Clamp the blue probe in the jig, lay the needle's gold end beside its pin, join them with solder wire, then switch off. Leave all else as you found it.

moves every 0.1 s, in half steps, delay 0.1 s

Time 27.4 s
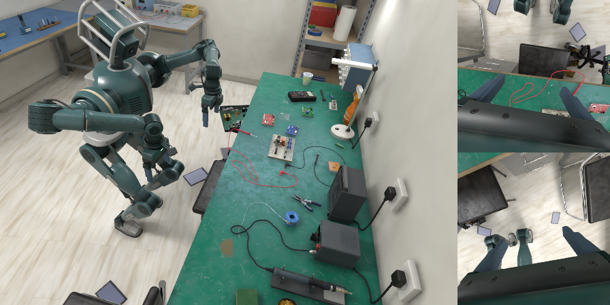C542 R446701436500600500465500406110e378626412 L493679499500600500535500594110e485633573

hold
E510509
E534531
E561556
E577570
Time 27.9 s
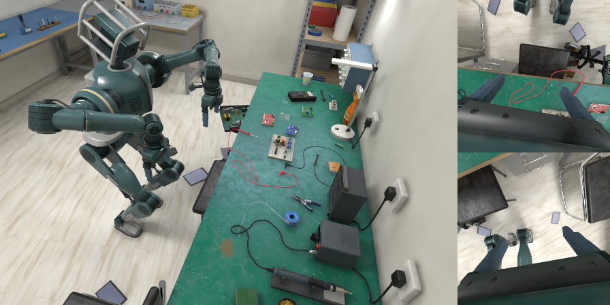C542 R446701436500600500465500406110e378626412 L493679498500600500535500594110e485633573

E570564
E545542
hold
hold
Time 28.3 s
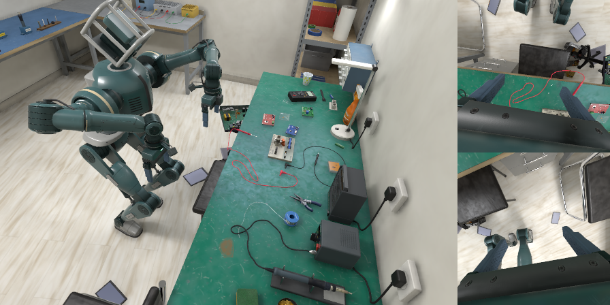C542 R446701436500600500465500406110e378626412 L493679498500600500535500594110e485633573

hold
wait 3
B500500498
B503499488
B507497472
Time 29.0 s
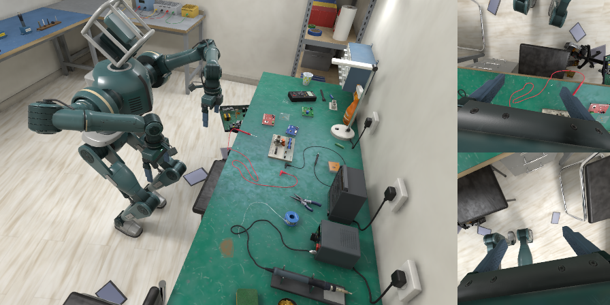C542 R446701436500600500464500407110e378626412 L493679498500600500535500594110e485633573

B511496455
B514494442
B515493435
B515493434
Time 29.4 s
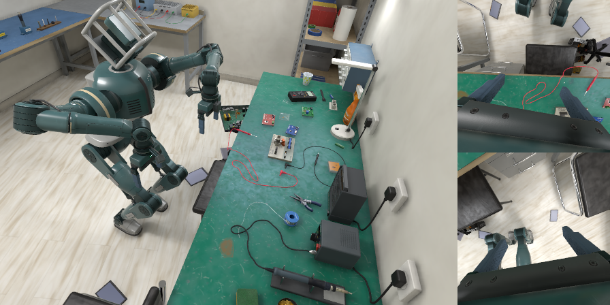C542 R437701426500600500454500411110e366626411 L491679483500600500546500589110e492633558

B514494438
B512495447
B509497461
B505498478
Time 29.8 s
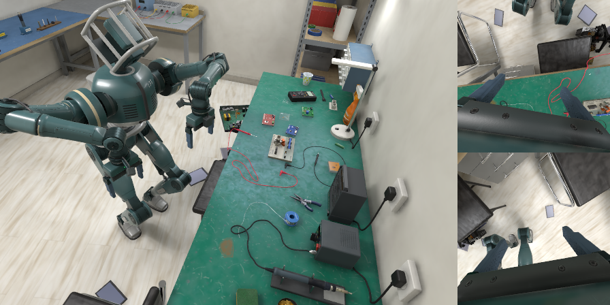C542 R420701414500600501438500421110e348626412 L484679459500600500562500579110e498633533

B503499489
B504500484
B508500468
B512500451
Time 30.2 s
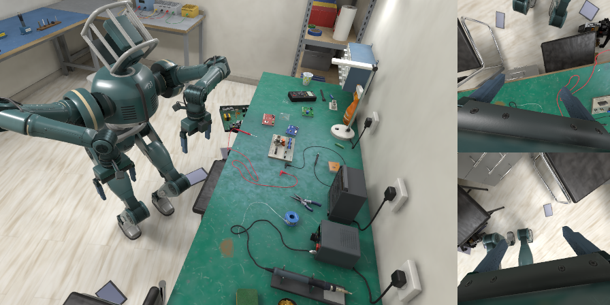C542 R415701411500600500434500425110e343626413 L481679453500600500566500575110e499632525

B515499439
B516499434
B516499434
B514499440
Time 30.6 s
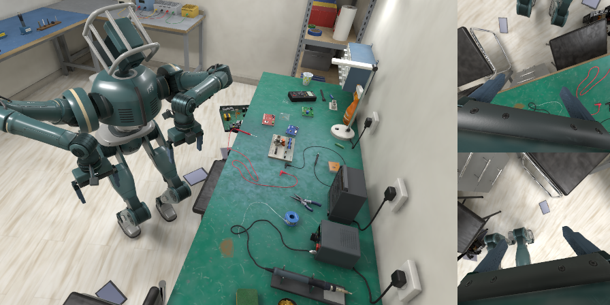C542 R397701404500600500421500439110e324626421 L470679432500600500579500561110e502633497

B512499451
B508499466
B504500483
hold
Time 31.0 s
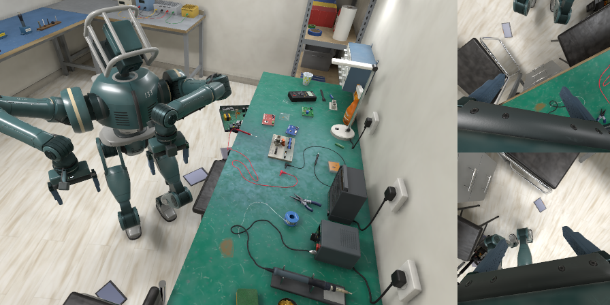C542 R384701401500600501414500449110e316626425 L460679420500600500586500551110e500633483

hold
hold
hold
L512504511500492500460
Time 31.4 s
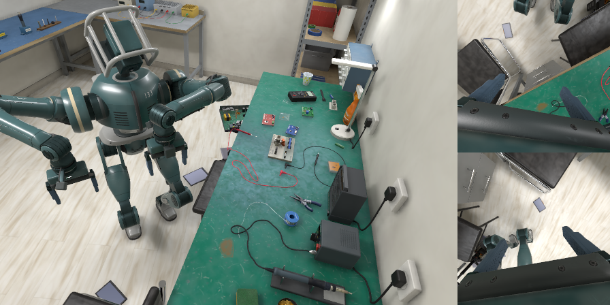C542 R384701401500600500413500450110e316626426 L460679420500600500586500550110e500633483

L529508524500484500460
L552512541500472500460
L569516555500460500460
L583518567500452500460
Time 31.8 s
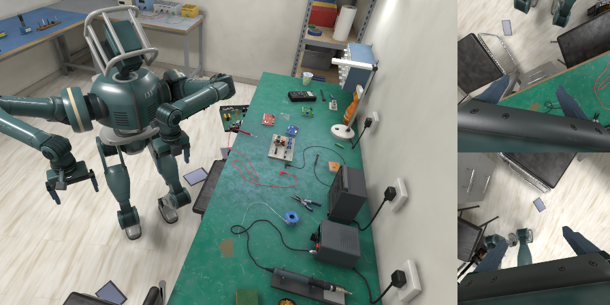C542 R384701401500600500413500450110e316626426 L466680424500600499580500560089e506633488

L587520571500450500460e561504585
L587520571501450501460
L587522571501448501500
L587522571501448499500
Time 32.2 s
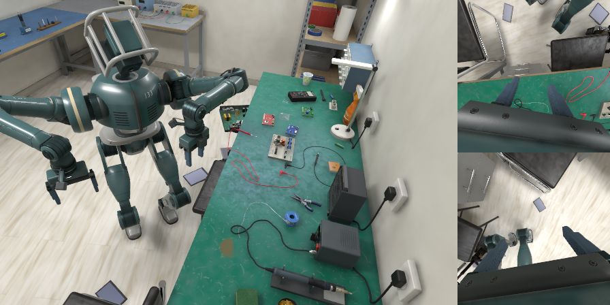C542 R384701401500600501413500450110e316626426 L486685441500600499549501587048e522636510

L587522571501450499500
L588520572503450500500e528522591
L588520572501450501500e523524591
L587520571500448500500e517530588
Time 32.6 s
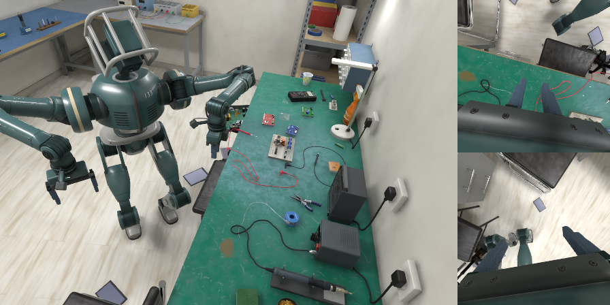C542 R384701401500600501413500450110e316626426 L505690456500600500513500599031e529641530

L585522569501448499500e513536584
L587522571501450499500e507538579
L587522571501450499500e501534576
L588522569500450500500
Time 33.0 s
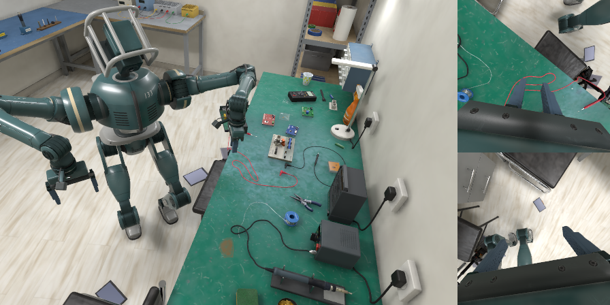C542 R384701401500600501413500450110e316626426 L521694469500600500480500598031e531647544

L588520569500450500500
L587522571501450499500
L587522571501448499500
L588520569501448499500
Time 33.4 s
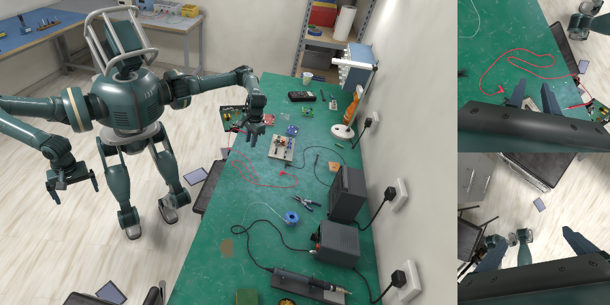C542 R384701401500600500413500450110e316626426 L543699486500600500441500581031e529657561

L590520571501450499500
L587520571500450500500
L587522571500450500500
L587522568501452499500
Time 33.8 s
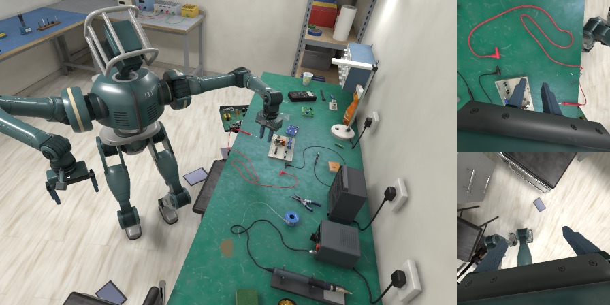C542 R384701401500600500413500450110e316626426 L561703501499600499415500553031e527662568

L587524568501454499500
L580526564501466499500
L575530560501478499500
L571534553500490500500
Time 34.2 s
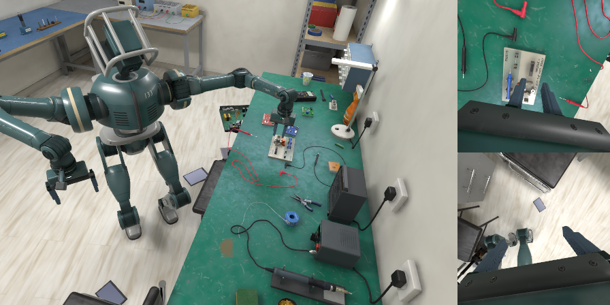C542 R384701401500600500413500450110e316626426 L579709516499600500403499526031e526663568

L566536552
L563536549500500497500
L559532545e509490473
L543524533e507486474
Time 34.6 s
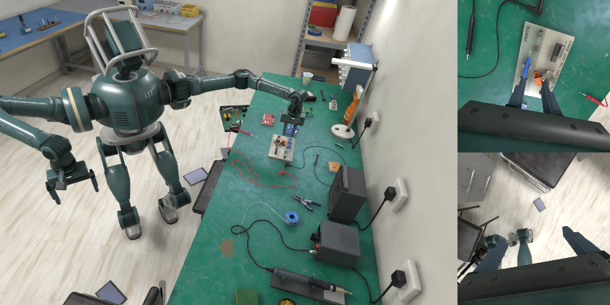C542 R384701401500600500413500450110e316626426 L593717527499600500403500523031e528662563

L529514521e505490480
L515508511e505500488
hold
hold
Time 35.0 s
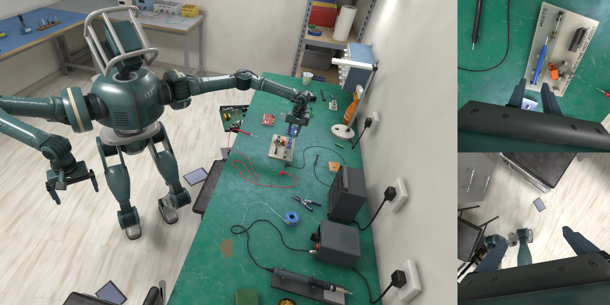C542 R384701401500600500413500450110e316626426 L599720531500600500403500523031e529661560

hold
L497510503500502500495
L496522504500504500500
L496534507500504500500
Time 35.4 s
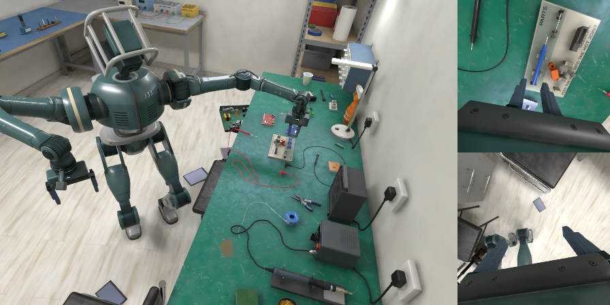C542 R384701401500600500413500450110e316626426 L598721531500600500403500524026e529661561

L497536506500504500496
L496530504
L499518501
L500508500
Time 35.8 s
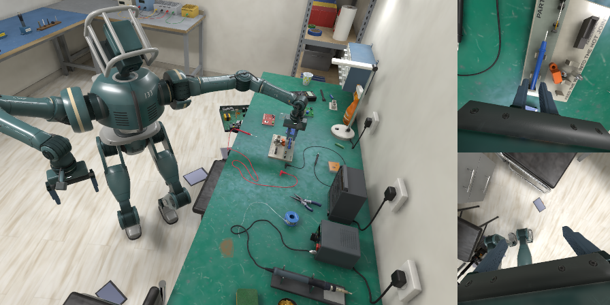C542 R384701401500600500413500450110e316626426 L598728532500600500403500526022e529663562

hold
hold
L500500500500500500495
hold
L500500500500500500495
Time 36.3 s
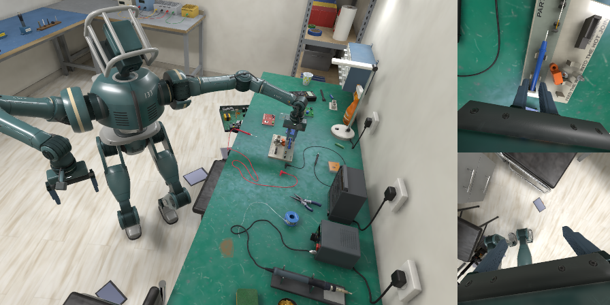C542 R384701401500600500413500450110e316626426 L598728532500600500403500526017e529663562

L500500500500500500495
hold
L500500500500500500497
hold
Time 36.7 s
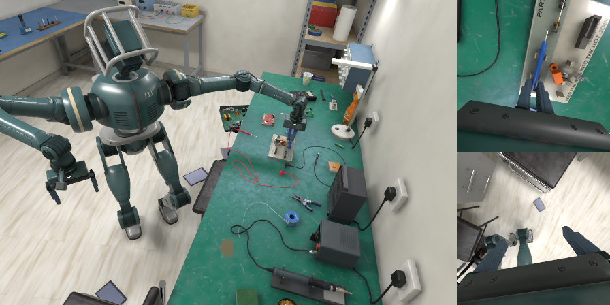C542 R384701401500600500413500450110e316626426 L598728532500600500403500526009e529663562

L500500500500500500497
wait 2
L500498500
L497478500
L496460502
L497468500
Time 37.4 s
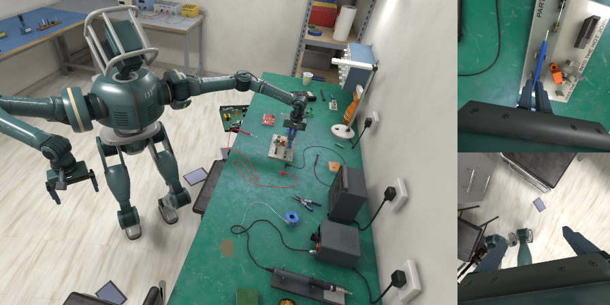C542 R384701401500600500413500450110e316626426 L598727532500600500403500526008e529663562

hold
L500500500
hold
L499500501
L487500502
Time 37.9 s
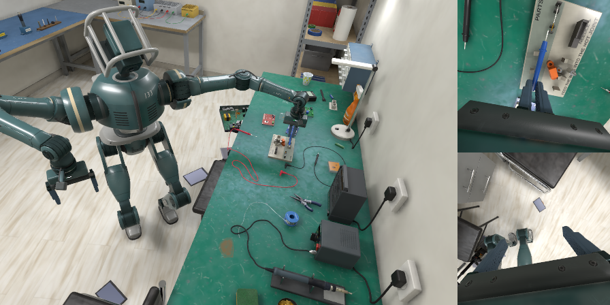C542 R384701401500600500413500450110e316626426 L597722532500600500403500526008e528663563

L475500504
L458500511
L446502515
L447508514
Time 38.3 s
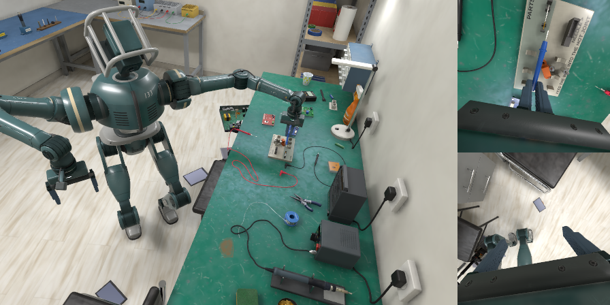C542 R384701401500600500413500450110e316626426 L592722534500600500403500526008e526665570

L458516511
L473522506
L487522502
L497518500
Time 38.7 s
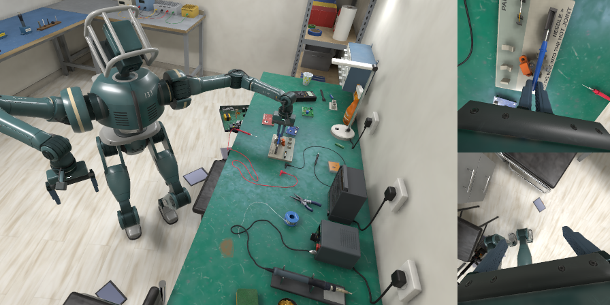C542 R384701401500600500413500450110e316626426 L583726536501600500403501526008e520670579

L500512500499500501514
hold
hold
L500500500
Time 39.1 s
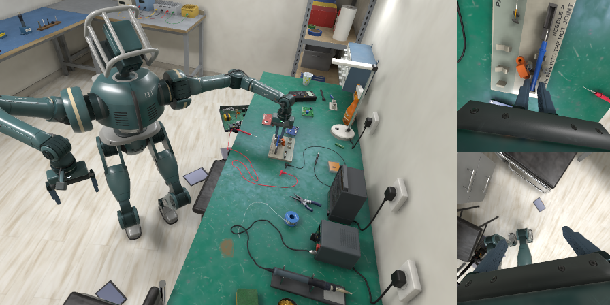C542 R384701401500600500413500450110e316626426 L583728536500600499403500526022e521670579

hold
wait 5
L500490500500502500514
L501478499500504500500
L504466493500512500500
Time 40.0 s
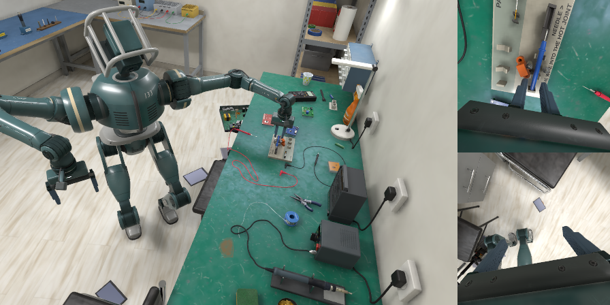C542 R384701401500600500413500450110e316626426 L583727536500600499404500527029e520670579

L508460488501526499500
L509464484500546500500
L512474481500562500500
L515484481500574500500
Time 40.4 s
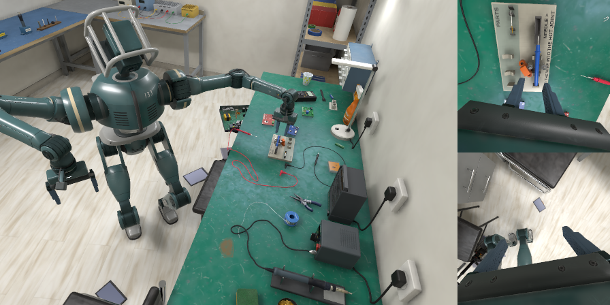C542 R384701401500600500413500450110e316626426 L584719533500600499413500550036e522668577

L515494481501578501500
L513498482500574500500
L512500484500566500500
L509500490500550500500
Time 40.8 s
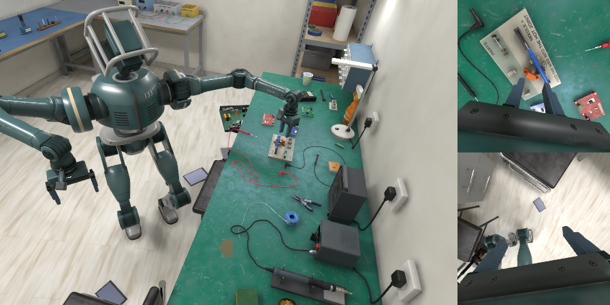C542 R384701401500600500413500450110e316626426 L587718529500600500452500588036e525666572

L507500493500534500500
L503500497500516500500
hold
L500500500500500500500
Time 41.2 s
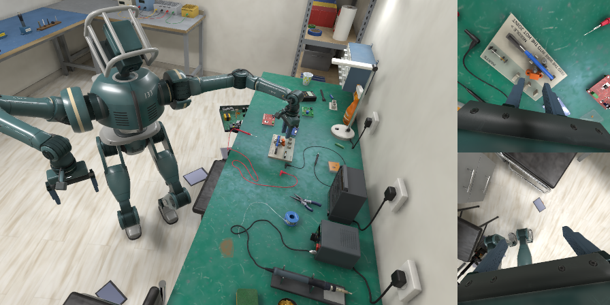C542 R384701401500600500413500450110e316626426 L588718528500600500472500596036e526665570

hold
L500502500500500500495
L500512500
L499524501
L500536500
L500540500
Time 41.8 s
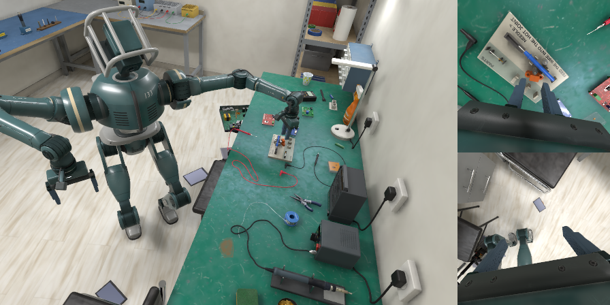C542 R384701401500600500413500450110e316626426 L588722528500600500471500596031e526665570

L501532501
L500520500
L500508500
L500502500
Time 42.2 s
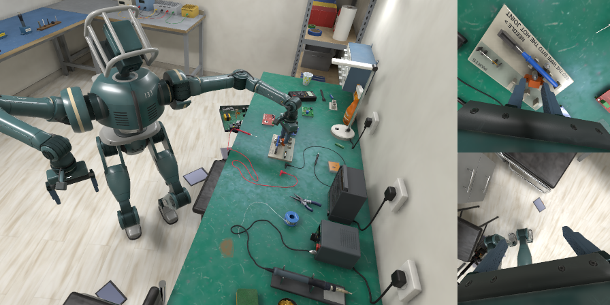C542 R384701401500600500413500450110e316626426 L588727528500600500471500596031e526666570

hold
L500500500500498500469
hold
hold
hold
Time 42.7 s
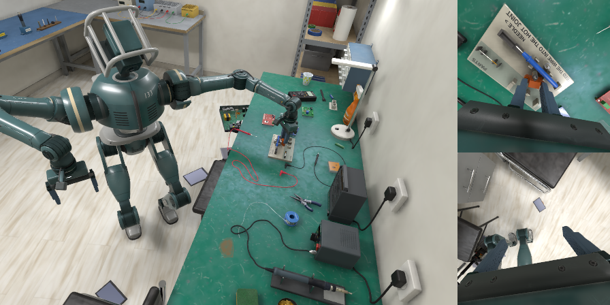C542 R384701401500600500413500450110e316626426 L588727528500600500471500596021e526666570

hold
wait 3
L500490500
L500476500500498500500
L497462500500488500500
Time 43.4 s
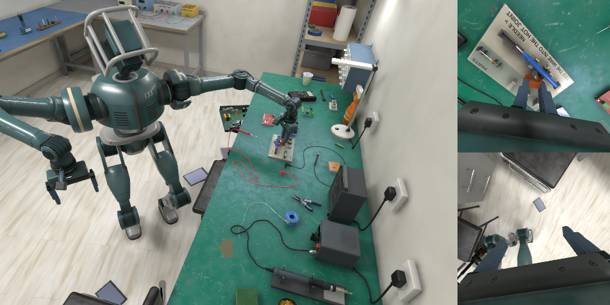C542 R384701401500600500413500450110e316626426 L588726528500600500471500596020e526666570

L492454500500474500500
L483460501500452500500
L480474501500434500500
L479488502500422500500
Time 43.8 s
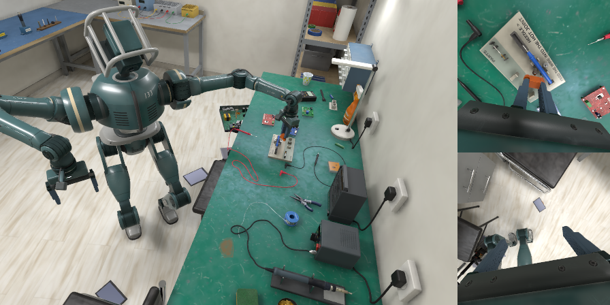C542 R384701401500600500413500450110e316626426 L586718528500600500447500585020e524666572

L479496502500418500500
L480502501500424500500
L484504499501434501500
L490506502500454500500
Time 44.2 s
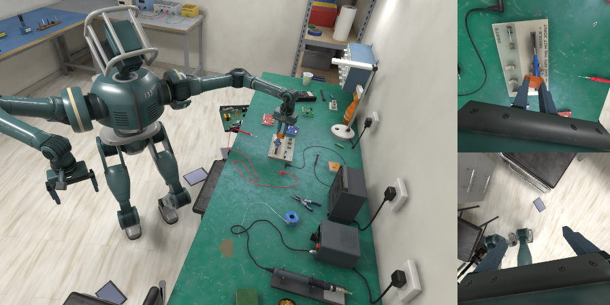C542 R384701401500600500413500450110e316626426 L582717529500600500410500543020e523667575

L494506500500474500500
L499504501500488500500
L500500500
hold
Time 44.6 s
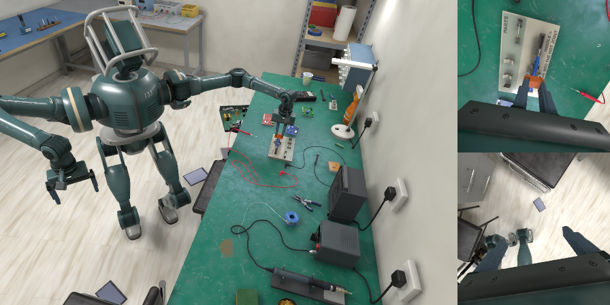C542 R384701401500600500413500450110e316626426 L581718529500600500404500527020e522667576

L500500500
hold
L500506500
L499508499
L499506499
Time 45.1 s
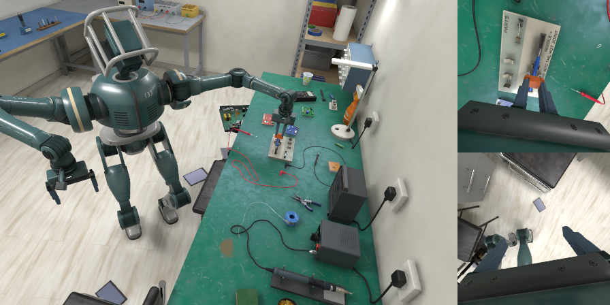C542 R384701401500600500413500450110e316626426 L581718529500600500404500526020e522667576

L500502500
hold
hold
L500502500
L500506500
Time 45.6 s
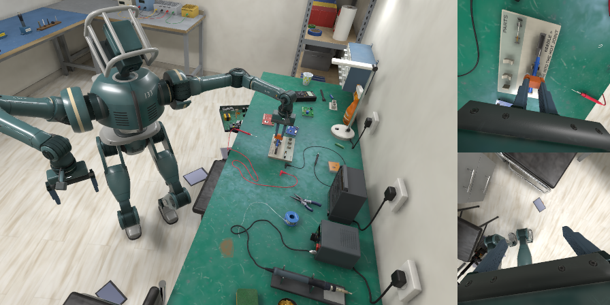C542 R384701401500600500413500450110e316626426 L581719529500600500404500526020e522667576

L500510500
L500510500
L500510500
L500510500
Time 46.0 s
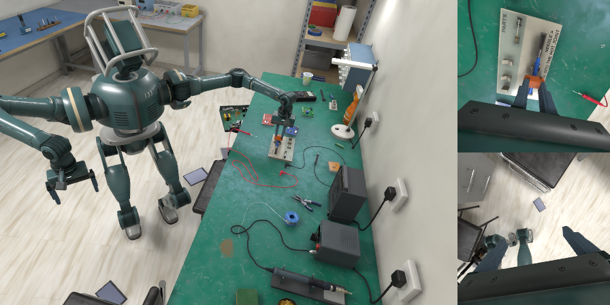C542 R384701401500600500413500450110e316626426 L581721529500600500404500526020e522667576

L500510500
L500508500
L500510500
L500514500
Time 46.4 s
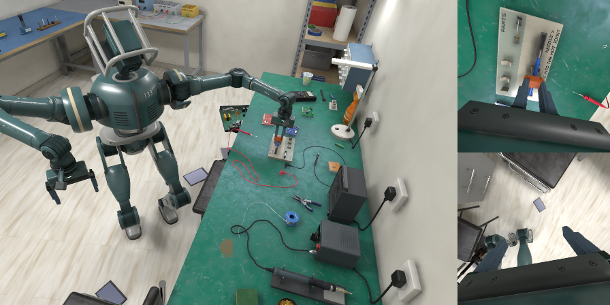C542 R384701401500600500413500450110e316626426 L581722529500600500404500526020e522667576

L500516500
L500520500
L500524500
L500526500
L501504501
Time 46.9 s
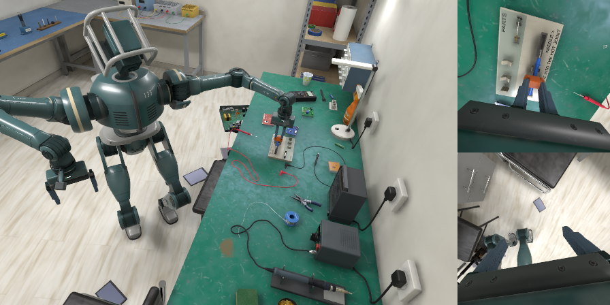C542 R383701401500600500413500450110e316626426 L581722529501600500403501526020e522667576

hold
hold
L500504500
hold
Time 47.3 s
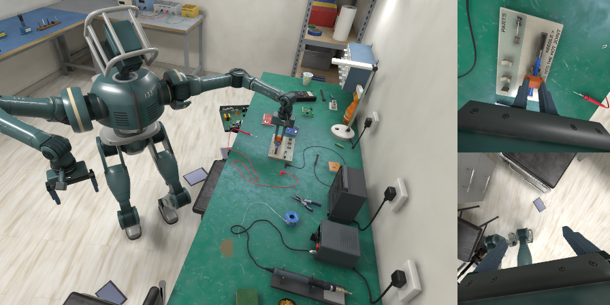C542 R384701401500600500413500450110e316626426 L581722529500600500404500526020e522667576

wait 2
L499508501
L499510501
L499514501
L499516501
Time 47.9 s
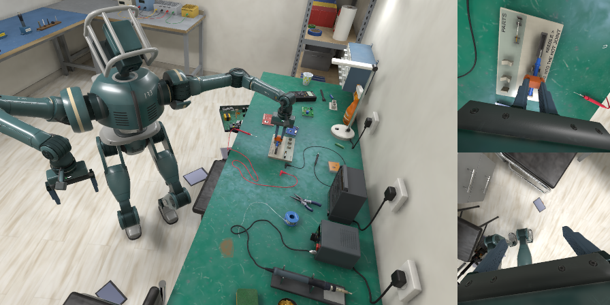C542 R384701401500600500413500450110e316626426 L581722529501600500404501526020e522667576

L499518501
L499522501
L499524501
L499526501
L499530501
L499532501
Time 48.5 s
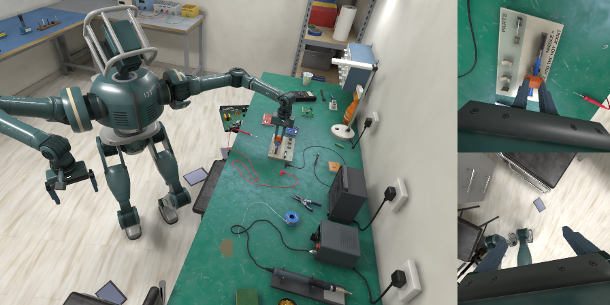C542 R383701401500600500413500450110e316626426 L581722529501600499403501526020e522667576

L500534500
L499536501
L499538501
L499540501
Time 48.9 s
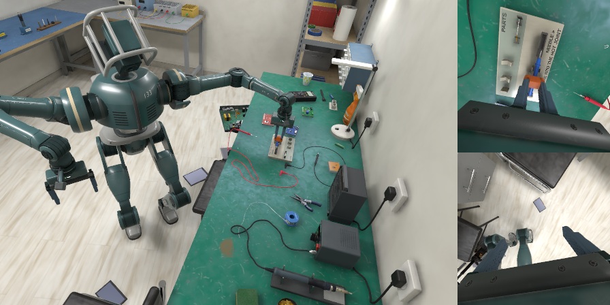C542 R383701401500600500413501450110e316626426 L581722529501600499404501526020e522667576

L499542501
L499542501
hold
L499540501
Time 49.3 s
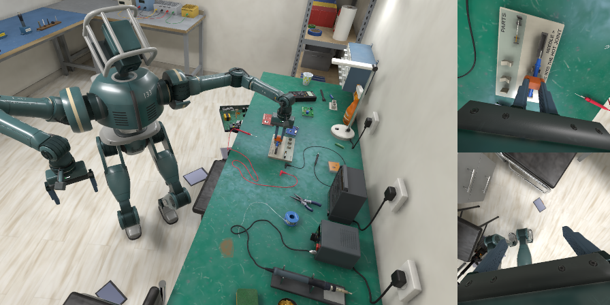C542 R383701401500600500413501450110e316626426 L581723528501600499404501526020e522667576

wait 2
L499536501
L499532501
L499528501
L499522501
L499518501
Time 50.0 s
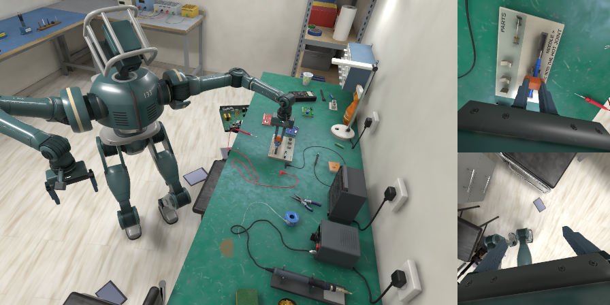C542 R383701401500600500413500450110e316626426 L581723528501600499404501526020e522667576

L499514501
L499508501
L499504501
L500500500
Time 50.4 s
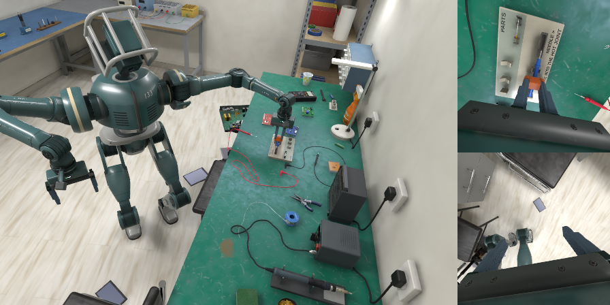C542 R384701401500600500413500450110e316626426 L581723528501600499404501526020e522667577

L500494500
L500492500
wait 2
L500498500500500500500
hold
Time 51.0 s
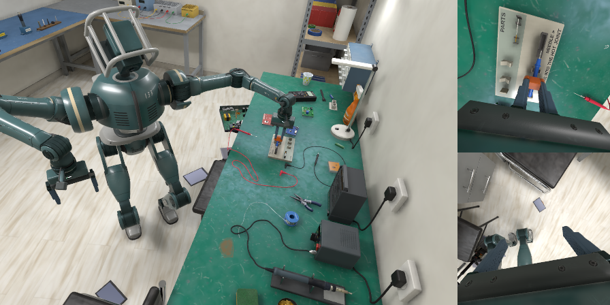C542 R384701401500600500413500450110e316626426 L581723528500600500404500526020e522667576

hold
hold
L500500500
hold
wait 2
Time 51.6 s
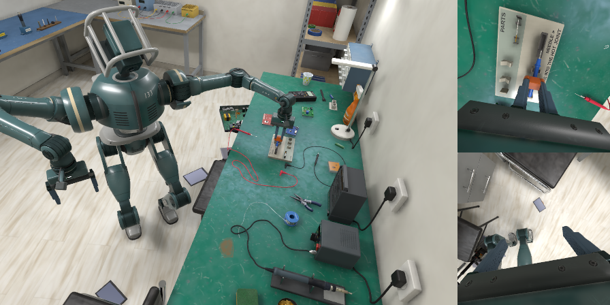C542 R384701401500600500413500450110e316626426 L581723528500600499404500526020e522667576

L500500500500500500511
hold
hold
hold
L500498500
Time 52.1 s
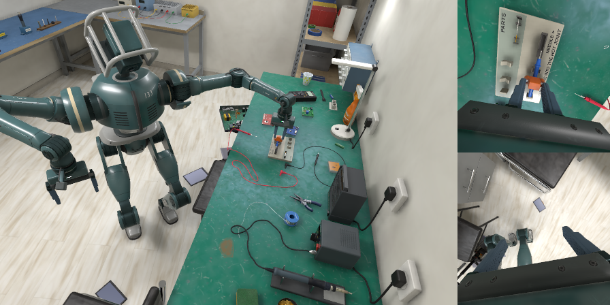C542 R384701401500600500413500450110e316626426 L581723528500600499404500526031e522667576

L500486500
L499472499499500501500
L501470487490500505500
L506478476480500507500
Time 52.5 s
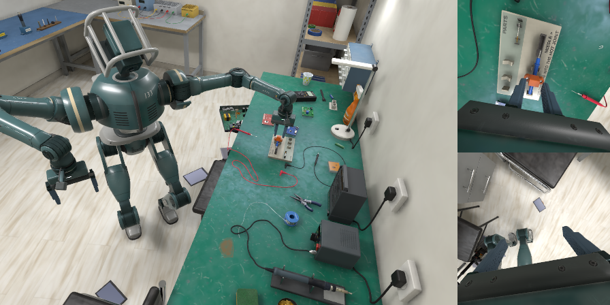C542 R384701401500600500413500450110e316626426 L581719528499600498404500526031e522667576

L507486466472500507500
L508492459468500509478
L509496457467500510500
L512500454468498509500
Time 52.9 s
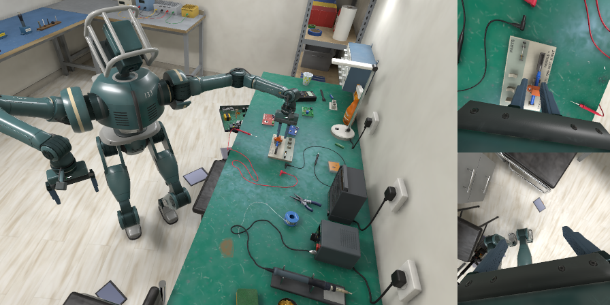C542 R384701401500600500413500450110e316626426 L583716519492596474404499527017e524666574

L516508447478498504500
L518520438489500503500
L518530441496500502500
L517536451
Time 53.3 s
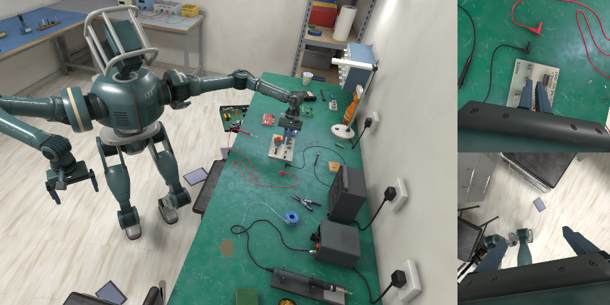C542 R384701401500600500413500450110e316626426 L586719508489593464404499526008e526665569

L513532471
L506526487
L501516499
hold
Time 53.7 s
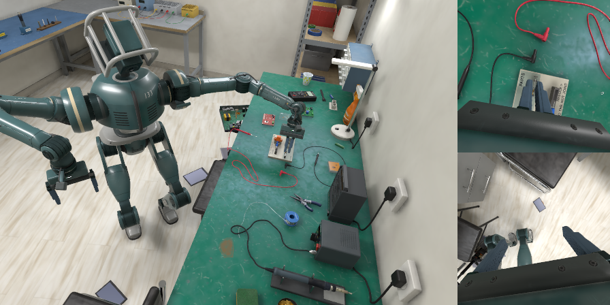C542 R384701401500600500413500450110e316626426 L588725503490593464403499526008e529665561

hold
hold
L499502501
L497508503
L496512502500502497500
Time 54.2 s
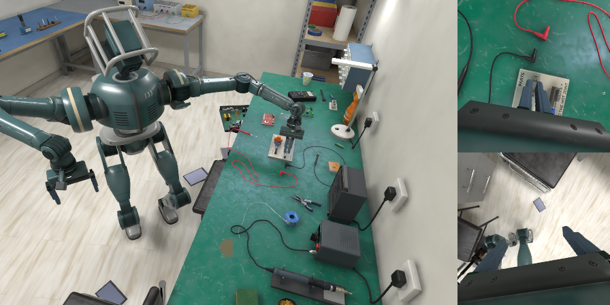C542 R384701401500600500413500450110e316626426 L588726503490593464403500526008e529666562

L496514502
L499512501500500500500
L500508500
hold
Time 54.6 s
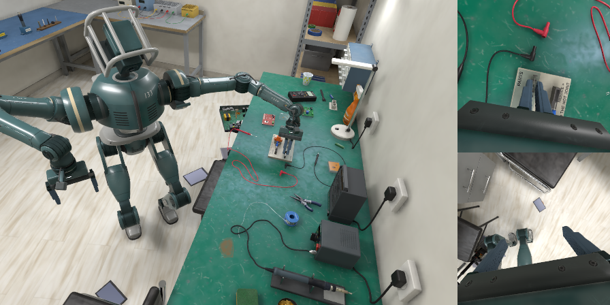C542 R384701401500600500413500450110e316626426 L587728504490593464404500526008e529666563

hold
L500500500500500500497
hold
hold
hold
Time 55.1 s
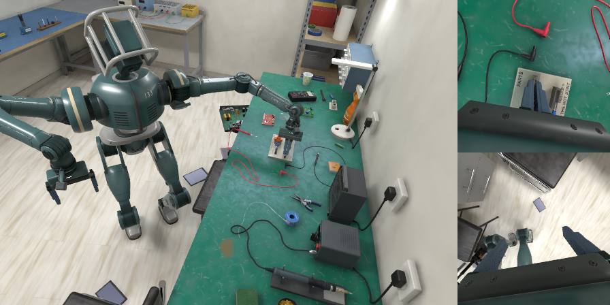C542 R384701401500600500413500450110e316626426 L587729504490593464404500526001e529666562

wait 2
L500492500
L499484501
L493476505
L485472511
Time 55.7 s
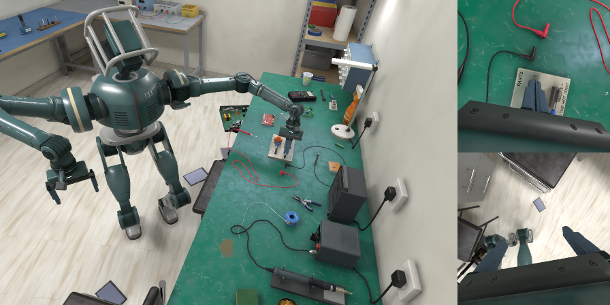C542 R384701401500600500413500450110e316626426 L587727504490593464404500526001e529666563

L471476520
L462486525
L460498526
L466506523
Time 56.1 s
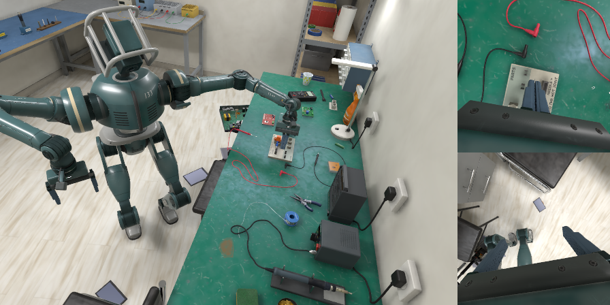C542 R384701401500600500413500450110e316626426 L581722507491593464403501526001e525666571

L478508515
L492508506
L499506501
hold
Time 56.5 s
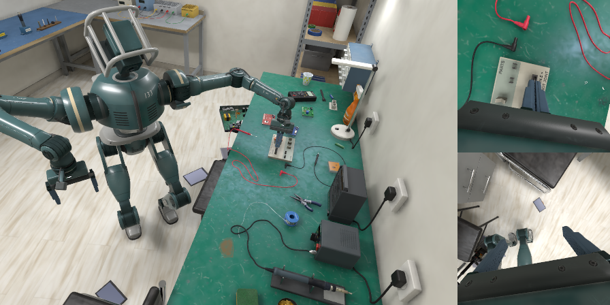C542 R384701401500600500413500450110e316626426 L577724511491593464403501526001e522667577

hold
hold
L500502500
hold
L500506500
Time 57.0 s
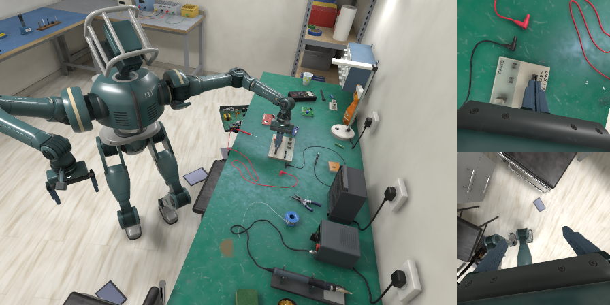C542 R384701401500600500413500450110e316626426 L577724511490593464403500526001e522667577

L501508499
L501508499
L500504500500500500511
hold
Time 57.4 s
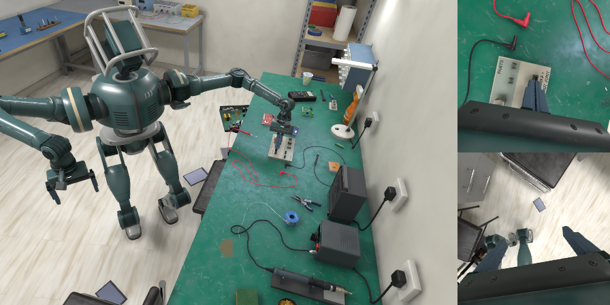C542 R384701401500600500413500450110e316626426 L577726511490593464404500526003e522667576

hold
hold
hold
L500494500
L500484500
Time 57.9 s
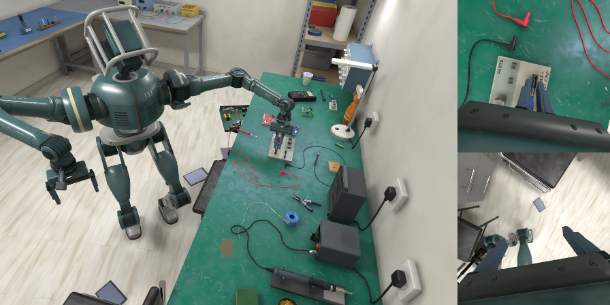C542 R384701401500600500413500450110e316626426 L577725511490593464404500526012e522667576

L499470501
L496458504
L489446512
L481436518e485508519
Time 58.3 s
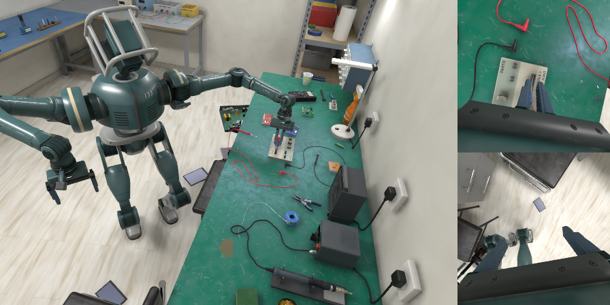C542 R384701401500600500413500450110e316626426 L576718511491593464403500526012e522667577

L476428524e483510522
L473428527e484514521
L477442522e487508518
L485462516
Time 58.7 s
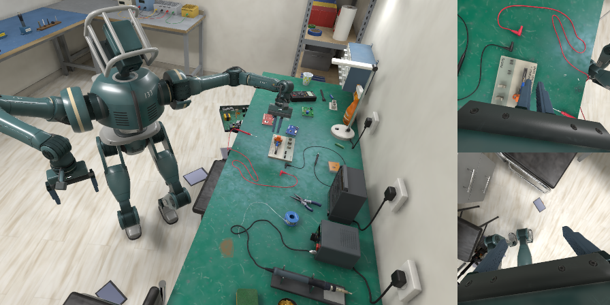C542 R384701401500600500413500450110e316626426 L571704517491593464403501526012e518669582

L493480507
hold
hold
hold
L501502484497496500540
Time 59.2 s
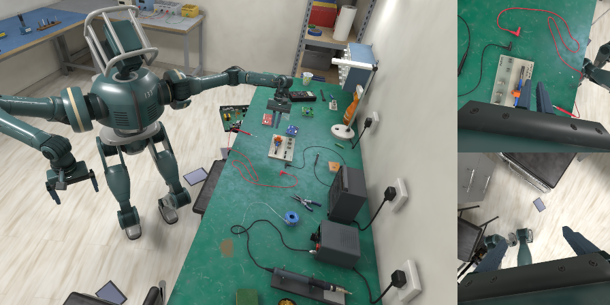C542 R384701401500600500413500450110e316626426 L570700518491593464403500526012e518669583

L501502466496490502540
L503502440493484502540
L504502418489478501540
L505502399487472499540
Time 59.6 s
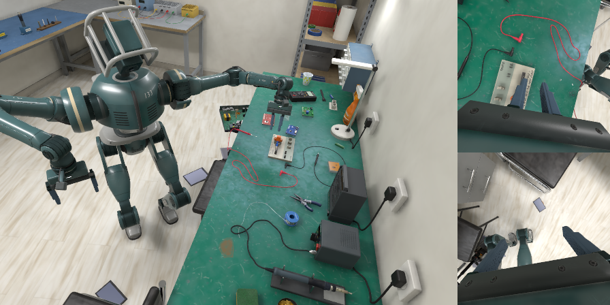C542 R384701401500600500413500450110e316626426 L570700509493591459402500518036e520668580

L505502394486470501540
L506504392486470501500
L506508392484468499500
L507510391486468498500
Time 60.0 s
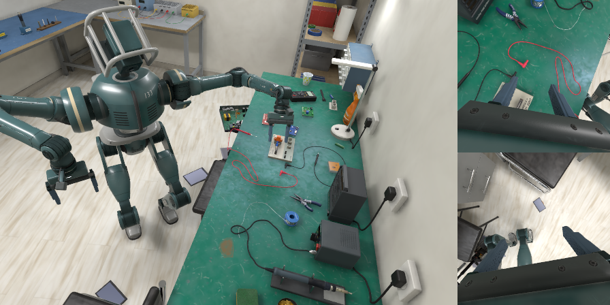C542 R384701401500600500413500450110e316626426 L571701489501587451400501499067e524666574

L508510393486470498500
L508512393486470495500
L508514393486468495500
L508516393486470495500e519488431
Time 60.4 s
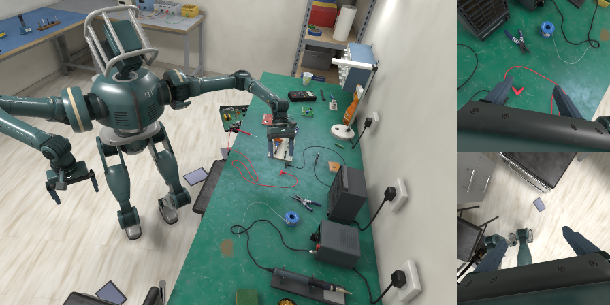C542 R384701401500600500413500450110e316626426 L572703463517581444404501473080e530663559

L509518395487470494500e518488424
L511518396487470494500e513488420
L509522398487468494500
L511522399487468491500
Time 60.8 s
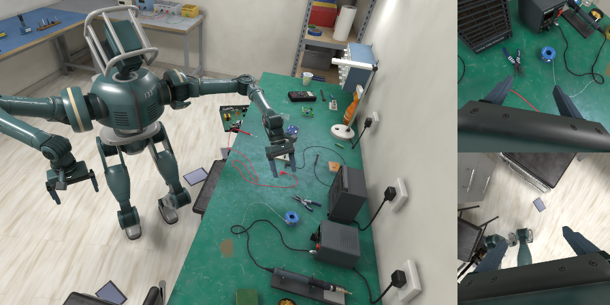C542 R384701401500600500413500450110e316626426 L574708441532575441412500453080e533661542

L509524400488470489500
L510524406490472491500
L510522415491474492500
L508516437493480493500
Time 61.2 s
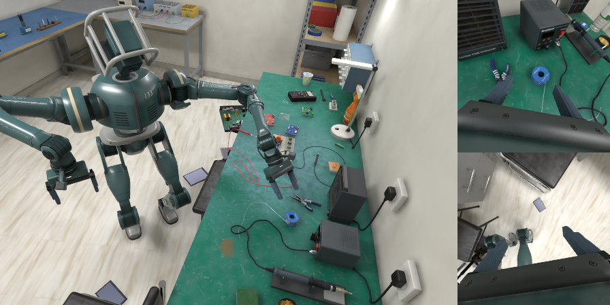C542 R384701401500600500413500450110e316626426 L575712422546568443422500437080e532663526

L507510460495486493500
L505504483
hold
hold
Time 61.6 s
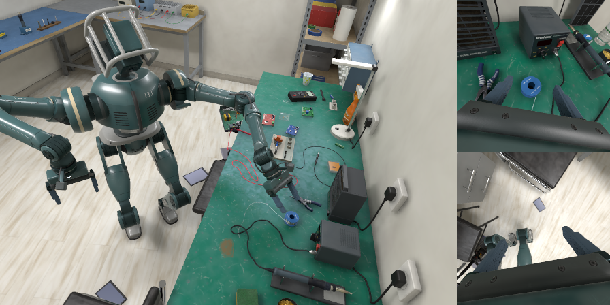C542 R384701401500600500413500450110e316626426 L576715412555564446430500429080e530665514

hold
hold
L503508497
L507518493
L509532490
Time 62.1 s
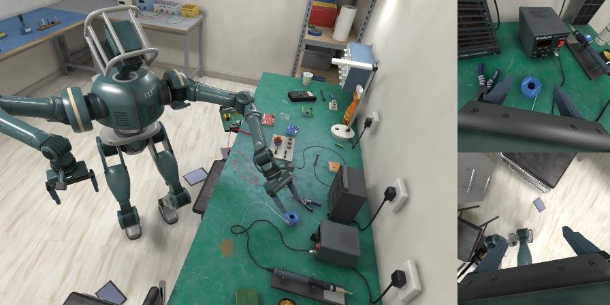C542 R384701401500600500413500450110e316626426 L577716412555564446430501429080e529666513

L511540488
L512542489
L512536489
L509532490
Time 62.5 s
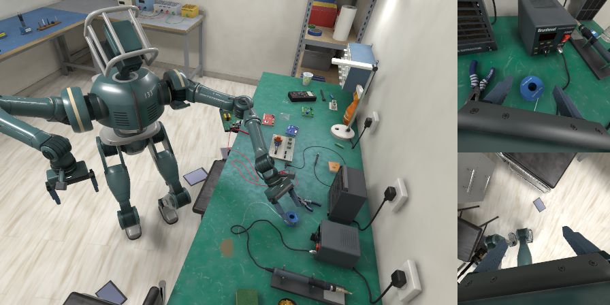C542 R384701401500600500413500450110e316626426 L579723410555564446430501429080e528669509

L507530493
L505522494
L504514496
L503506497
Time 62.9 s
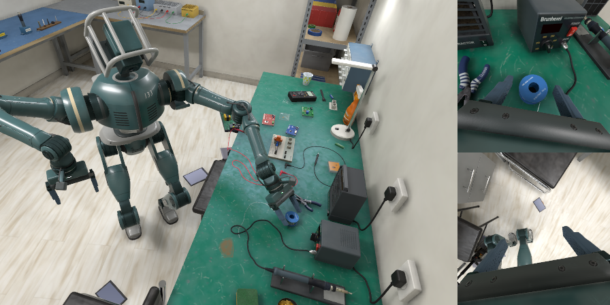C542 R384701401500600500413500450110e316626426 L580729408555564446430501429080e526673506

L500502500
hold
L500500500500500500495
hold
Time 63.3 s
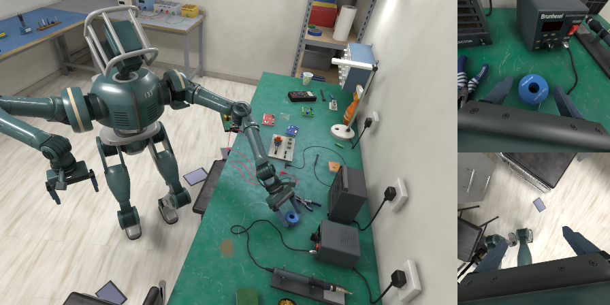C542 R384701401500600500413500450110e316626426 L581730408555564446430501429080e526674505

L500500500500500500495
hold
L501500501500500500495
L500500500
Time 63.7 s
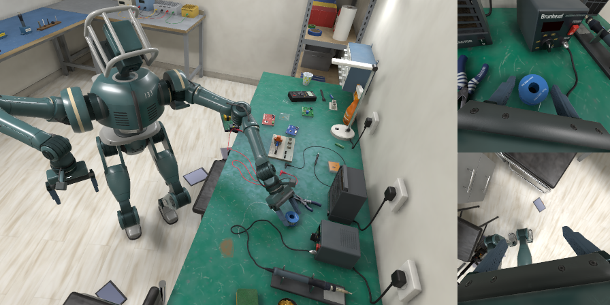C542 R384701401500600500413500450110e316626426 L581730408555564446430501429071e526674505

L500500500500500500495
hold
L500500500500500500495
hold
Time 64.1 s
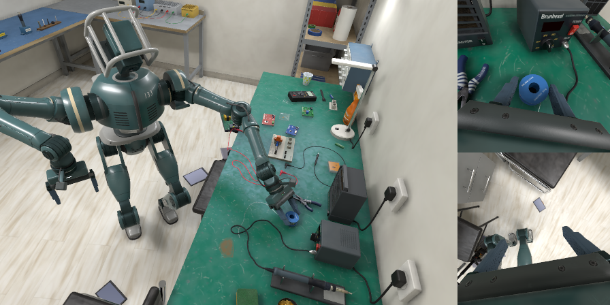C542 R384701401500600500413500450110e316626426 L581730408555564446430501429061e526674505

L500500500500500500495
hold
L500500500500500500495
hold
L500500500500500500495
L500500500500500500504
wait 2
L500488500
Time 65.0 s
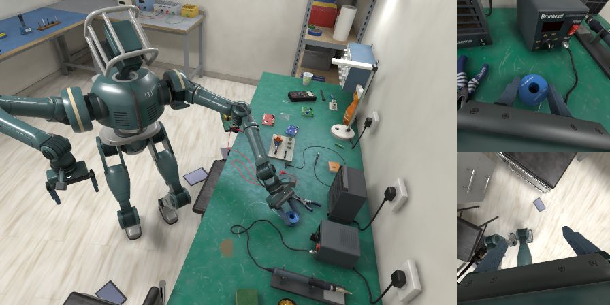C542 R384701401500600500413500450110e316626426 L581730408555564446430501429053e526674505

L500474500e503478503
L500450500
L499434504
L499424518500496500500
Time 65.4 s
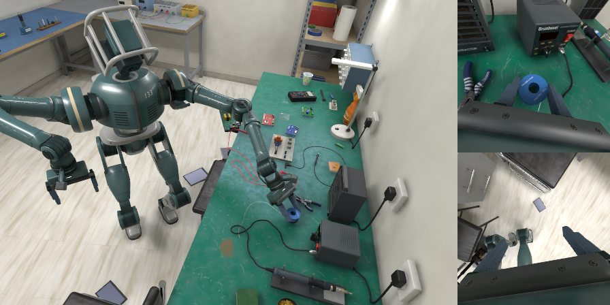C542 R384701401500600500413500450110e316626426 L581723408555564446429501429053e527670506

L500422533500494500500
L500426548500494500500
L500436557499492501500
L501452550
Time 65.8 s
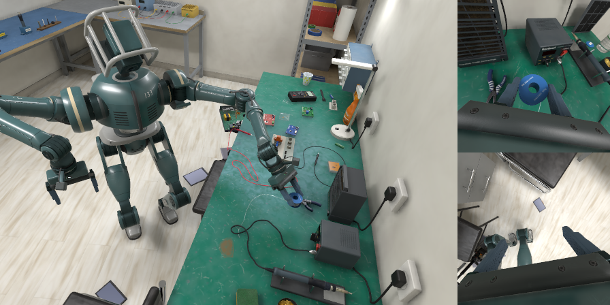C542 R384701401500600501413500450110e316626426 L581706418557564449433500426053e531661518

L500468533500496500500
L499484516
hold
hold
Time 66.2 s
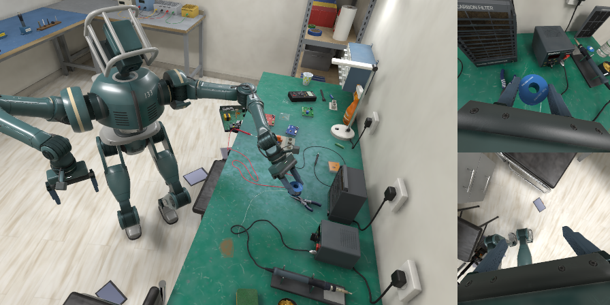C542 R384701401500600500413500450110e316626426 L581701422558564450435500424053e532660523

hold
L496498513500496500500
L490494532500492500500
L482488559500488500500
L473484578500486500500
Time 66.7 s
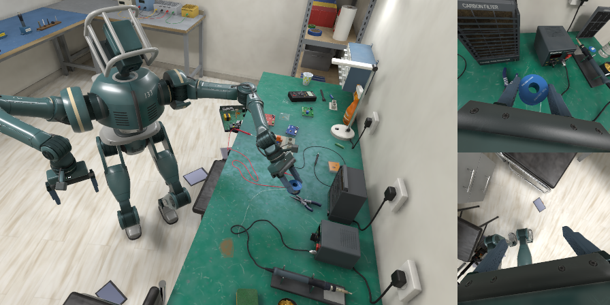C542 R384701401500600500413500450110e316626426 L580701425559564452437500423053e532659526

L469482591500484500500e502494578
L469482596500482500500e498494579
L470484602501480501500
L471488603501480501500
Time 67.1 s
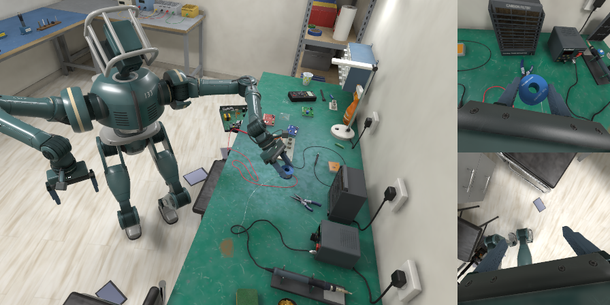C542 R384701401500600501413500450110e316626426 L574697444565564458446500416053e533659542

L474490603500480500500
L474492603500478500500
L473492605501478501500
L474492606501480501500
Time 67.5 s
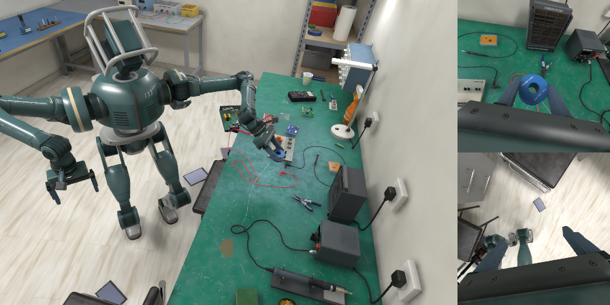C542 R384701401500600500413500450110e316626426 L568695466570564468459500409053e530661558

L474492606500480500500
L477492606500480500500
L482494606501478501500
L490494607501478501500e454536566
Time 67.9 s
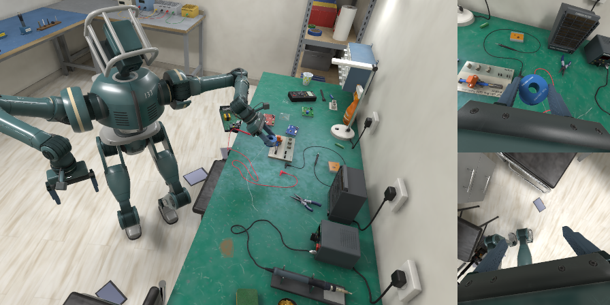C542 R384701401500600501413500450110e316626426 L562693488574564479473500404053e523666575

L500498608501478501500e449538565
L505500607500478500500
L510500609501478499500
L510500609501476499500
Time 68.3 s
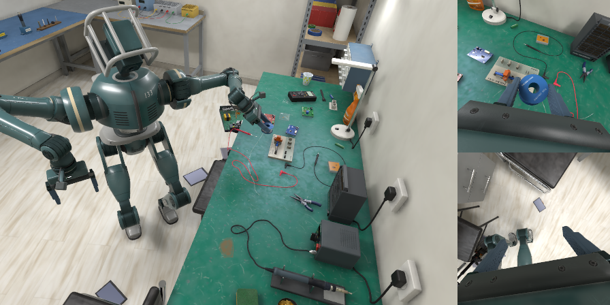C542 R384701401500600500413500450110e316626426 L562693514576564493490500400053e509675592

L512506608500476500500e437530546
L515512605500478500500e434530543
L521520602500480500500e437524534
L525528598500480500500e439518531
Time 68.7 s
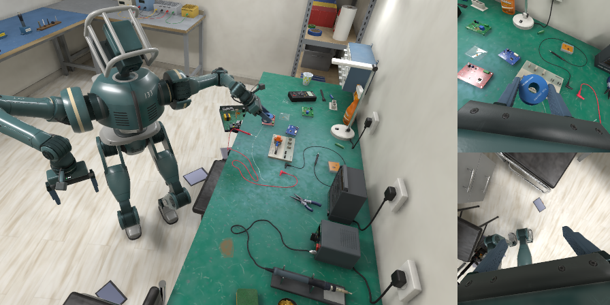C542 R384701401500600500413500450110e316626426 L565694537576564506507500400053e495681602

L526534591500480500500e447514525
L524532584500482500500e456510519
L519524563501488499500e469504513
L512516540500492500500e480506507
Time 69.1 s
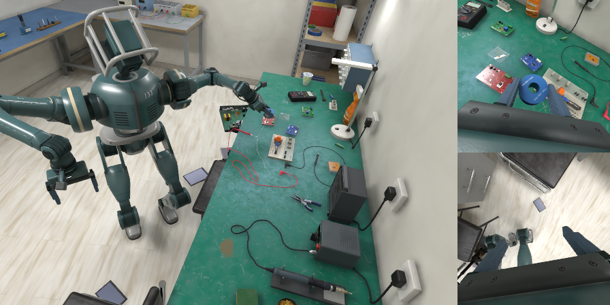C542 R384701401500600500413500450110e316626426 L570701555575564516521500402053e485683606

L507506520500496500500
hold
hold
L499500499
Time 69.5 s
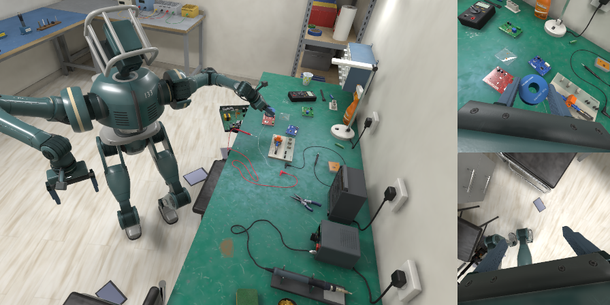C542 R384701401500600500413500450110e316626426 L572703559575564518523500403053e484683607

B500500501
B500500511
B500500528
B500500545
B500500555
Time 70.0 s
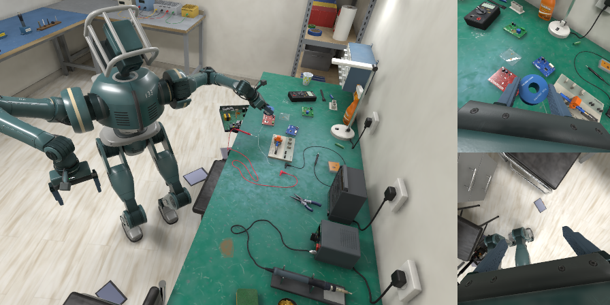C542 R388701400500600500415500447110e319626423 L570703565574564520526500404053e481683610

B500500555
B500500547
B500500531
hold
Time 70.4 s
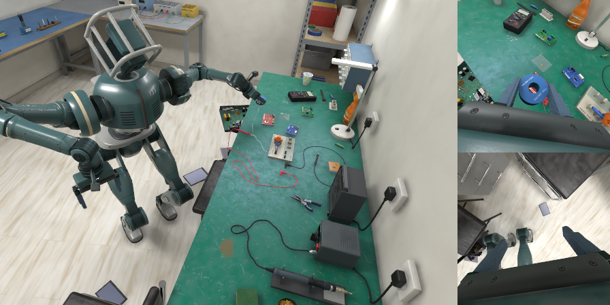C542 R408701400500600500425500434110e337626410 L560703593569564532542500409053e463684622

hold
hold
hold
hold
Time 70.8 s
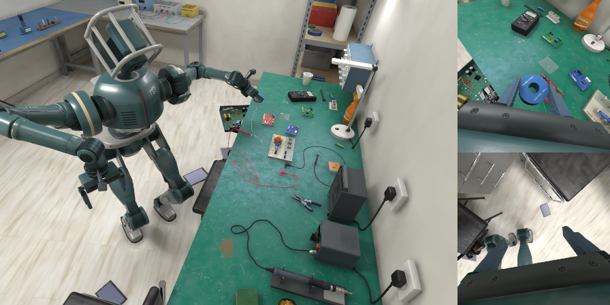C542 R409701400500600500426500433110e337626410 L559703594569564533543500410053e464683622

hold
hold
hold
hold
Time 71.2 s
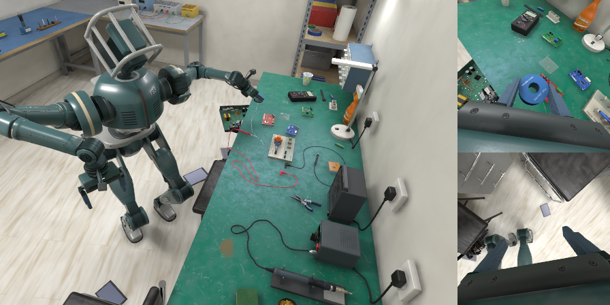C542 R409701400500600500426500433110e337626410 L559703594569564533543500410053e464683622

L498508494500504500500
L496520488500510500500
L494538482500516500500
L494556477500518500500
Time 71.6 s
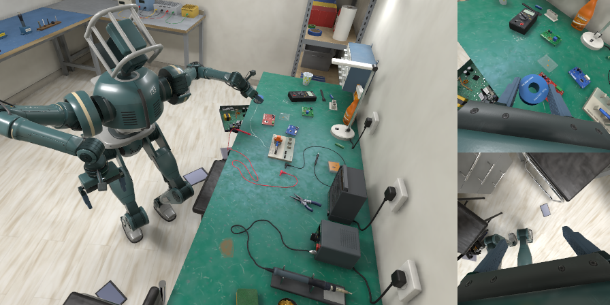C542 R409701400500600500426500433110e337626410 L559706593571564530538500408053e461684623

L494572482500514500500
L496578488500510500500e488492504
L498570497e495488503
L497556500e504486502
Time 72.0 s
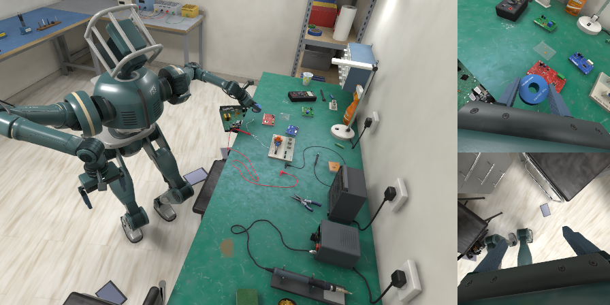C542 R409701400500600500426500433110e337626410 L558719589573564523530500405053e458684623

L500542500e507488503
L500530500e507490503
L500518500e506494501
L500512500e503498500
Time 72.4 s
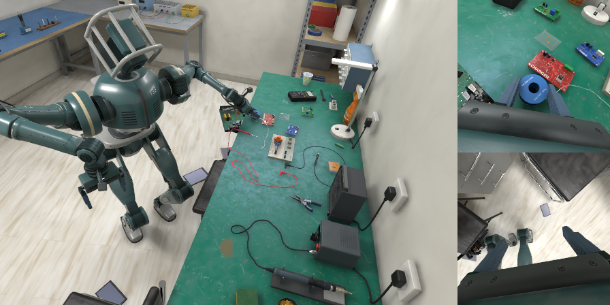C542 R409701400500600500426500433110e337626410 L558729589573564523529500404053e459681623

Le504498499
hold
hold
hold
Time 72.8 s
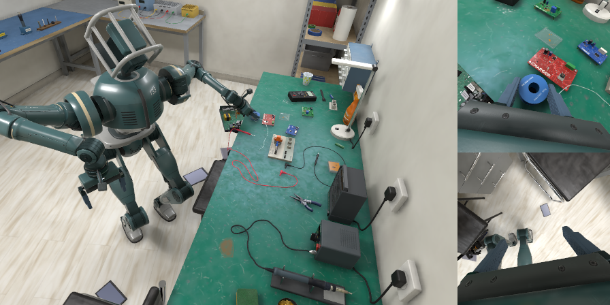C542 R409701400500600500426500433110e337626410 L558730589573564523529500404053e460681624

L500500500500500500515
hold
hold
hold
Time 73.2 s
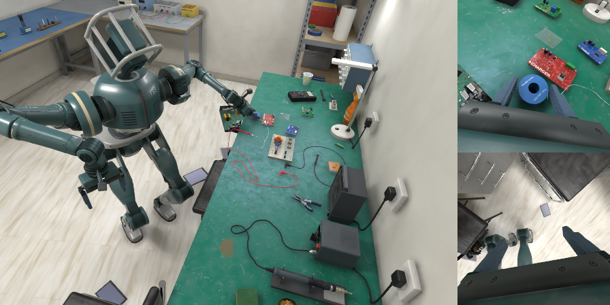C542 R409701400500600500426500433110e337626410 L558730589573564523529500404067e460681624

L500498500
L497484500
L496470498
L496450498
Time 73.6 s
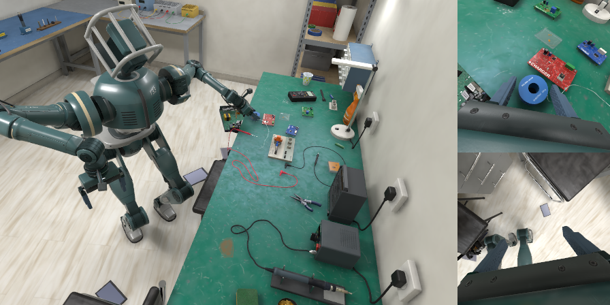C542 R409701400500600500426500433110e337626410 L558729589573564523529500404068e460680624

L498436497
L509426489
L524420478e535490497
L537418469e556492492
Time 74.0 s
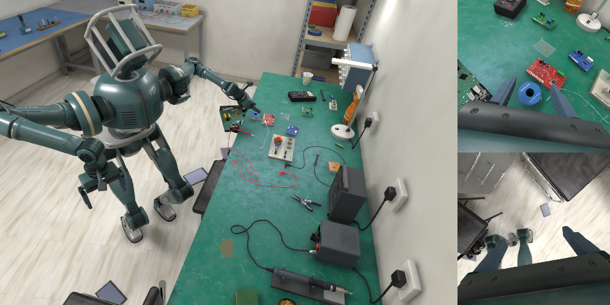C542 R409701400500600500426500433110e337626410 L558716588573564523530500404068e460676624

L541420468e564494486
L536434472
L526452479
L513476491
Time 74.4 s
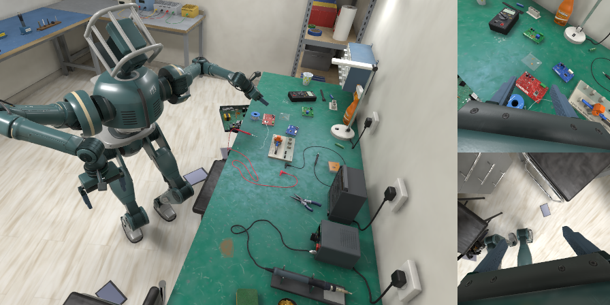C542 R409701400500600500426500433110e337626410 L566699581573565523529500404068e474674621

L505492497
L501498502
hold
B500500501
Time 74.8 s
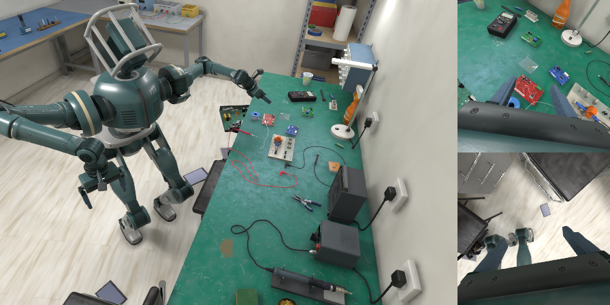C542 R409701400500600500426500433110e337626410 L567696580573564523530500404068e475674621

B502496509
B505490524
B509484542
B512479556
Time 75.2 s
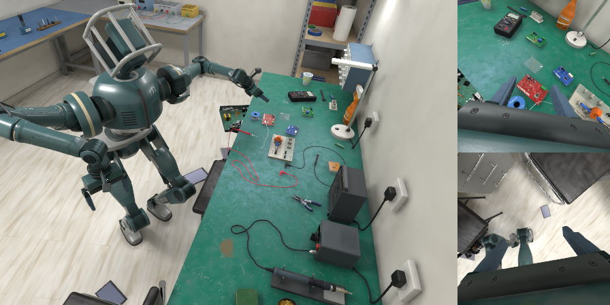C542 R413701398500600500429500430110e340626406 L563697585572564526534500406068e471674621

B515475564
B515473568
B515474566
B513478559
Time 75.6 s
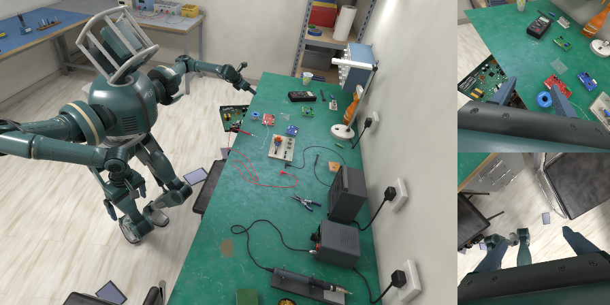C542 R433701391500600500444500417110e358626386 L544696603566564539551500414068e448674622

B510482547
B507488532
B503494515
B501496510
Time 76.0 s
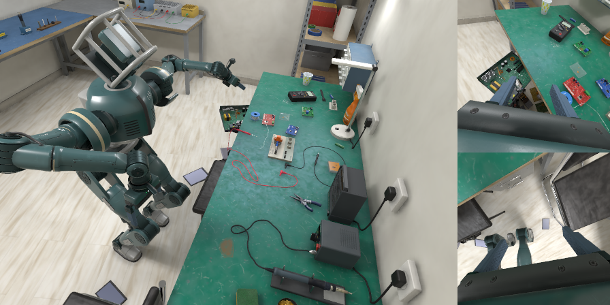C542 R446701388500600500454500411110e375625373 L530696613560564547561500421068e430674619

B501491521
B502483539
B504476554
B505472564
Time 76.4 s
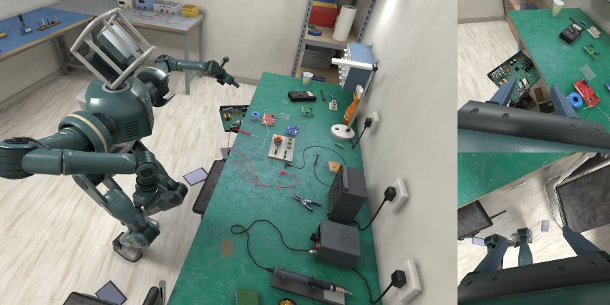C542 R455701388500600500464500407110e387626365 L515696620555564553569500428068e415674615

B506471568
B505472566
B504475559
B503480548
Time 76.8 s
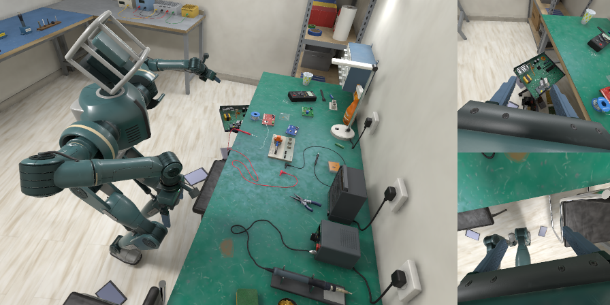C542 R470701390500600500481500402110e404626356 L489696629545564562581500441068e394674607

B502486532
B501493515
B501496510
B502491521
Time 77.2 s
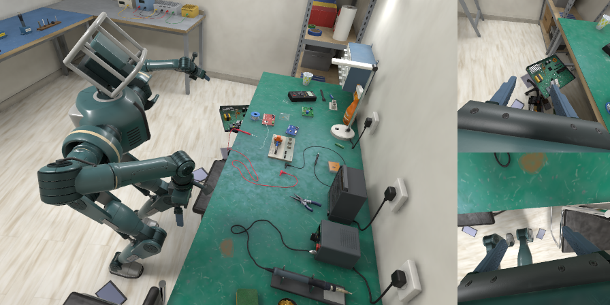C542 R477701391499600500489500401110e417626351 L476696631540564565585500448068e380674600

B503483539
B505476554
B506472563
B506470567
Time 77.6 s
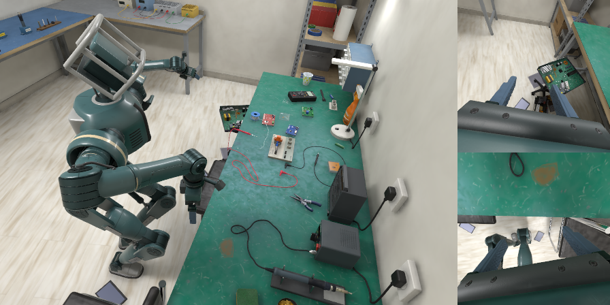C542 R489701395500600500504500400110e436626347 L453697632530564571592500461068e363674588

B506470567
B505472562
B504477551
B503484536
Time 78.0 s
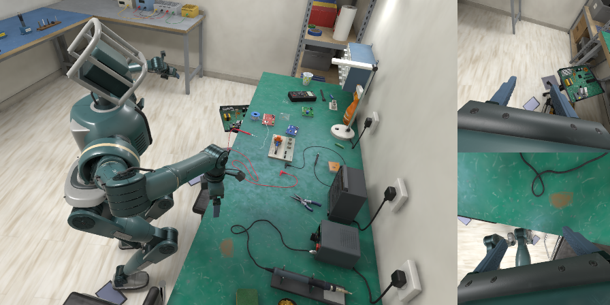C542 R502701401499600500520500402110e455625345 L427696629517564575597500477068e347674573

B502492518
hold
hold
hold
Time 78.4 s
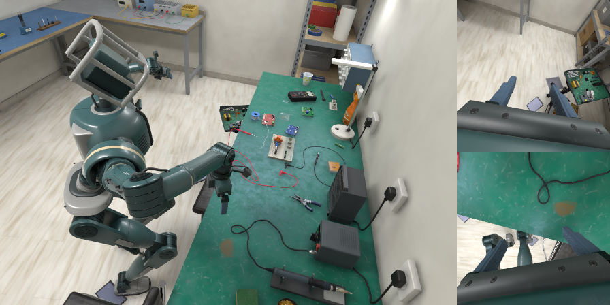C542 R506701404499600500525500403110e464626345 L420696628514564575598500482068e341674565

hold
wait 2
R502498496
R504498493501504498500
R506496487499506497500
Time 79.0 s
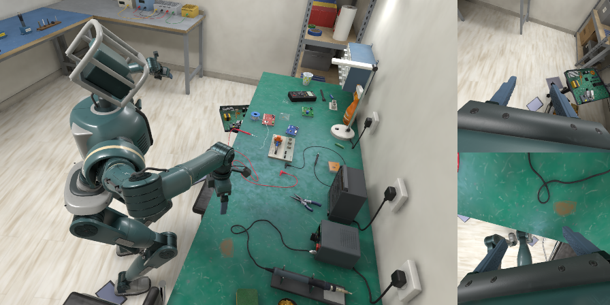C542 R506701403500600500525500403110e464626345 L420697628514564575598500482068e341674565

R509494482500508496500e487500491
R510494476503510495500e481500488
R513492471503512495500e477502484
R514492467501512494500e478504482
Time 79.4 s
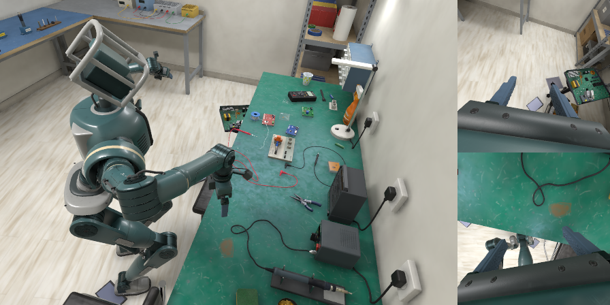C542 R508700399503600501518501402110e460626342 L420696628514564575598500482068e341674565

R513492464501514494500e475508478
R513492460502516492500e471510477
R513492457504518491500e467512477
R514494455504520491500e468516475
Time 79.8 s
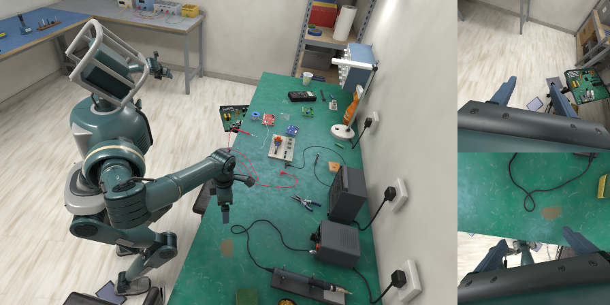C542 R511698391509600502507501400110e454628337 L420696628514564575598500482068e341674565

R514496455506520492500e468520475
R512498454506520492500e468524475
R511500456508520493500e470530476
R512504459508520493500
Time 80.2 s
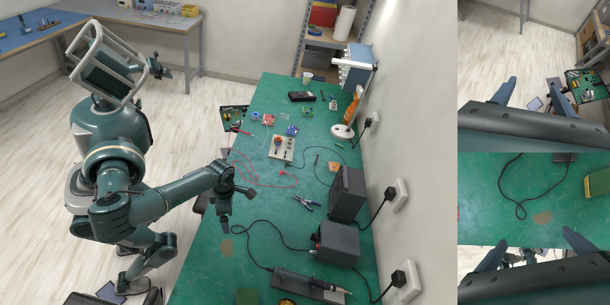C542 R514697382515599505493507400110e447634331 L420697628514564575598500482068e341674565

R512508463508518493500
R510512467510518494500
R511514474512516495500e481544479
R512518481512514495500e488554480
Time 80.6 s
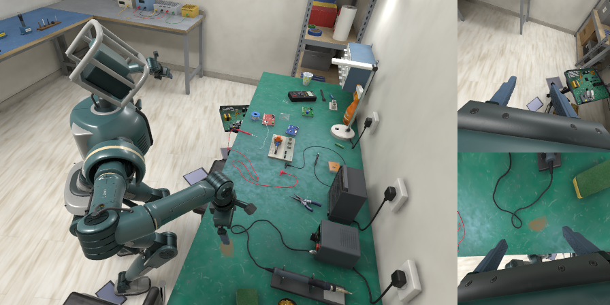C542 R516699374521597510480515403110e442642327 L420696628514564575598500482068e341674565

R514522489512514495500e495556484
R515522496511512496500e503550490
R517522506511508496500e508552493
R520524514511506496500e513552496
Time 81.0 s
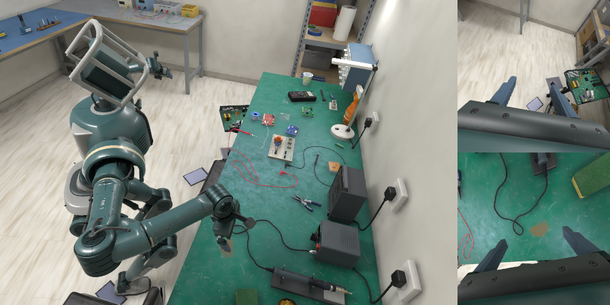C542 R519704373525595517472524407110e442654324 L420697628514564575598500482068e341674565

R524522523511504496500e521548499
R525518530509502496500e528540503
R529514537507500495500
R529510541504496496500
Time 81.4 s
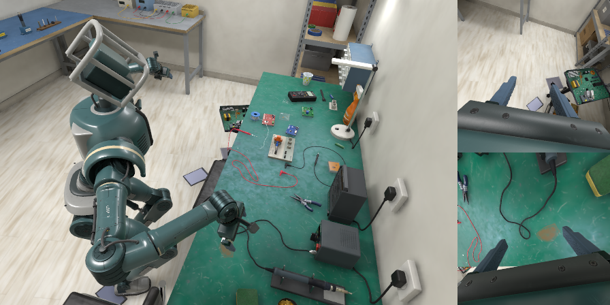C542 R524708378528593522471530409110e445661324 L420697628514564575598500482068e341674565

R530508547503496495500e542526514 Le499500502
R531502549501494494500e543514517 Le499500502
R533496550498494490500e545506518
R532492552496492491500e548502520
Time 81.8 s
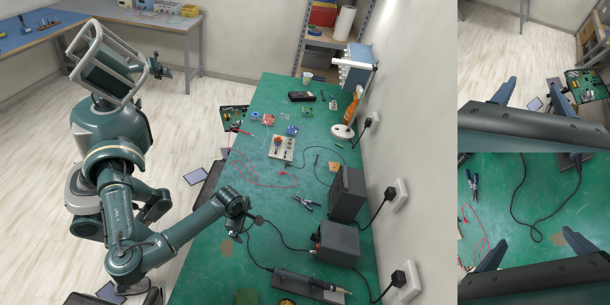C542 R530709387531592525475534409110e454667327 L420696628514564575598500482068e341674565

R529488548494492490500e546496523
R529484544492494489500e545488522
R529480539490494488500e541480525 Le502498501
R529474537488494487500e538474523 Le502500501
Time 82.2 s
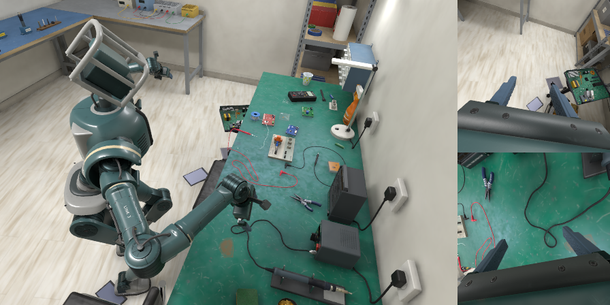C542 R537706399537590522483530406110e466665333 L420696628514564575598500482068e341674565

R527472531488494487500e534470526
R525472526487496487500e529466523
R525470522487496487500e523464521
R523468516487498487500e522466522
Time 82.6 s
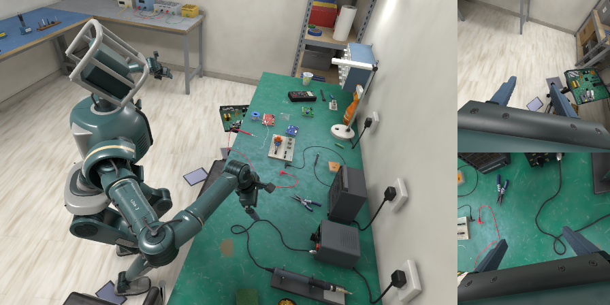C542 R542701404543589516488523403110e471660337 L420696628514564575598500482068e341674565

R523466512486498488500e519466521
R521466506484498487500e513462518
R521466504487500487500e508462515
R518468500488502487500e504464513
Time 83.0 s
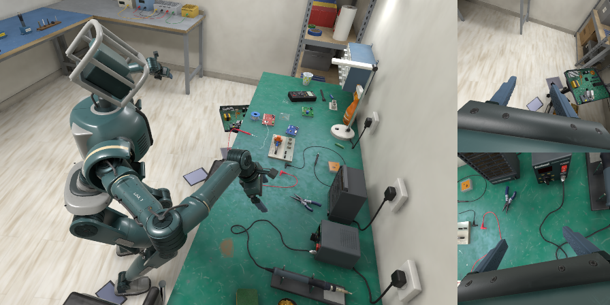C542 R548693407553585506492512401110e475650342 L420696628514564575598500482068e341674565

R516470499488502487500e503466513
R514470498487502489500e503470513
R513474497491502491500e500474509
R512478495493502492500e500478509
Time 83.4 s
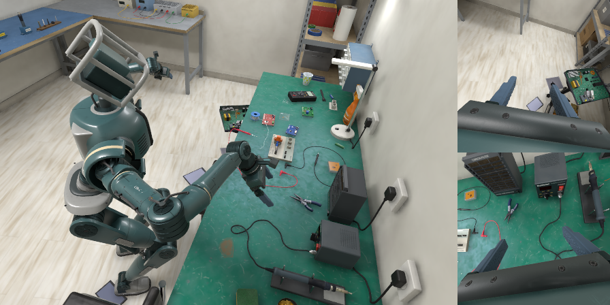C542 R551687406560580499492505400110e476644345 L420697628514564575598500482068e341674565

R509480496493500492500e497480505
R506484496494500495500e498486504
R504490497e498490504
R504494497498502499500
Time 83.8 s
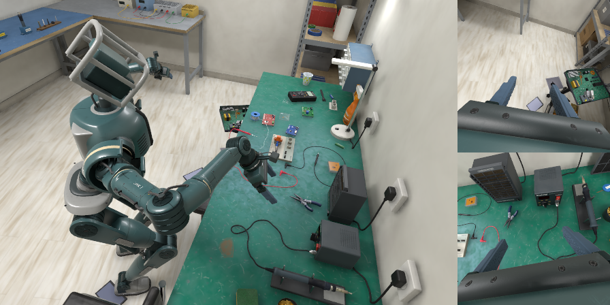C542 R553683406563577495491501400110e476641346 L420696628514564575598500482068e341674565

hold
R500498500
hold
hold
R507506490499502497460
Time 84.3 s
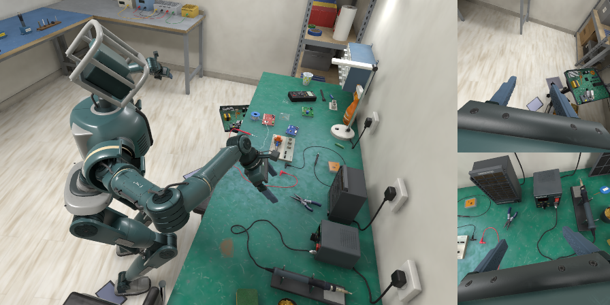C542 R553682405564577494490500400110e476640346 L420696628514564575598500482068e341674565

R518514478499504493460
R534526459498508490460
R547534443497510487460
R554542433496514485466
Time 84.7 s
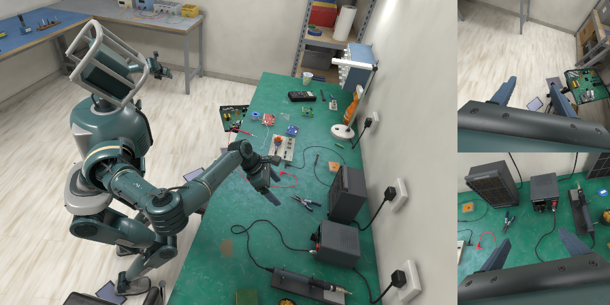C542 R557685401567574491487500401090e475642345 L420696628514564575598500482068e341674565

R556548429497514483500
R553552435498512486500
R545556442498508490500
R536562455499504493500e508518502
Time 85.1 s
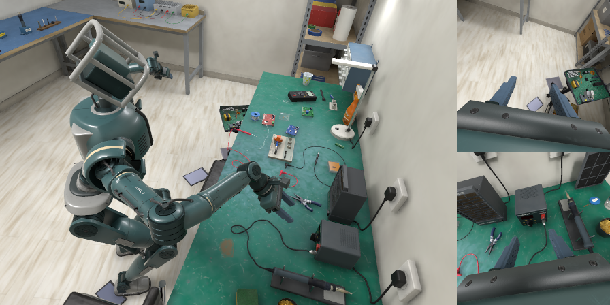C542 R570697385573566483478500403056e476650343 L420696628514564575598500482068e341674565

R530568463
R526568471
R522562475500502500500
R515544483e509524504
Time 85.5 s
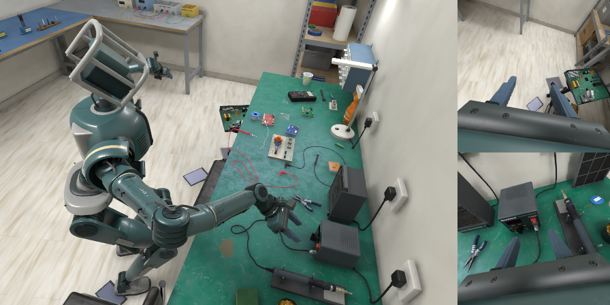C542 R576709378575564482477500403056e477653344 L420697628514564575598500482068e341674565

R509528487e503522499
R504514493e499514497
hold
hold
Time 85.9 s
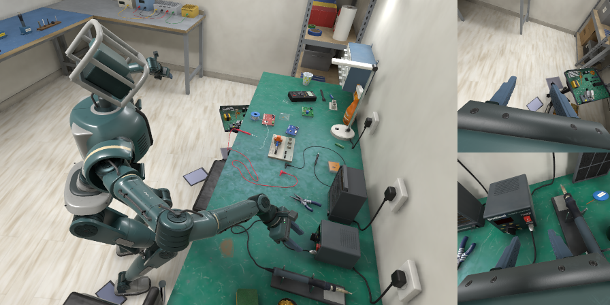C542 R578716375575564482476500403056e478657344 L420696628514564575598500482068e341674565

hold
R503502499500500500460
R507504499500500500460
R513506502500500500460
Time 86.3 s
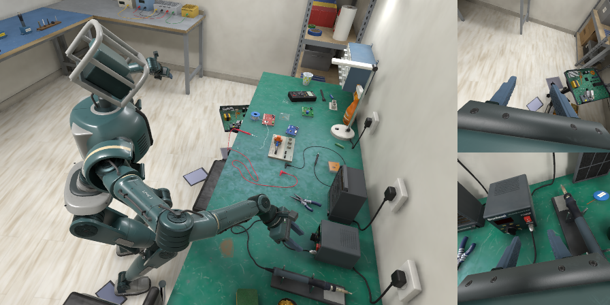C542 R578716375575564482476500403049e478657344 L420696628514564575598500482068e341674565

R518508505500500500460
R521510504500500500464
R521512504
R521512502
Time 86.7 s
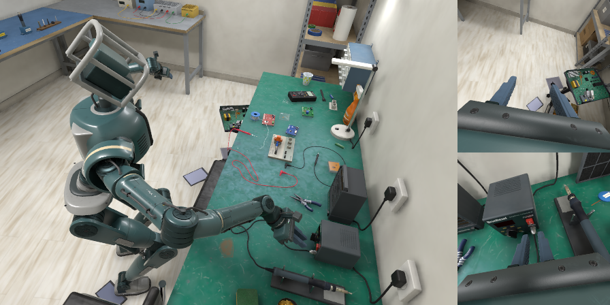C542 R582718376575564481476500403013e481658347 L420696628514564575598500482068e341674565

R521508502
R519504498
R517502497
R513502497
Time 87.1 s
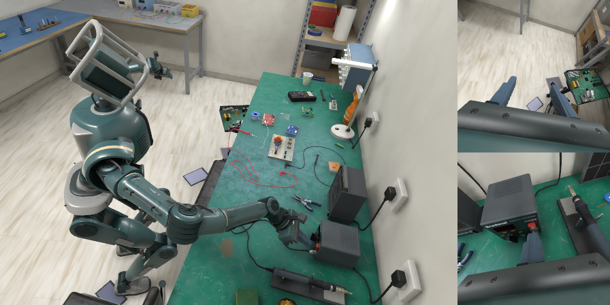C542 R587720376575564482476500403000e484659351 L420696628514564575598500482068e341674565

R508502497
hold
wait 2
R503498499
R505498498
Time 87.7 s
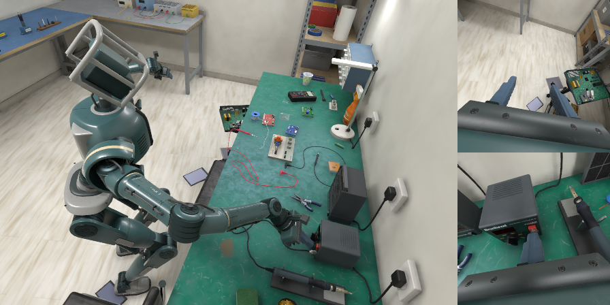C542 R588720375575564482476500403000e485659351 L420696628514564575598500482068e341674565

R510500498
R510502498
R508500497
R508500497
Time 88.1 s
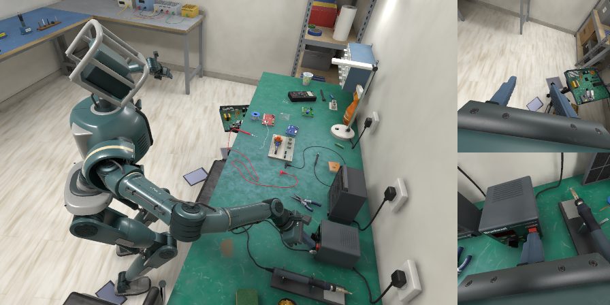C542 R590720375575564482476500403000e486659352 L420696628514564575598500482068e341674565

R508500497
R510500498
R500500500
hold
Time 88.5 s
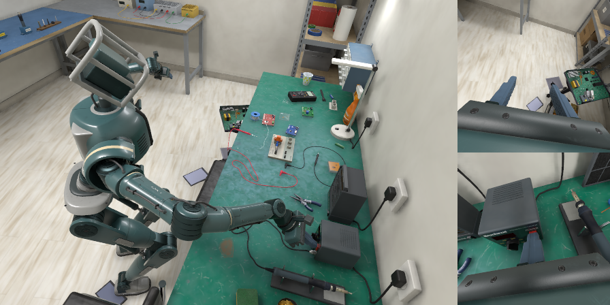C542 R592720375575564481476500403000e487659353 L420696628514564575598500482068e341674565

hold
hold
hold
hold
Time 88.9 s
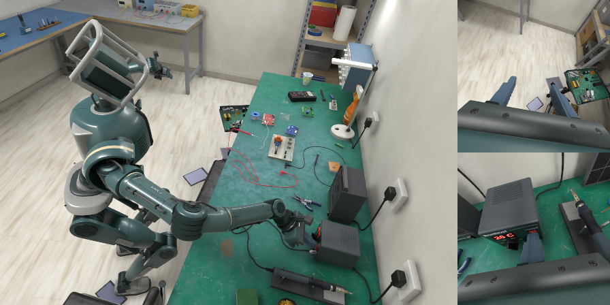C542 R591720375575564481476500403000e486659353 L420697628514564575598500482068e341674565

R503498499
R505498498
R505498498
R502500501
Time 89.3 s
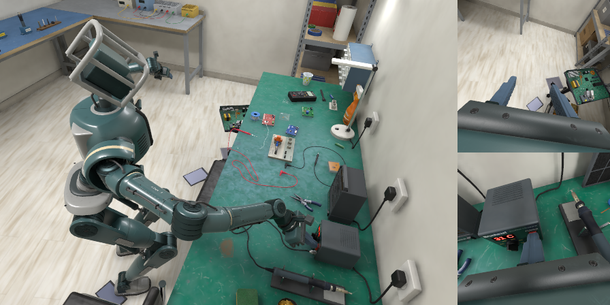C542 R591720374575564481476500403000e487659353 L420696628514564575598500482068e341674565

R489500504
R477498506
R460488504
R451478504
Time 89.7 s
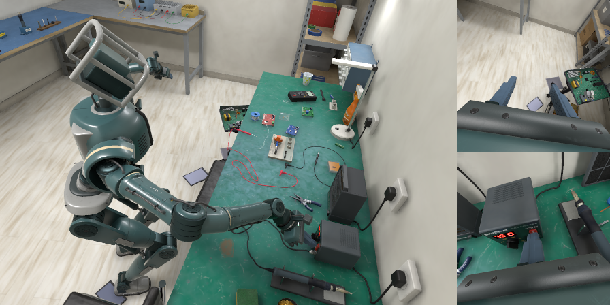C542 R588719375575564481476500403000e484659350 L420696628514564575598500482068e341674565

R464482504
R487494503
R500502500
hold
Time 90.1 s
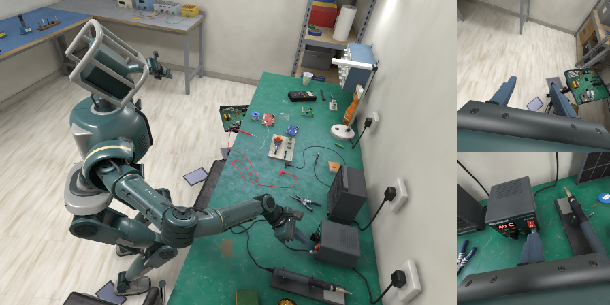C542 R582717376575564482476500403000e481658347 L420696628514564575598500482068e341674565

R499500497500500500540
R498496490500500504540
R495488479502500510539
R489478463505500516500
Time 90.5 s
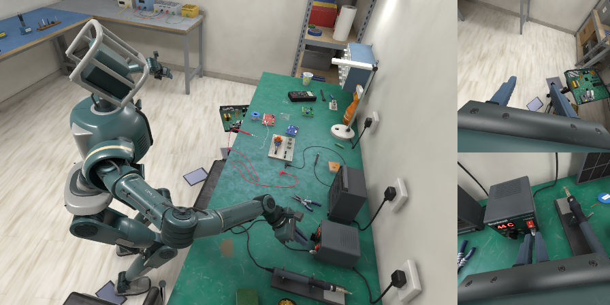C542 R582716375574565482476500403012e481658347 L420696628514564575598500482068e341674565

R484470447505498521500
R483470440506498523500
R482478437505500521500
R483494436504500515500
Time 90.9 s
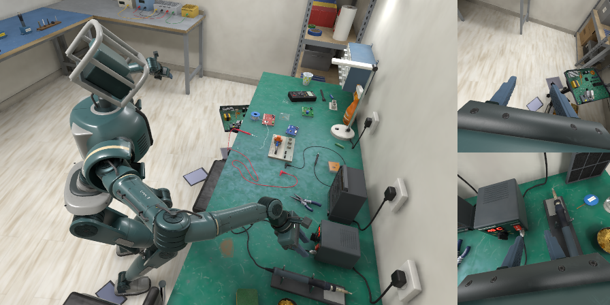C542 R579710363563576485476500403042e476655342 L420696628514564575598500482068e341674565

R486508435502500510500
R488516440
R490518448
R492516458
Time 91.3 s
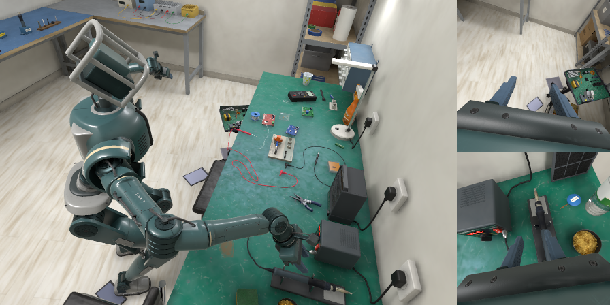C542 R576711351558580486476500403042e473656339 L420696628514564575598500482068e341674565

R496512473
R497506487
hold
hold
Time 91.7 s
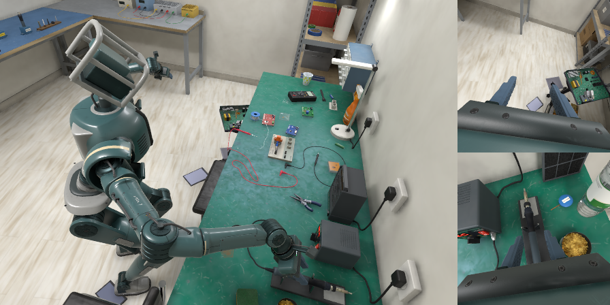C542 R575714345558580486476500403042e470658337 L420696628514564575598500482068e341674565

hold
R500512504500500500496
R503526508
R503540508500502500500e513502509
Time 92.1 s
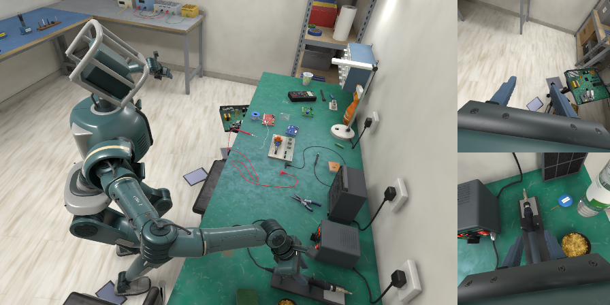C542 R575716346558580486476500403038e471659337 L420696628514564575598500482068e341674565

R503546508e515504510
R502542505e512506508
R501538503
R500528500
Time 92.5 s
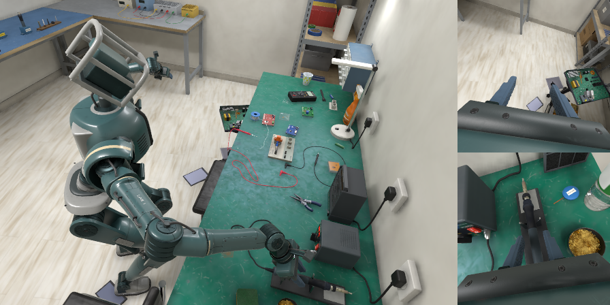C542 R576724347558580485475500403038e473659339 L420697628514564575598500482068e341674565

R500518500
R500510500
hold
hold
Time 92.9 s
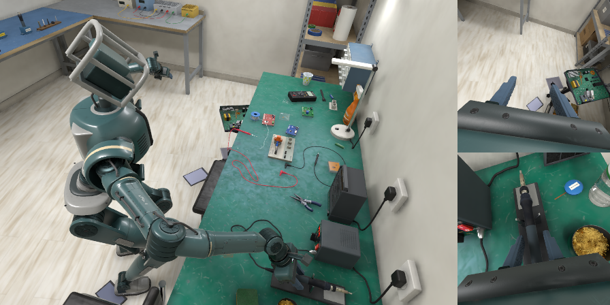C542 R576728347558580485475500403038e474660339 L420696628514564575598500482068e341674565

R500498500500500500462
hold
hold
hold
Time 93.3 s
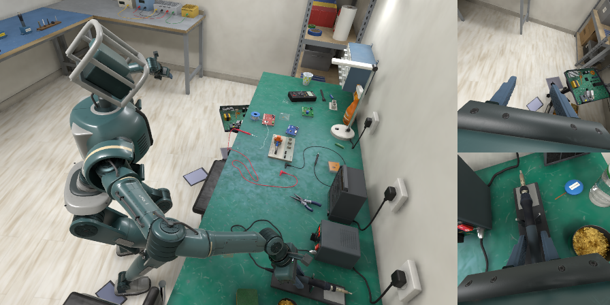C542 R576728347558580485475500403020e474660339 L420696628514564575598500482068e341674565

hold
hold
hold
hold
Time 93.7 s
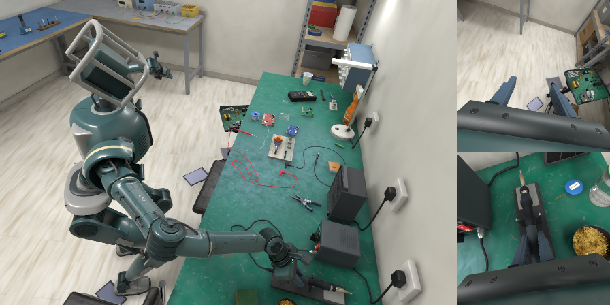C542 R576728347558580485475500403017e474660339 L420696628514564575598500482068e341674565

R500490500 L513500491497510501460
R498476499 L529498479495520502460
R496456500 L552496463489536504460
R490440502 L571494448486550506461
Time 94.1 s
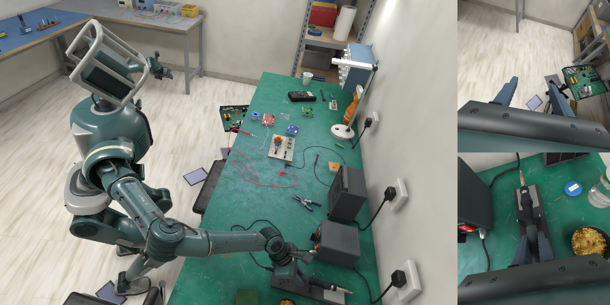C542 R576726347558580485475500403017e473660339 L423696626519566573597501475057e341674565

R474428503 L584494439484560510500e521496522
R455428504 L588494432483566512500e535498529
R440430512500498500500 L589494430483566512500
R433436522500496500500 L586496431485566512500
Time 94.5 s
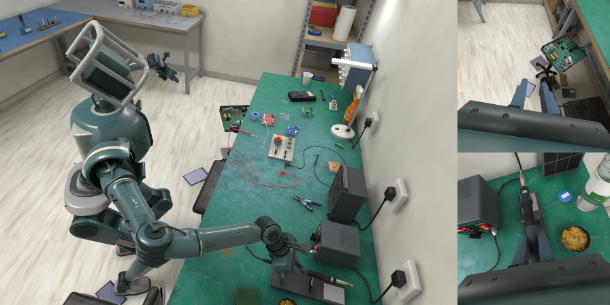C542 R570712347558580485475500403017e466658334 L439695613540575552578502438021e346673569

R437452540499492502500 L584498430487566516500
R452464563500486504500 L584496430489566517500
R467478588499480506500 L582498429493566519500
R477488605498476508500 L579498432495566520500
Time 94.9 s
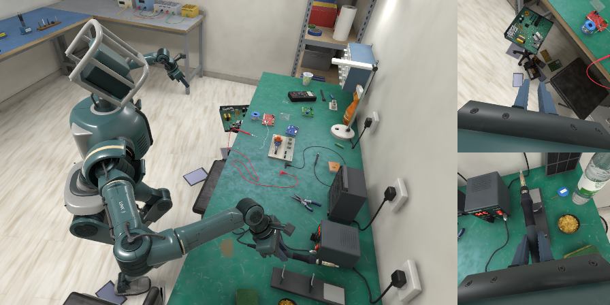C542 R558701356558581488481499402017e458659329 L458694598549584522539501408018e359668578

R480494611498474508500e530474520 L578498434497566519500
R482494612500474509500 L578498434499566520500
R482492612501474507500 L576500433502566519500
R482494612501472507500 L577500436504566520500
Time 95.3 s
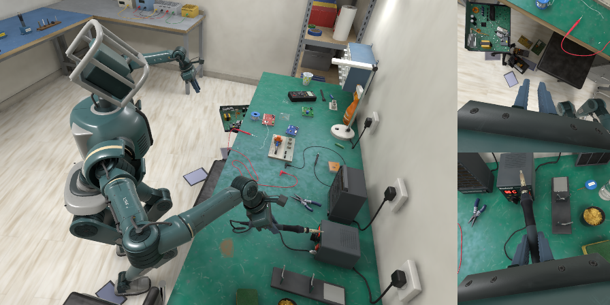C542 R553698379555584498499498400017e464654333 L475694584541591498491501400018e380664586

R480494611499472506500 L576500438506566519500e621474500
R480492611498474508500 L575500439510566516500e622472490
R480492611500474509500 L574500441512566515500e618472479
R480492611501474507500 L574504441512566515500
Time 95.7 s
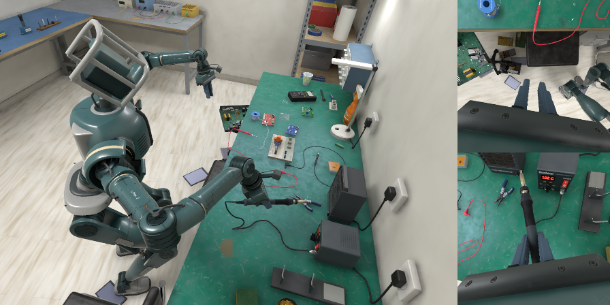C542 R548697405548587508521497402017e475647343 L493694568521597486440501420018e412657585

R478492610499474506500e542472555 L578502443514566512500
R478490610499474506500e542472559 L577504445517566511500
R482490603501474507500e537476559 L573502447518564509500
R482494594501476507500 L567502451517558506500
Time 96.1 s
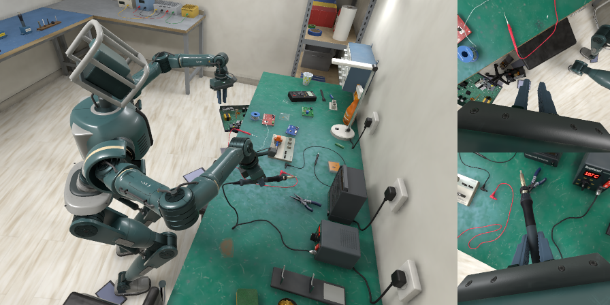C542 R544695426543589515537498407017e482643352 L507694558506599489412500452018e431654577

R485496571500482504500 L552502463512542504500
R490496546501490503500 L533502479508528502500
R496496521502496501500 L516500490504514500500
R499498506500498500500
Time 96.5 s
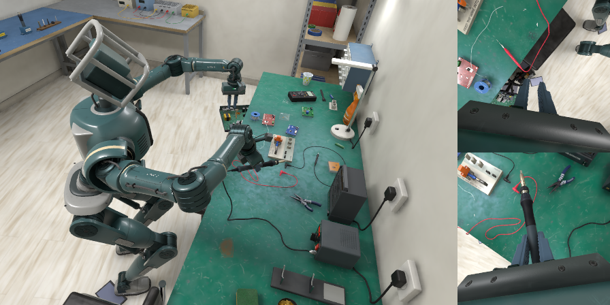C542 R541695441537591520549500413017e488641362 L519695550500600498401500483018e446652566

L500500500
hold
hold
B500504496
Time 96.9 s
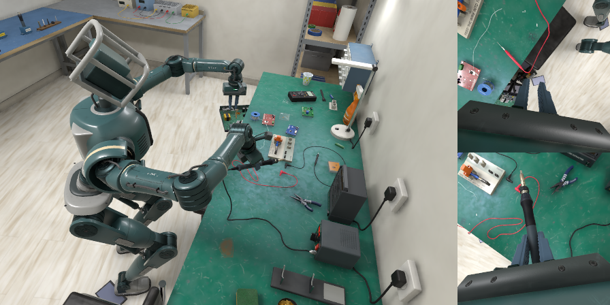C542 R541695442536591521550500413017e488640363 L519695549500600498401500485018e446652566

B499511490
B498520482
B498526477
B498530473
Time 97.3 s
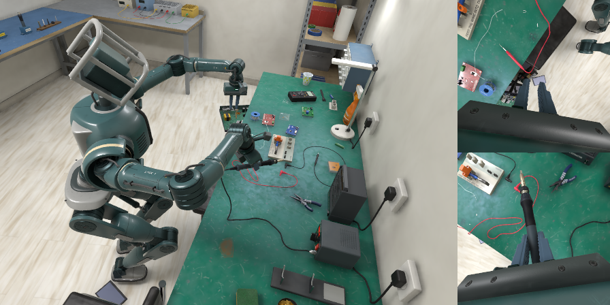C542 R539695442537591520547500412017e482641366 L521695550500600499401500489018e449652570

B497532471
B497532471
B498529473
B498524478
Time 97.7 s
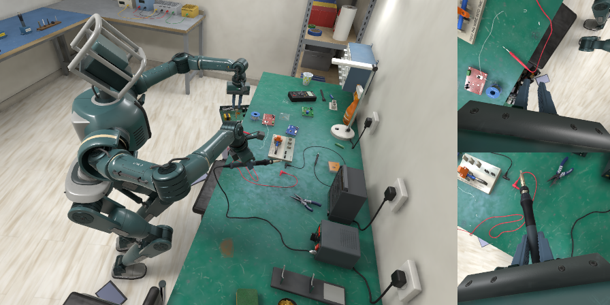C542 R533694443539591516539500408017e470641371 L524695552500600498400500497018e455652578

B499517484
B499510491
B500504496
B502506494
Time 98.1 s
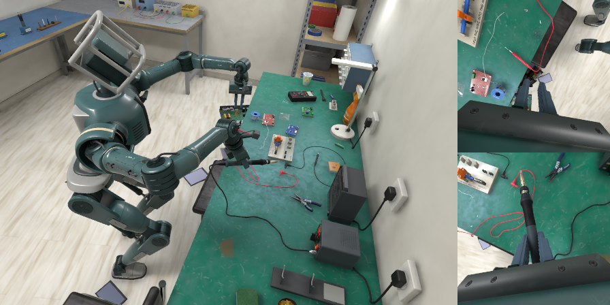C542 R531694444539591515535500406017e466640374 L526695553500600498400500501018e457652581

B504513488
B505521481
B506526476
B508530471
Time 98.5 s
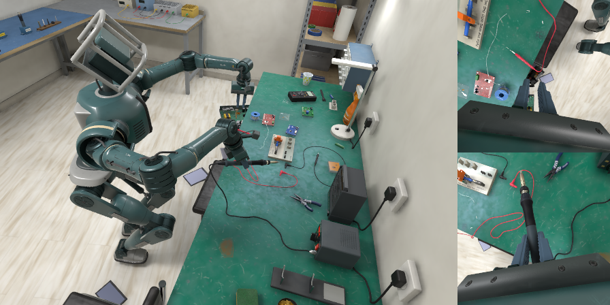C542 R530695444540591513531500405017e462641378 L531695554500600498400500506018e464652585

B509533468
B509535468
B509534469
B509531471
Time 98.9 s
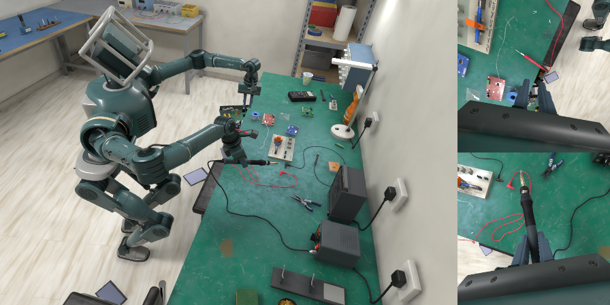C542 R530695445541591510524500403017e456641384 L539695554500600498401500514018e473652591

B507527474
B506522479
B504516484
B502509491
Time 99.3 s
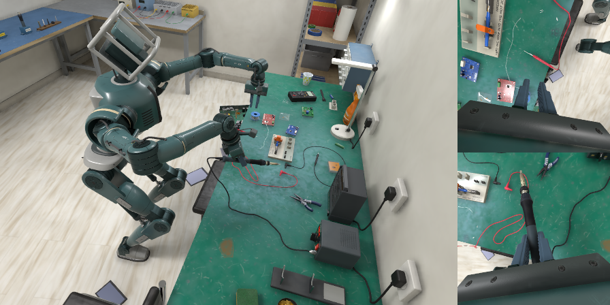C542 R529695447541591506516500401017e451641392 L547695555500600498402500521018e485652596

B500504496
B500505495
B501511489
B501519483
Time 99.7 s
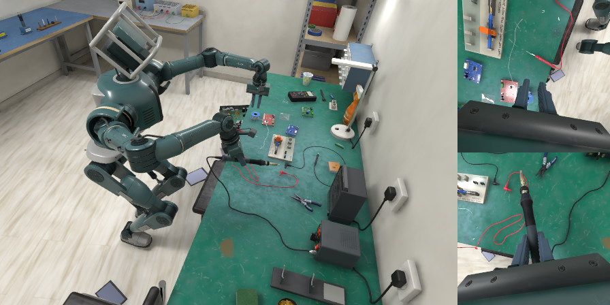C542 R528695447542591505513500401017e449641394 L549695554500600499403500524018e488652598

B501526478
B501531473
B501533470
B502534469
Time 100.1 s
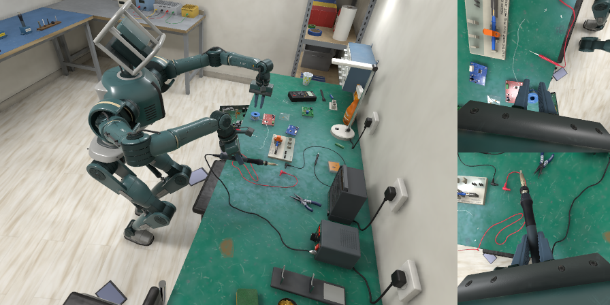C542 R526695449542591503506500400017e442641403 L554695555500600499405500531018e497652603

B502534469
B502533470
B501529473
B501524478
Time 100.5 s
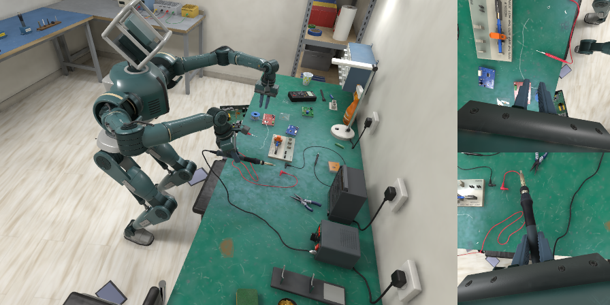C542 R523695452542591499497500400017e435641413 L560695555499600499408500539018e508652607

B501519483
B500512489
B500505495
hold
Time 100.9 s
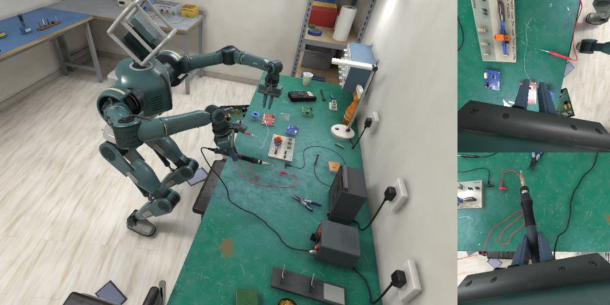C542 R521695454542591497493500400017e433640418 L563695555499600498410500543018e512652609

hold
hold
hold
L501508490
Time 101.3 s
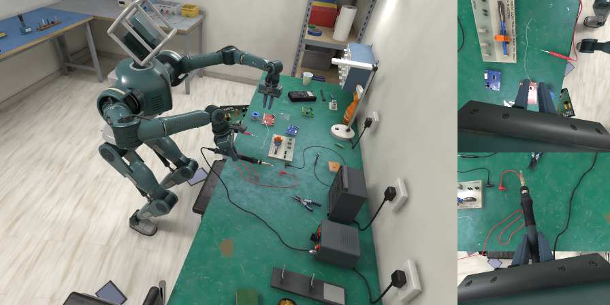C542 R521695453542591497493500400017e433640417 L563695554499600499410500543018e512652609

L503520479
L505538461
L507550449
L510558438
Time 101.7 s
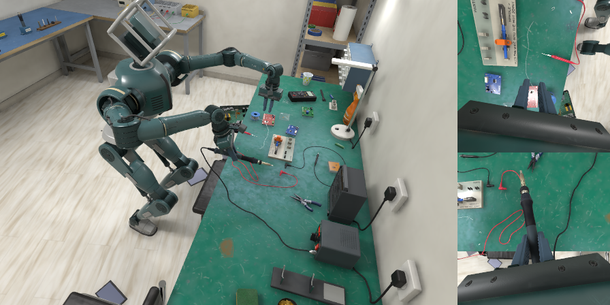C542 R521695453542591497493500400017e433640417 L564701548499600499410500543018e514655603

L510564436
L505564445
L500560456
L496554470
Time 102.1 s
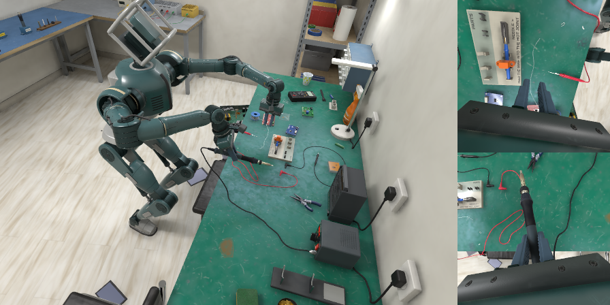C542 R521695453542591497493500400017e433640417 L565712537499600499410499543018e515660593

L495548480
L496534488
L497522492
L497510496
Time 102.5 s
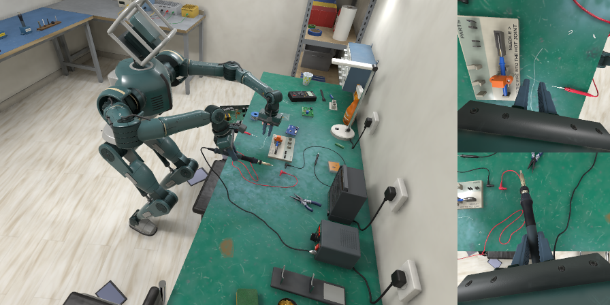C542 R521695453542591497493500400017e433640417 L565722532499600499410500543018e515664589

hold
hold
L497506492500502500497
L496512482500504500500
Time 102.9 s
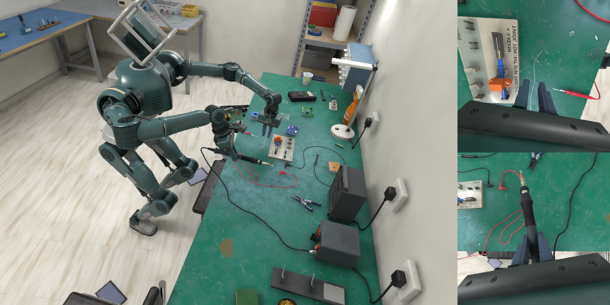C542 R521695453542591497493500400017e433641417 L564724532499600499410500543018e515665589

L492522473500506500500
L492526467500508500500
L490530471
L493530481500504500500
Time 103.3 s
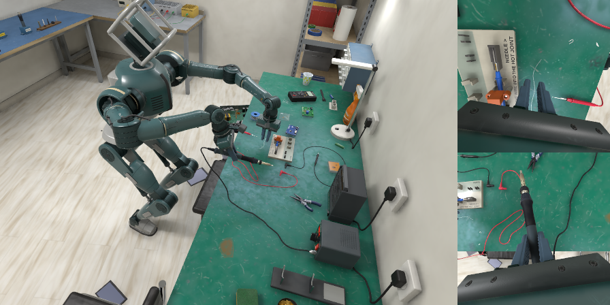C542 R521695453542591497493500400017e433640417 L563729525499600499412500548015e515668583

L497524490
L497516494
hold
L500502500
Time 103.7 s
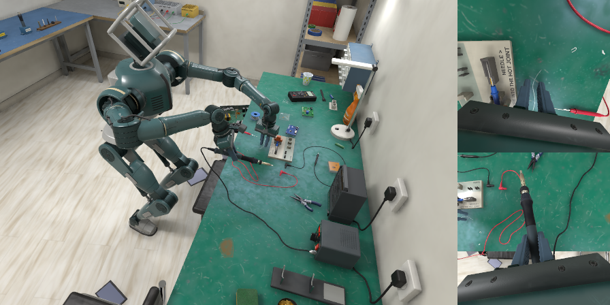C542 R521695453542591497493500400017e433640417 L562733524499600499413500549015e515670582

hold
hold
hold
L500502500
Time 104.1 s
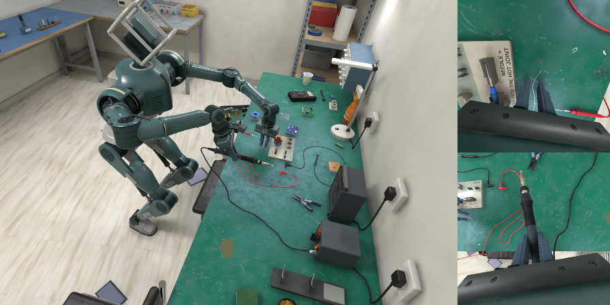C542 R521695453542591497493500400017e433641417 L562733524499600499413500549015e515670582

L500506500
L500508500
L500508500
L500508500
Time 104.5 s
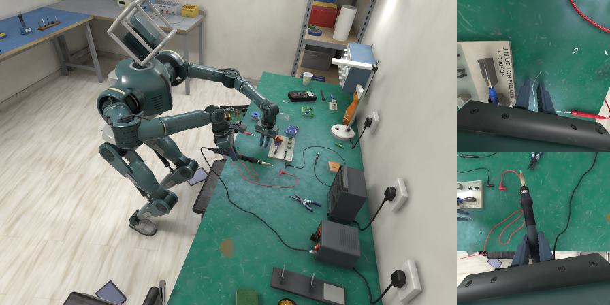C542 R521695453542591497493500400017e433641417 L562734523499600499413500549015e514671582

L500508500
L500500500
hold
hold
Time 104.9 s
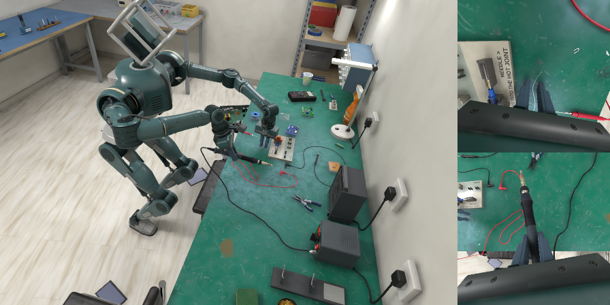C542 R521694453542591497493500400017e433640417 L562735523499600499413500549015e514671582

hold
hold
hold
L500500500500500500494
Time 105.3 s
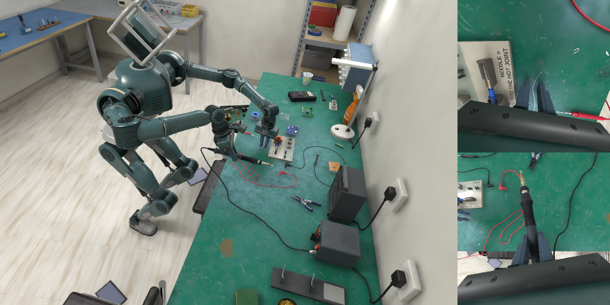C542 R521695453542591497493500400017e433641417 L562735523499600499413500549015e514671582

hold
hold
hold
hold
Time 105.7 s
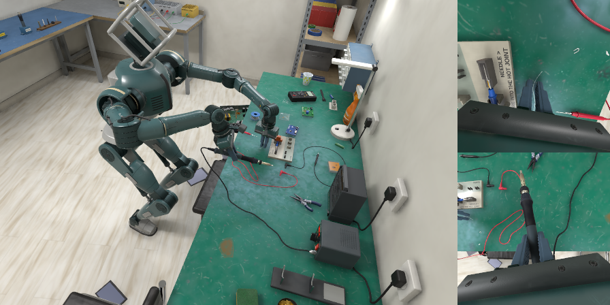C542 R521695453542591497493500400017e433641417 L562735523499600499413500549008e514671582

hold
L500502500
hold
hold
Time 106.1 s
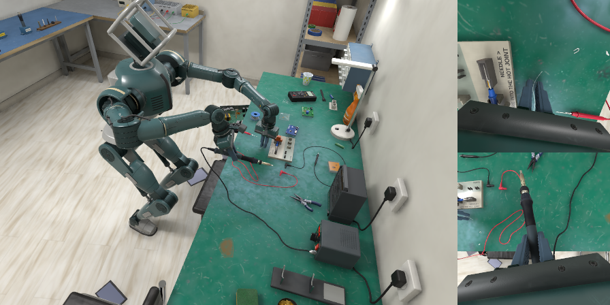C542 R521695453542591497493500400017e433640417 L562735523499600499413500549008e514671582

L498502500500500500497
hold
hold
hold
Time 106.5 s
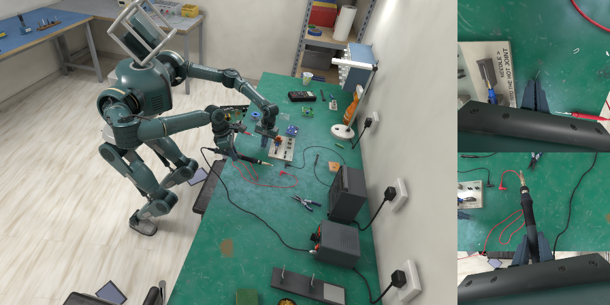C542 R521695453542591497493500400017e433641417 L562735523499600498413500548002e514671582

hold
hold
L500486500500500500496
L500472500
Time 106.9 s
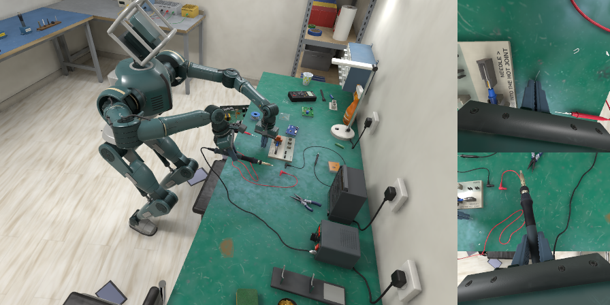C542 R521695453542591497493500400017e433641417 L562735523499600499413500549002e515670582

L500460500
L500464500
L502476500
hold
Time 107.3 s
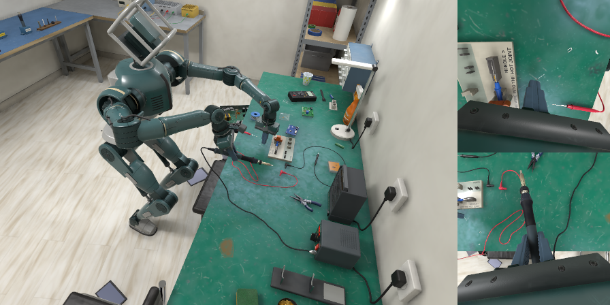C542 R521695453542591497493500400017e433641417 L562728523499600498413500549000e515667583

L500500500
hold
R500500502 L500500500500498500500
R503500510501496504500 L500498500500494500500
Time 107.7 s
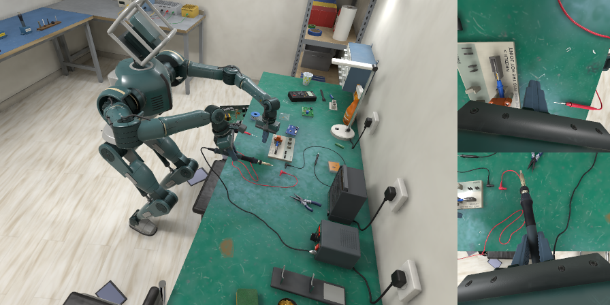C542 R521695453542591497493500400017e433640417 L562727523499600498413500548000e515667583

R509500521499490506500 L502496500498488500500
R517500536498482512500 L504494499498476500500
R523502549496476517500 L504490499496466503500
R526504559497474521500 L504490497496462503500
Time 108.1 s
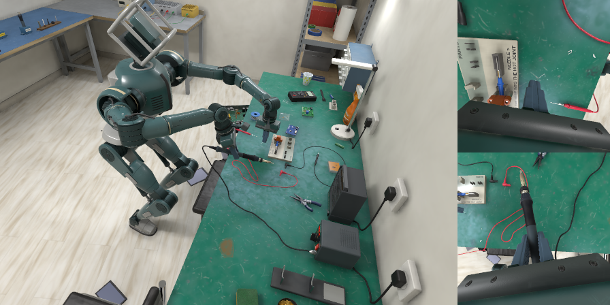C542 R524695459536593500502499400017e441640422 L562726523499600497407500537000e515666583

R528504563497472521500 L506490499496458501500
R528504563497470521500 L506490499496456501500
R528502563497470521500 L506490499496456501500
R526502563495470521500 L506490497496458499500
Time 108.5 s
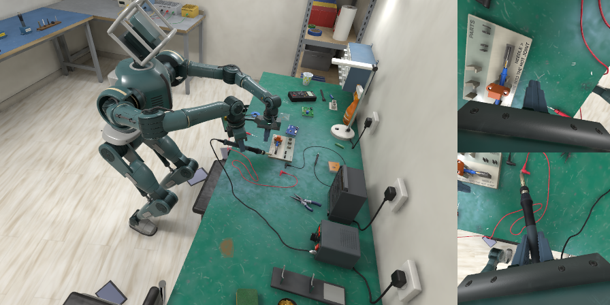C542 R530696472520598503524498403017e455640435 L563724523499600494400500506000e515666584

R526502559496472519500 L506492497496460499500
R520502546498482512500 L504494499496466499500
R516500532499490506500e529518537 L502496500496476501500
R514500526499492504500e529550524 L502496500498480500500
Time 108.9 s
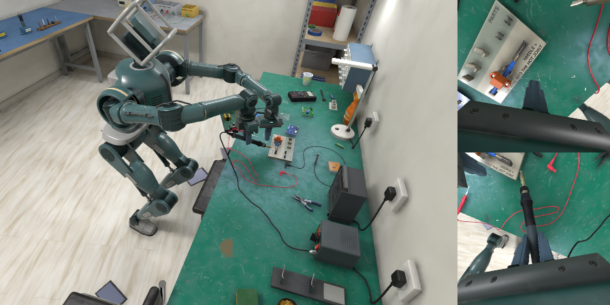C542 R535696483508600503540499408017e464643447 L564722523502600491402500479000e515665586

R511502521499494504500e533590520 L504498499498480500500
Re522576511 L502500500500486498500
R502502498500502500500
L500500500500500500500
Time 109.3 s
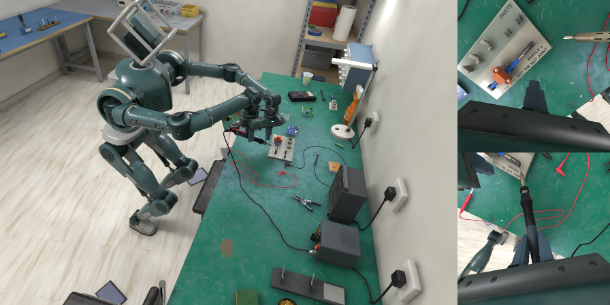C542 R537696487505600502543500410017e469656449 L565722523503599490405500468000e515665586

hold
hold
hold
hold
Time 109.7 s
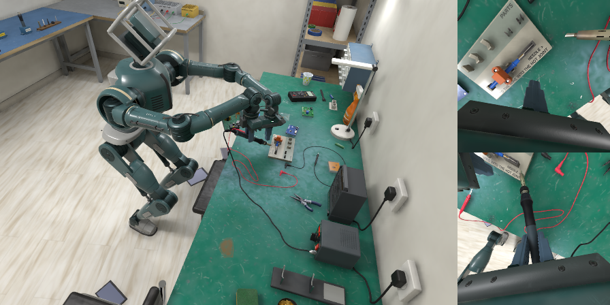C542 R537696487506600502543500410017e469656449 L565722523503599490405500468000e515665586

hold
hold
hold
hold
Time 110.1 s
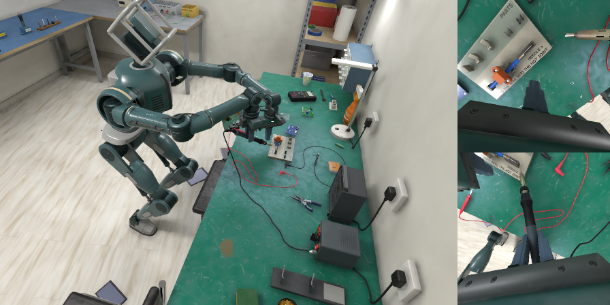C542 R537696487506600502543500410017e469656449 L565722523503599490405500468000e515665586

L500500500500498500500
R501502504500502502500 L500500500498492500500
R503504510 L502502500496484503500
R506508517500504500500 L504504499495472505500
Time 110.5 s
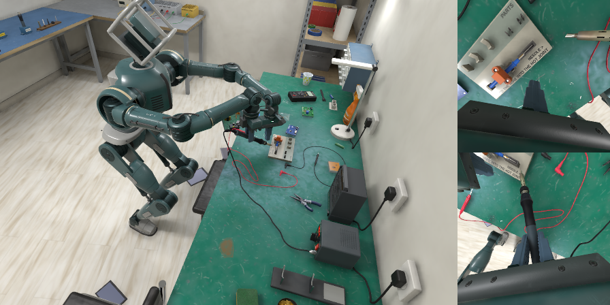C542 R537696487506600502542500409017e469656450 L565722523504599490406500466000e515665586

R507512523500506500500 L504504497493460505500
R508514527500506500500 L504504497493454507500
R510514529500506500500 L504506499491452507500
R512514531500508498500 L506506499491450507500
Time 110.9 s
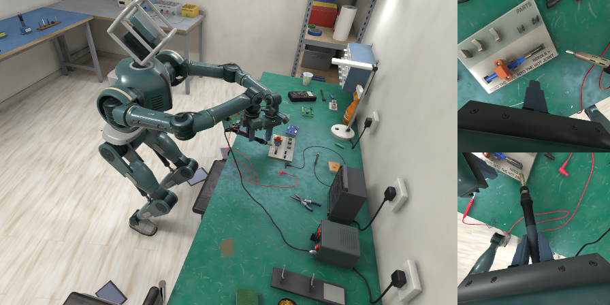C542 R538699492505600502539500408017e471657455 L566723522503599485421493439000e515666588

R510514531500508498500 L506506499491450507500
R510514529500508500500 L506504499491450507500
R510516527502508500500 L506504499491450507500
R510516527 L506506497491452507500
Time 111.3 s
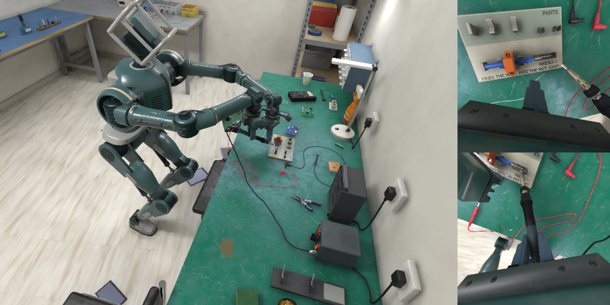C542 R541702499506600502533500406017e473659460 L567724522504598480449484415000e515668590

R509516523500504500500 L508506497491456505500
R508514517 L508508497495466505500
R508514511 L508510497496478503500
R505510507 L507512495498490502500
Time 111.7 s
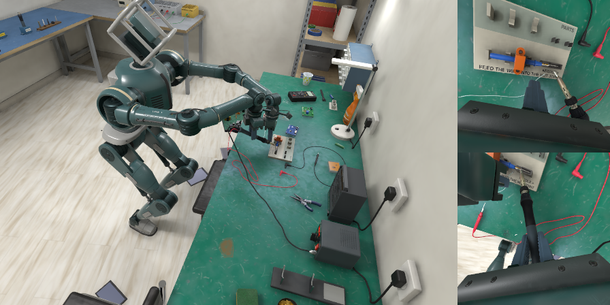C542 R542706503506600502531500405017e475660464 L569726521506597476476478405000e515669591

R504506503 L506508499
R502502502 L502504498
hold
hold
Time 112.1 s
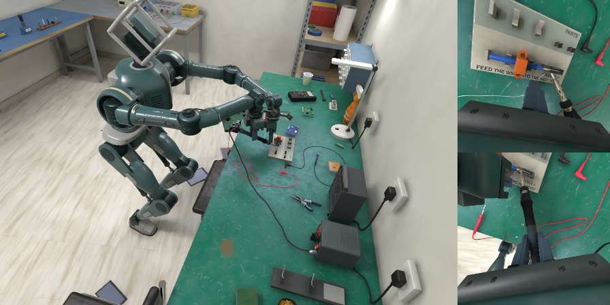C542 R543707504506600502531500405017e475660465 L570727521506597475479477405000e515670590

hold
R500500500
R500504502
R501508504
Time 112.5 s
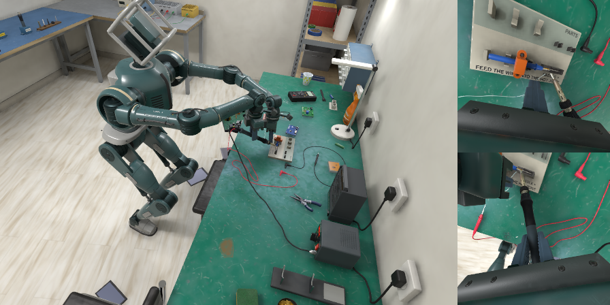C542 R543707504506600502531500405017e475661465 L570727521506597475479477405000e515670590

R501510506
R501508504
R502506502
R502504502
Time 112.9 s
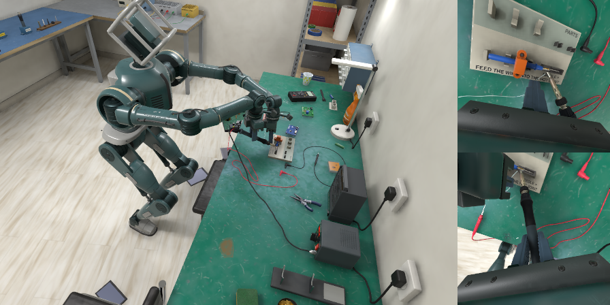C542 R543709505506600502531500405017e475661466 L570727521506597475479477405000e515669590

R502504502
hold
R502502500
R502502500
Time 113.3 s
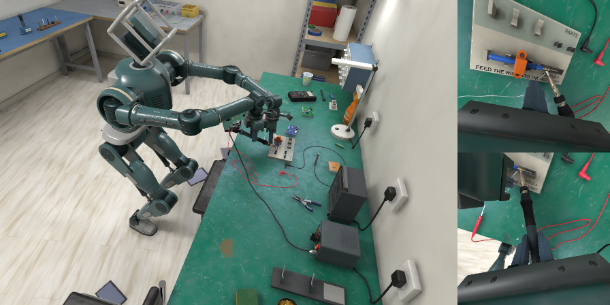C542 R544710505506600502531500405017e475662466 L570727521506597475479477405000e515669590

R500504500
R500502500
hold
hold
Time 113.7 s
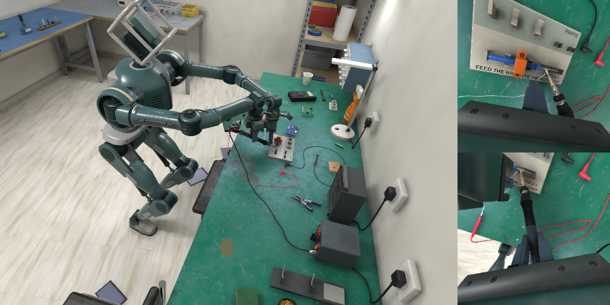C542 R544710505507600502531500405017e475662466 L570727521506597475479477405000e515669590

hold
hold
hold
hold
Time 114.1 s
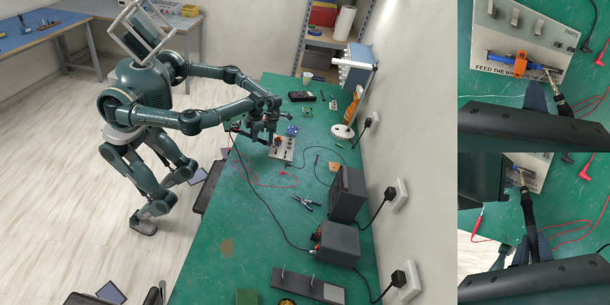C542 R544710505507600502531500405017e475662466 L570727521506597475479477405000e515669590

hold
hold
hold
R502500500 L502500500
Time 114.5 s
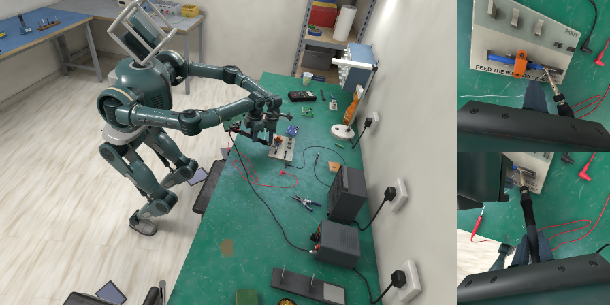C542 R544710505507600502531500405017e475662466 L570727521506597475479477405000e515669590

hold
hold
hold
hold
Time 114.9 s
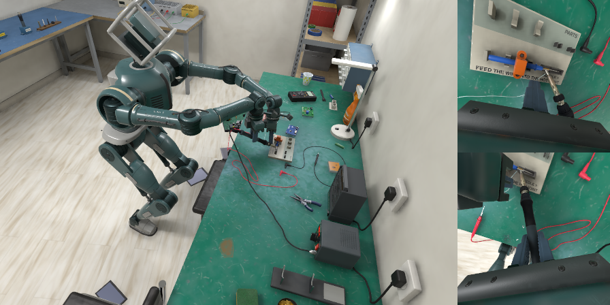C542 R544710505506600502531500405017e475662467 L570727521506597475479477405000e515669589

L502500500
hold
hold
hold
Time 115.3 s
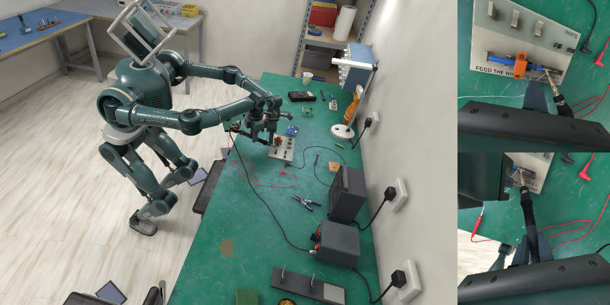C542 R544710505506600502531500405017e475662467 L570727521506597475479477405000e515670589

L502502500
hold
hold
hold
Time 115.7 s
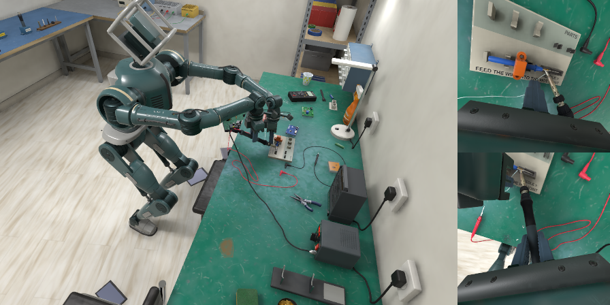C542 R544710505506600502531500405017e475662467 L570727521506597475479477405000e515670589

hold
L502500500
hold
L502500500
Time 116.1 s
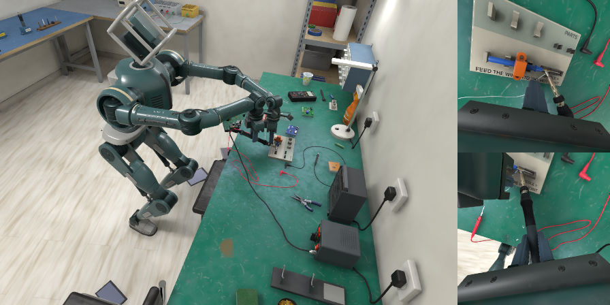C542 R544710505506600502531500405017e475662467 L570727521506597475479477405000e515670589

hold
hold
hold
L502502500
hold
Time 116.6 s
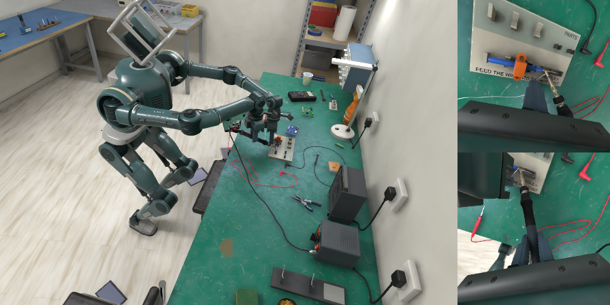C542 R544710505506600502531500405017e475662467 L571727521506597475479477405000e515670588

hold
hold
hold
L502500500
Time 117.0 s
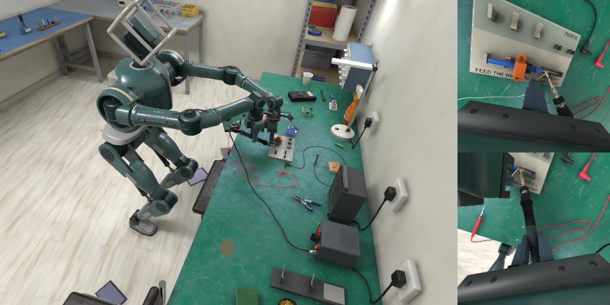C542 R544710505506600502531500405017e475662467 L571727521506597475479477405000e515670588

hold
L502500500
hold
hold
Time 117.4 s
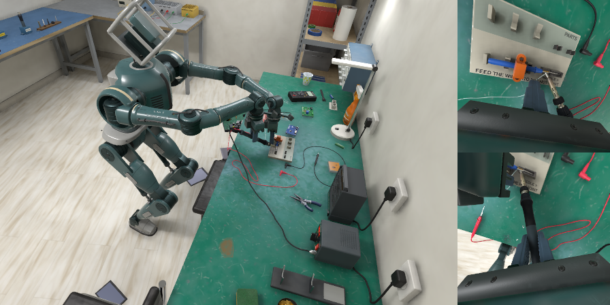C542 R544710505506600502531500405017e475662467 L571727521506597475479477405000e515670588

L502504500
L502508500
L502510498
L504508497
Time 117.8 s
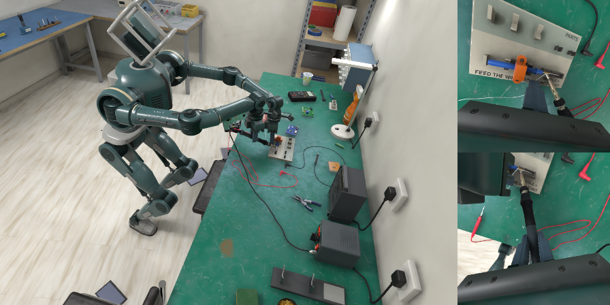C542 R544710505506600502531500405017e475662467 L571729521506597475479477405000e515670587

L502506498
hold
hold
hold
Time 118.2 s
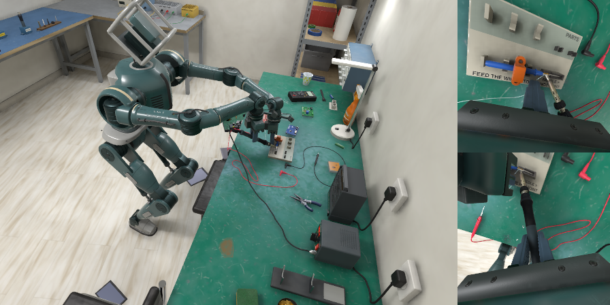C542 R544710505506600502531500405017e475662467 L572729520506597475479477405000e515671587

hold
hold
hold
hold
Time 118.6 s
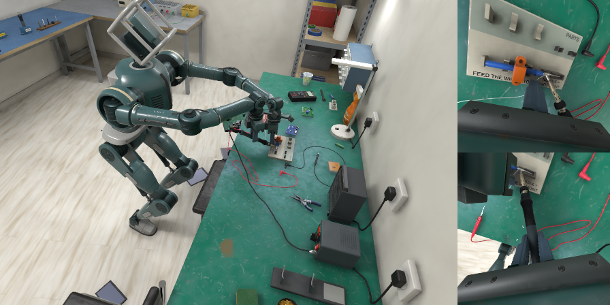C542 R544710505506600502531500405017e475662467 L572729520506597475479477405000e515671587

hold
hold
hold
hold
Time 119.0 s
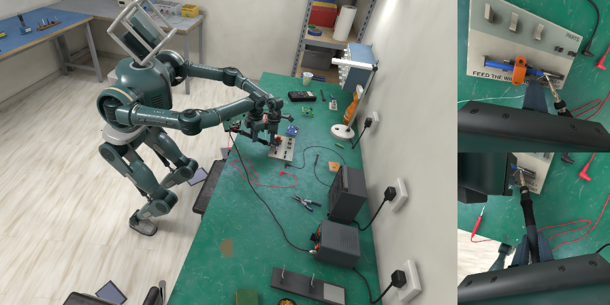C542 R544710505506600502531500405017e475662467 L572729520506597475479477405000e515671587

hold
hold
hold
hold
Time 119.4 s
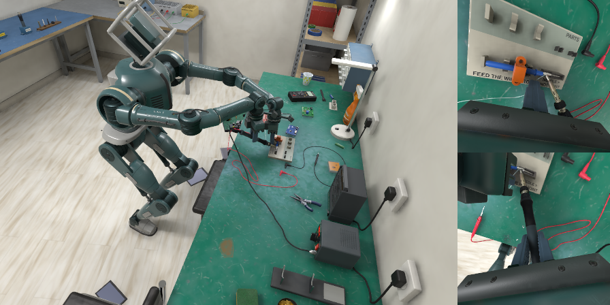C542 R544710505506600502531500405017e475662467 L572729520506597475479477405000e515671587

hold
hold
hold
hold
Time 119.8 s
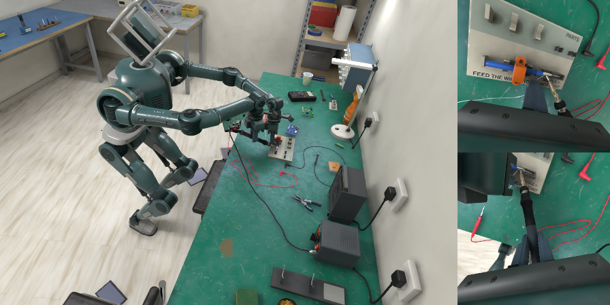C542 R544710505506600502531500405017e475662467 L572729520506597475479477405000e515671587

hold
L500498500
L498492502
L495484505
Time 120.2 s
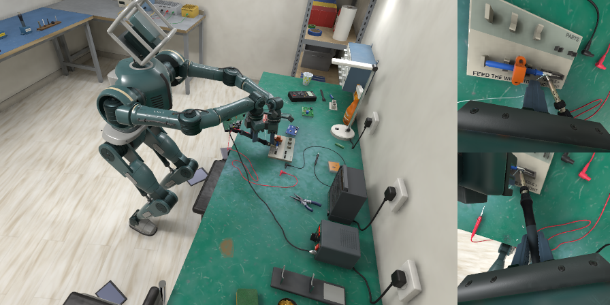C542 R544710505506600502531500405017e475662467 L571729520506597475479477405000e515670587

L487484508
L481490509
L487496508
hold
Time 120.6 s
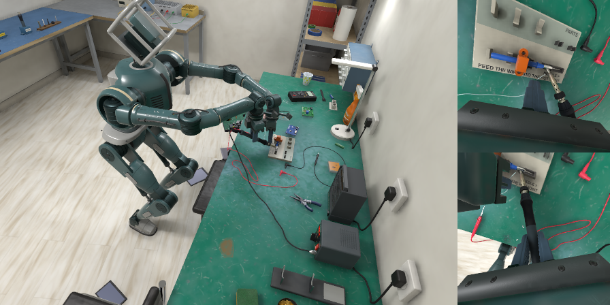C542 R544710505506600502531500405017e475662467 L569726522506597475479477405000e515669592

hold
hold
R498498498 L498500500
R494494497 L496500503
R487484494500502500500 L495500505
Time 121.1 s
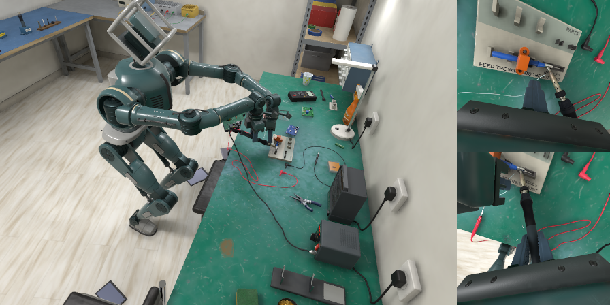C542 R544710505506600502531500405017e475662466 L568726522506597475479477405000e515669592

R480474488500504500500 L493498507
R473466477500506500500 L491498509502502500500
R465458466500508500500 L489500511506506501500
R462452455500510500500 L487502512512512500500
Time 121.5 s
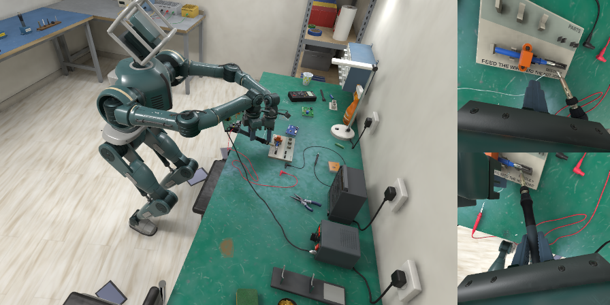C542 R540706502507600502529500404017e474660460 L567726524506597476478478405000e515669594

R461452447500514498500 L483504512516518502500
R461464436501516494500 L481506513520524501500
R466474426500516488500 L482506514524526501500
R471486415502518482500 L484510514522522501500
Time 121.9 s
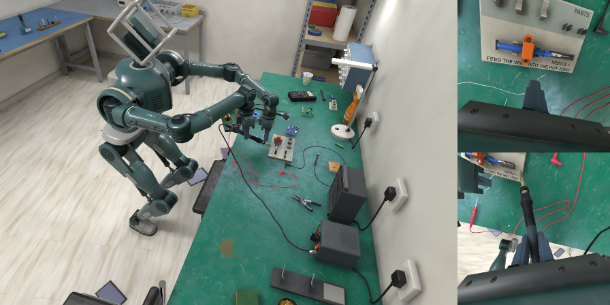C542 R532696491510600502519500402017e467656446 L564727526503599486466488407000e515668592

R474494411501520478500 L487518512516516502500
R474500407501520476500 L493526507510510501500
R474498407501520476500 L496528503
R474498413501518478500 L498522500
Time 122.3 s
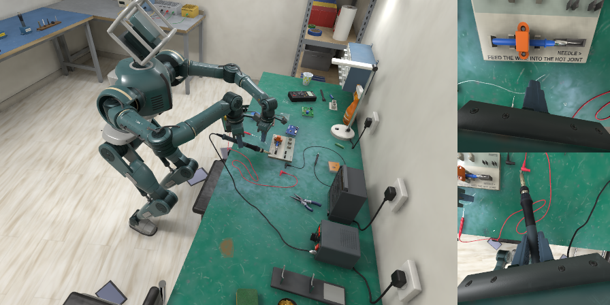C542 R525695470528596500504499400017e449659424 L561731529501600499454500411000e515668589

R478498422501516480500 L500516500500500500520
R484498440500512484500
R489498461501508490500
R494500483499504496500 L500494500
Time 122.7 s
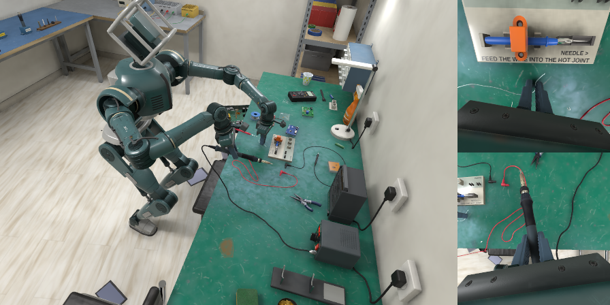C542 R521694456540592497494500400017e438661416 L561734529501600500454500411013e515669589

R499500494500502498500 L500484500
L500472500
L500462500
L502448502
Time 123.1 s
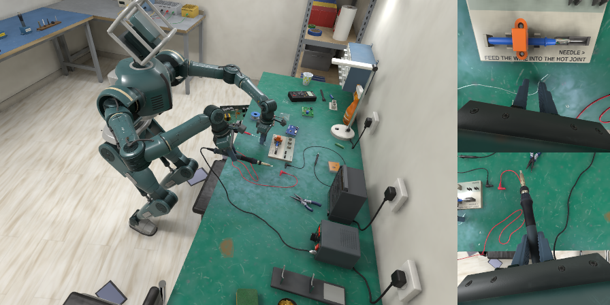C542 R521694453542591497492500400017e436661415 L561731529501600499454500411020e515668589

L504438503
L506426503
L509420505
L511420505
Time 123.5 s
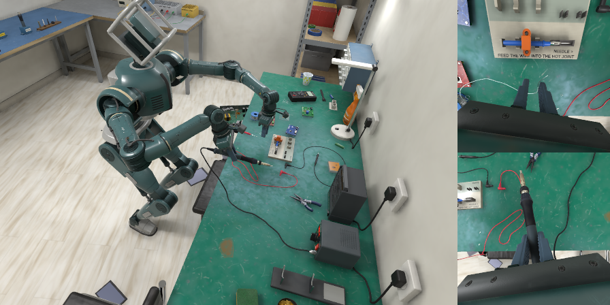C542 R521694453542591497492500400017e436661415 L562716529502600499454500411020e515660589

L511428505
L508446503
L504464503
L502484502
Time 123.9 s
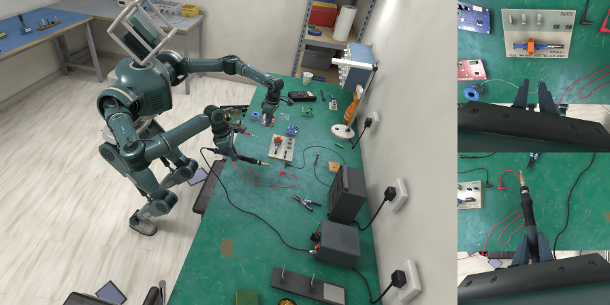C542 R521694453542591497492500400017e436661415 L564702530501600499454500411020e515654588

L500496500
L500500500
hold
L500502500
L498514498
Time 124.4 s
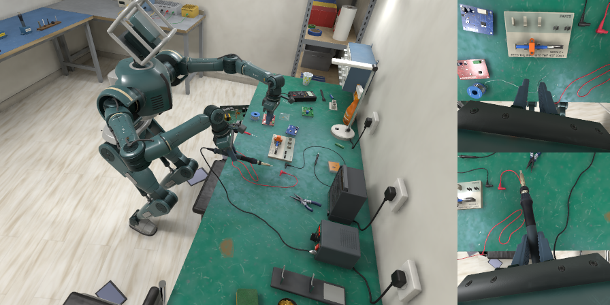C542 R521694453542591497492500400017e436661415 L564701530501600499454500411020e514654588

L496530499
L494552497
L491570493
L491582491
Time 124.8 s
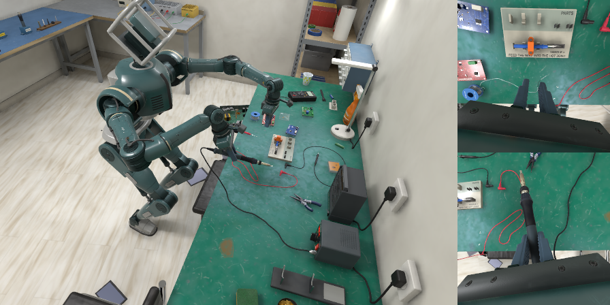C542 R521694453542591497492500400017e436661415 L563709530501600499454500411020e515659589

L489584491
L491576493
L493564495
L496550497
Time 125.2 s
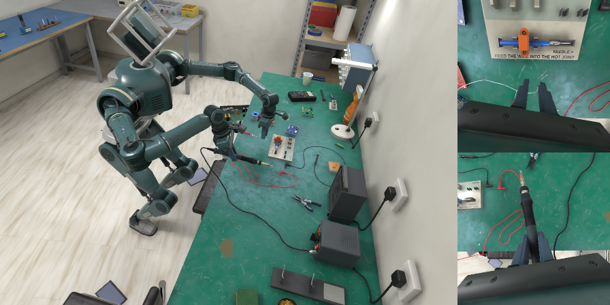C542 R521694453542591497492500400017e436661415 L561724528501600500454500411020e515665589

L498538500
L500526500
L500516500500500500540
L500508498500500500540
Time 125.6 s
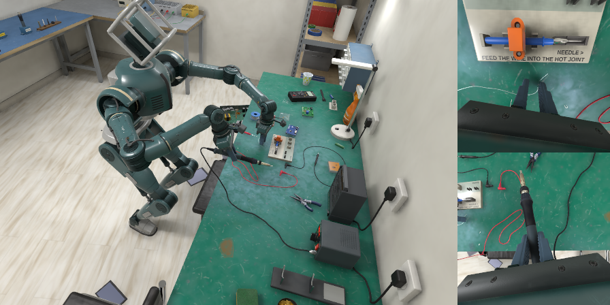C542 R521694453542591497492500400017e436661415 L561733528501600499454500411020e515670588

L497502494500500500540
L495500491500500500540
L492500487500500500535
L492500485
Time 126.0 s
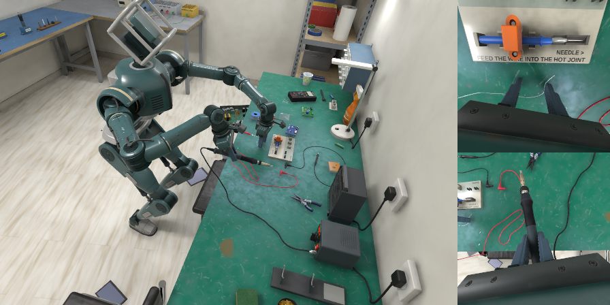C542 R521694453542591497492500400017e436661415 L560734527501600499454500411050e515670587

L492500483
L494500485
L494500487
L494498489
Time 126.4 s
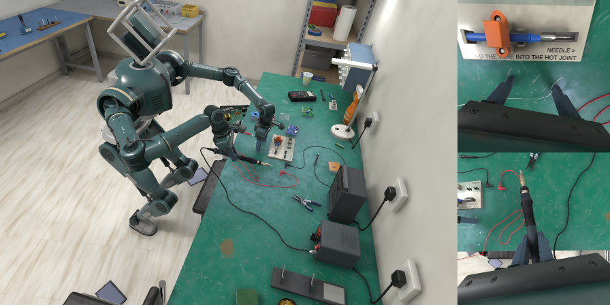C542 R521694453542591497492500400017e436661415 L558734523501600499454500411076e515670584

L495498493
L497490496
L500478500
L502460500
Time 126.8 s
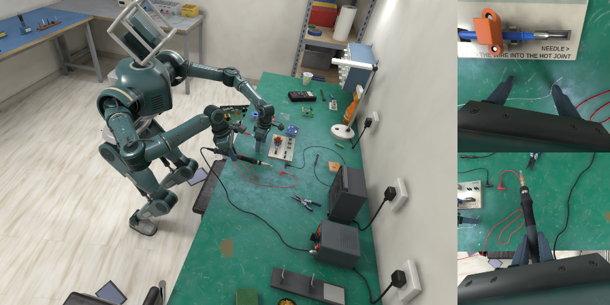C542 R521694453542591497492500400017e436661415 L558733522501600499454500411076e515669584

L502446500
L504430501
L507418505
L511408507
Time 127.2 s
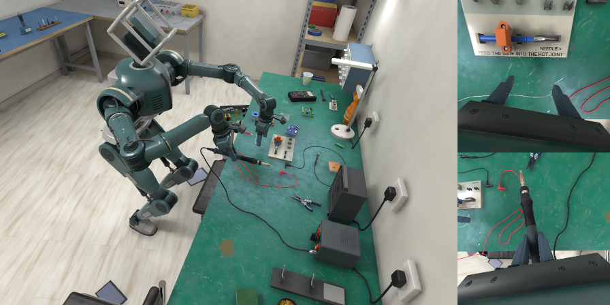C542 R521694453542591497492500400017e436661415 L558722522501600499454500411076e515664584

L511408507
L509426505
L506450503
L504476501
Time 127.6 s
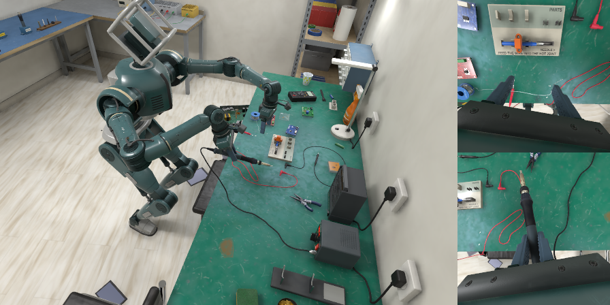C542 R521694453542591497492500400017e436661415 L560704523501600499454500411076e514656584

L502492500
hold
hold
hold
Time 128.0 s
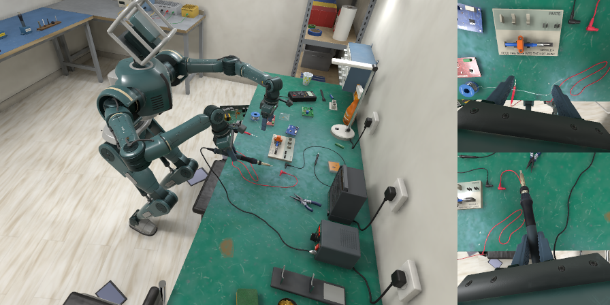C542 R521694453542591497492500400017e436661415 L561701523501600499454500411076e514654583

hold
hold
L496508497498492500460
L489518493498484500460
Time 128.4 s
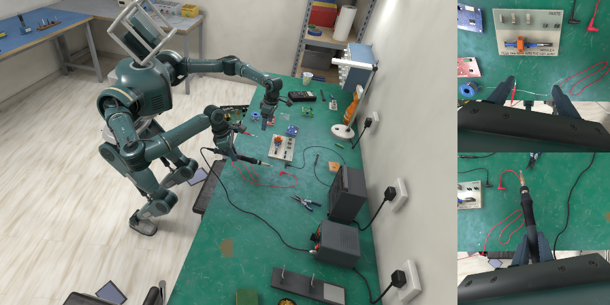C542 R521694453542591497492500400017e436661415 L561701523501600500454500411076e514654583

L480534488496470503460
L474544485494460503500
L471552482494454503500e502520516
L469554482494452503500e502516514
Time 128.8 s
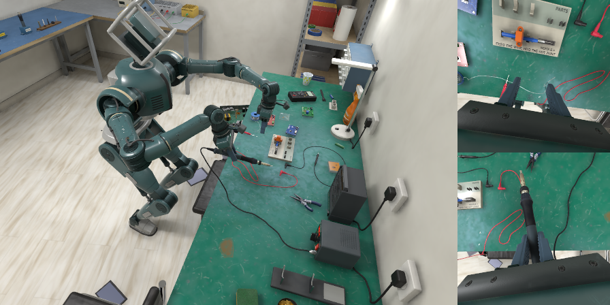C542 R521694453542591497492500400017e436661415 L557707521501600497473497404047e515657585

L474554483496454503500e500522512
L478554485496458503500
L486550488498464500500
L493546491498472500500
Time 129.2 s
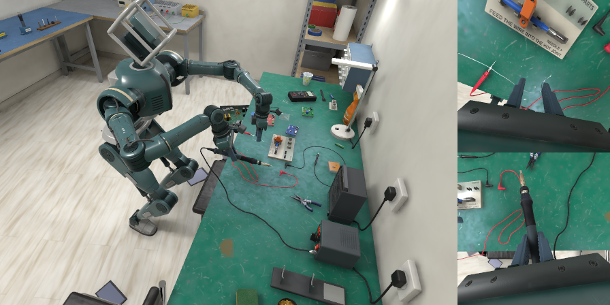C542 R521694453542591497492500400017e436662415 L551719517500600494506494400034e515662587

L497544492498478500500
L497540494500480500500
L497530496500486500500
L500520498500490500500
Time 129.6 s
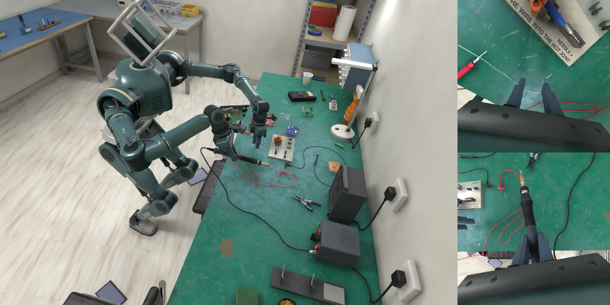C542 R521694453542591497492500400017e436662415 L550728516501600493525493403034e515667586

hold
hold
hold
L500500500
hold
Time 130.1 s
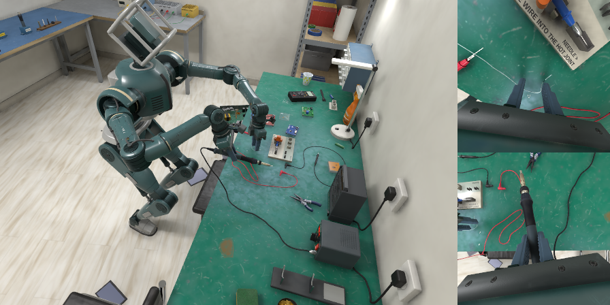C542 R521694453542591497492500400017e436662415 L550731515502600493529493405034e515668586

L500502502500500500528
L499502506
L497502510
L495504511
L495504509
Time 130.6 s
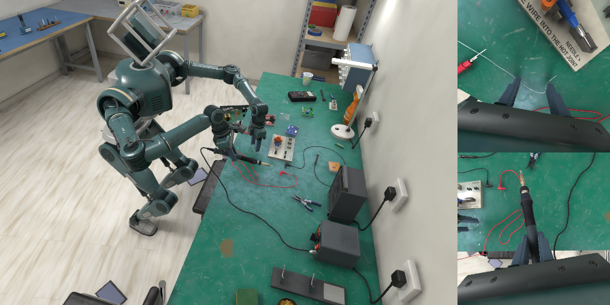C542 R521694453542591497492500400017e436662415 L550732517502600493529493405056e515668587

L497504510
L499502508
L499502504
hold
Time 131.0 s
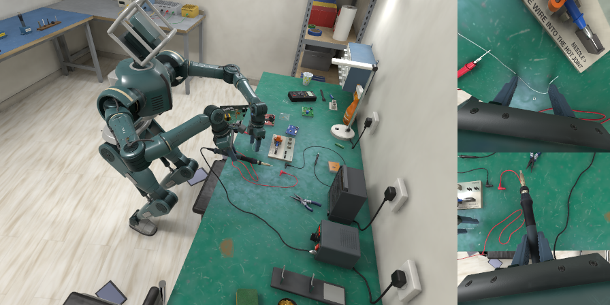C542 R521694453542591497492500400017e436662415 L549732519502600493529493405062e515668589

hold
hold
hold
L500502500
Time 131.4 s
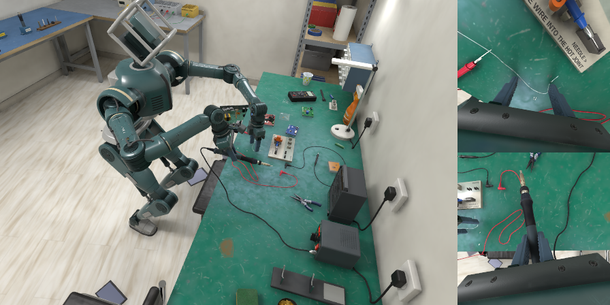C542 R521694453542591497492500400017e436662415 L549732519502600493529493405062e515668590

L500504500
L500506500
L500506500
L500506500
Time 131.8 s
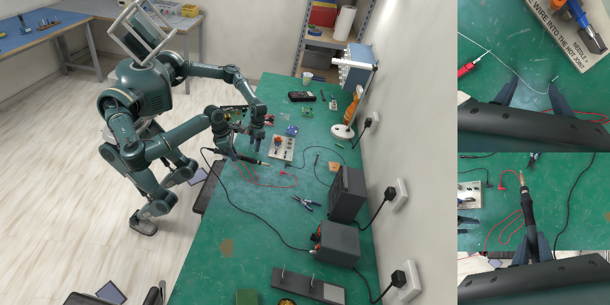C542 R521694453542591497492500400017e436662415 L549733519502600493529493405062e515669590

L500506500
L500506500
L500506500
L500510500
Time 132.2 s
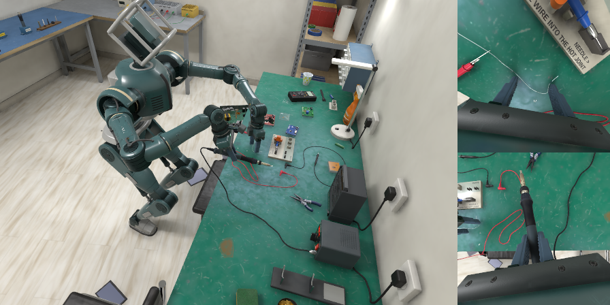C542 R521694453542591497492500400017e436662415 L549734519502600493529493405062e515669589

L500512500
L500500500
hold
hold
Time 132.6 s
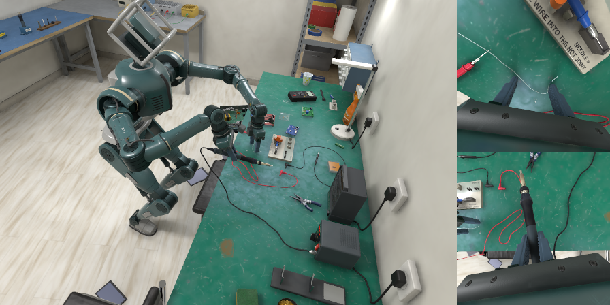C542 R521695453542591497492500400017e436662415 L549734519502600494529494404062e515669589

hold
hold
hold
hold
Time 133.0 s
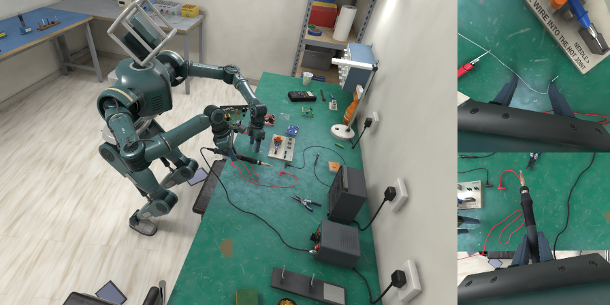C542 R521694453542591497492500400017e436662415 L549734519502600493529493404062e515669589

hold
L500498500515500504500
L500494498527500509500
L501492492521500505500
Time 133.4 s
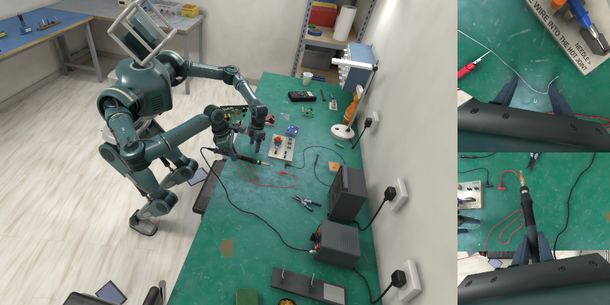C542 R521694453542591497492500400017e436662415 L549734519499600503529503404062e515668583

L503496490
L503500494502500500500
L501500494
hold
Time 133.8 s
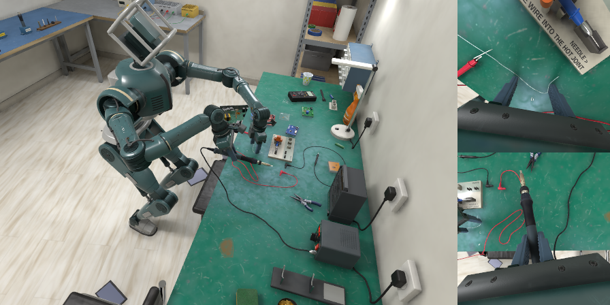C542 R521694453542591497492500400017e436662415 L550733517498600507529507405062e514668579

L500500500500500500485
hold
hold
hold
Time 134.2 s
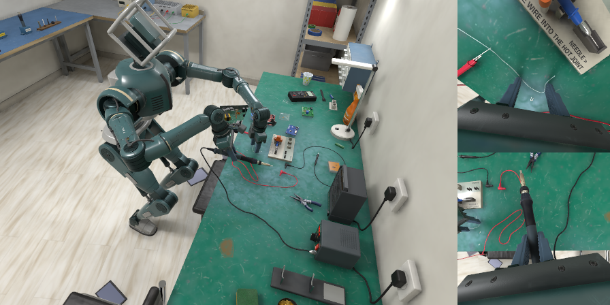C542 R521694453542591497492500400017e436662415 L550733517498600507529507405047e514668578

L500500500498500500500
L500502500492500497500
L500504500483500494500
L500504502479500495500
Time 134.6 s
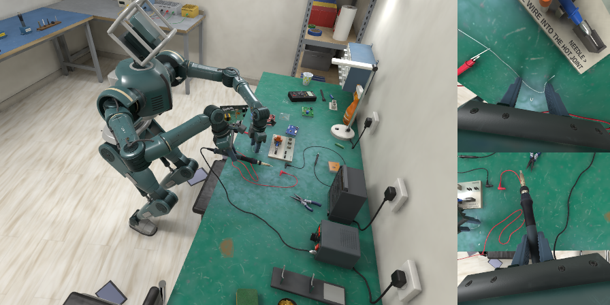C542 R521694453542591497492500400017e436662415 L550734517500600501529501404047e515668582

L500504500481500494500
L500506500488500498500
L500508500
L500508500500500500500
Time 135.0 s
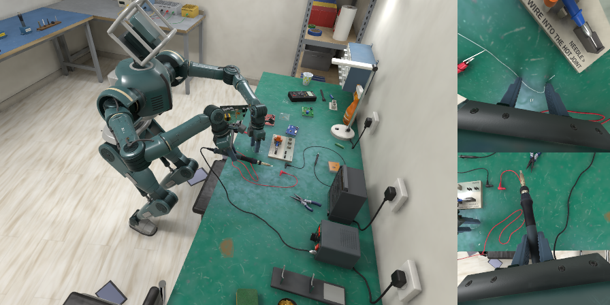C542 R521694453542591497492500400017e436662415 L550734517502600491529491405047e515669589

hold
hold
L500510500
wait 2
L500510498498500500511
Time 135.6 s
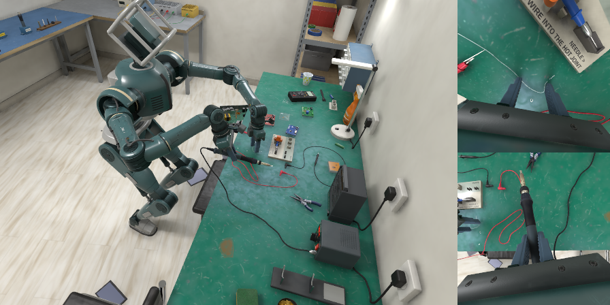C542 R521694453542591497492500400017e436662415 L550734517503600492529492405047e515669588

L501510494
L501510494500500502516
L501512494
L501512494502500502513
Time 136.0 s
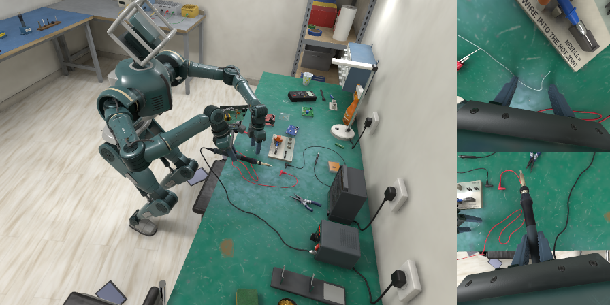C542 R521694453542591497492500400017e436662415 L550734515503600491528490405066e515669587

L503510492500500500500
L501510494500498500514
L503510492
L501512494500500502513
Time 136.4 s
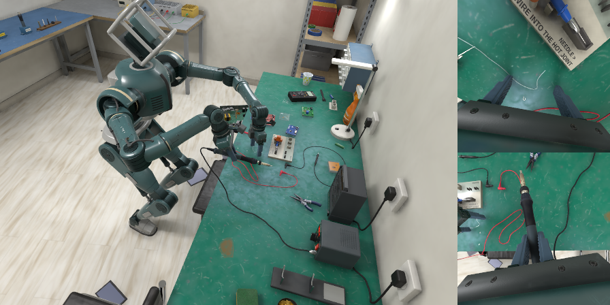C542 R521694453542591497492500400017e436662415 L551733512503600491529491405089e515670583

L503510492
L503512494500498502513
L503510492500498500500
L501510494
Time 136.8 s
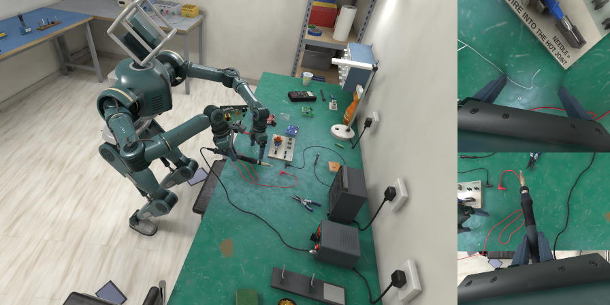C542 R521694453542591497492500400017e436662415 L552733510503600491529491405108e514670581

L501510496
hold
hold
hold
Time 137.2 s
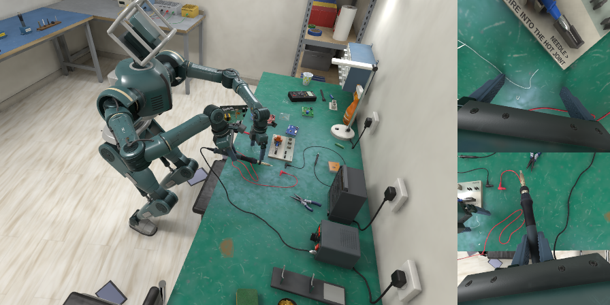C542 R521694453542591497492500400017e436662415 L552734510502600493529493405110e514670579

L500500498
L501490496496500499470
L502472498
L502454502500502498500
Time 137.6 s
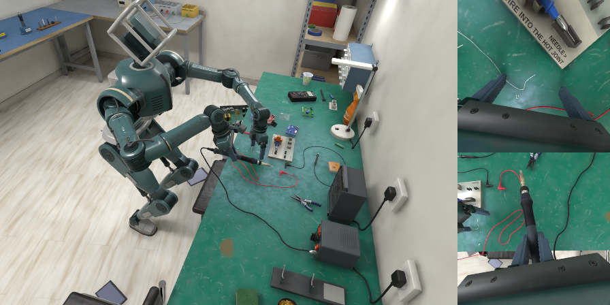C542 R521694453542591497492500400017e436662415 L552731509503600492529491405096e514669580

L503440510501510492500
L506436517502516482500
L512430529504524469500
L515428536507532461500
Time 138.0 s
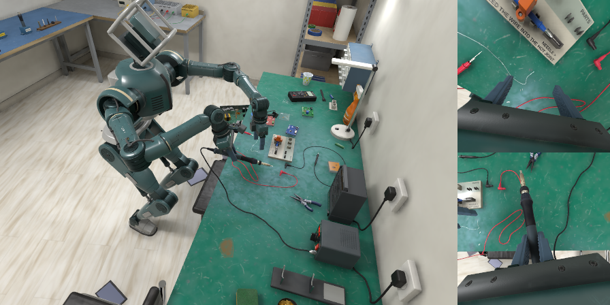C542 R521694453542591497492500400017e436662415 L554717513515599492517490402080e515660586

L517424540506538457500
L517424540506538457500
L515428538507536459500
L515436534507532463500
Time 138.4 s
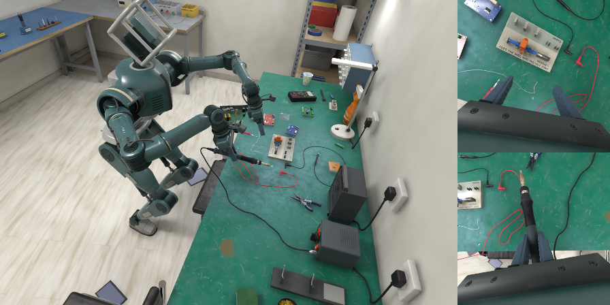C542 R521694453542591497492500400017e436662415 L557701521543589489487494401080e513651600

L512452527506524471500
L506468515504516481500
L503484506501508492500
hold
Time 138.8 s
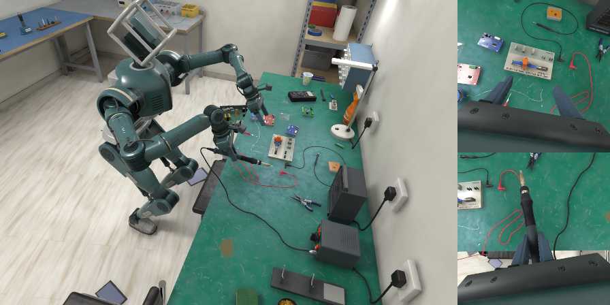C542 R521694453542591497492500400017e436662415 L559694525555582485474500404080e512648607

L500500500500500500500
hold
hold
B500496503
B500490509
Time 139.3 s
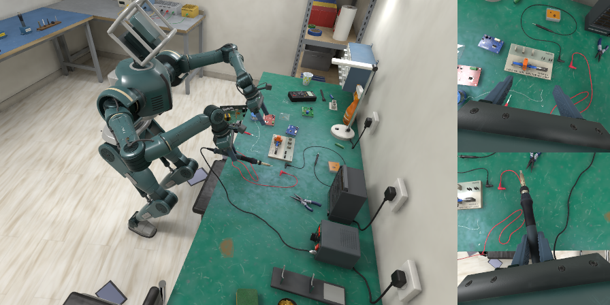C542 R521694453542591497492500400017e436662415 L559694525555582485473500404080e512648607

B500483516
B500477522
B500471526
L500500500 B500468529
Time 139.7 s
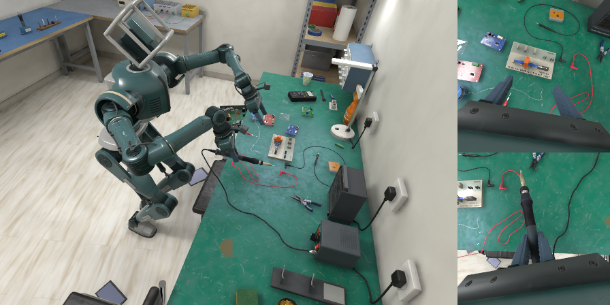C542 R523694452542591499498500400017e441662408 L556694526556582488479500402080e504648605

B500466531
B500466532
B501467531
B501470528
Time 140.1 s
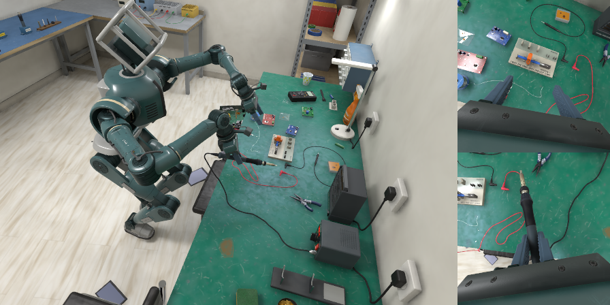C542 R526694449542591503506500400017e447662400 L553694526557582493488500401080e496648601

B500475523
B500480518
B500487512
B500494506
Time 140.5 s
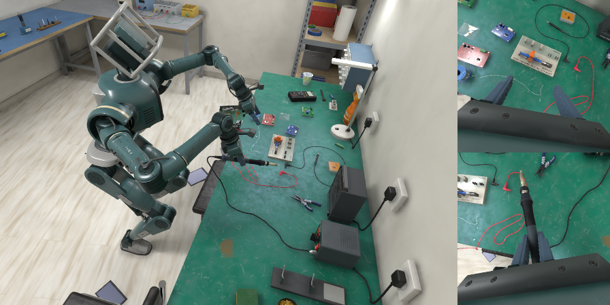C542 R528694447542591506513500401017e453662393 L550693526557582497494500400080e488648597

B499496504
B498492508
B496485514
B495477520
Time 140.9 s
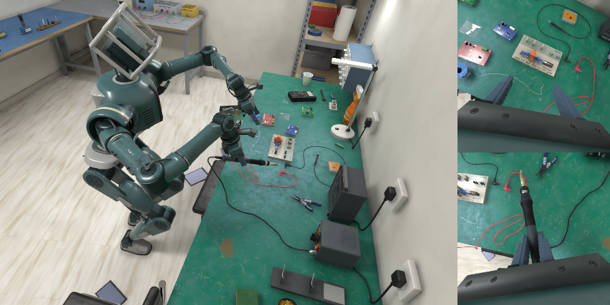C542 R529694447541591506515500401017e455662391 L549694526557582498496500400080e486648595

B494471525
B493468529
B493467531
B493466532
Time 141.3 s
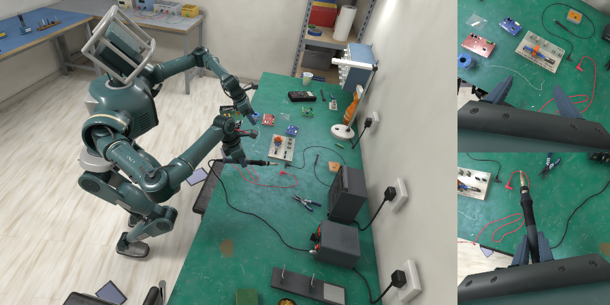C542 R529694445541591510522500403017e460662384 L544694526557582502504500400080e476648590

B493467530
B493471527
B494476522
B496481517
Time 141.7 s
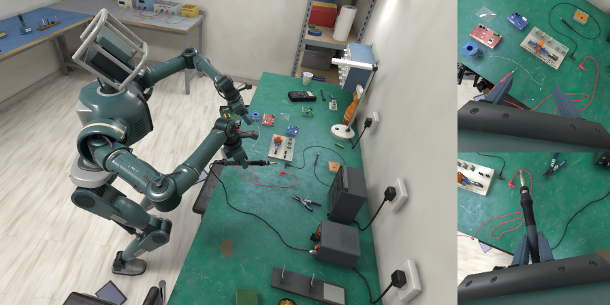C542 R530694444540591513531500405017e467662376 L537693525557582507513500401080e461648582

B498488511
B499494506
B500495505
B500490509
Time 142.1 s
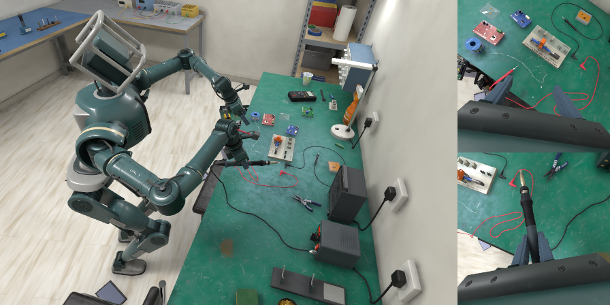C542 R530694443539591514534500406017e469662374 L535694525556582509515500401080e459648580

B501482516
B502474522
B502469526
B502468528
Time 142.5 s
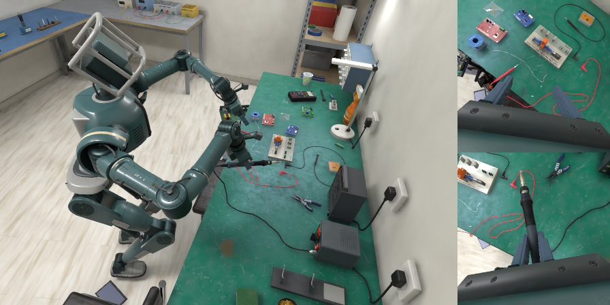C542 R533694442539591516538500408017e474662370 L534694524556582512520500402080e455648576

B502469528
B502472525
B501476521
B501483515
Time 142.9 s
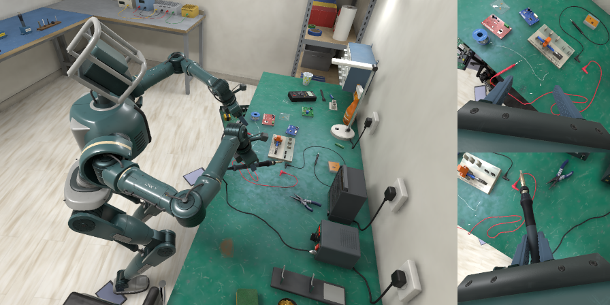C542 R538694441537591519546500411017e485662365 L532694522555582516528500404080e449648568

B501491508
hold
hold
hold
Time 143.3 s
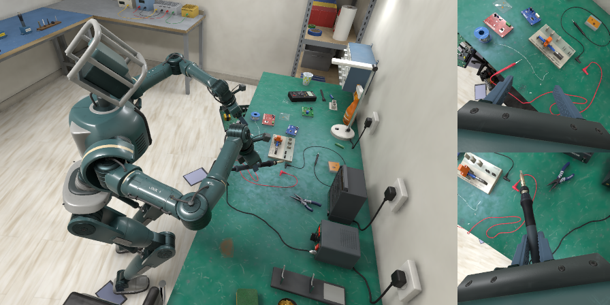C542 R539694441537591520547500412017e489662362 L531694522554582517530500405080e447648565

hold
R501500498
R501500483501504498500
R504502464501508498500
R509504435500514496500
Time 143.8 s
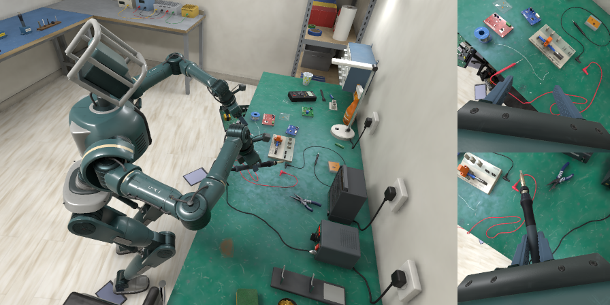C542 R539694440537591520546500411017e488662362 L531694522555582517530500405080e447648565

R512508410500520496500
R513508393501524494500
R514508387501526494500
R515508385499526493500
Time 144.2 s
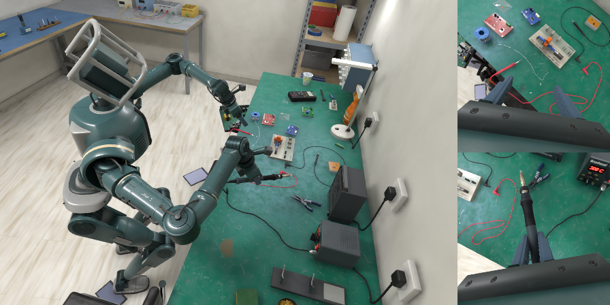C542 R541696422543589515534499406017e480663350 L531694522555582517530500405080e447648565

R515508385499526493500
R516508383502526492500
R516508383502526492500
R513508384499526493500
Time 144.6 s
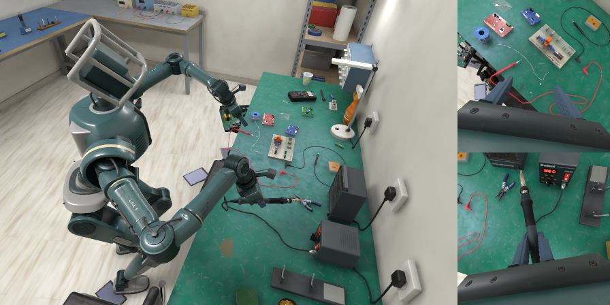C542 R545698397550587506515498401017e468665338 L531694522555582517530500405080e447648565

R513508384499526493500
R513508384500526491500
R513508384502526492500
R514508387501526494500
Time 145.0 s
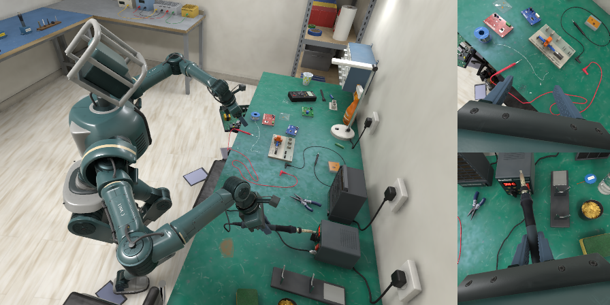C542 R548700373555584497496498400017e457666331 L531694522555582517530500405080e447648565

R517510391501524494500
R528516409499520493500
R541522433500516496500
R558530466499508497500
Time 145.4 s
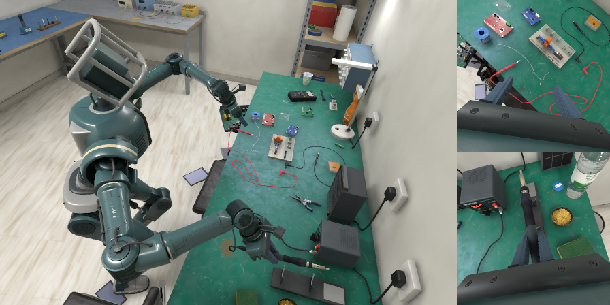C542 R552702350557581487479500402017e451666328 L531693522555582517530500405080e447648565

R572536488e556506527
R575536500500502500500
R572532503
R553528505
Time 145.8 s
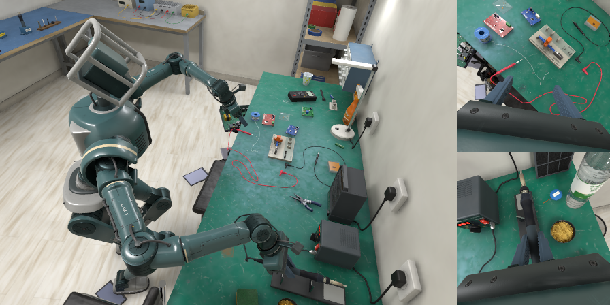C542 R566709345557580485475500403017e461667334 L531693522555582517530500405080e447648565

R536518504
R518506504
hold
hold
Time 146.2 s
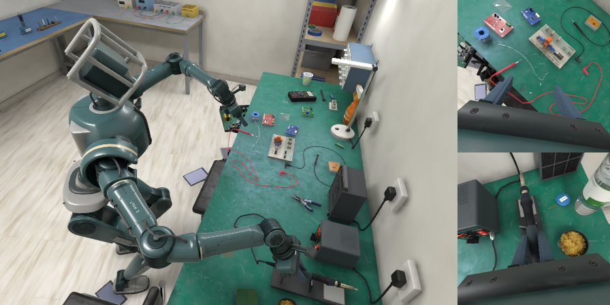C542 R574714345557580485475500403017e469669339 L531694522554582517530500405080e447648565

hold
R501508503
R502518505
R505532509
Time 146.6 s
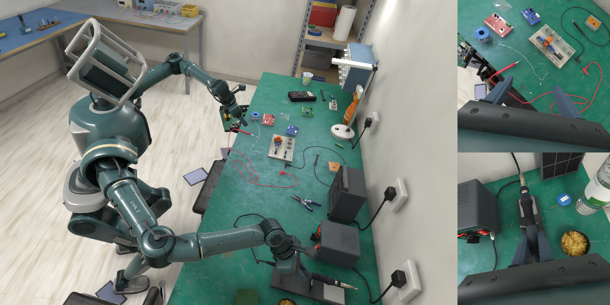C542 R574715346557580485475500403017e469669339 L531694522555582517530500405080e447648565

R506540510
R505540509
R503534504
R501528503
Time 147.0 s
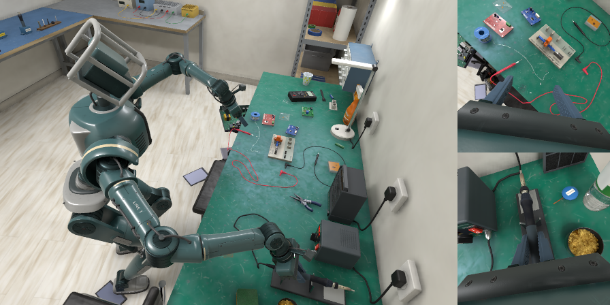C542 R575722347557580485475500403017e470672340 L531694522554582517530500405080e447648565

R501524503
R500518500
R500512500500500500523
hold
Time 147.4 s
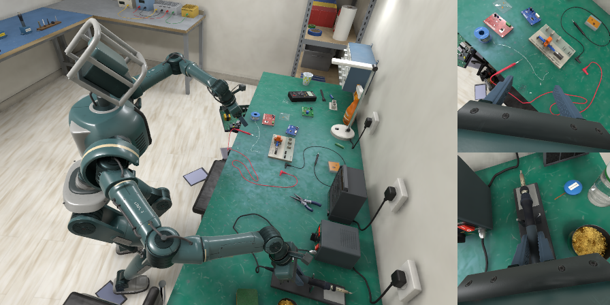C542 R576727348557581485475500403023e471673341 L531694522555582517530500405080e447648565

R500502500
hold
hold
hold
R500490500
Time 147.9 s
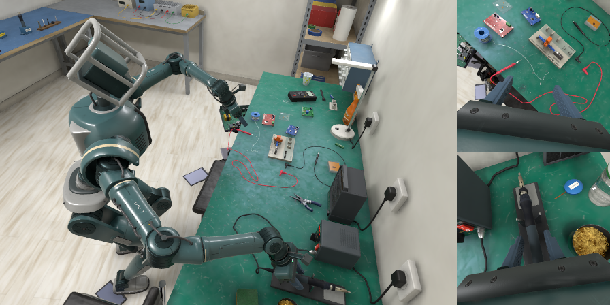C542 R576728348557580485475500403040e471673341 L531694522555582517530500405080e447648565

R499478502
R499462506
R497454512
R495456529
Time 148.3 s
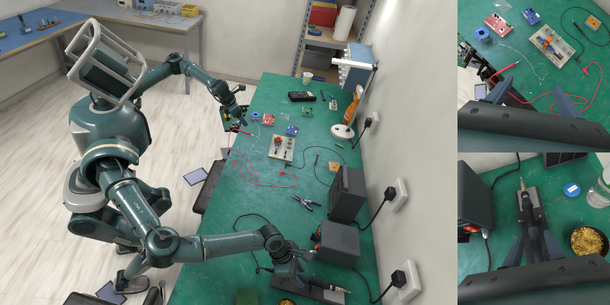C542 R575722348558580485475500403040e470671340 L531694522555582517530500405080e447648565

R494464546
R495478562499500497500
R497490572499500493500
R507504574497500488500
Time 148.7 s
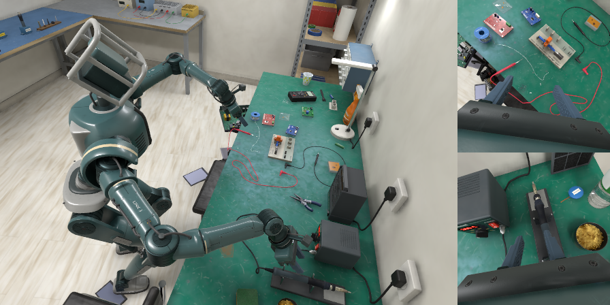C542 R574715359559579485475500403040e471671341 L531694522555582517530500405080e447648565

R518512569495500482500e520508518
R526516561494500480500e523508522
R528516553493500477500
R523514540495498482500
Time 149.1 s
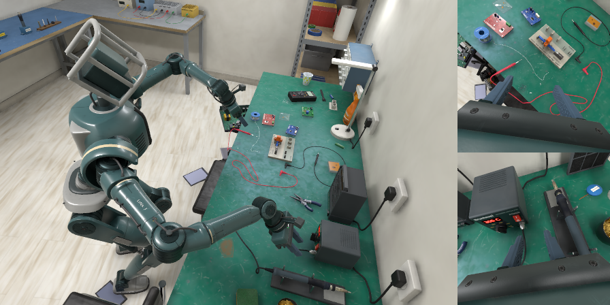C542 R577717372567572482475500403040e475672345 L531694522554582517530500405080e447648565

R515510525497498488500
R506504510
hold
R500500500
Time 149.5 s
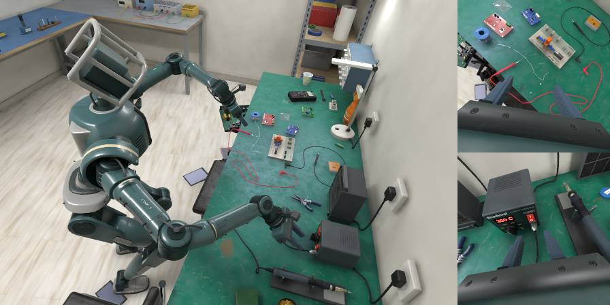C542 R581720378574565481476500403040e477674347 L531694522555582517530500405080e447648565

hold
R500500500500500500460
R503502499
R508506497
R513512495
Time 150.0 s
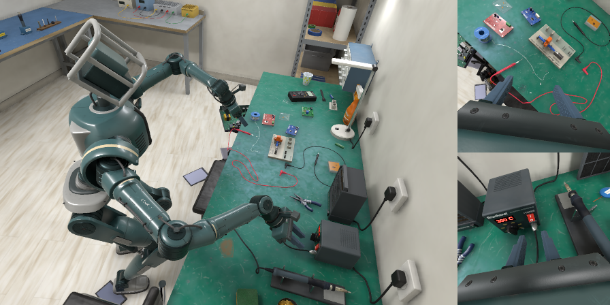C542 R581720378574564481476500403026e477674347 L531694522555582517530500405080e447648565

R517516497
R518518495
R520516496
R518512495
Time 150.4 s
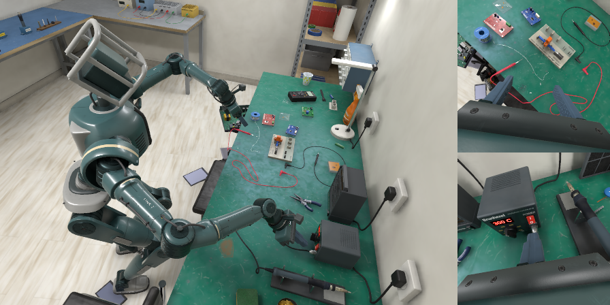C542 R585723377574565481476500403000e480676350 L531694522555582517530500405080e447648565

R515508496
R511506496
R508504497
R504500500
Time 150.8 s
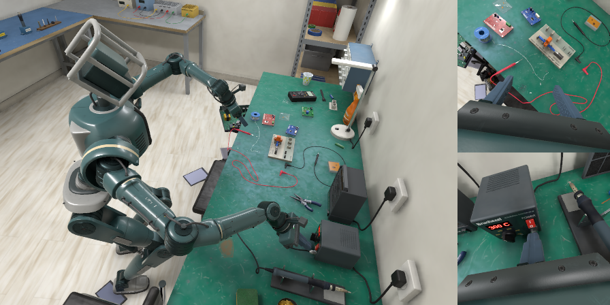C542 R588725376574565481476500403000e481677352 L531694522555582517530500405080e447648565

hold
hold
hold
R501500498
R504500497
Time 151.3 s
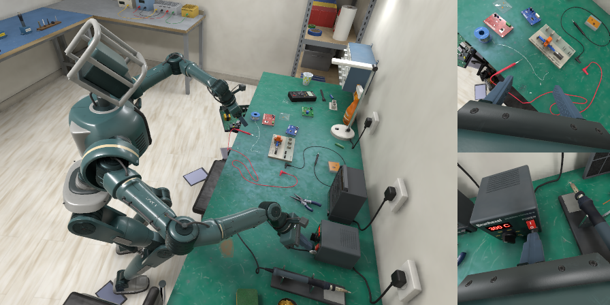C542 R588725376574564481476500403000e481677353 L531694522555582517530500405080e447648565

R508500497
R509500500
R509500500
R508500497
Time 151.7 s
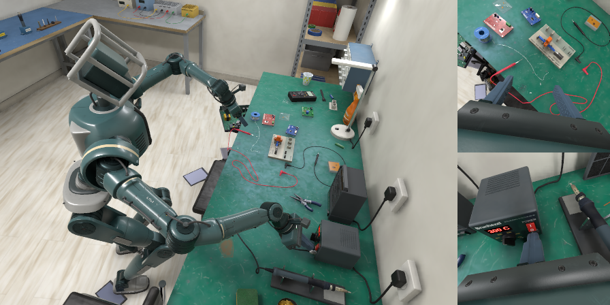C542 R590725376574564481476500403000e482677354 L531694522555582517530500405080e447648565

R508500497
R510500498
R500500500
hold
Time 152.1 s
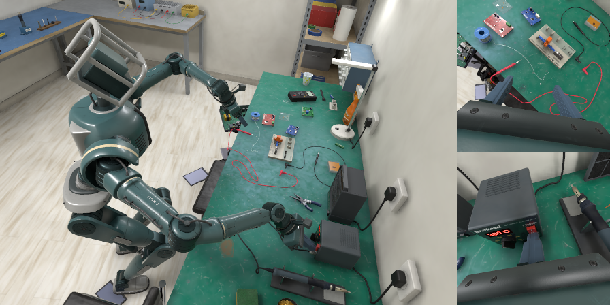C542 R591725375574564481476500403000e483677355 L531694522555582517530500405080e447648565

hold
hold
hold
hold
R504504500
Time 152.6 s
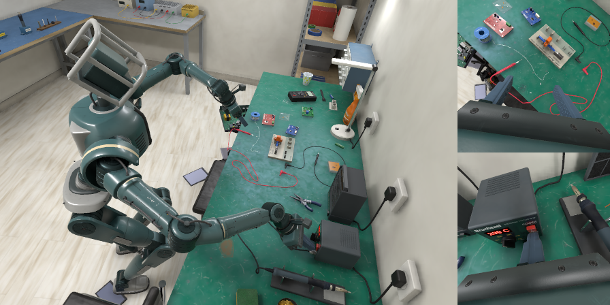C542 R591725375574564481476500403000e482677354 L531694522555582517530500405080e447648565

R507506499
R505504498
R500502500
R490500502
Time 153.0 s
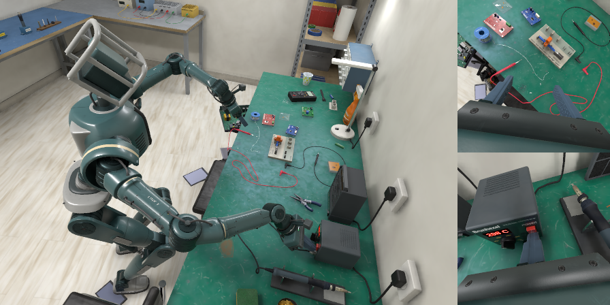C542 R592726375574564481476500403000e483677355 L531694522555582517530500405080e447648565

R478498505
R460488505
R451478505
R465482503
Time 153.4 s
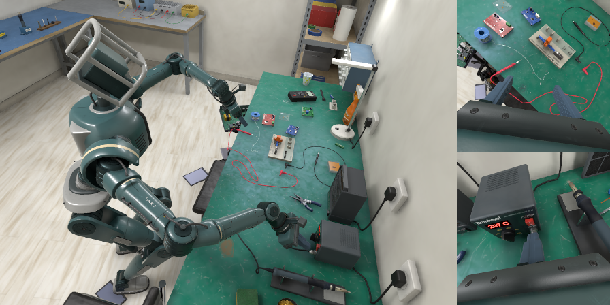C542 R585724376574564481476500403000e480677351 L531694522554582517530500405080e447648565

hold
hold
hold
R498488495500500500540 L503502512501500498500
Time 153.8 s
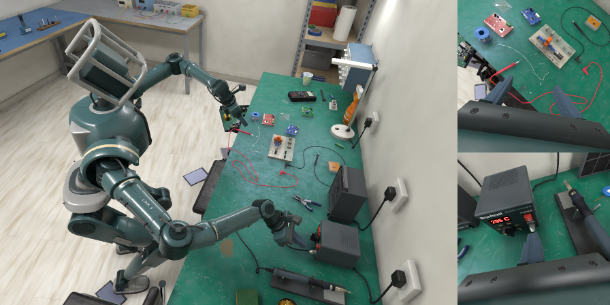C542 R582723376574564481476500403000e478675348 L531694522554582517530500405080e447648565

R496476489500500500540 L509506528502500496500
R493456481500500500540 L514512553501500494500
R489442477500500500540 L518516573502500492500
R477436487501498503500 L522520588502500490500
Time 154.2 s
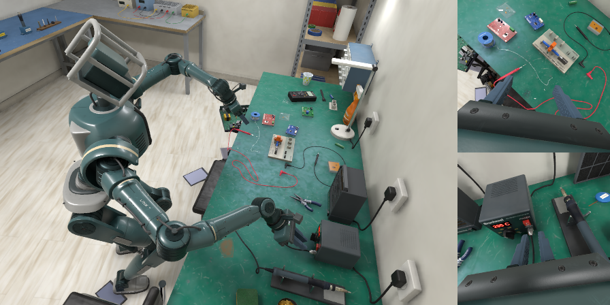C542 R581714373574564481476500403028e475672345 L534696532558580518530500405080e444651569

R464440505501496507500 L524522593503500488500
R446450530502494510500 L525526596503500488500
R431456551501492512500 L526528594505500489500e474518521
R423462563499490515500 L524530593505500489500
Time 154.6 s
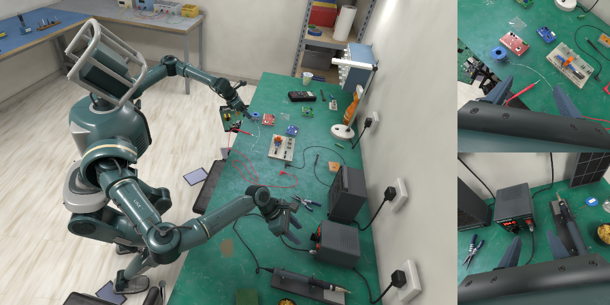C542 R572704376571568484479500402050e472669342 L539700550563575520530500405080e439655574

R423464568501488516500 L524532593503500488500
R421464569503488517500 L524538593503500488500
R420464570501490516500 L524538589503500488500
R420462570501490516500 L522536584502500490500
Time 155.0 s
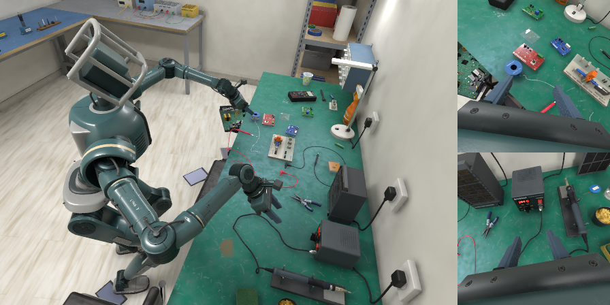C542 R553695392563577491488498401050e470665340 L545709572570568522530500405080e434662578

R420464570501488516500 L520534574502500492500
R418464570503488517500 L514526553503498493500
R420464570503490517500 L508516535
R421462569503490517500e526474528 L505506518501500498500
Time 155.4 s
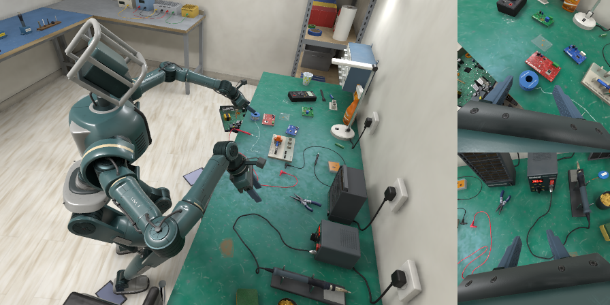C542 R538688405556583496495499400050e473663342 L548714584573565523530500405080e434665578

R420462570501490516500e529470532 L502502505e504494502
R423464565501490516500e528470533
R431468560502490514500 L501498498
R447476546501492512500
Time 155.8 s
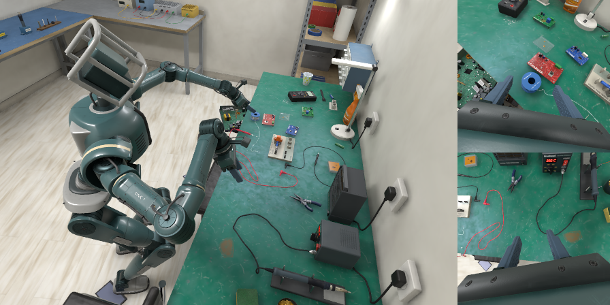C542 R521680418547588500503499400050e478657348 L548715585573564523530500405080e434665578

R466484530500496509500
R484492515
hold
hold
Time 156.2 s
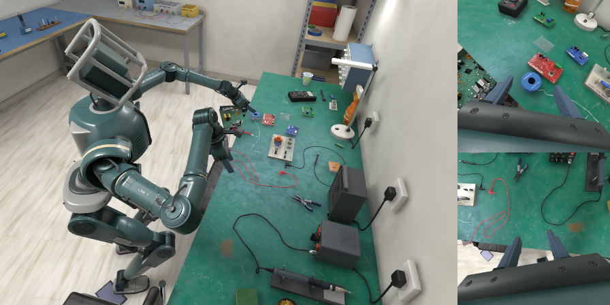C542 R515677424542591502505500400050e482654353 L549715585573564523530500405080e435665578

hold
L505508503
L515518505
L524530509
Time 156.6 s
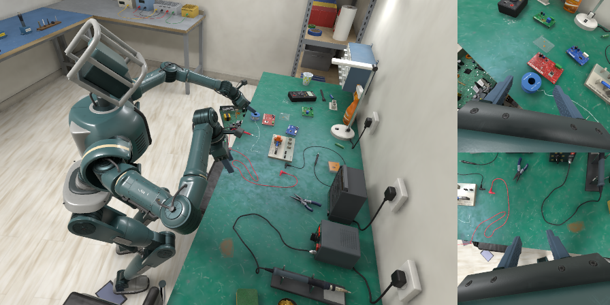C542 R515677424542591502505500400050e482654353 L550717586573564523530500405080e436666577

L530536512
L526538510
L521538508
L515536505
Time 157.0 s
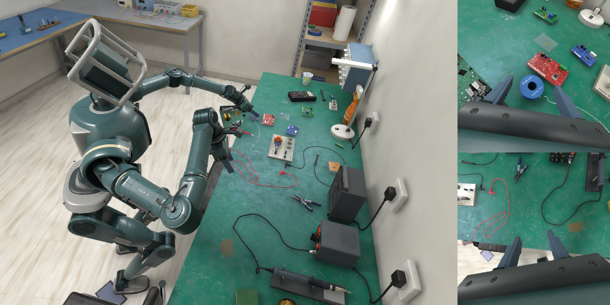C542 R515677424542591502505500400050e482654353 L555723587573565523530500405080e441670573

L513532504
L510524502
L506516501
L502508501
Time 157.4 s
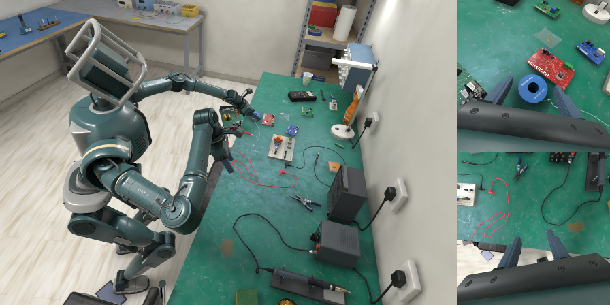C542 R515677424542591502505500400050e482654353 L558730588573565523530500405080e445674569

hold
hold
L500500500500500500495
hold
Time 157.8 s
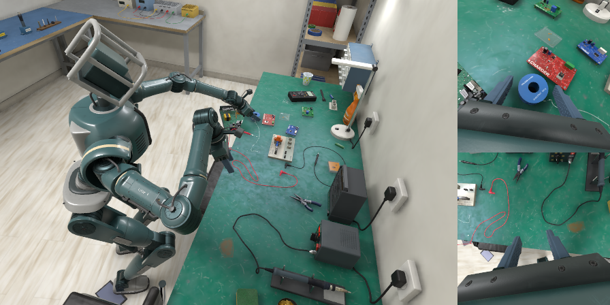C542 R515677424542591502505500400050e482654353 L558730588573565523530500405078e445675569

L500500500500500500495
L500500500500500500495
L500500500500500500495
L500500500500500500495
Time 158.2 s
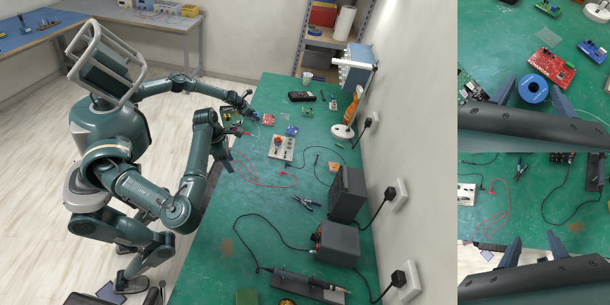C542 R515677424542591502505500400050e482654353 L558730588573565523530500405068e445675569

L500500500500500500495
L500498500500500500495
L500498500500500500495
L500500500501500498495
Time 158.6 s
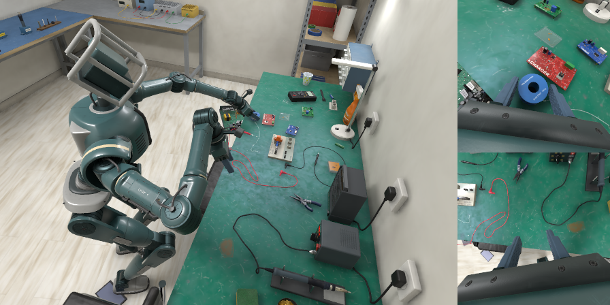C542 R515677424542591502505500400050e482654353 L558730588573565523530500405058e445674569

L500500500500500500495
L500502500500500500495
L500500500500500500495
hold
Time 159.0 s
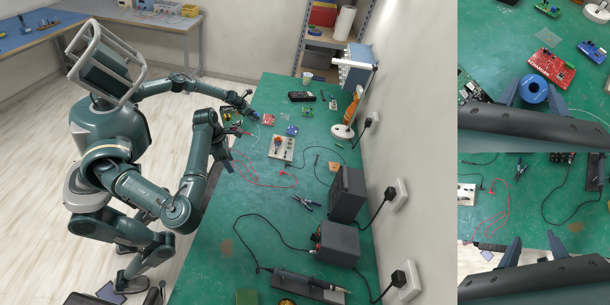C542 R515677424542591502505500400050e482654353 L558730588573564523530500405053e445674569

L500500500500500500495
hold
L500500500500500500504
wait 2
L500490500
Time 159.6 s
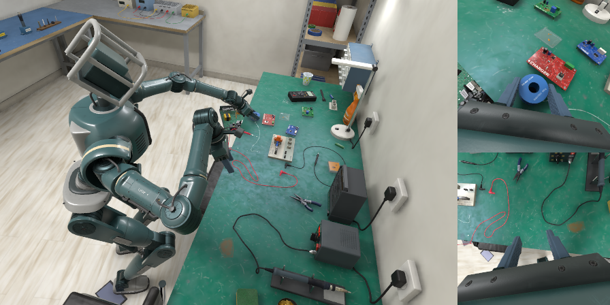C542 R515677424542591502505500400050e482654353 L558730588573564523530500405053e445674569

L500478500
L502454501
L500438500
L496424498
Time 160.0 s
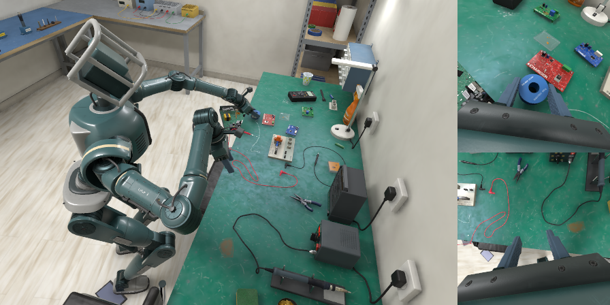C542 R515677424542591502505500400050e482654353 L558724588573564523530500405053e444671570

L493420492
L490414489e482456514
L487412485e481450513
L483412481e481456513
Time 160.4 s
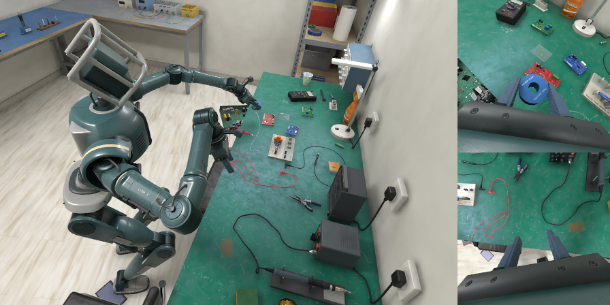C542 R515677424542591502505500400050e482653353 L556709587573564523530500405053e441664573

L481416475
L479418470
L478426463
L479434461
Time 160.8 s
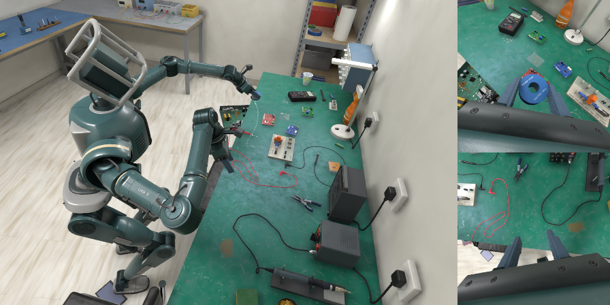C542 R515677424542591502505500400050e482654353 L552688581573564523530500405053e436654576

L480442462
L483456470
L490472480
L495488491
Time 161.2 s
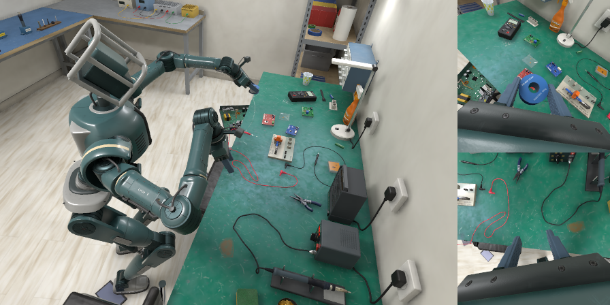C542 R515677424542591502505500400050e482654353 L548677574573564523530500405053e434650576

hold
hold
hold
hold
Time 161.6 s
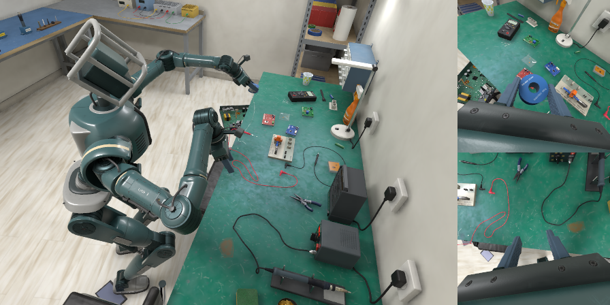C542 R515677424542591502505500400050e482654353 L547676573573564523530500405053e434650576

L499490497
L495478496
L491458491
L487446490
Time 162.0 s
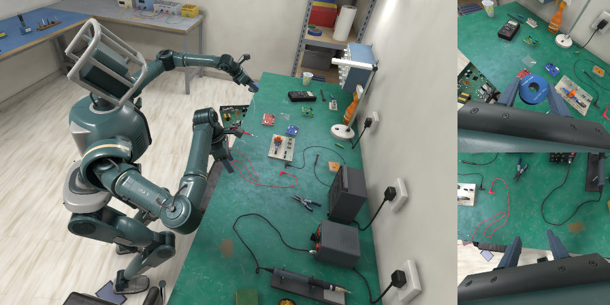C542 R515677424542591502505500400050e482654353 L547674572573564523530500405053e434648576

L485438486e493472497
L480442482e490472498
L472450475e484476501
L463460471
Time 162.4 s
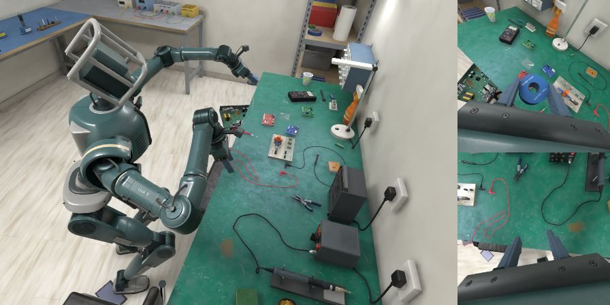C542 R515677424542591502505500400050e482654353 L543661569573564523530500405053e431643576

L456468466
L455472465
L456476466
L462478469
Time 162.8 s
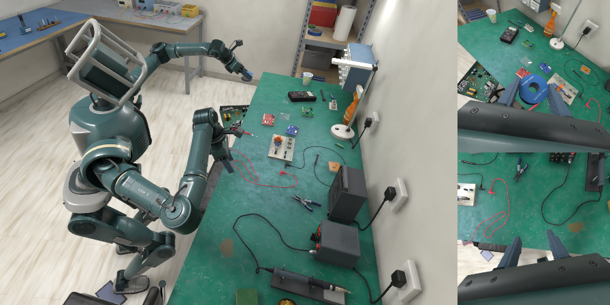C542 R515677424542591502505500400050e482654353 L534655562573564524530500405053e426641578

L472484475
L481490484
L490496493
hold
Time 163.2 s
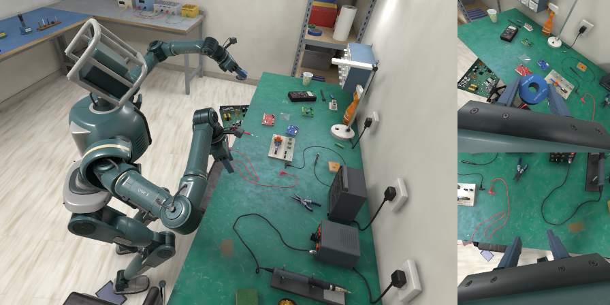C542 R515677424542591502505500400050e482654353 L528652557573564523530500405053e424640578

hold
hold
hold
hold
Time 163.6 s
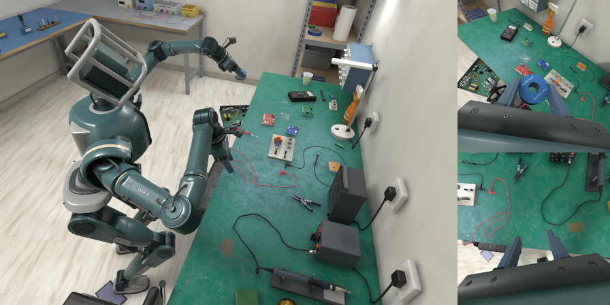C542 R515677424542591502505500400050e482654353 L528652557573564523530500405053e424640578

hold
hold
hold
hold
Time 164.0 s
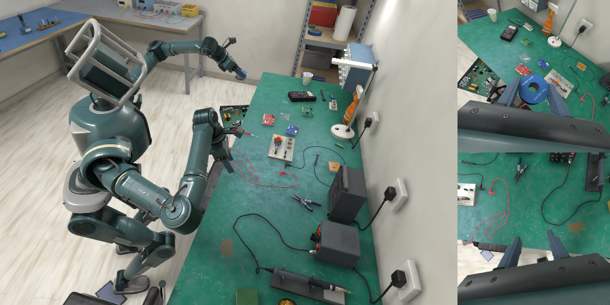C542 R515677424542591502505500400050e482654353 L528652557573564523530500405053e424640578

hold
hold
B500500497
B500500489
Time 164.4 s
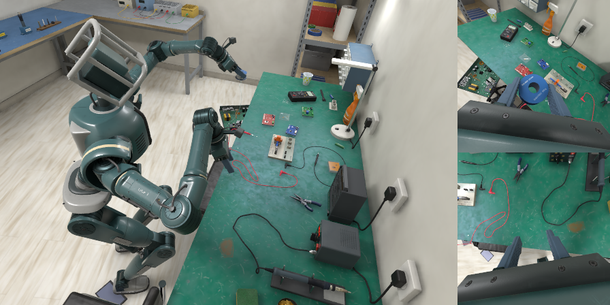C542 R515677424542591502505500400050e481654353 L528652557573564523530500405053e425640578

B500500478
B500500467
B500500457
B500500448
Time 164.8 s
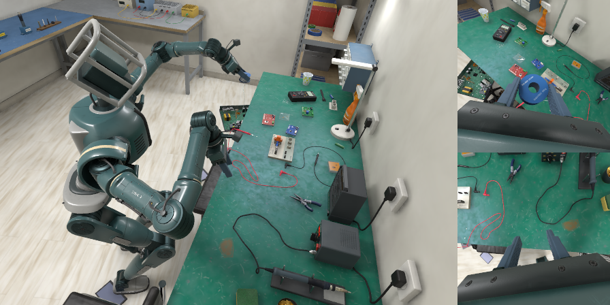C542 R513677417542591499499500400050e476654348 L534652549574564519525500403053e432640576

B500500440
B500500433
B500500428
B500500423
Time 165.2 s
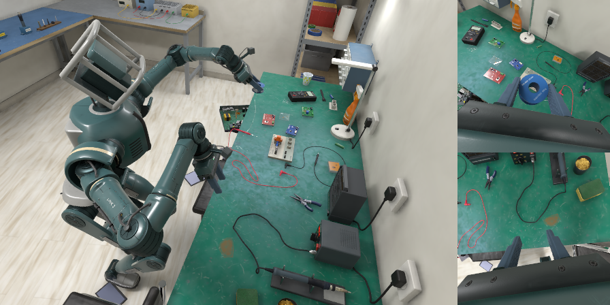C542 R505677397542591492482500402050e456654336 L548652524576564506507500400053e452640568

B500500420
B500500419
B500500420
B500500421
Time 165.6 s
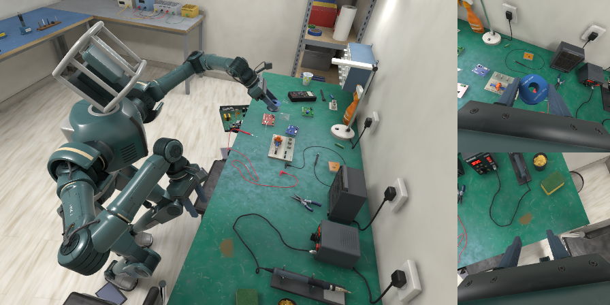C542 R490677373539591483460500409050e427654325 L561652486576564488484500401053e478640552

B500500425
B500500430
B500500437
B500500444
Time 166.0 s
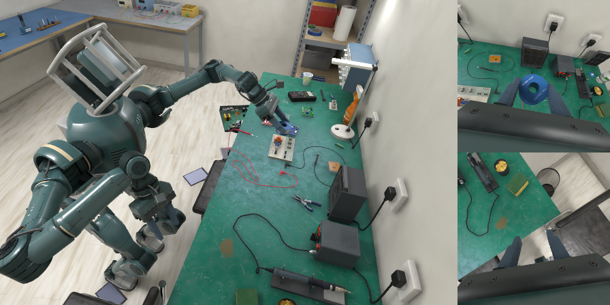C542 R469677354534591475440500420050e398654321 L564652448571564471462500407053e498640530

B500500452
B500500461
B500500472
B500500483
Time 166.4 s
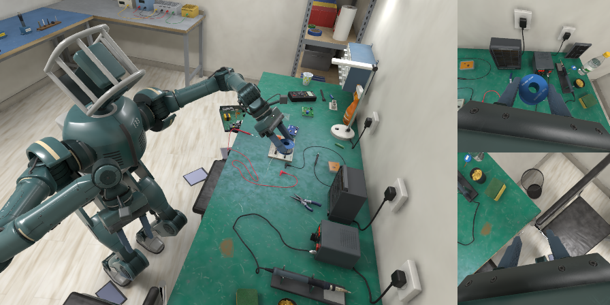C542 R454677344530591470429500430050e378654322 L562652423566564461449500414053e508640514

hold
hold
B500500500
hold
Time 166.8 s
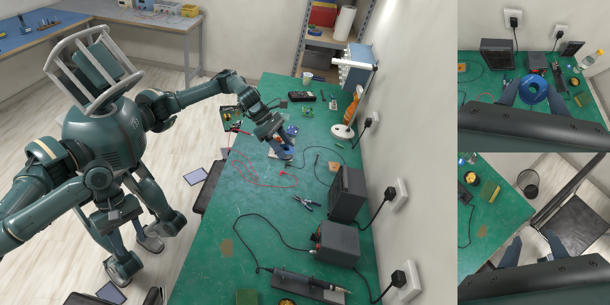C542 R451677342529591469427500432050e375654322 L561652419565564459447500416053e510640511

hold
hold
hold
hold
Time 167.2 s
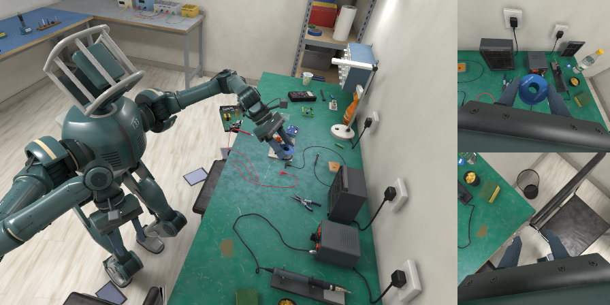C542 R450677342529591469427500432050e374654323 L561652418565564459446500416053e510640511

hold
hold
hold
hold
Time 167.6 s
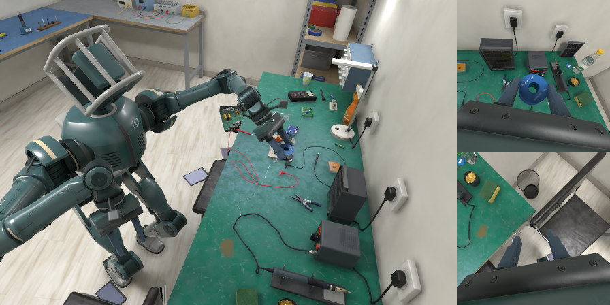C542 R450677342529591469427500432050e374654323 L561652418565564459446500416053e510640511

hold
hold
hold
L498510505500502500500
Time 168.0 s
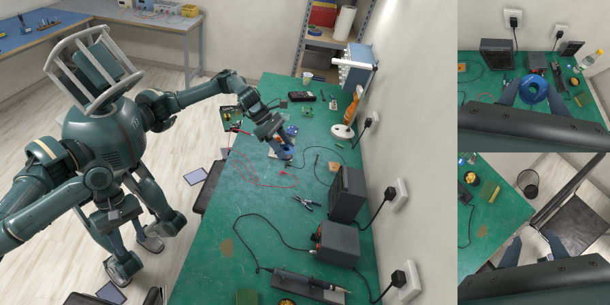C542 R450677342529591469427500432050e374654323 L561652418565564459446500416053e510640511

L495524513500506500500
L491544524500512500500
L486560531500516500500
L486570533498518501500
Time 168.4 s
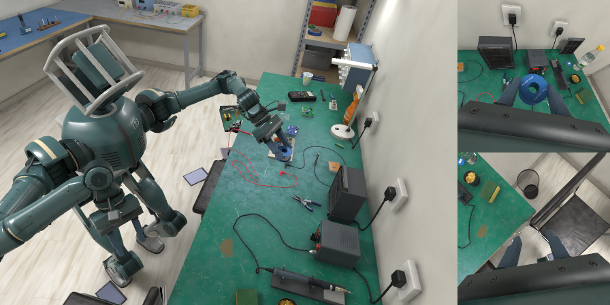C542 R450677342529591469427500432050e374654322 L559658422562564455441500419053e509645519

L490574531501518502500
L501576517501514502500
L513576500500510500500
L526574486500506500500e506514493
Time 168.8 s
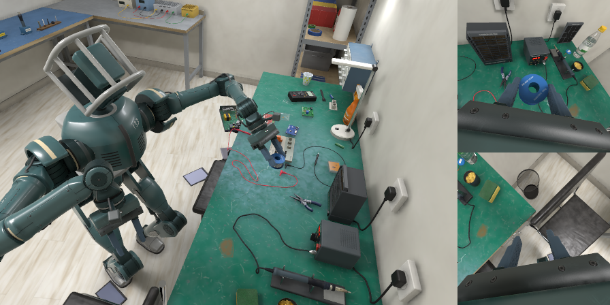C542 R450677342529591469427500432050e374654323 L558674426556564448432500426053e508653526

L534572478500504500500
L538572472500504500500
L537574470
L537572470
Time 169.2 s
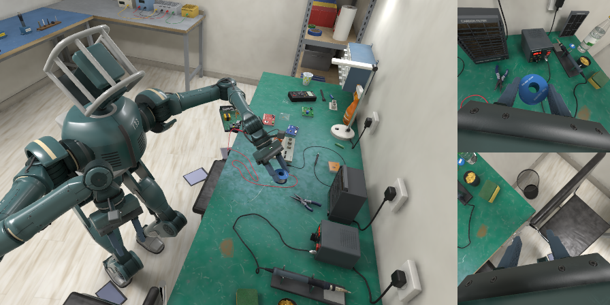C542 R450677342529591469427500432050e374654323 L565688422555564447430500429053e510656523

L534572469
L534572469
L534570469
L530568473e513522457
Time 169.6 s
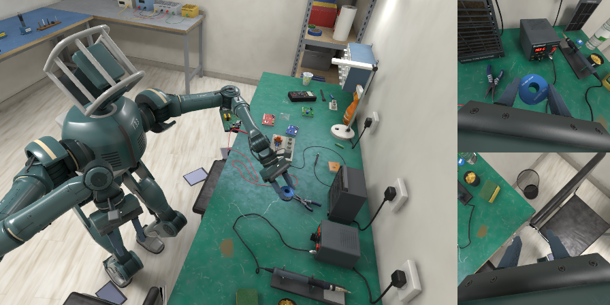C542 R450677342529591469427500432050e374654323 L573706415554565446430500429053e514662512

L525566478e509520463
L518562483e506524469
L514558487e506526471
L509548491
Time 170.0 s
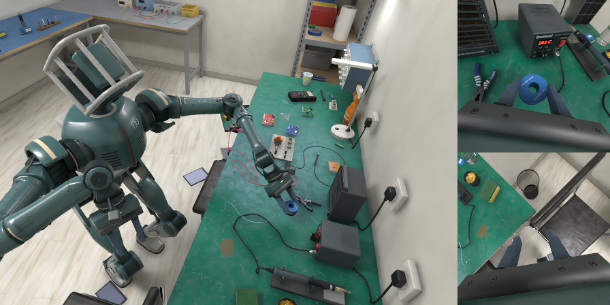C542 R450677342529591469427500432050e374654323 L578720410554565446430500429053e516667504

L506538495
L503528497
L500524500
L500516500
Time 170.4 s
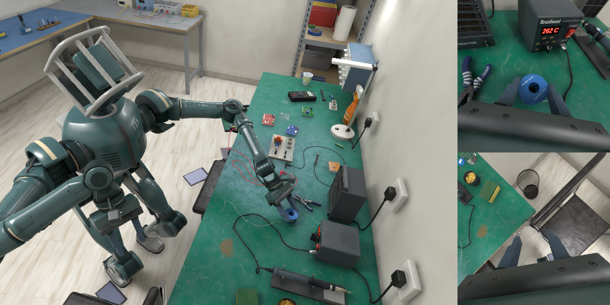C542 R450677342529591469427500432050e375654323 L580728409554565446430500429053e516670502

L500510500500500500523
L500504500
hold
hold
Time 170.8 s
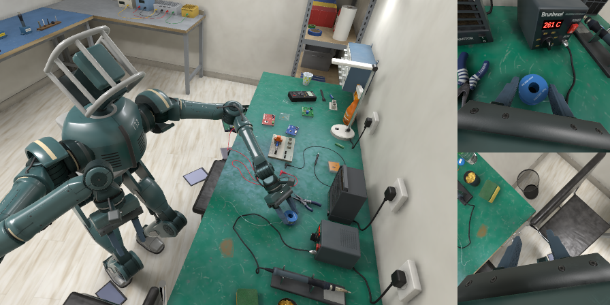C542 R450677342529591469427500432050e375654323 L580730409554564446430500429062e516671502

hold
hold
hold
hold
L499490503
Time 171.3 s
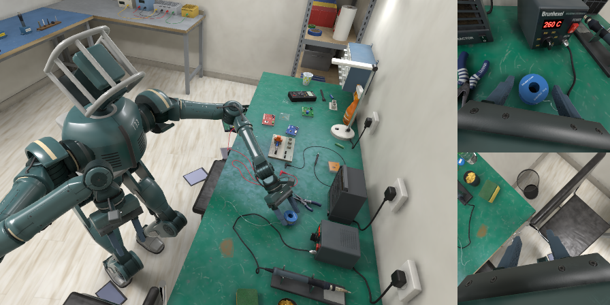C542 R450677342529591469427500432050e375654323 L580730409554564446430500429076e516671502

L495478504
L492458506
L489444509
L484432518e496466530
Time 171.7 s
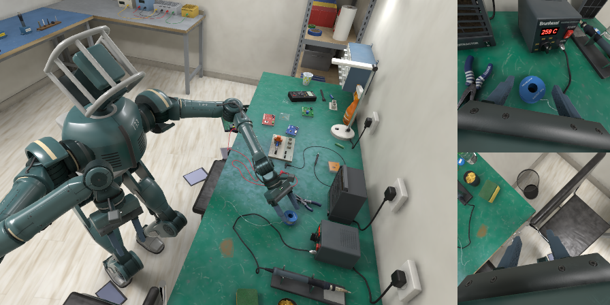C542 R450677342529591469427500432050e375654323 L578722410555564446430500429076e516668505

L479428525503498503500e492460535
L471426537506494508500e490462540
L463428548509492511500e486466546
L459426554509490511500e482464548
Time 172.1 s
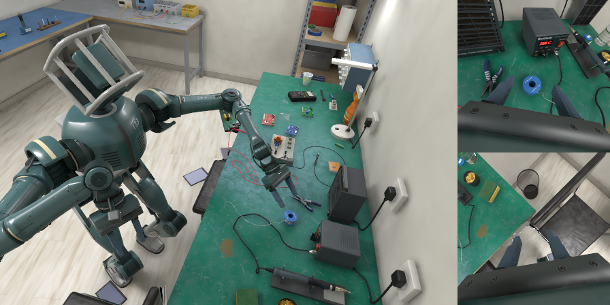C542 R450677342529591469427500432050e374654323 L573709417554568450432500427076e514662512

L456426558510490513500
L455426560510490513500
L455424560510490513500
L458430557510490513500
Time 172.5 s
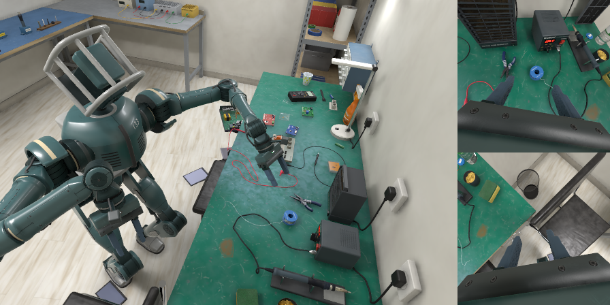C542 R450677342529591469427500432050e374654323 L562691431551576460438499421076e509654524

L462436551509490511500
L471450537509492509500
L481468526505496506500
L492484512502498504500
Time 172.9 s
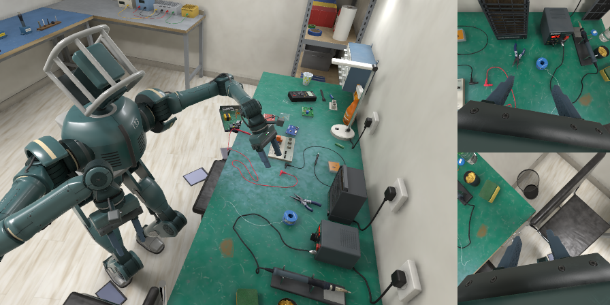C542 R450677342529591469427500432050e374654323 L556680439547581467442500418076e507651528

hold
hold
hold
hold
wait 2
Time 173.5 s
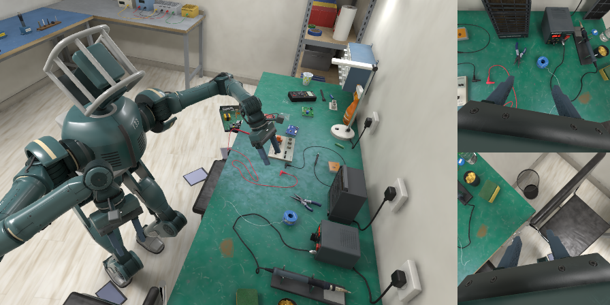C542 R450677342529591469427500432050e374654323 L556679440547582467443500418076e507651528

hold
hold
hold
hold
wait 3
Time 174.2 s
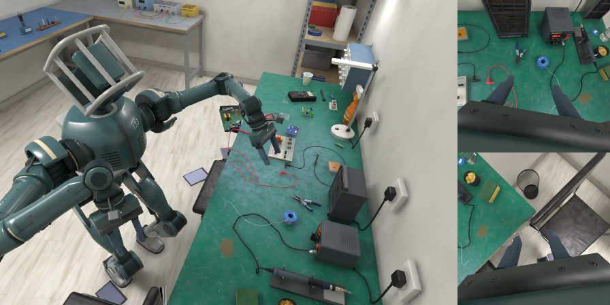C542 R450677342529591469427500432050e374654323 L556679440547582467443500418076e507651528

hold
hold
hold
hold
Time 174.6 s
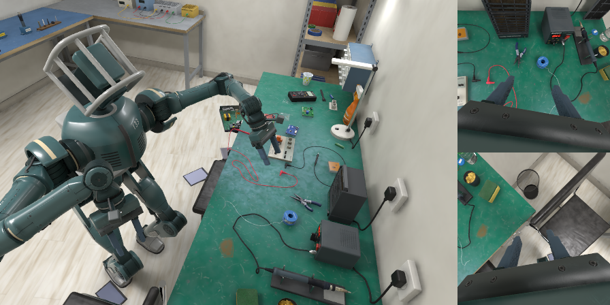C542 R450677342529591469427500432050e374654323 L556679440547582467443500418076e507651528

done
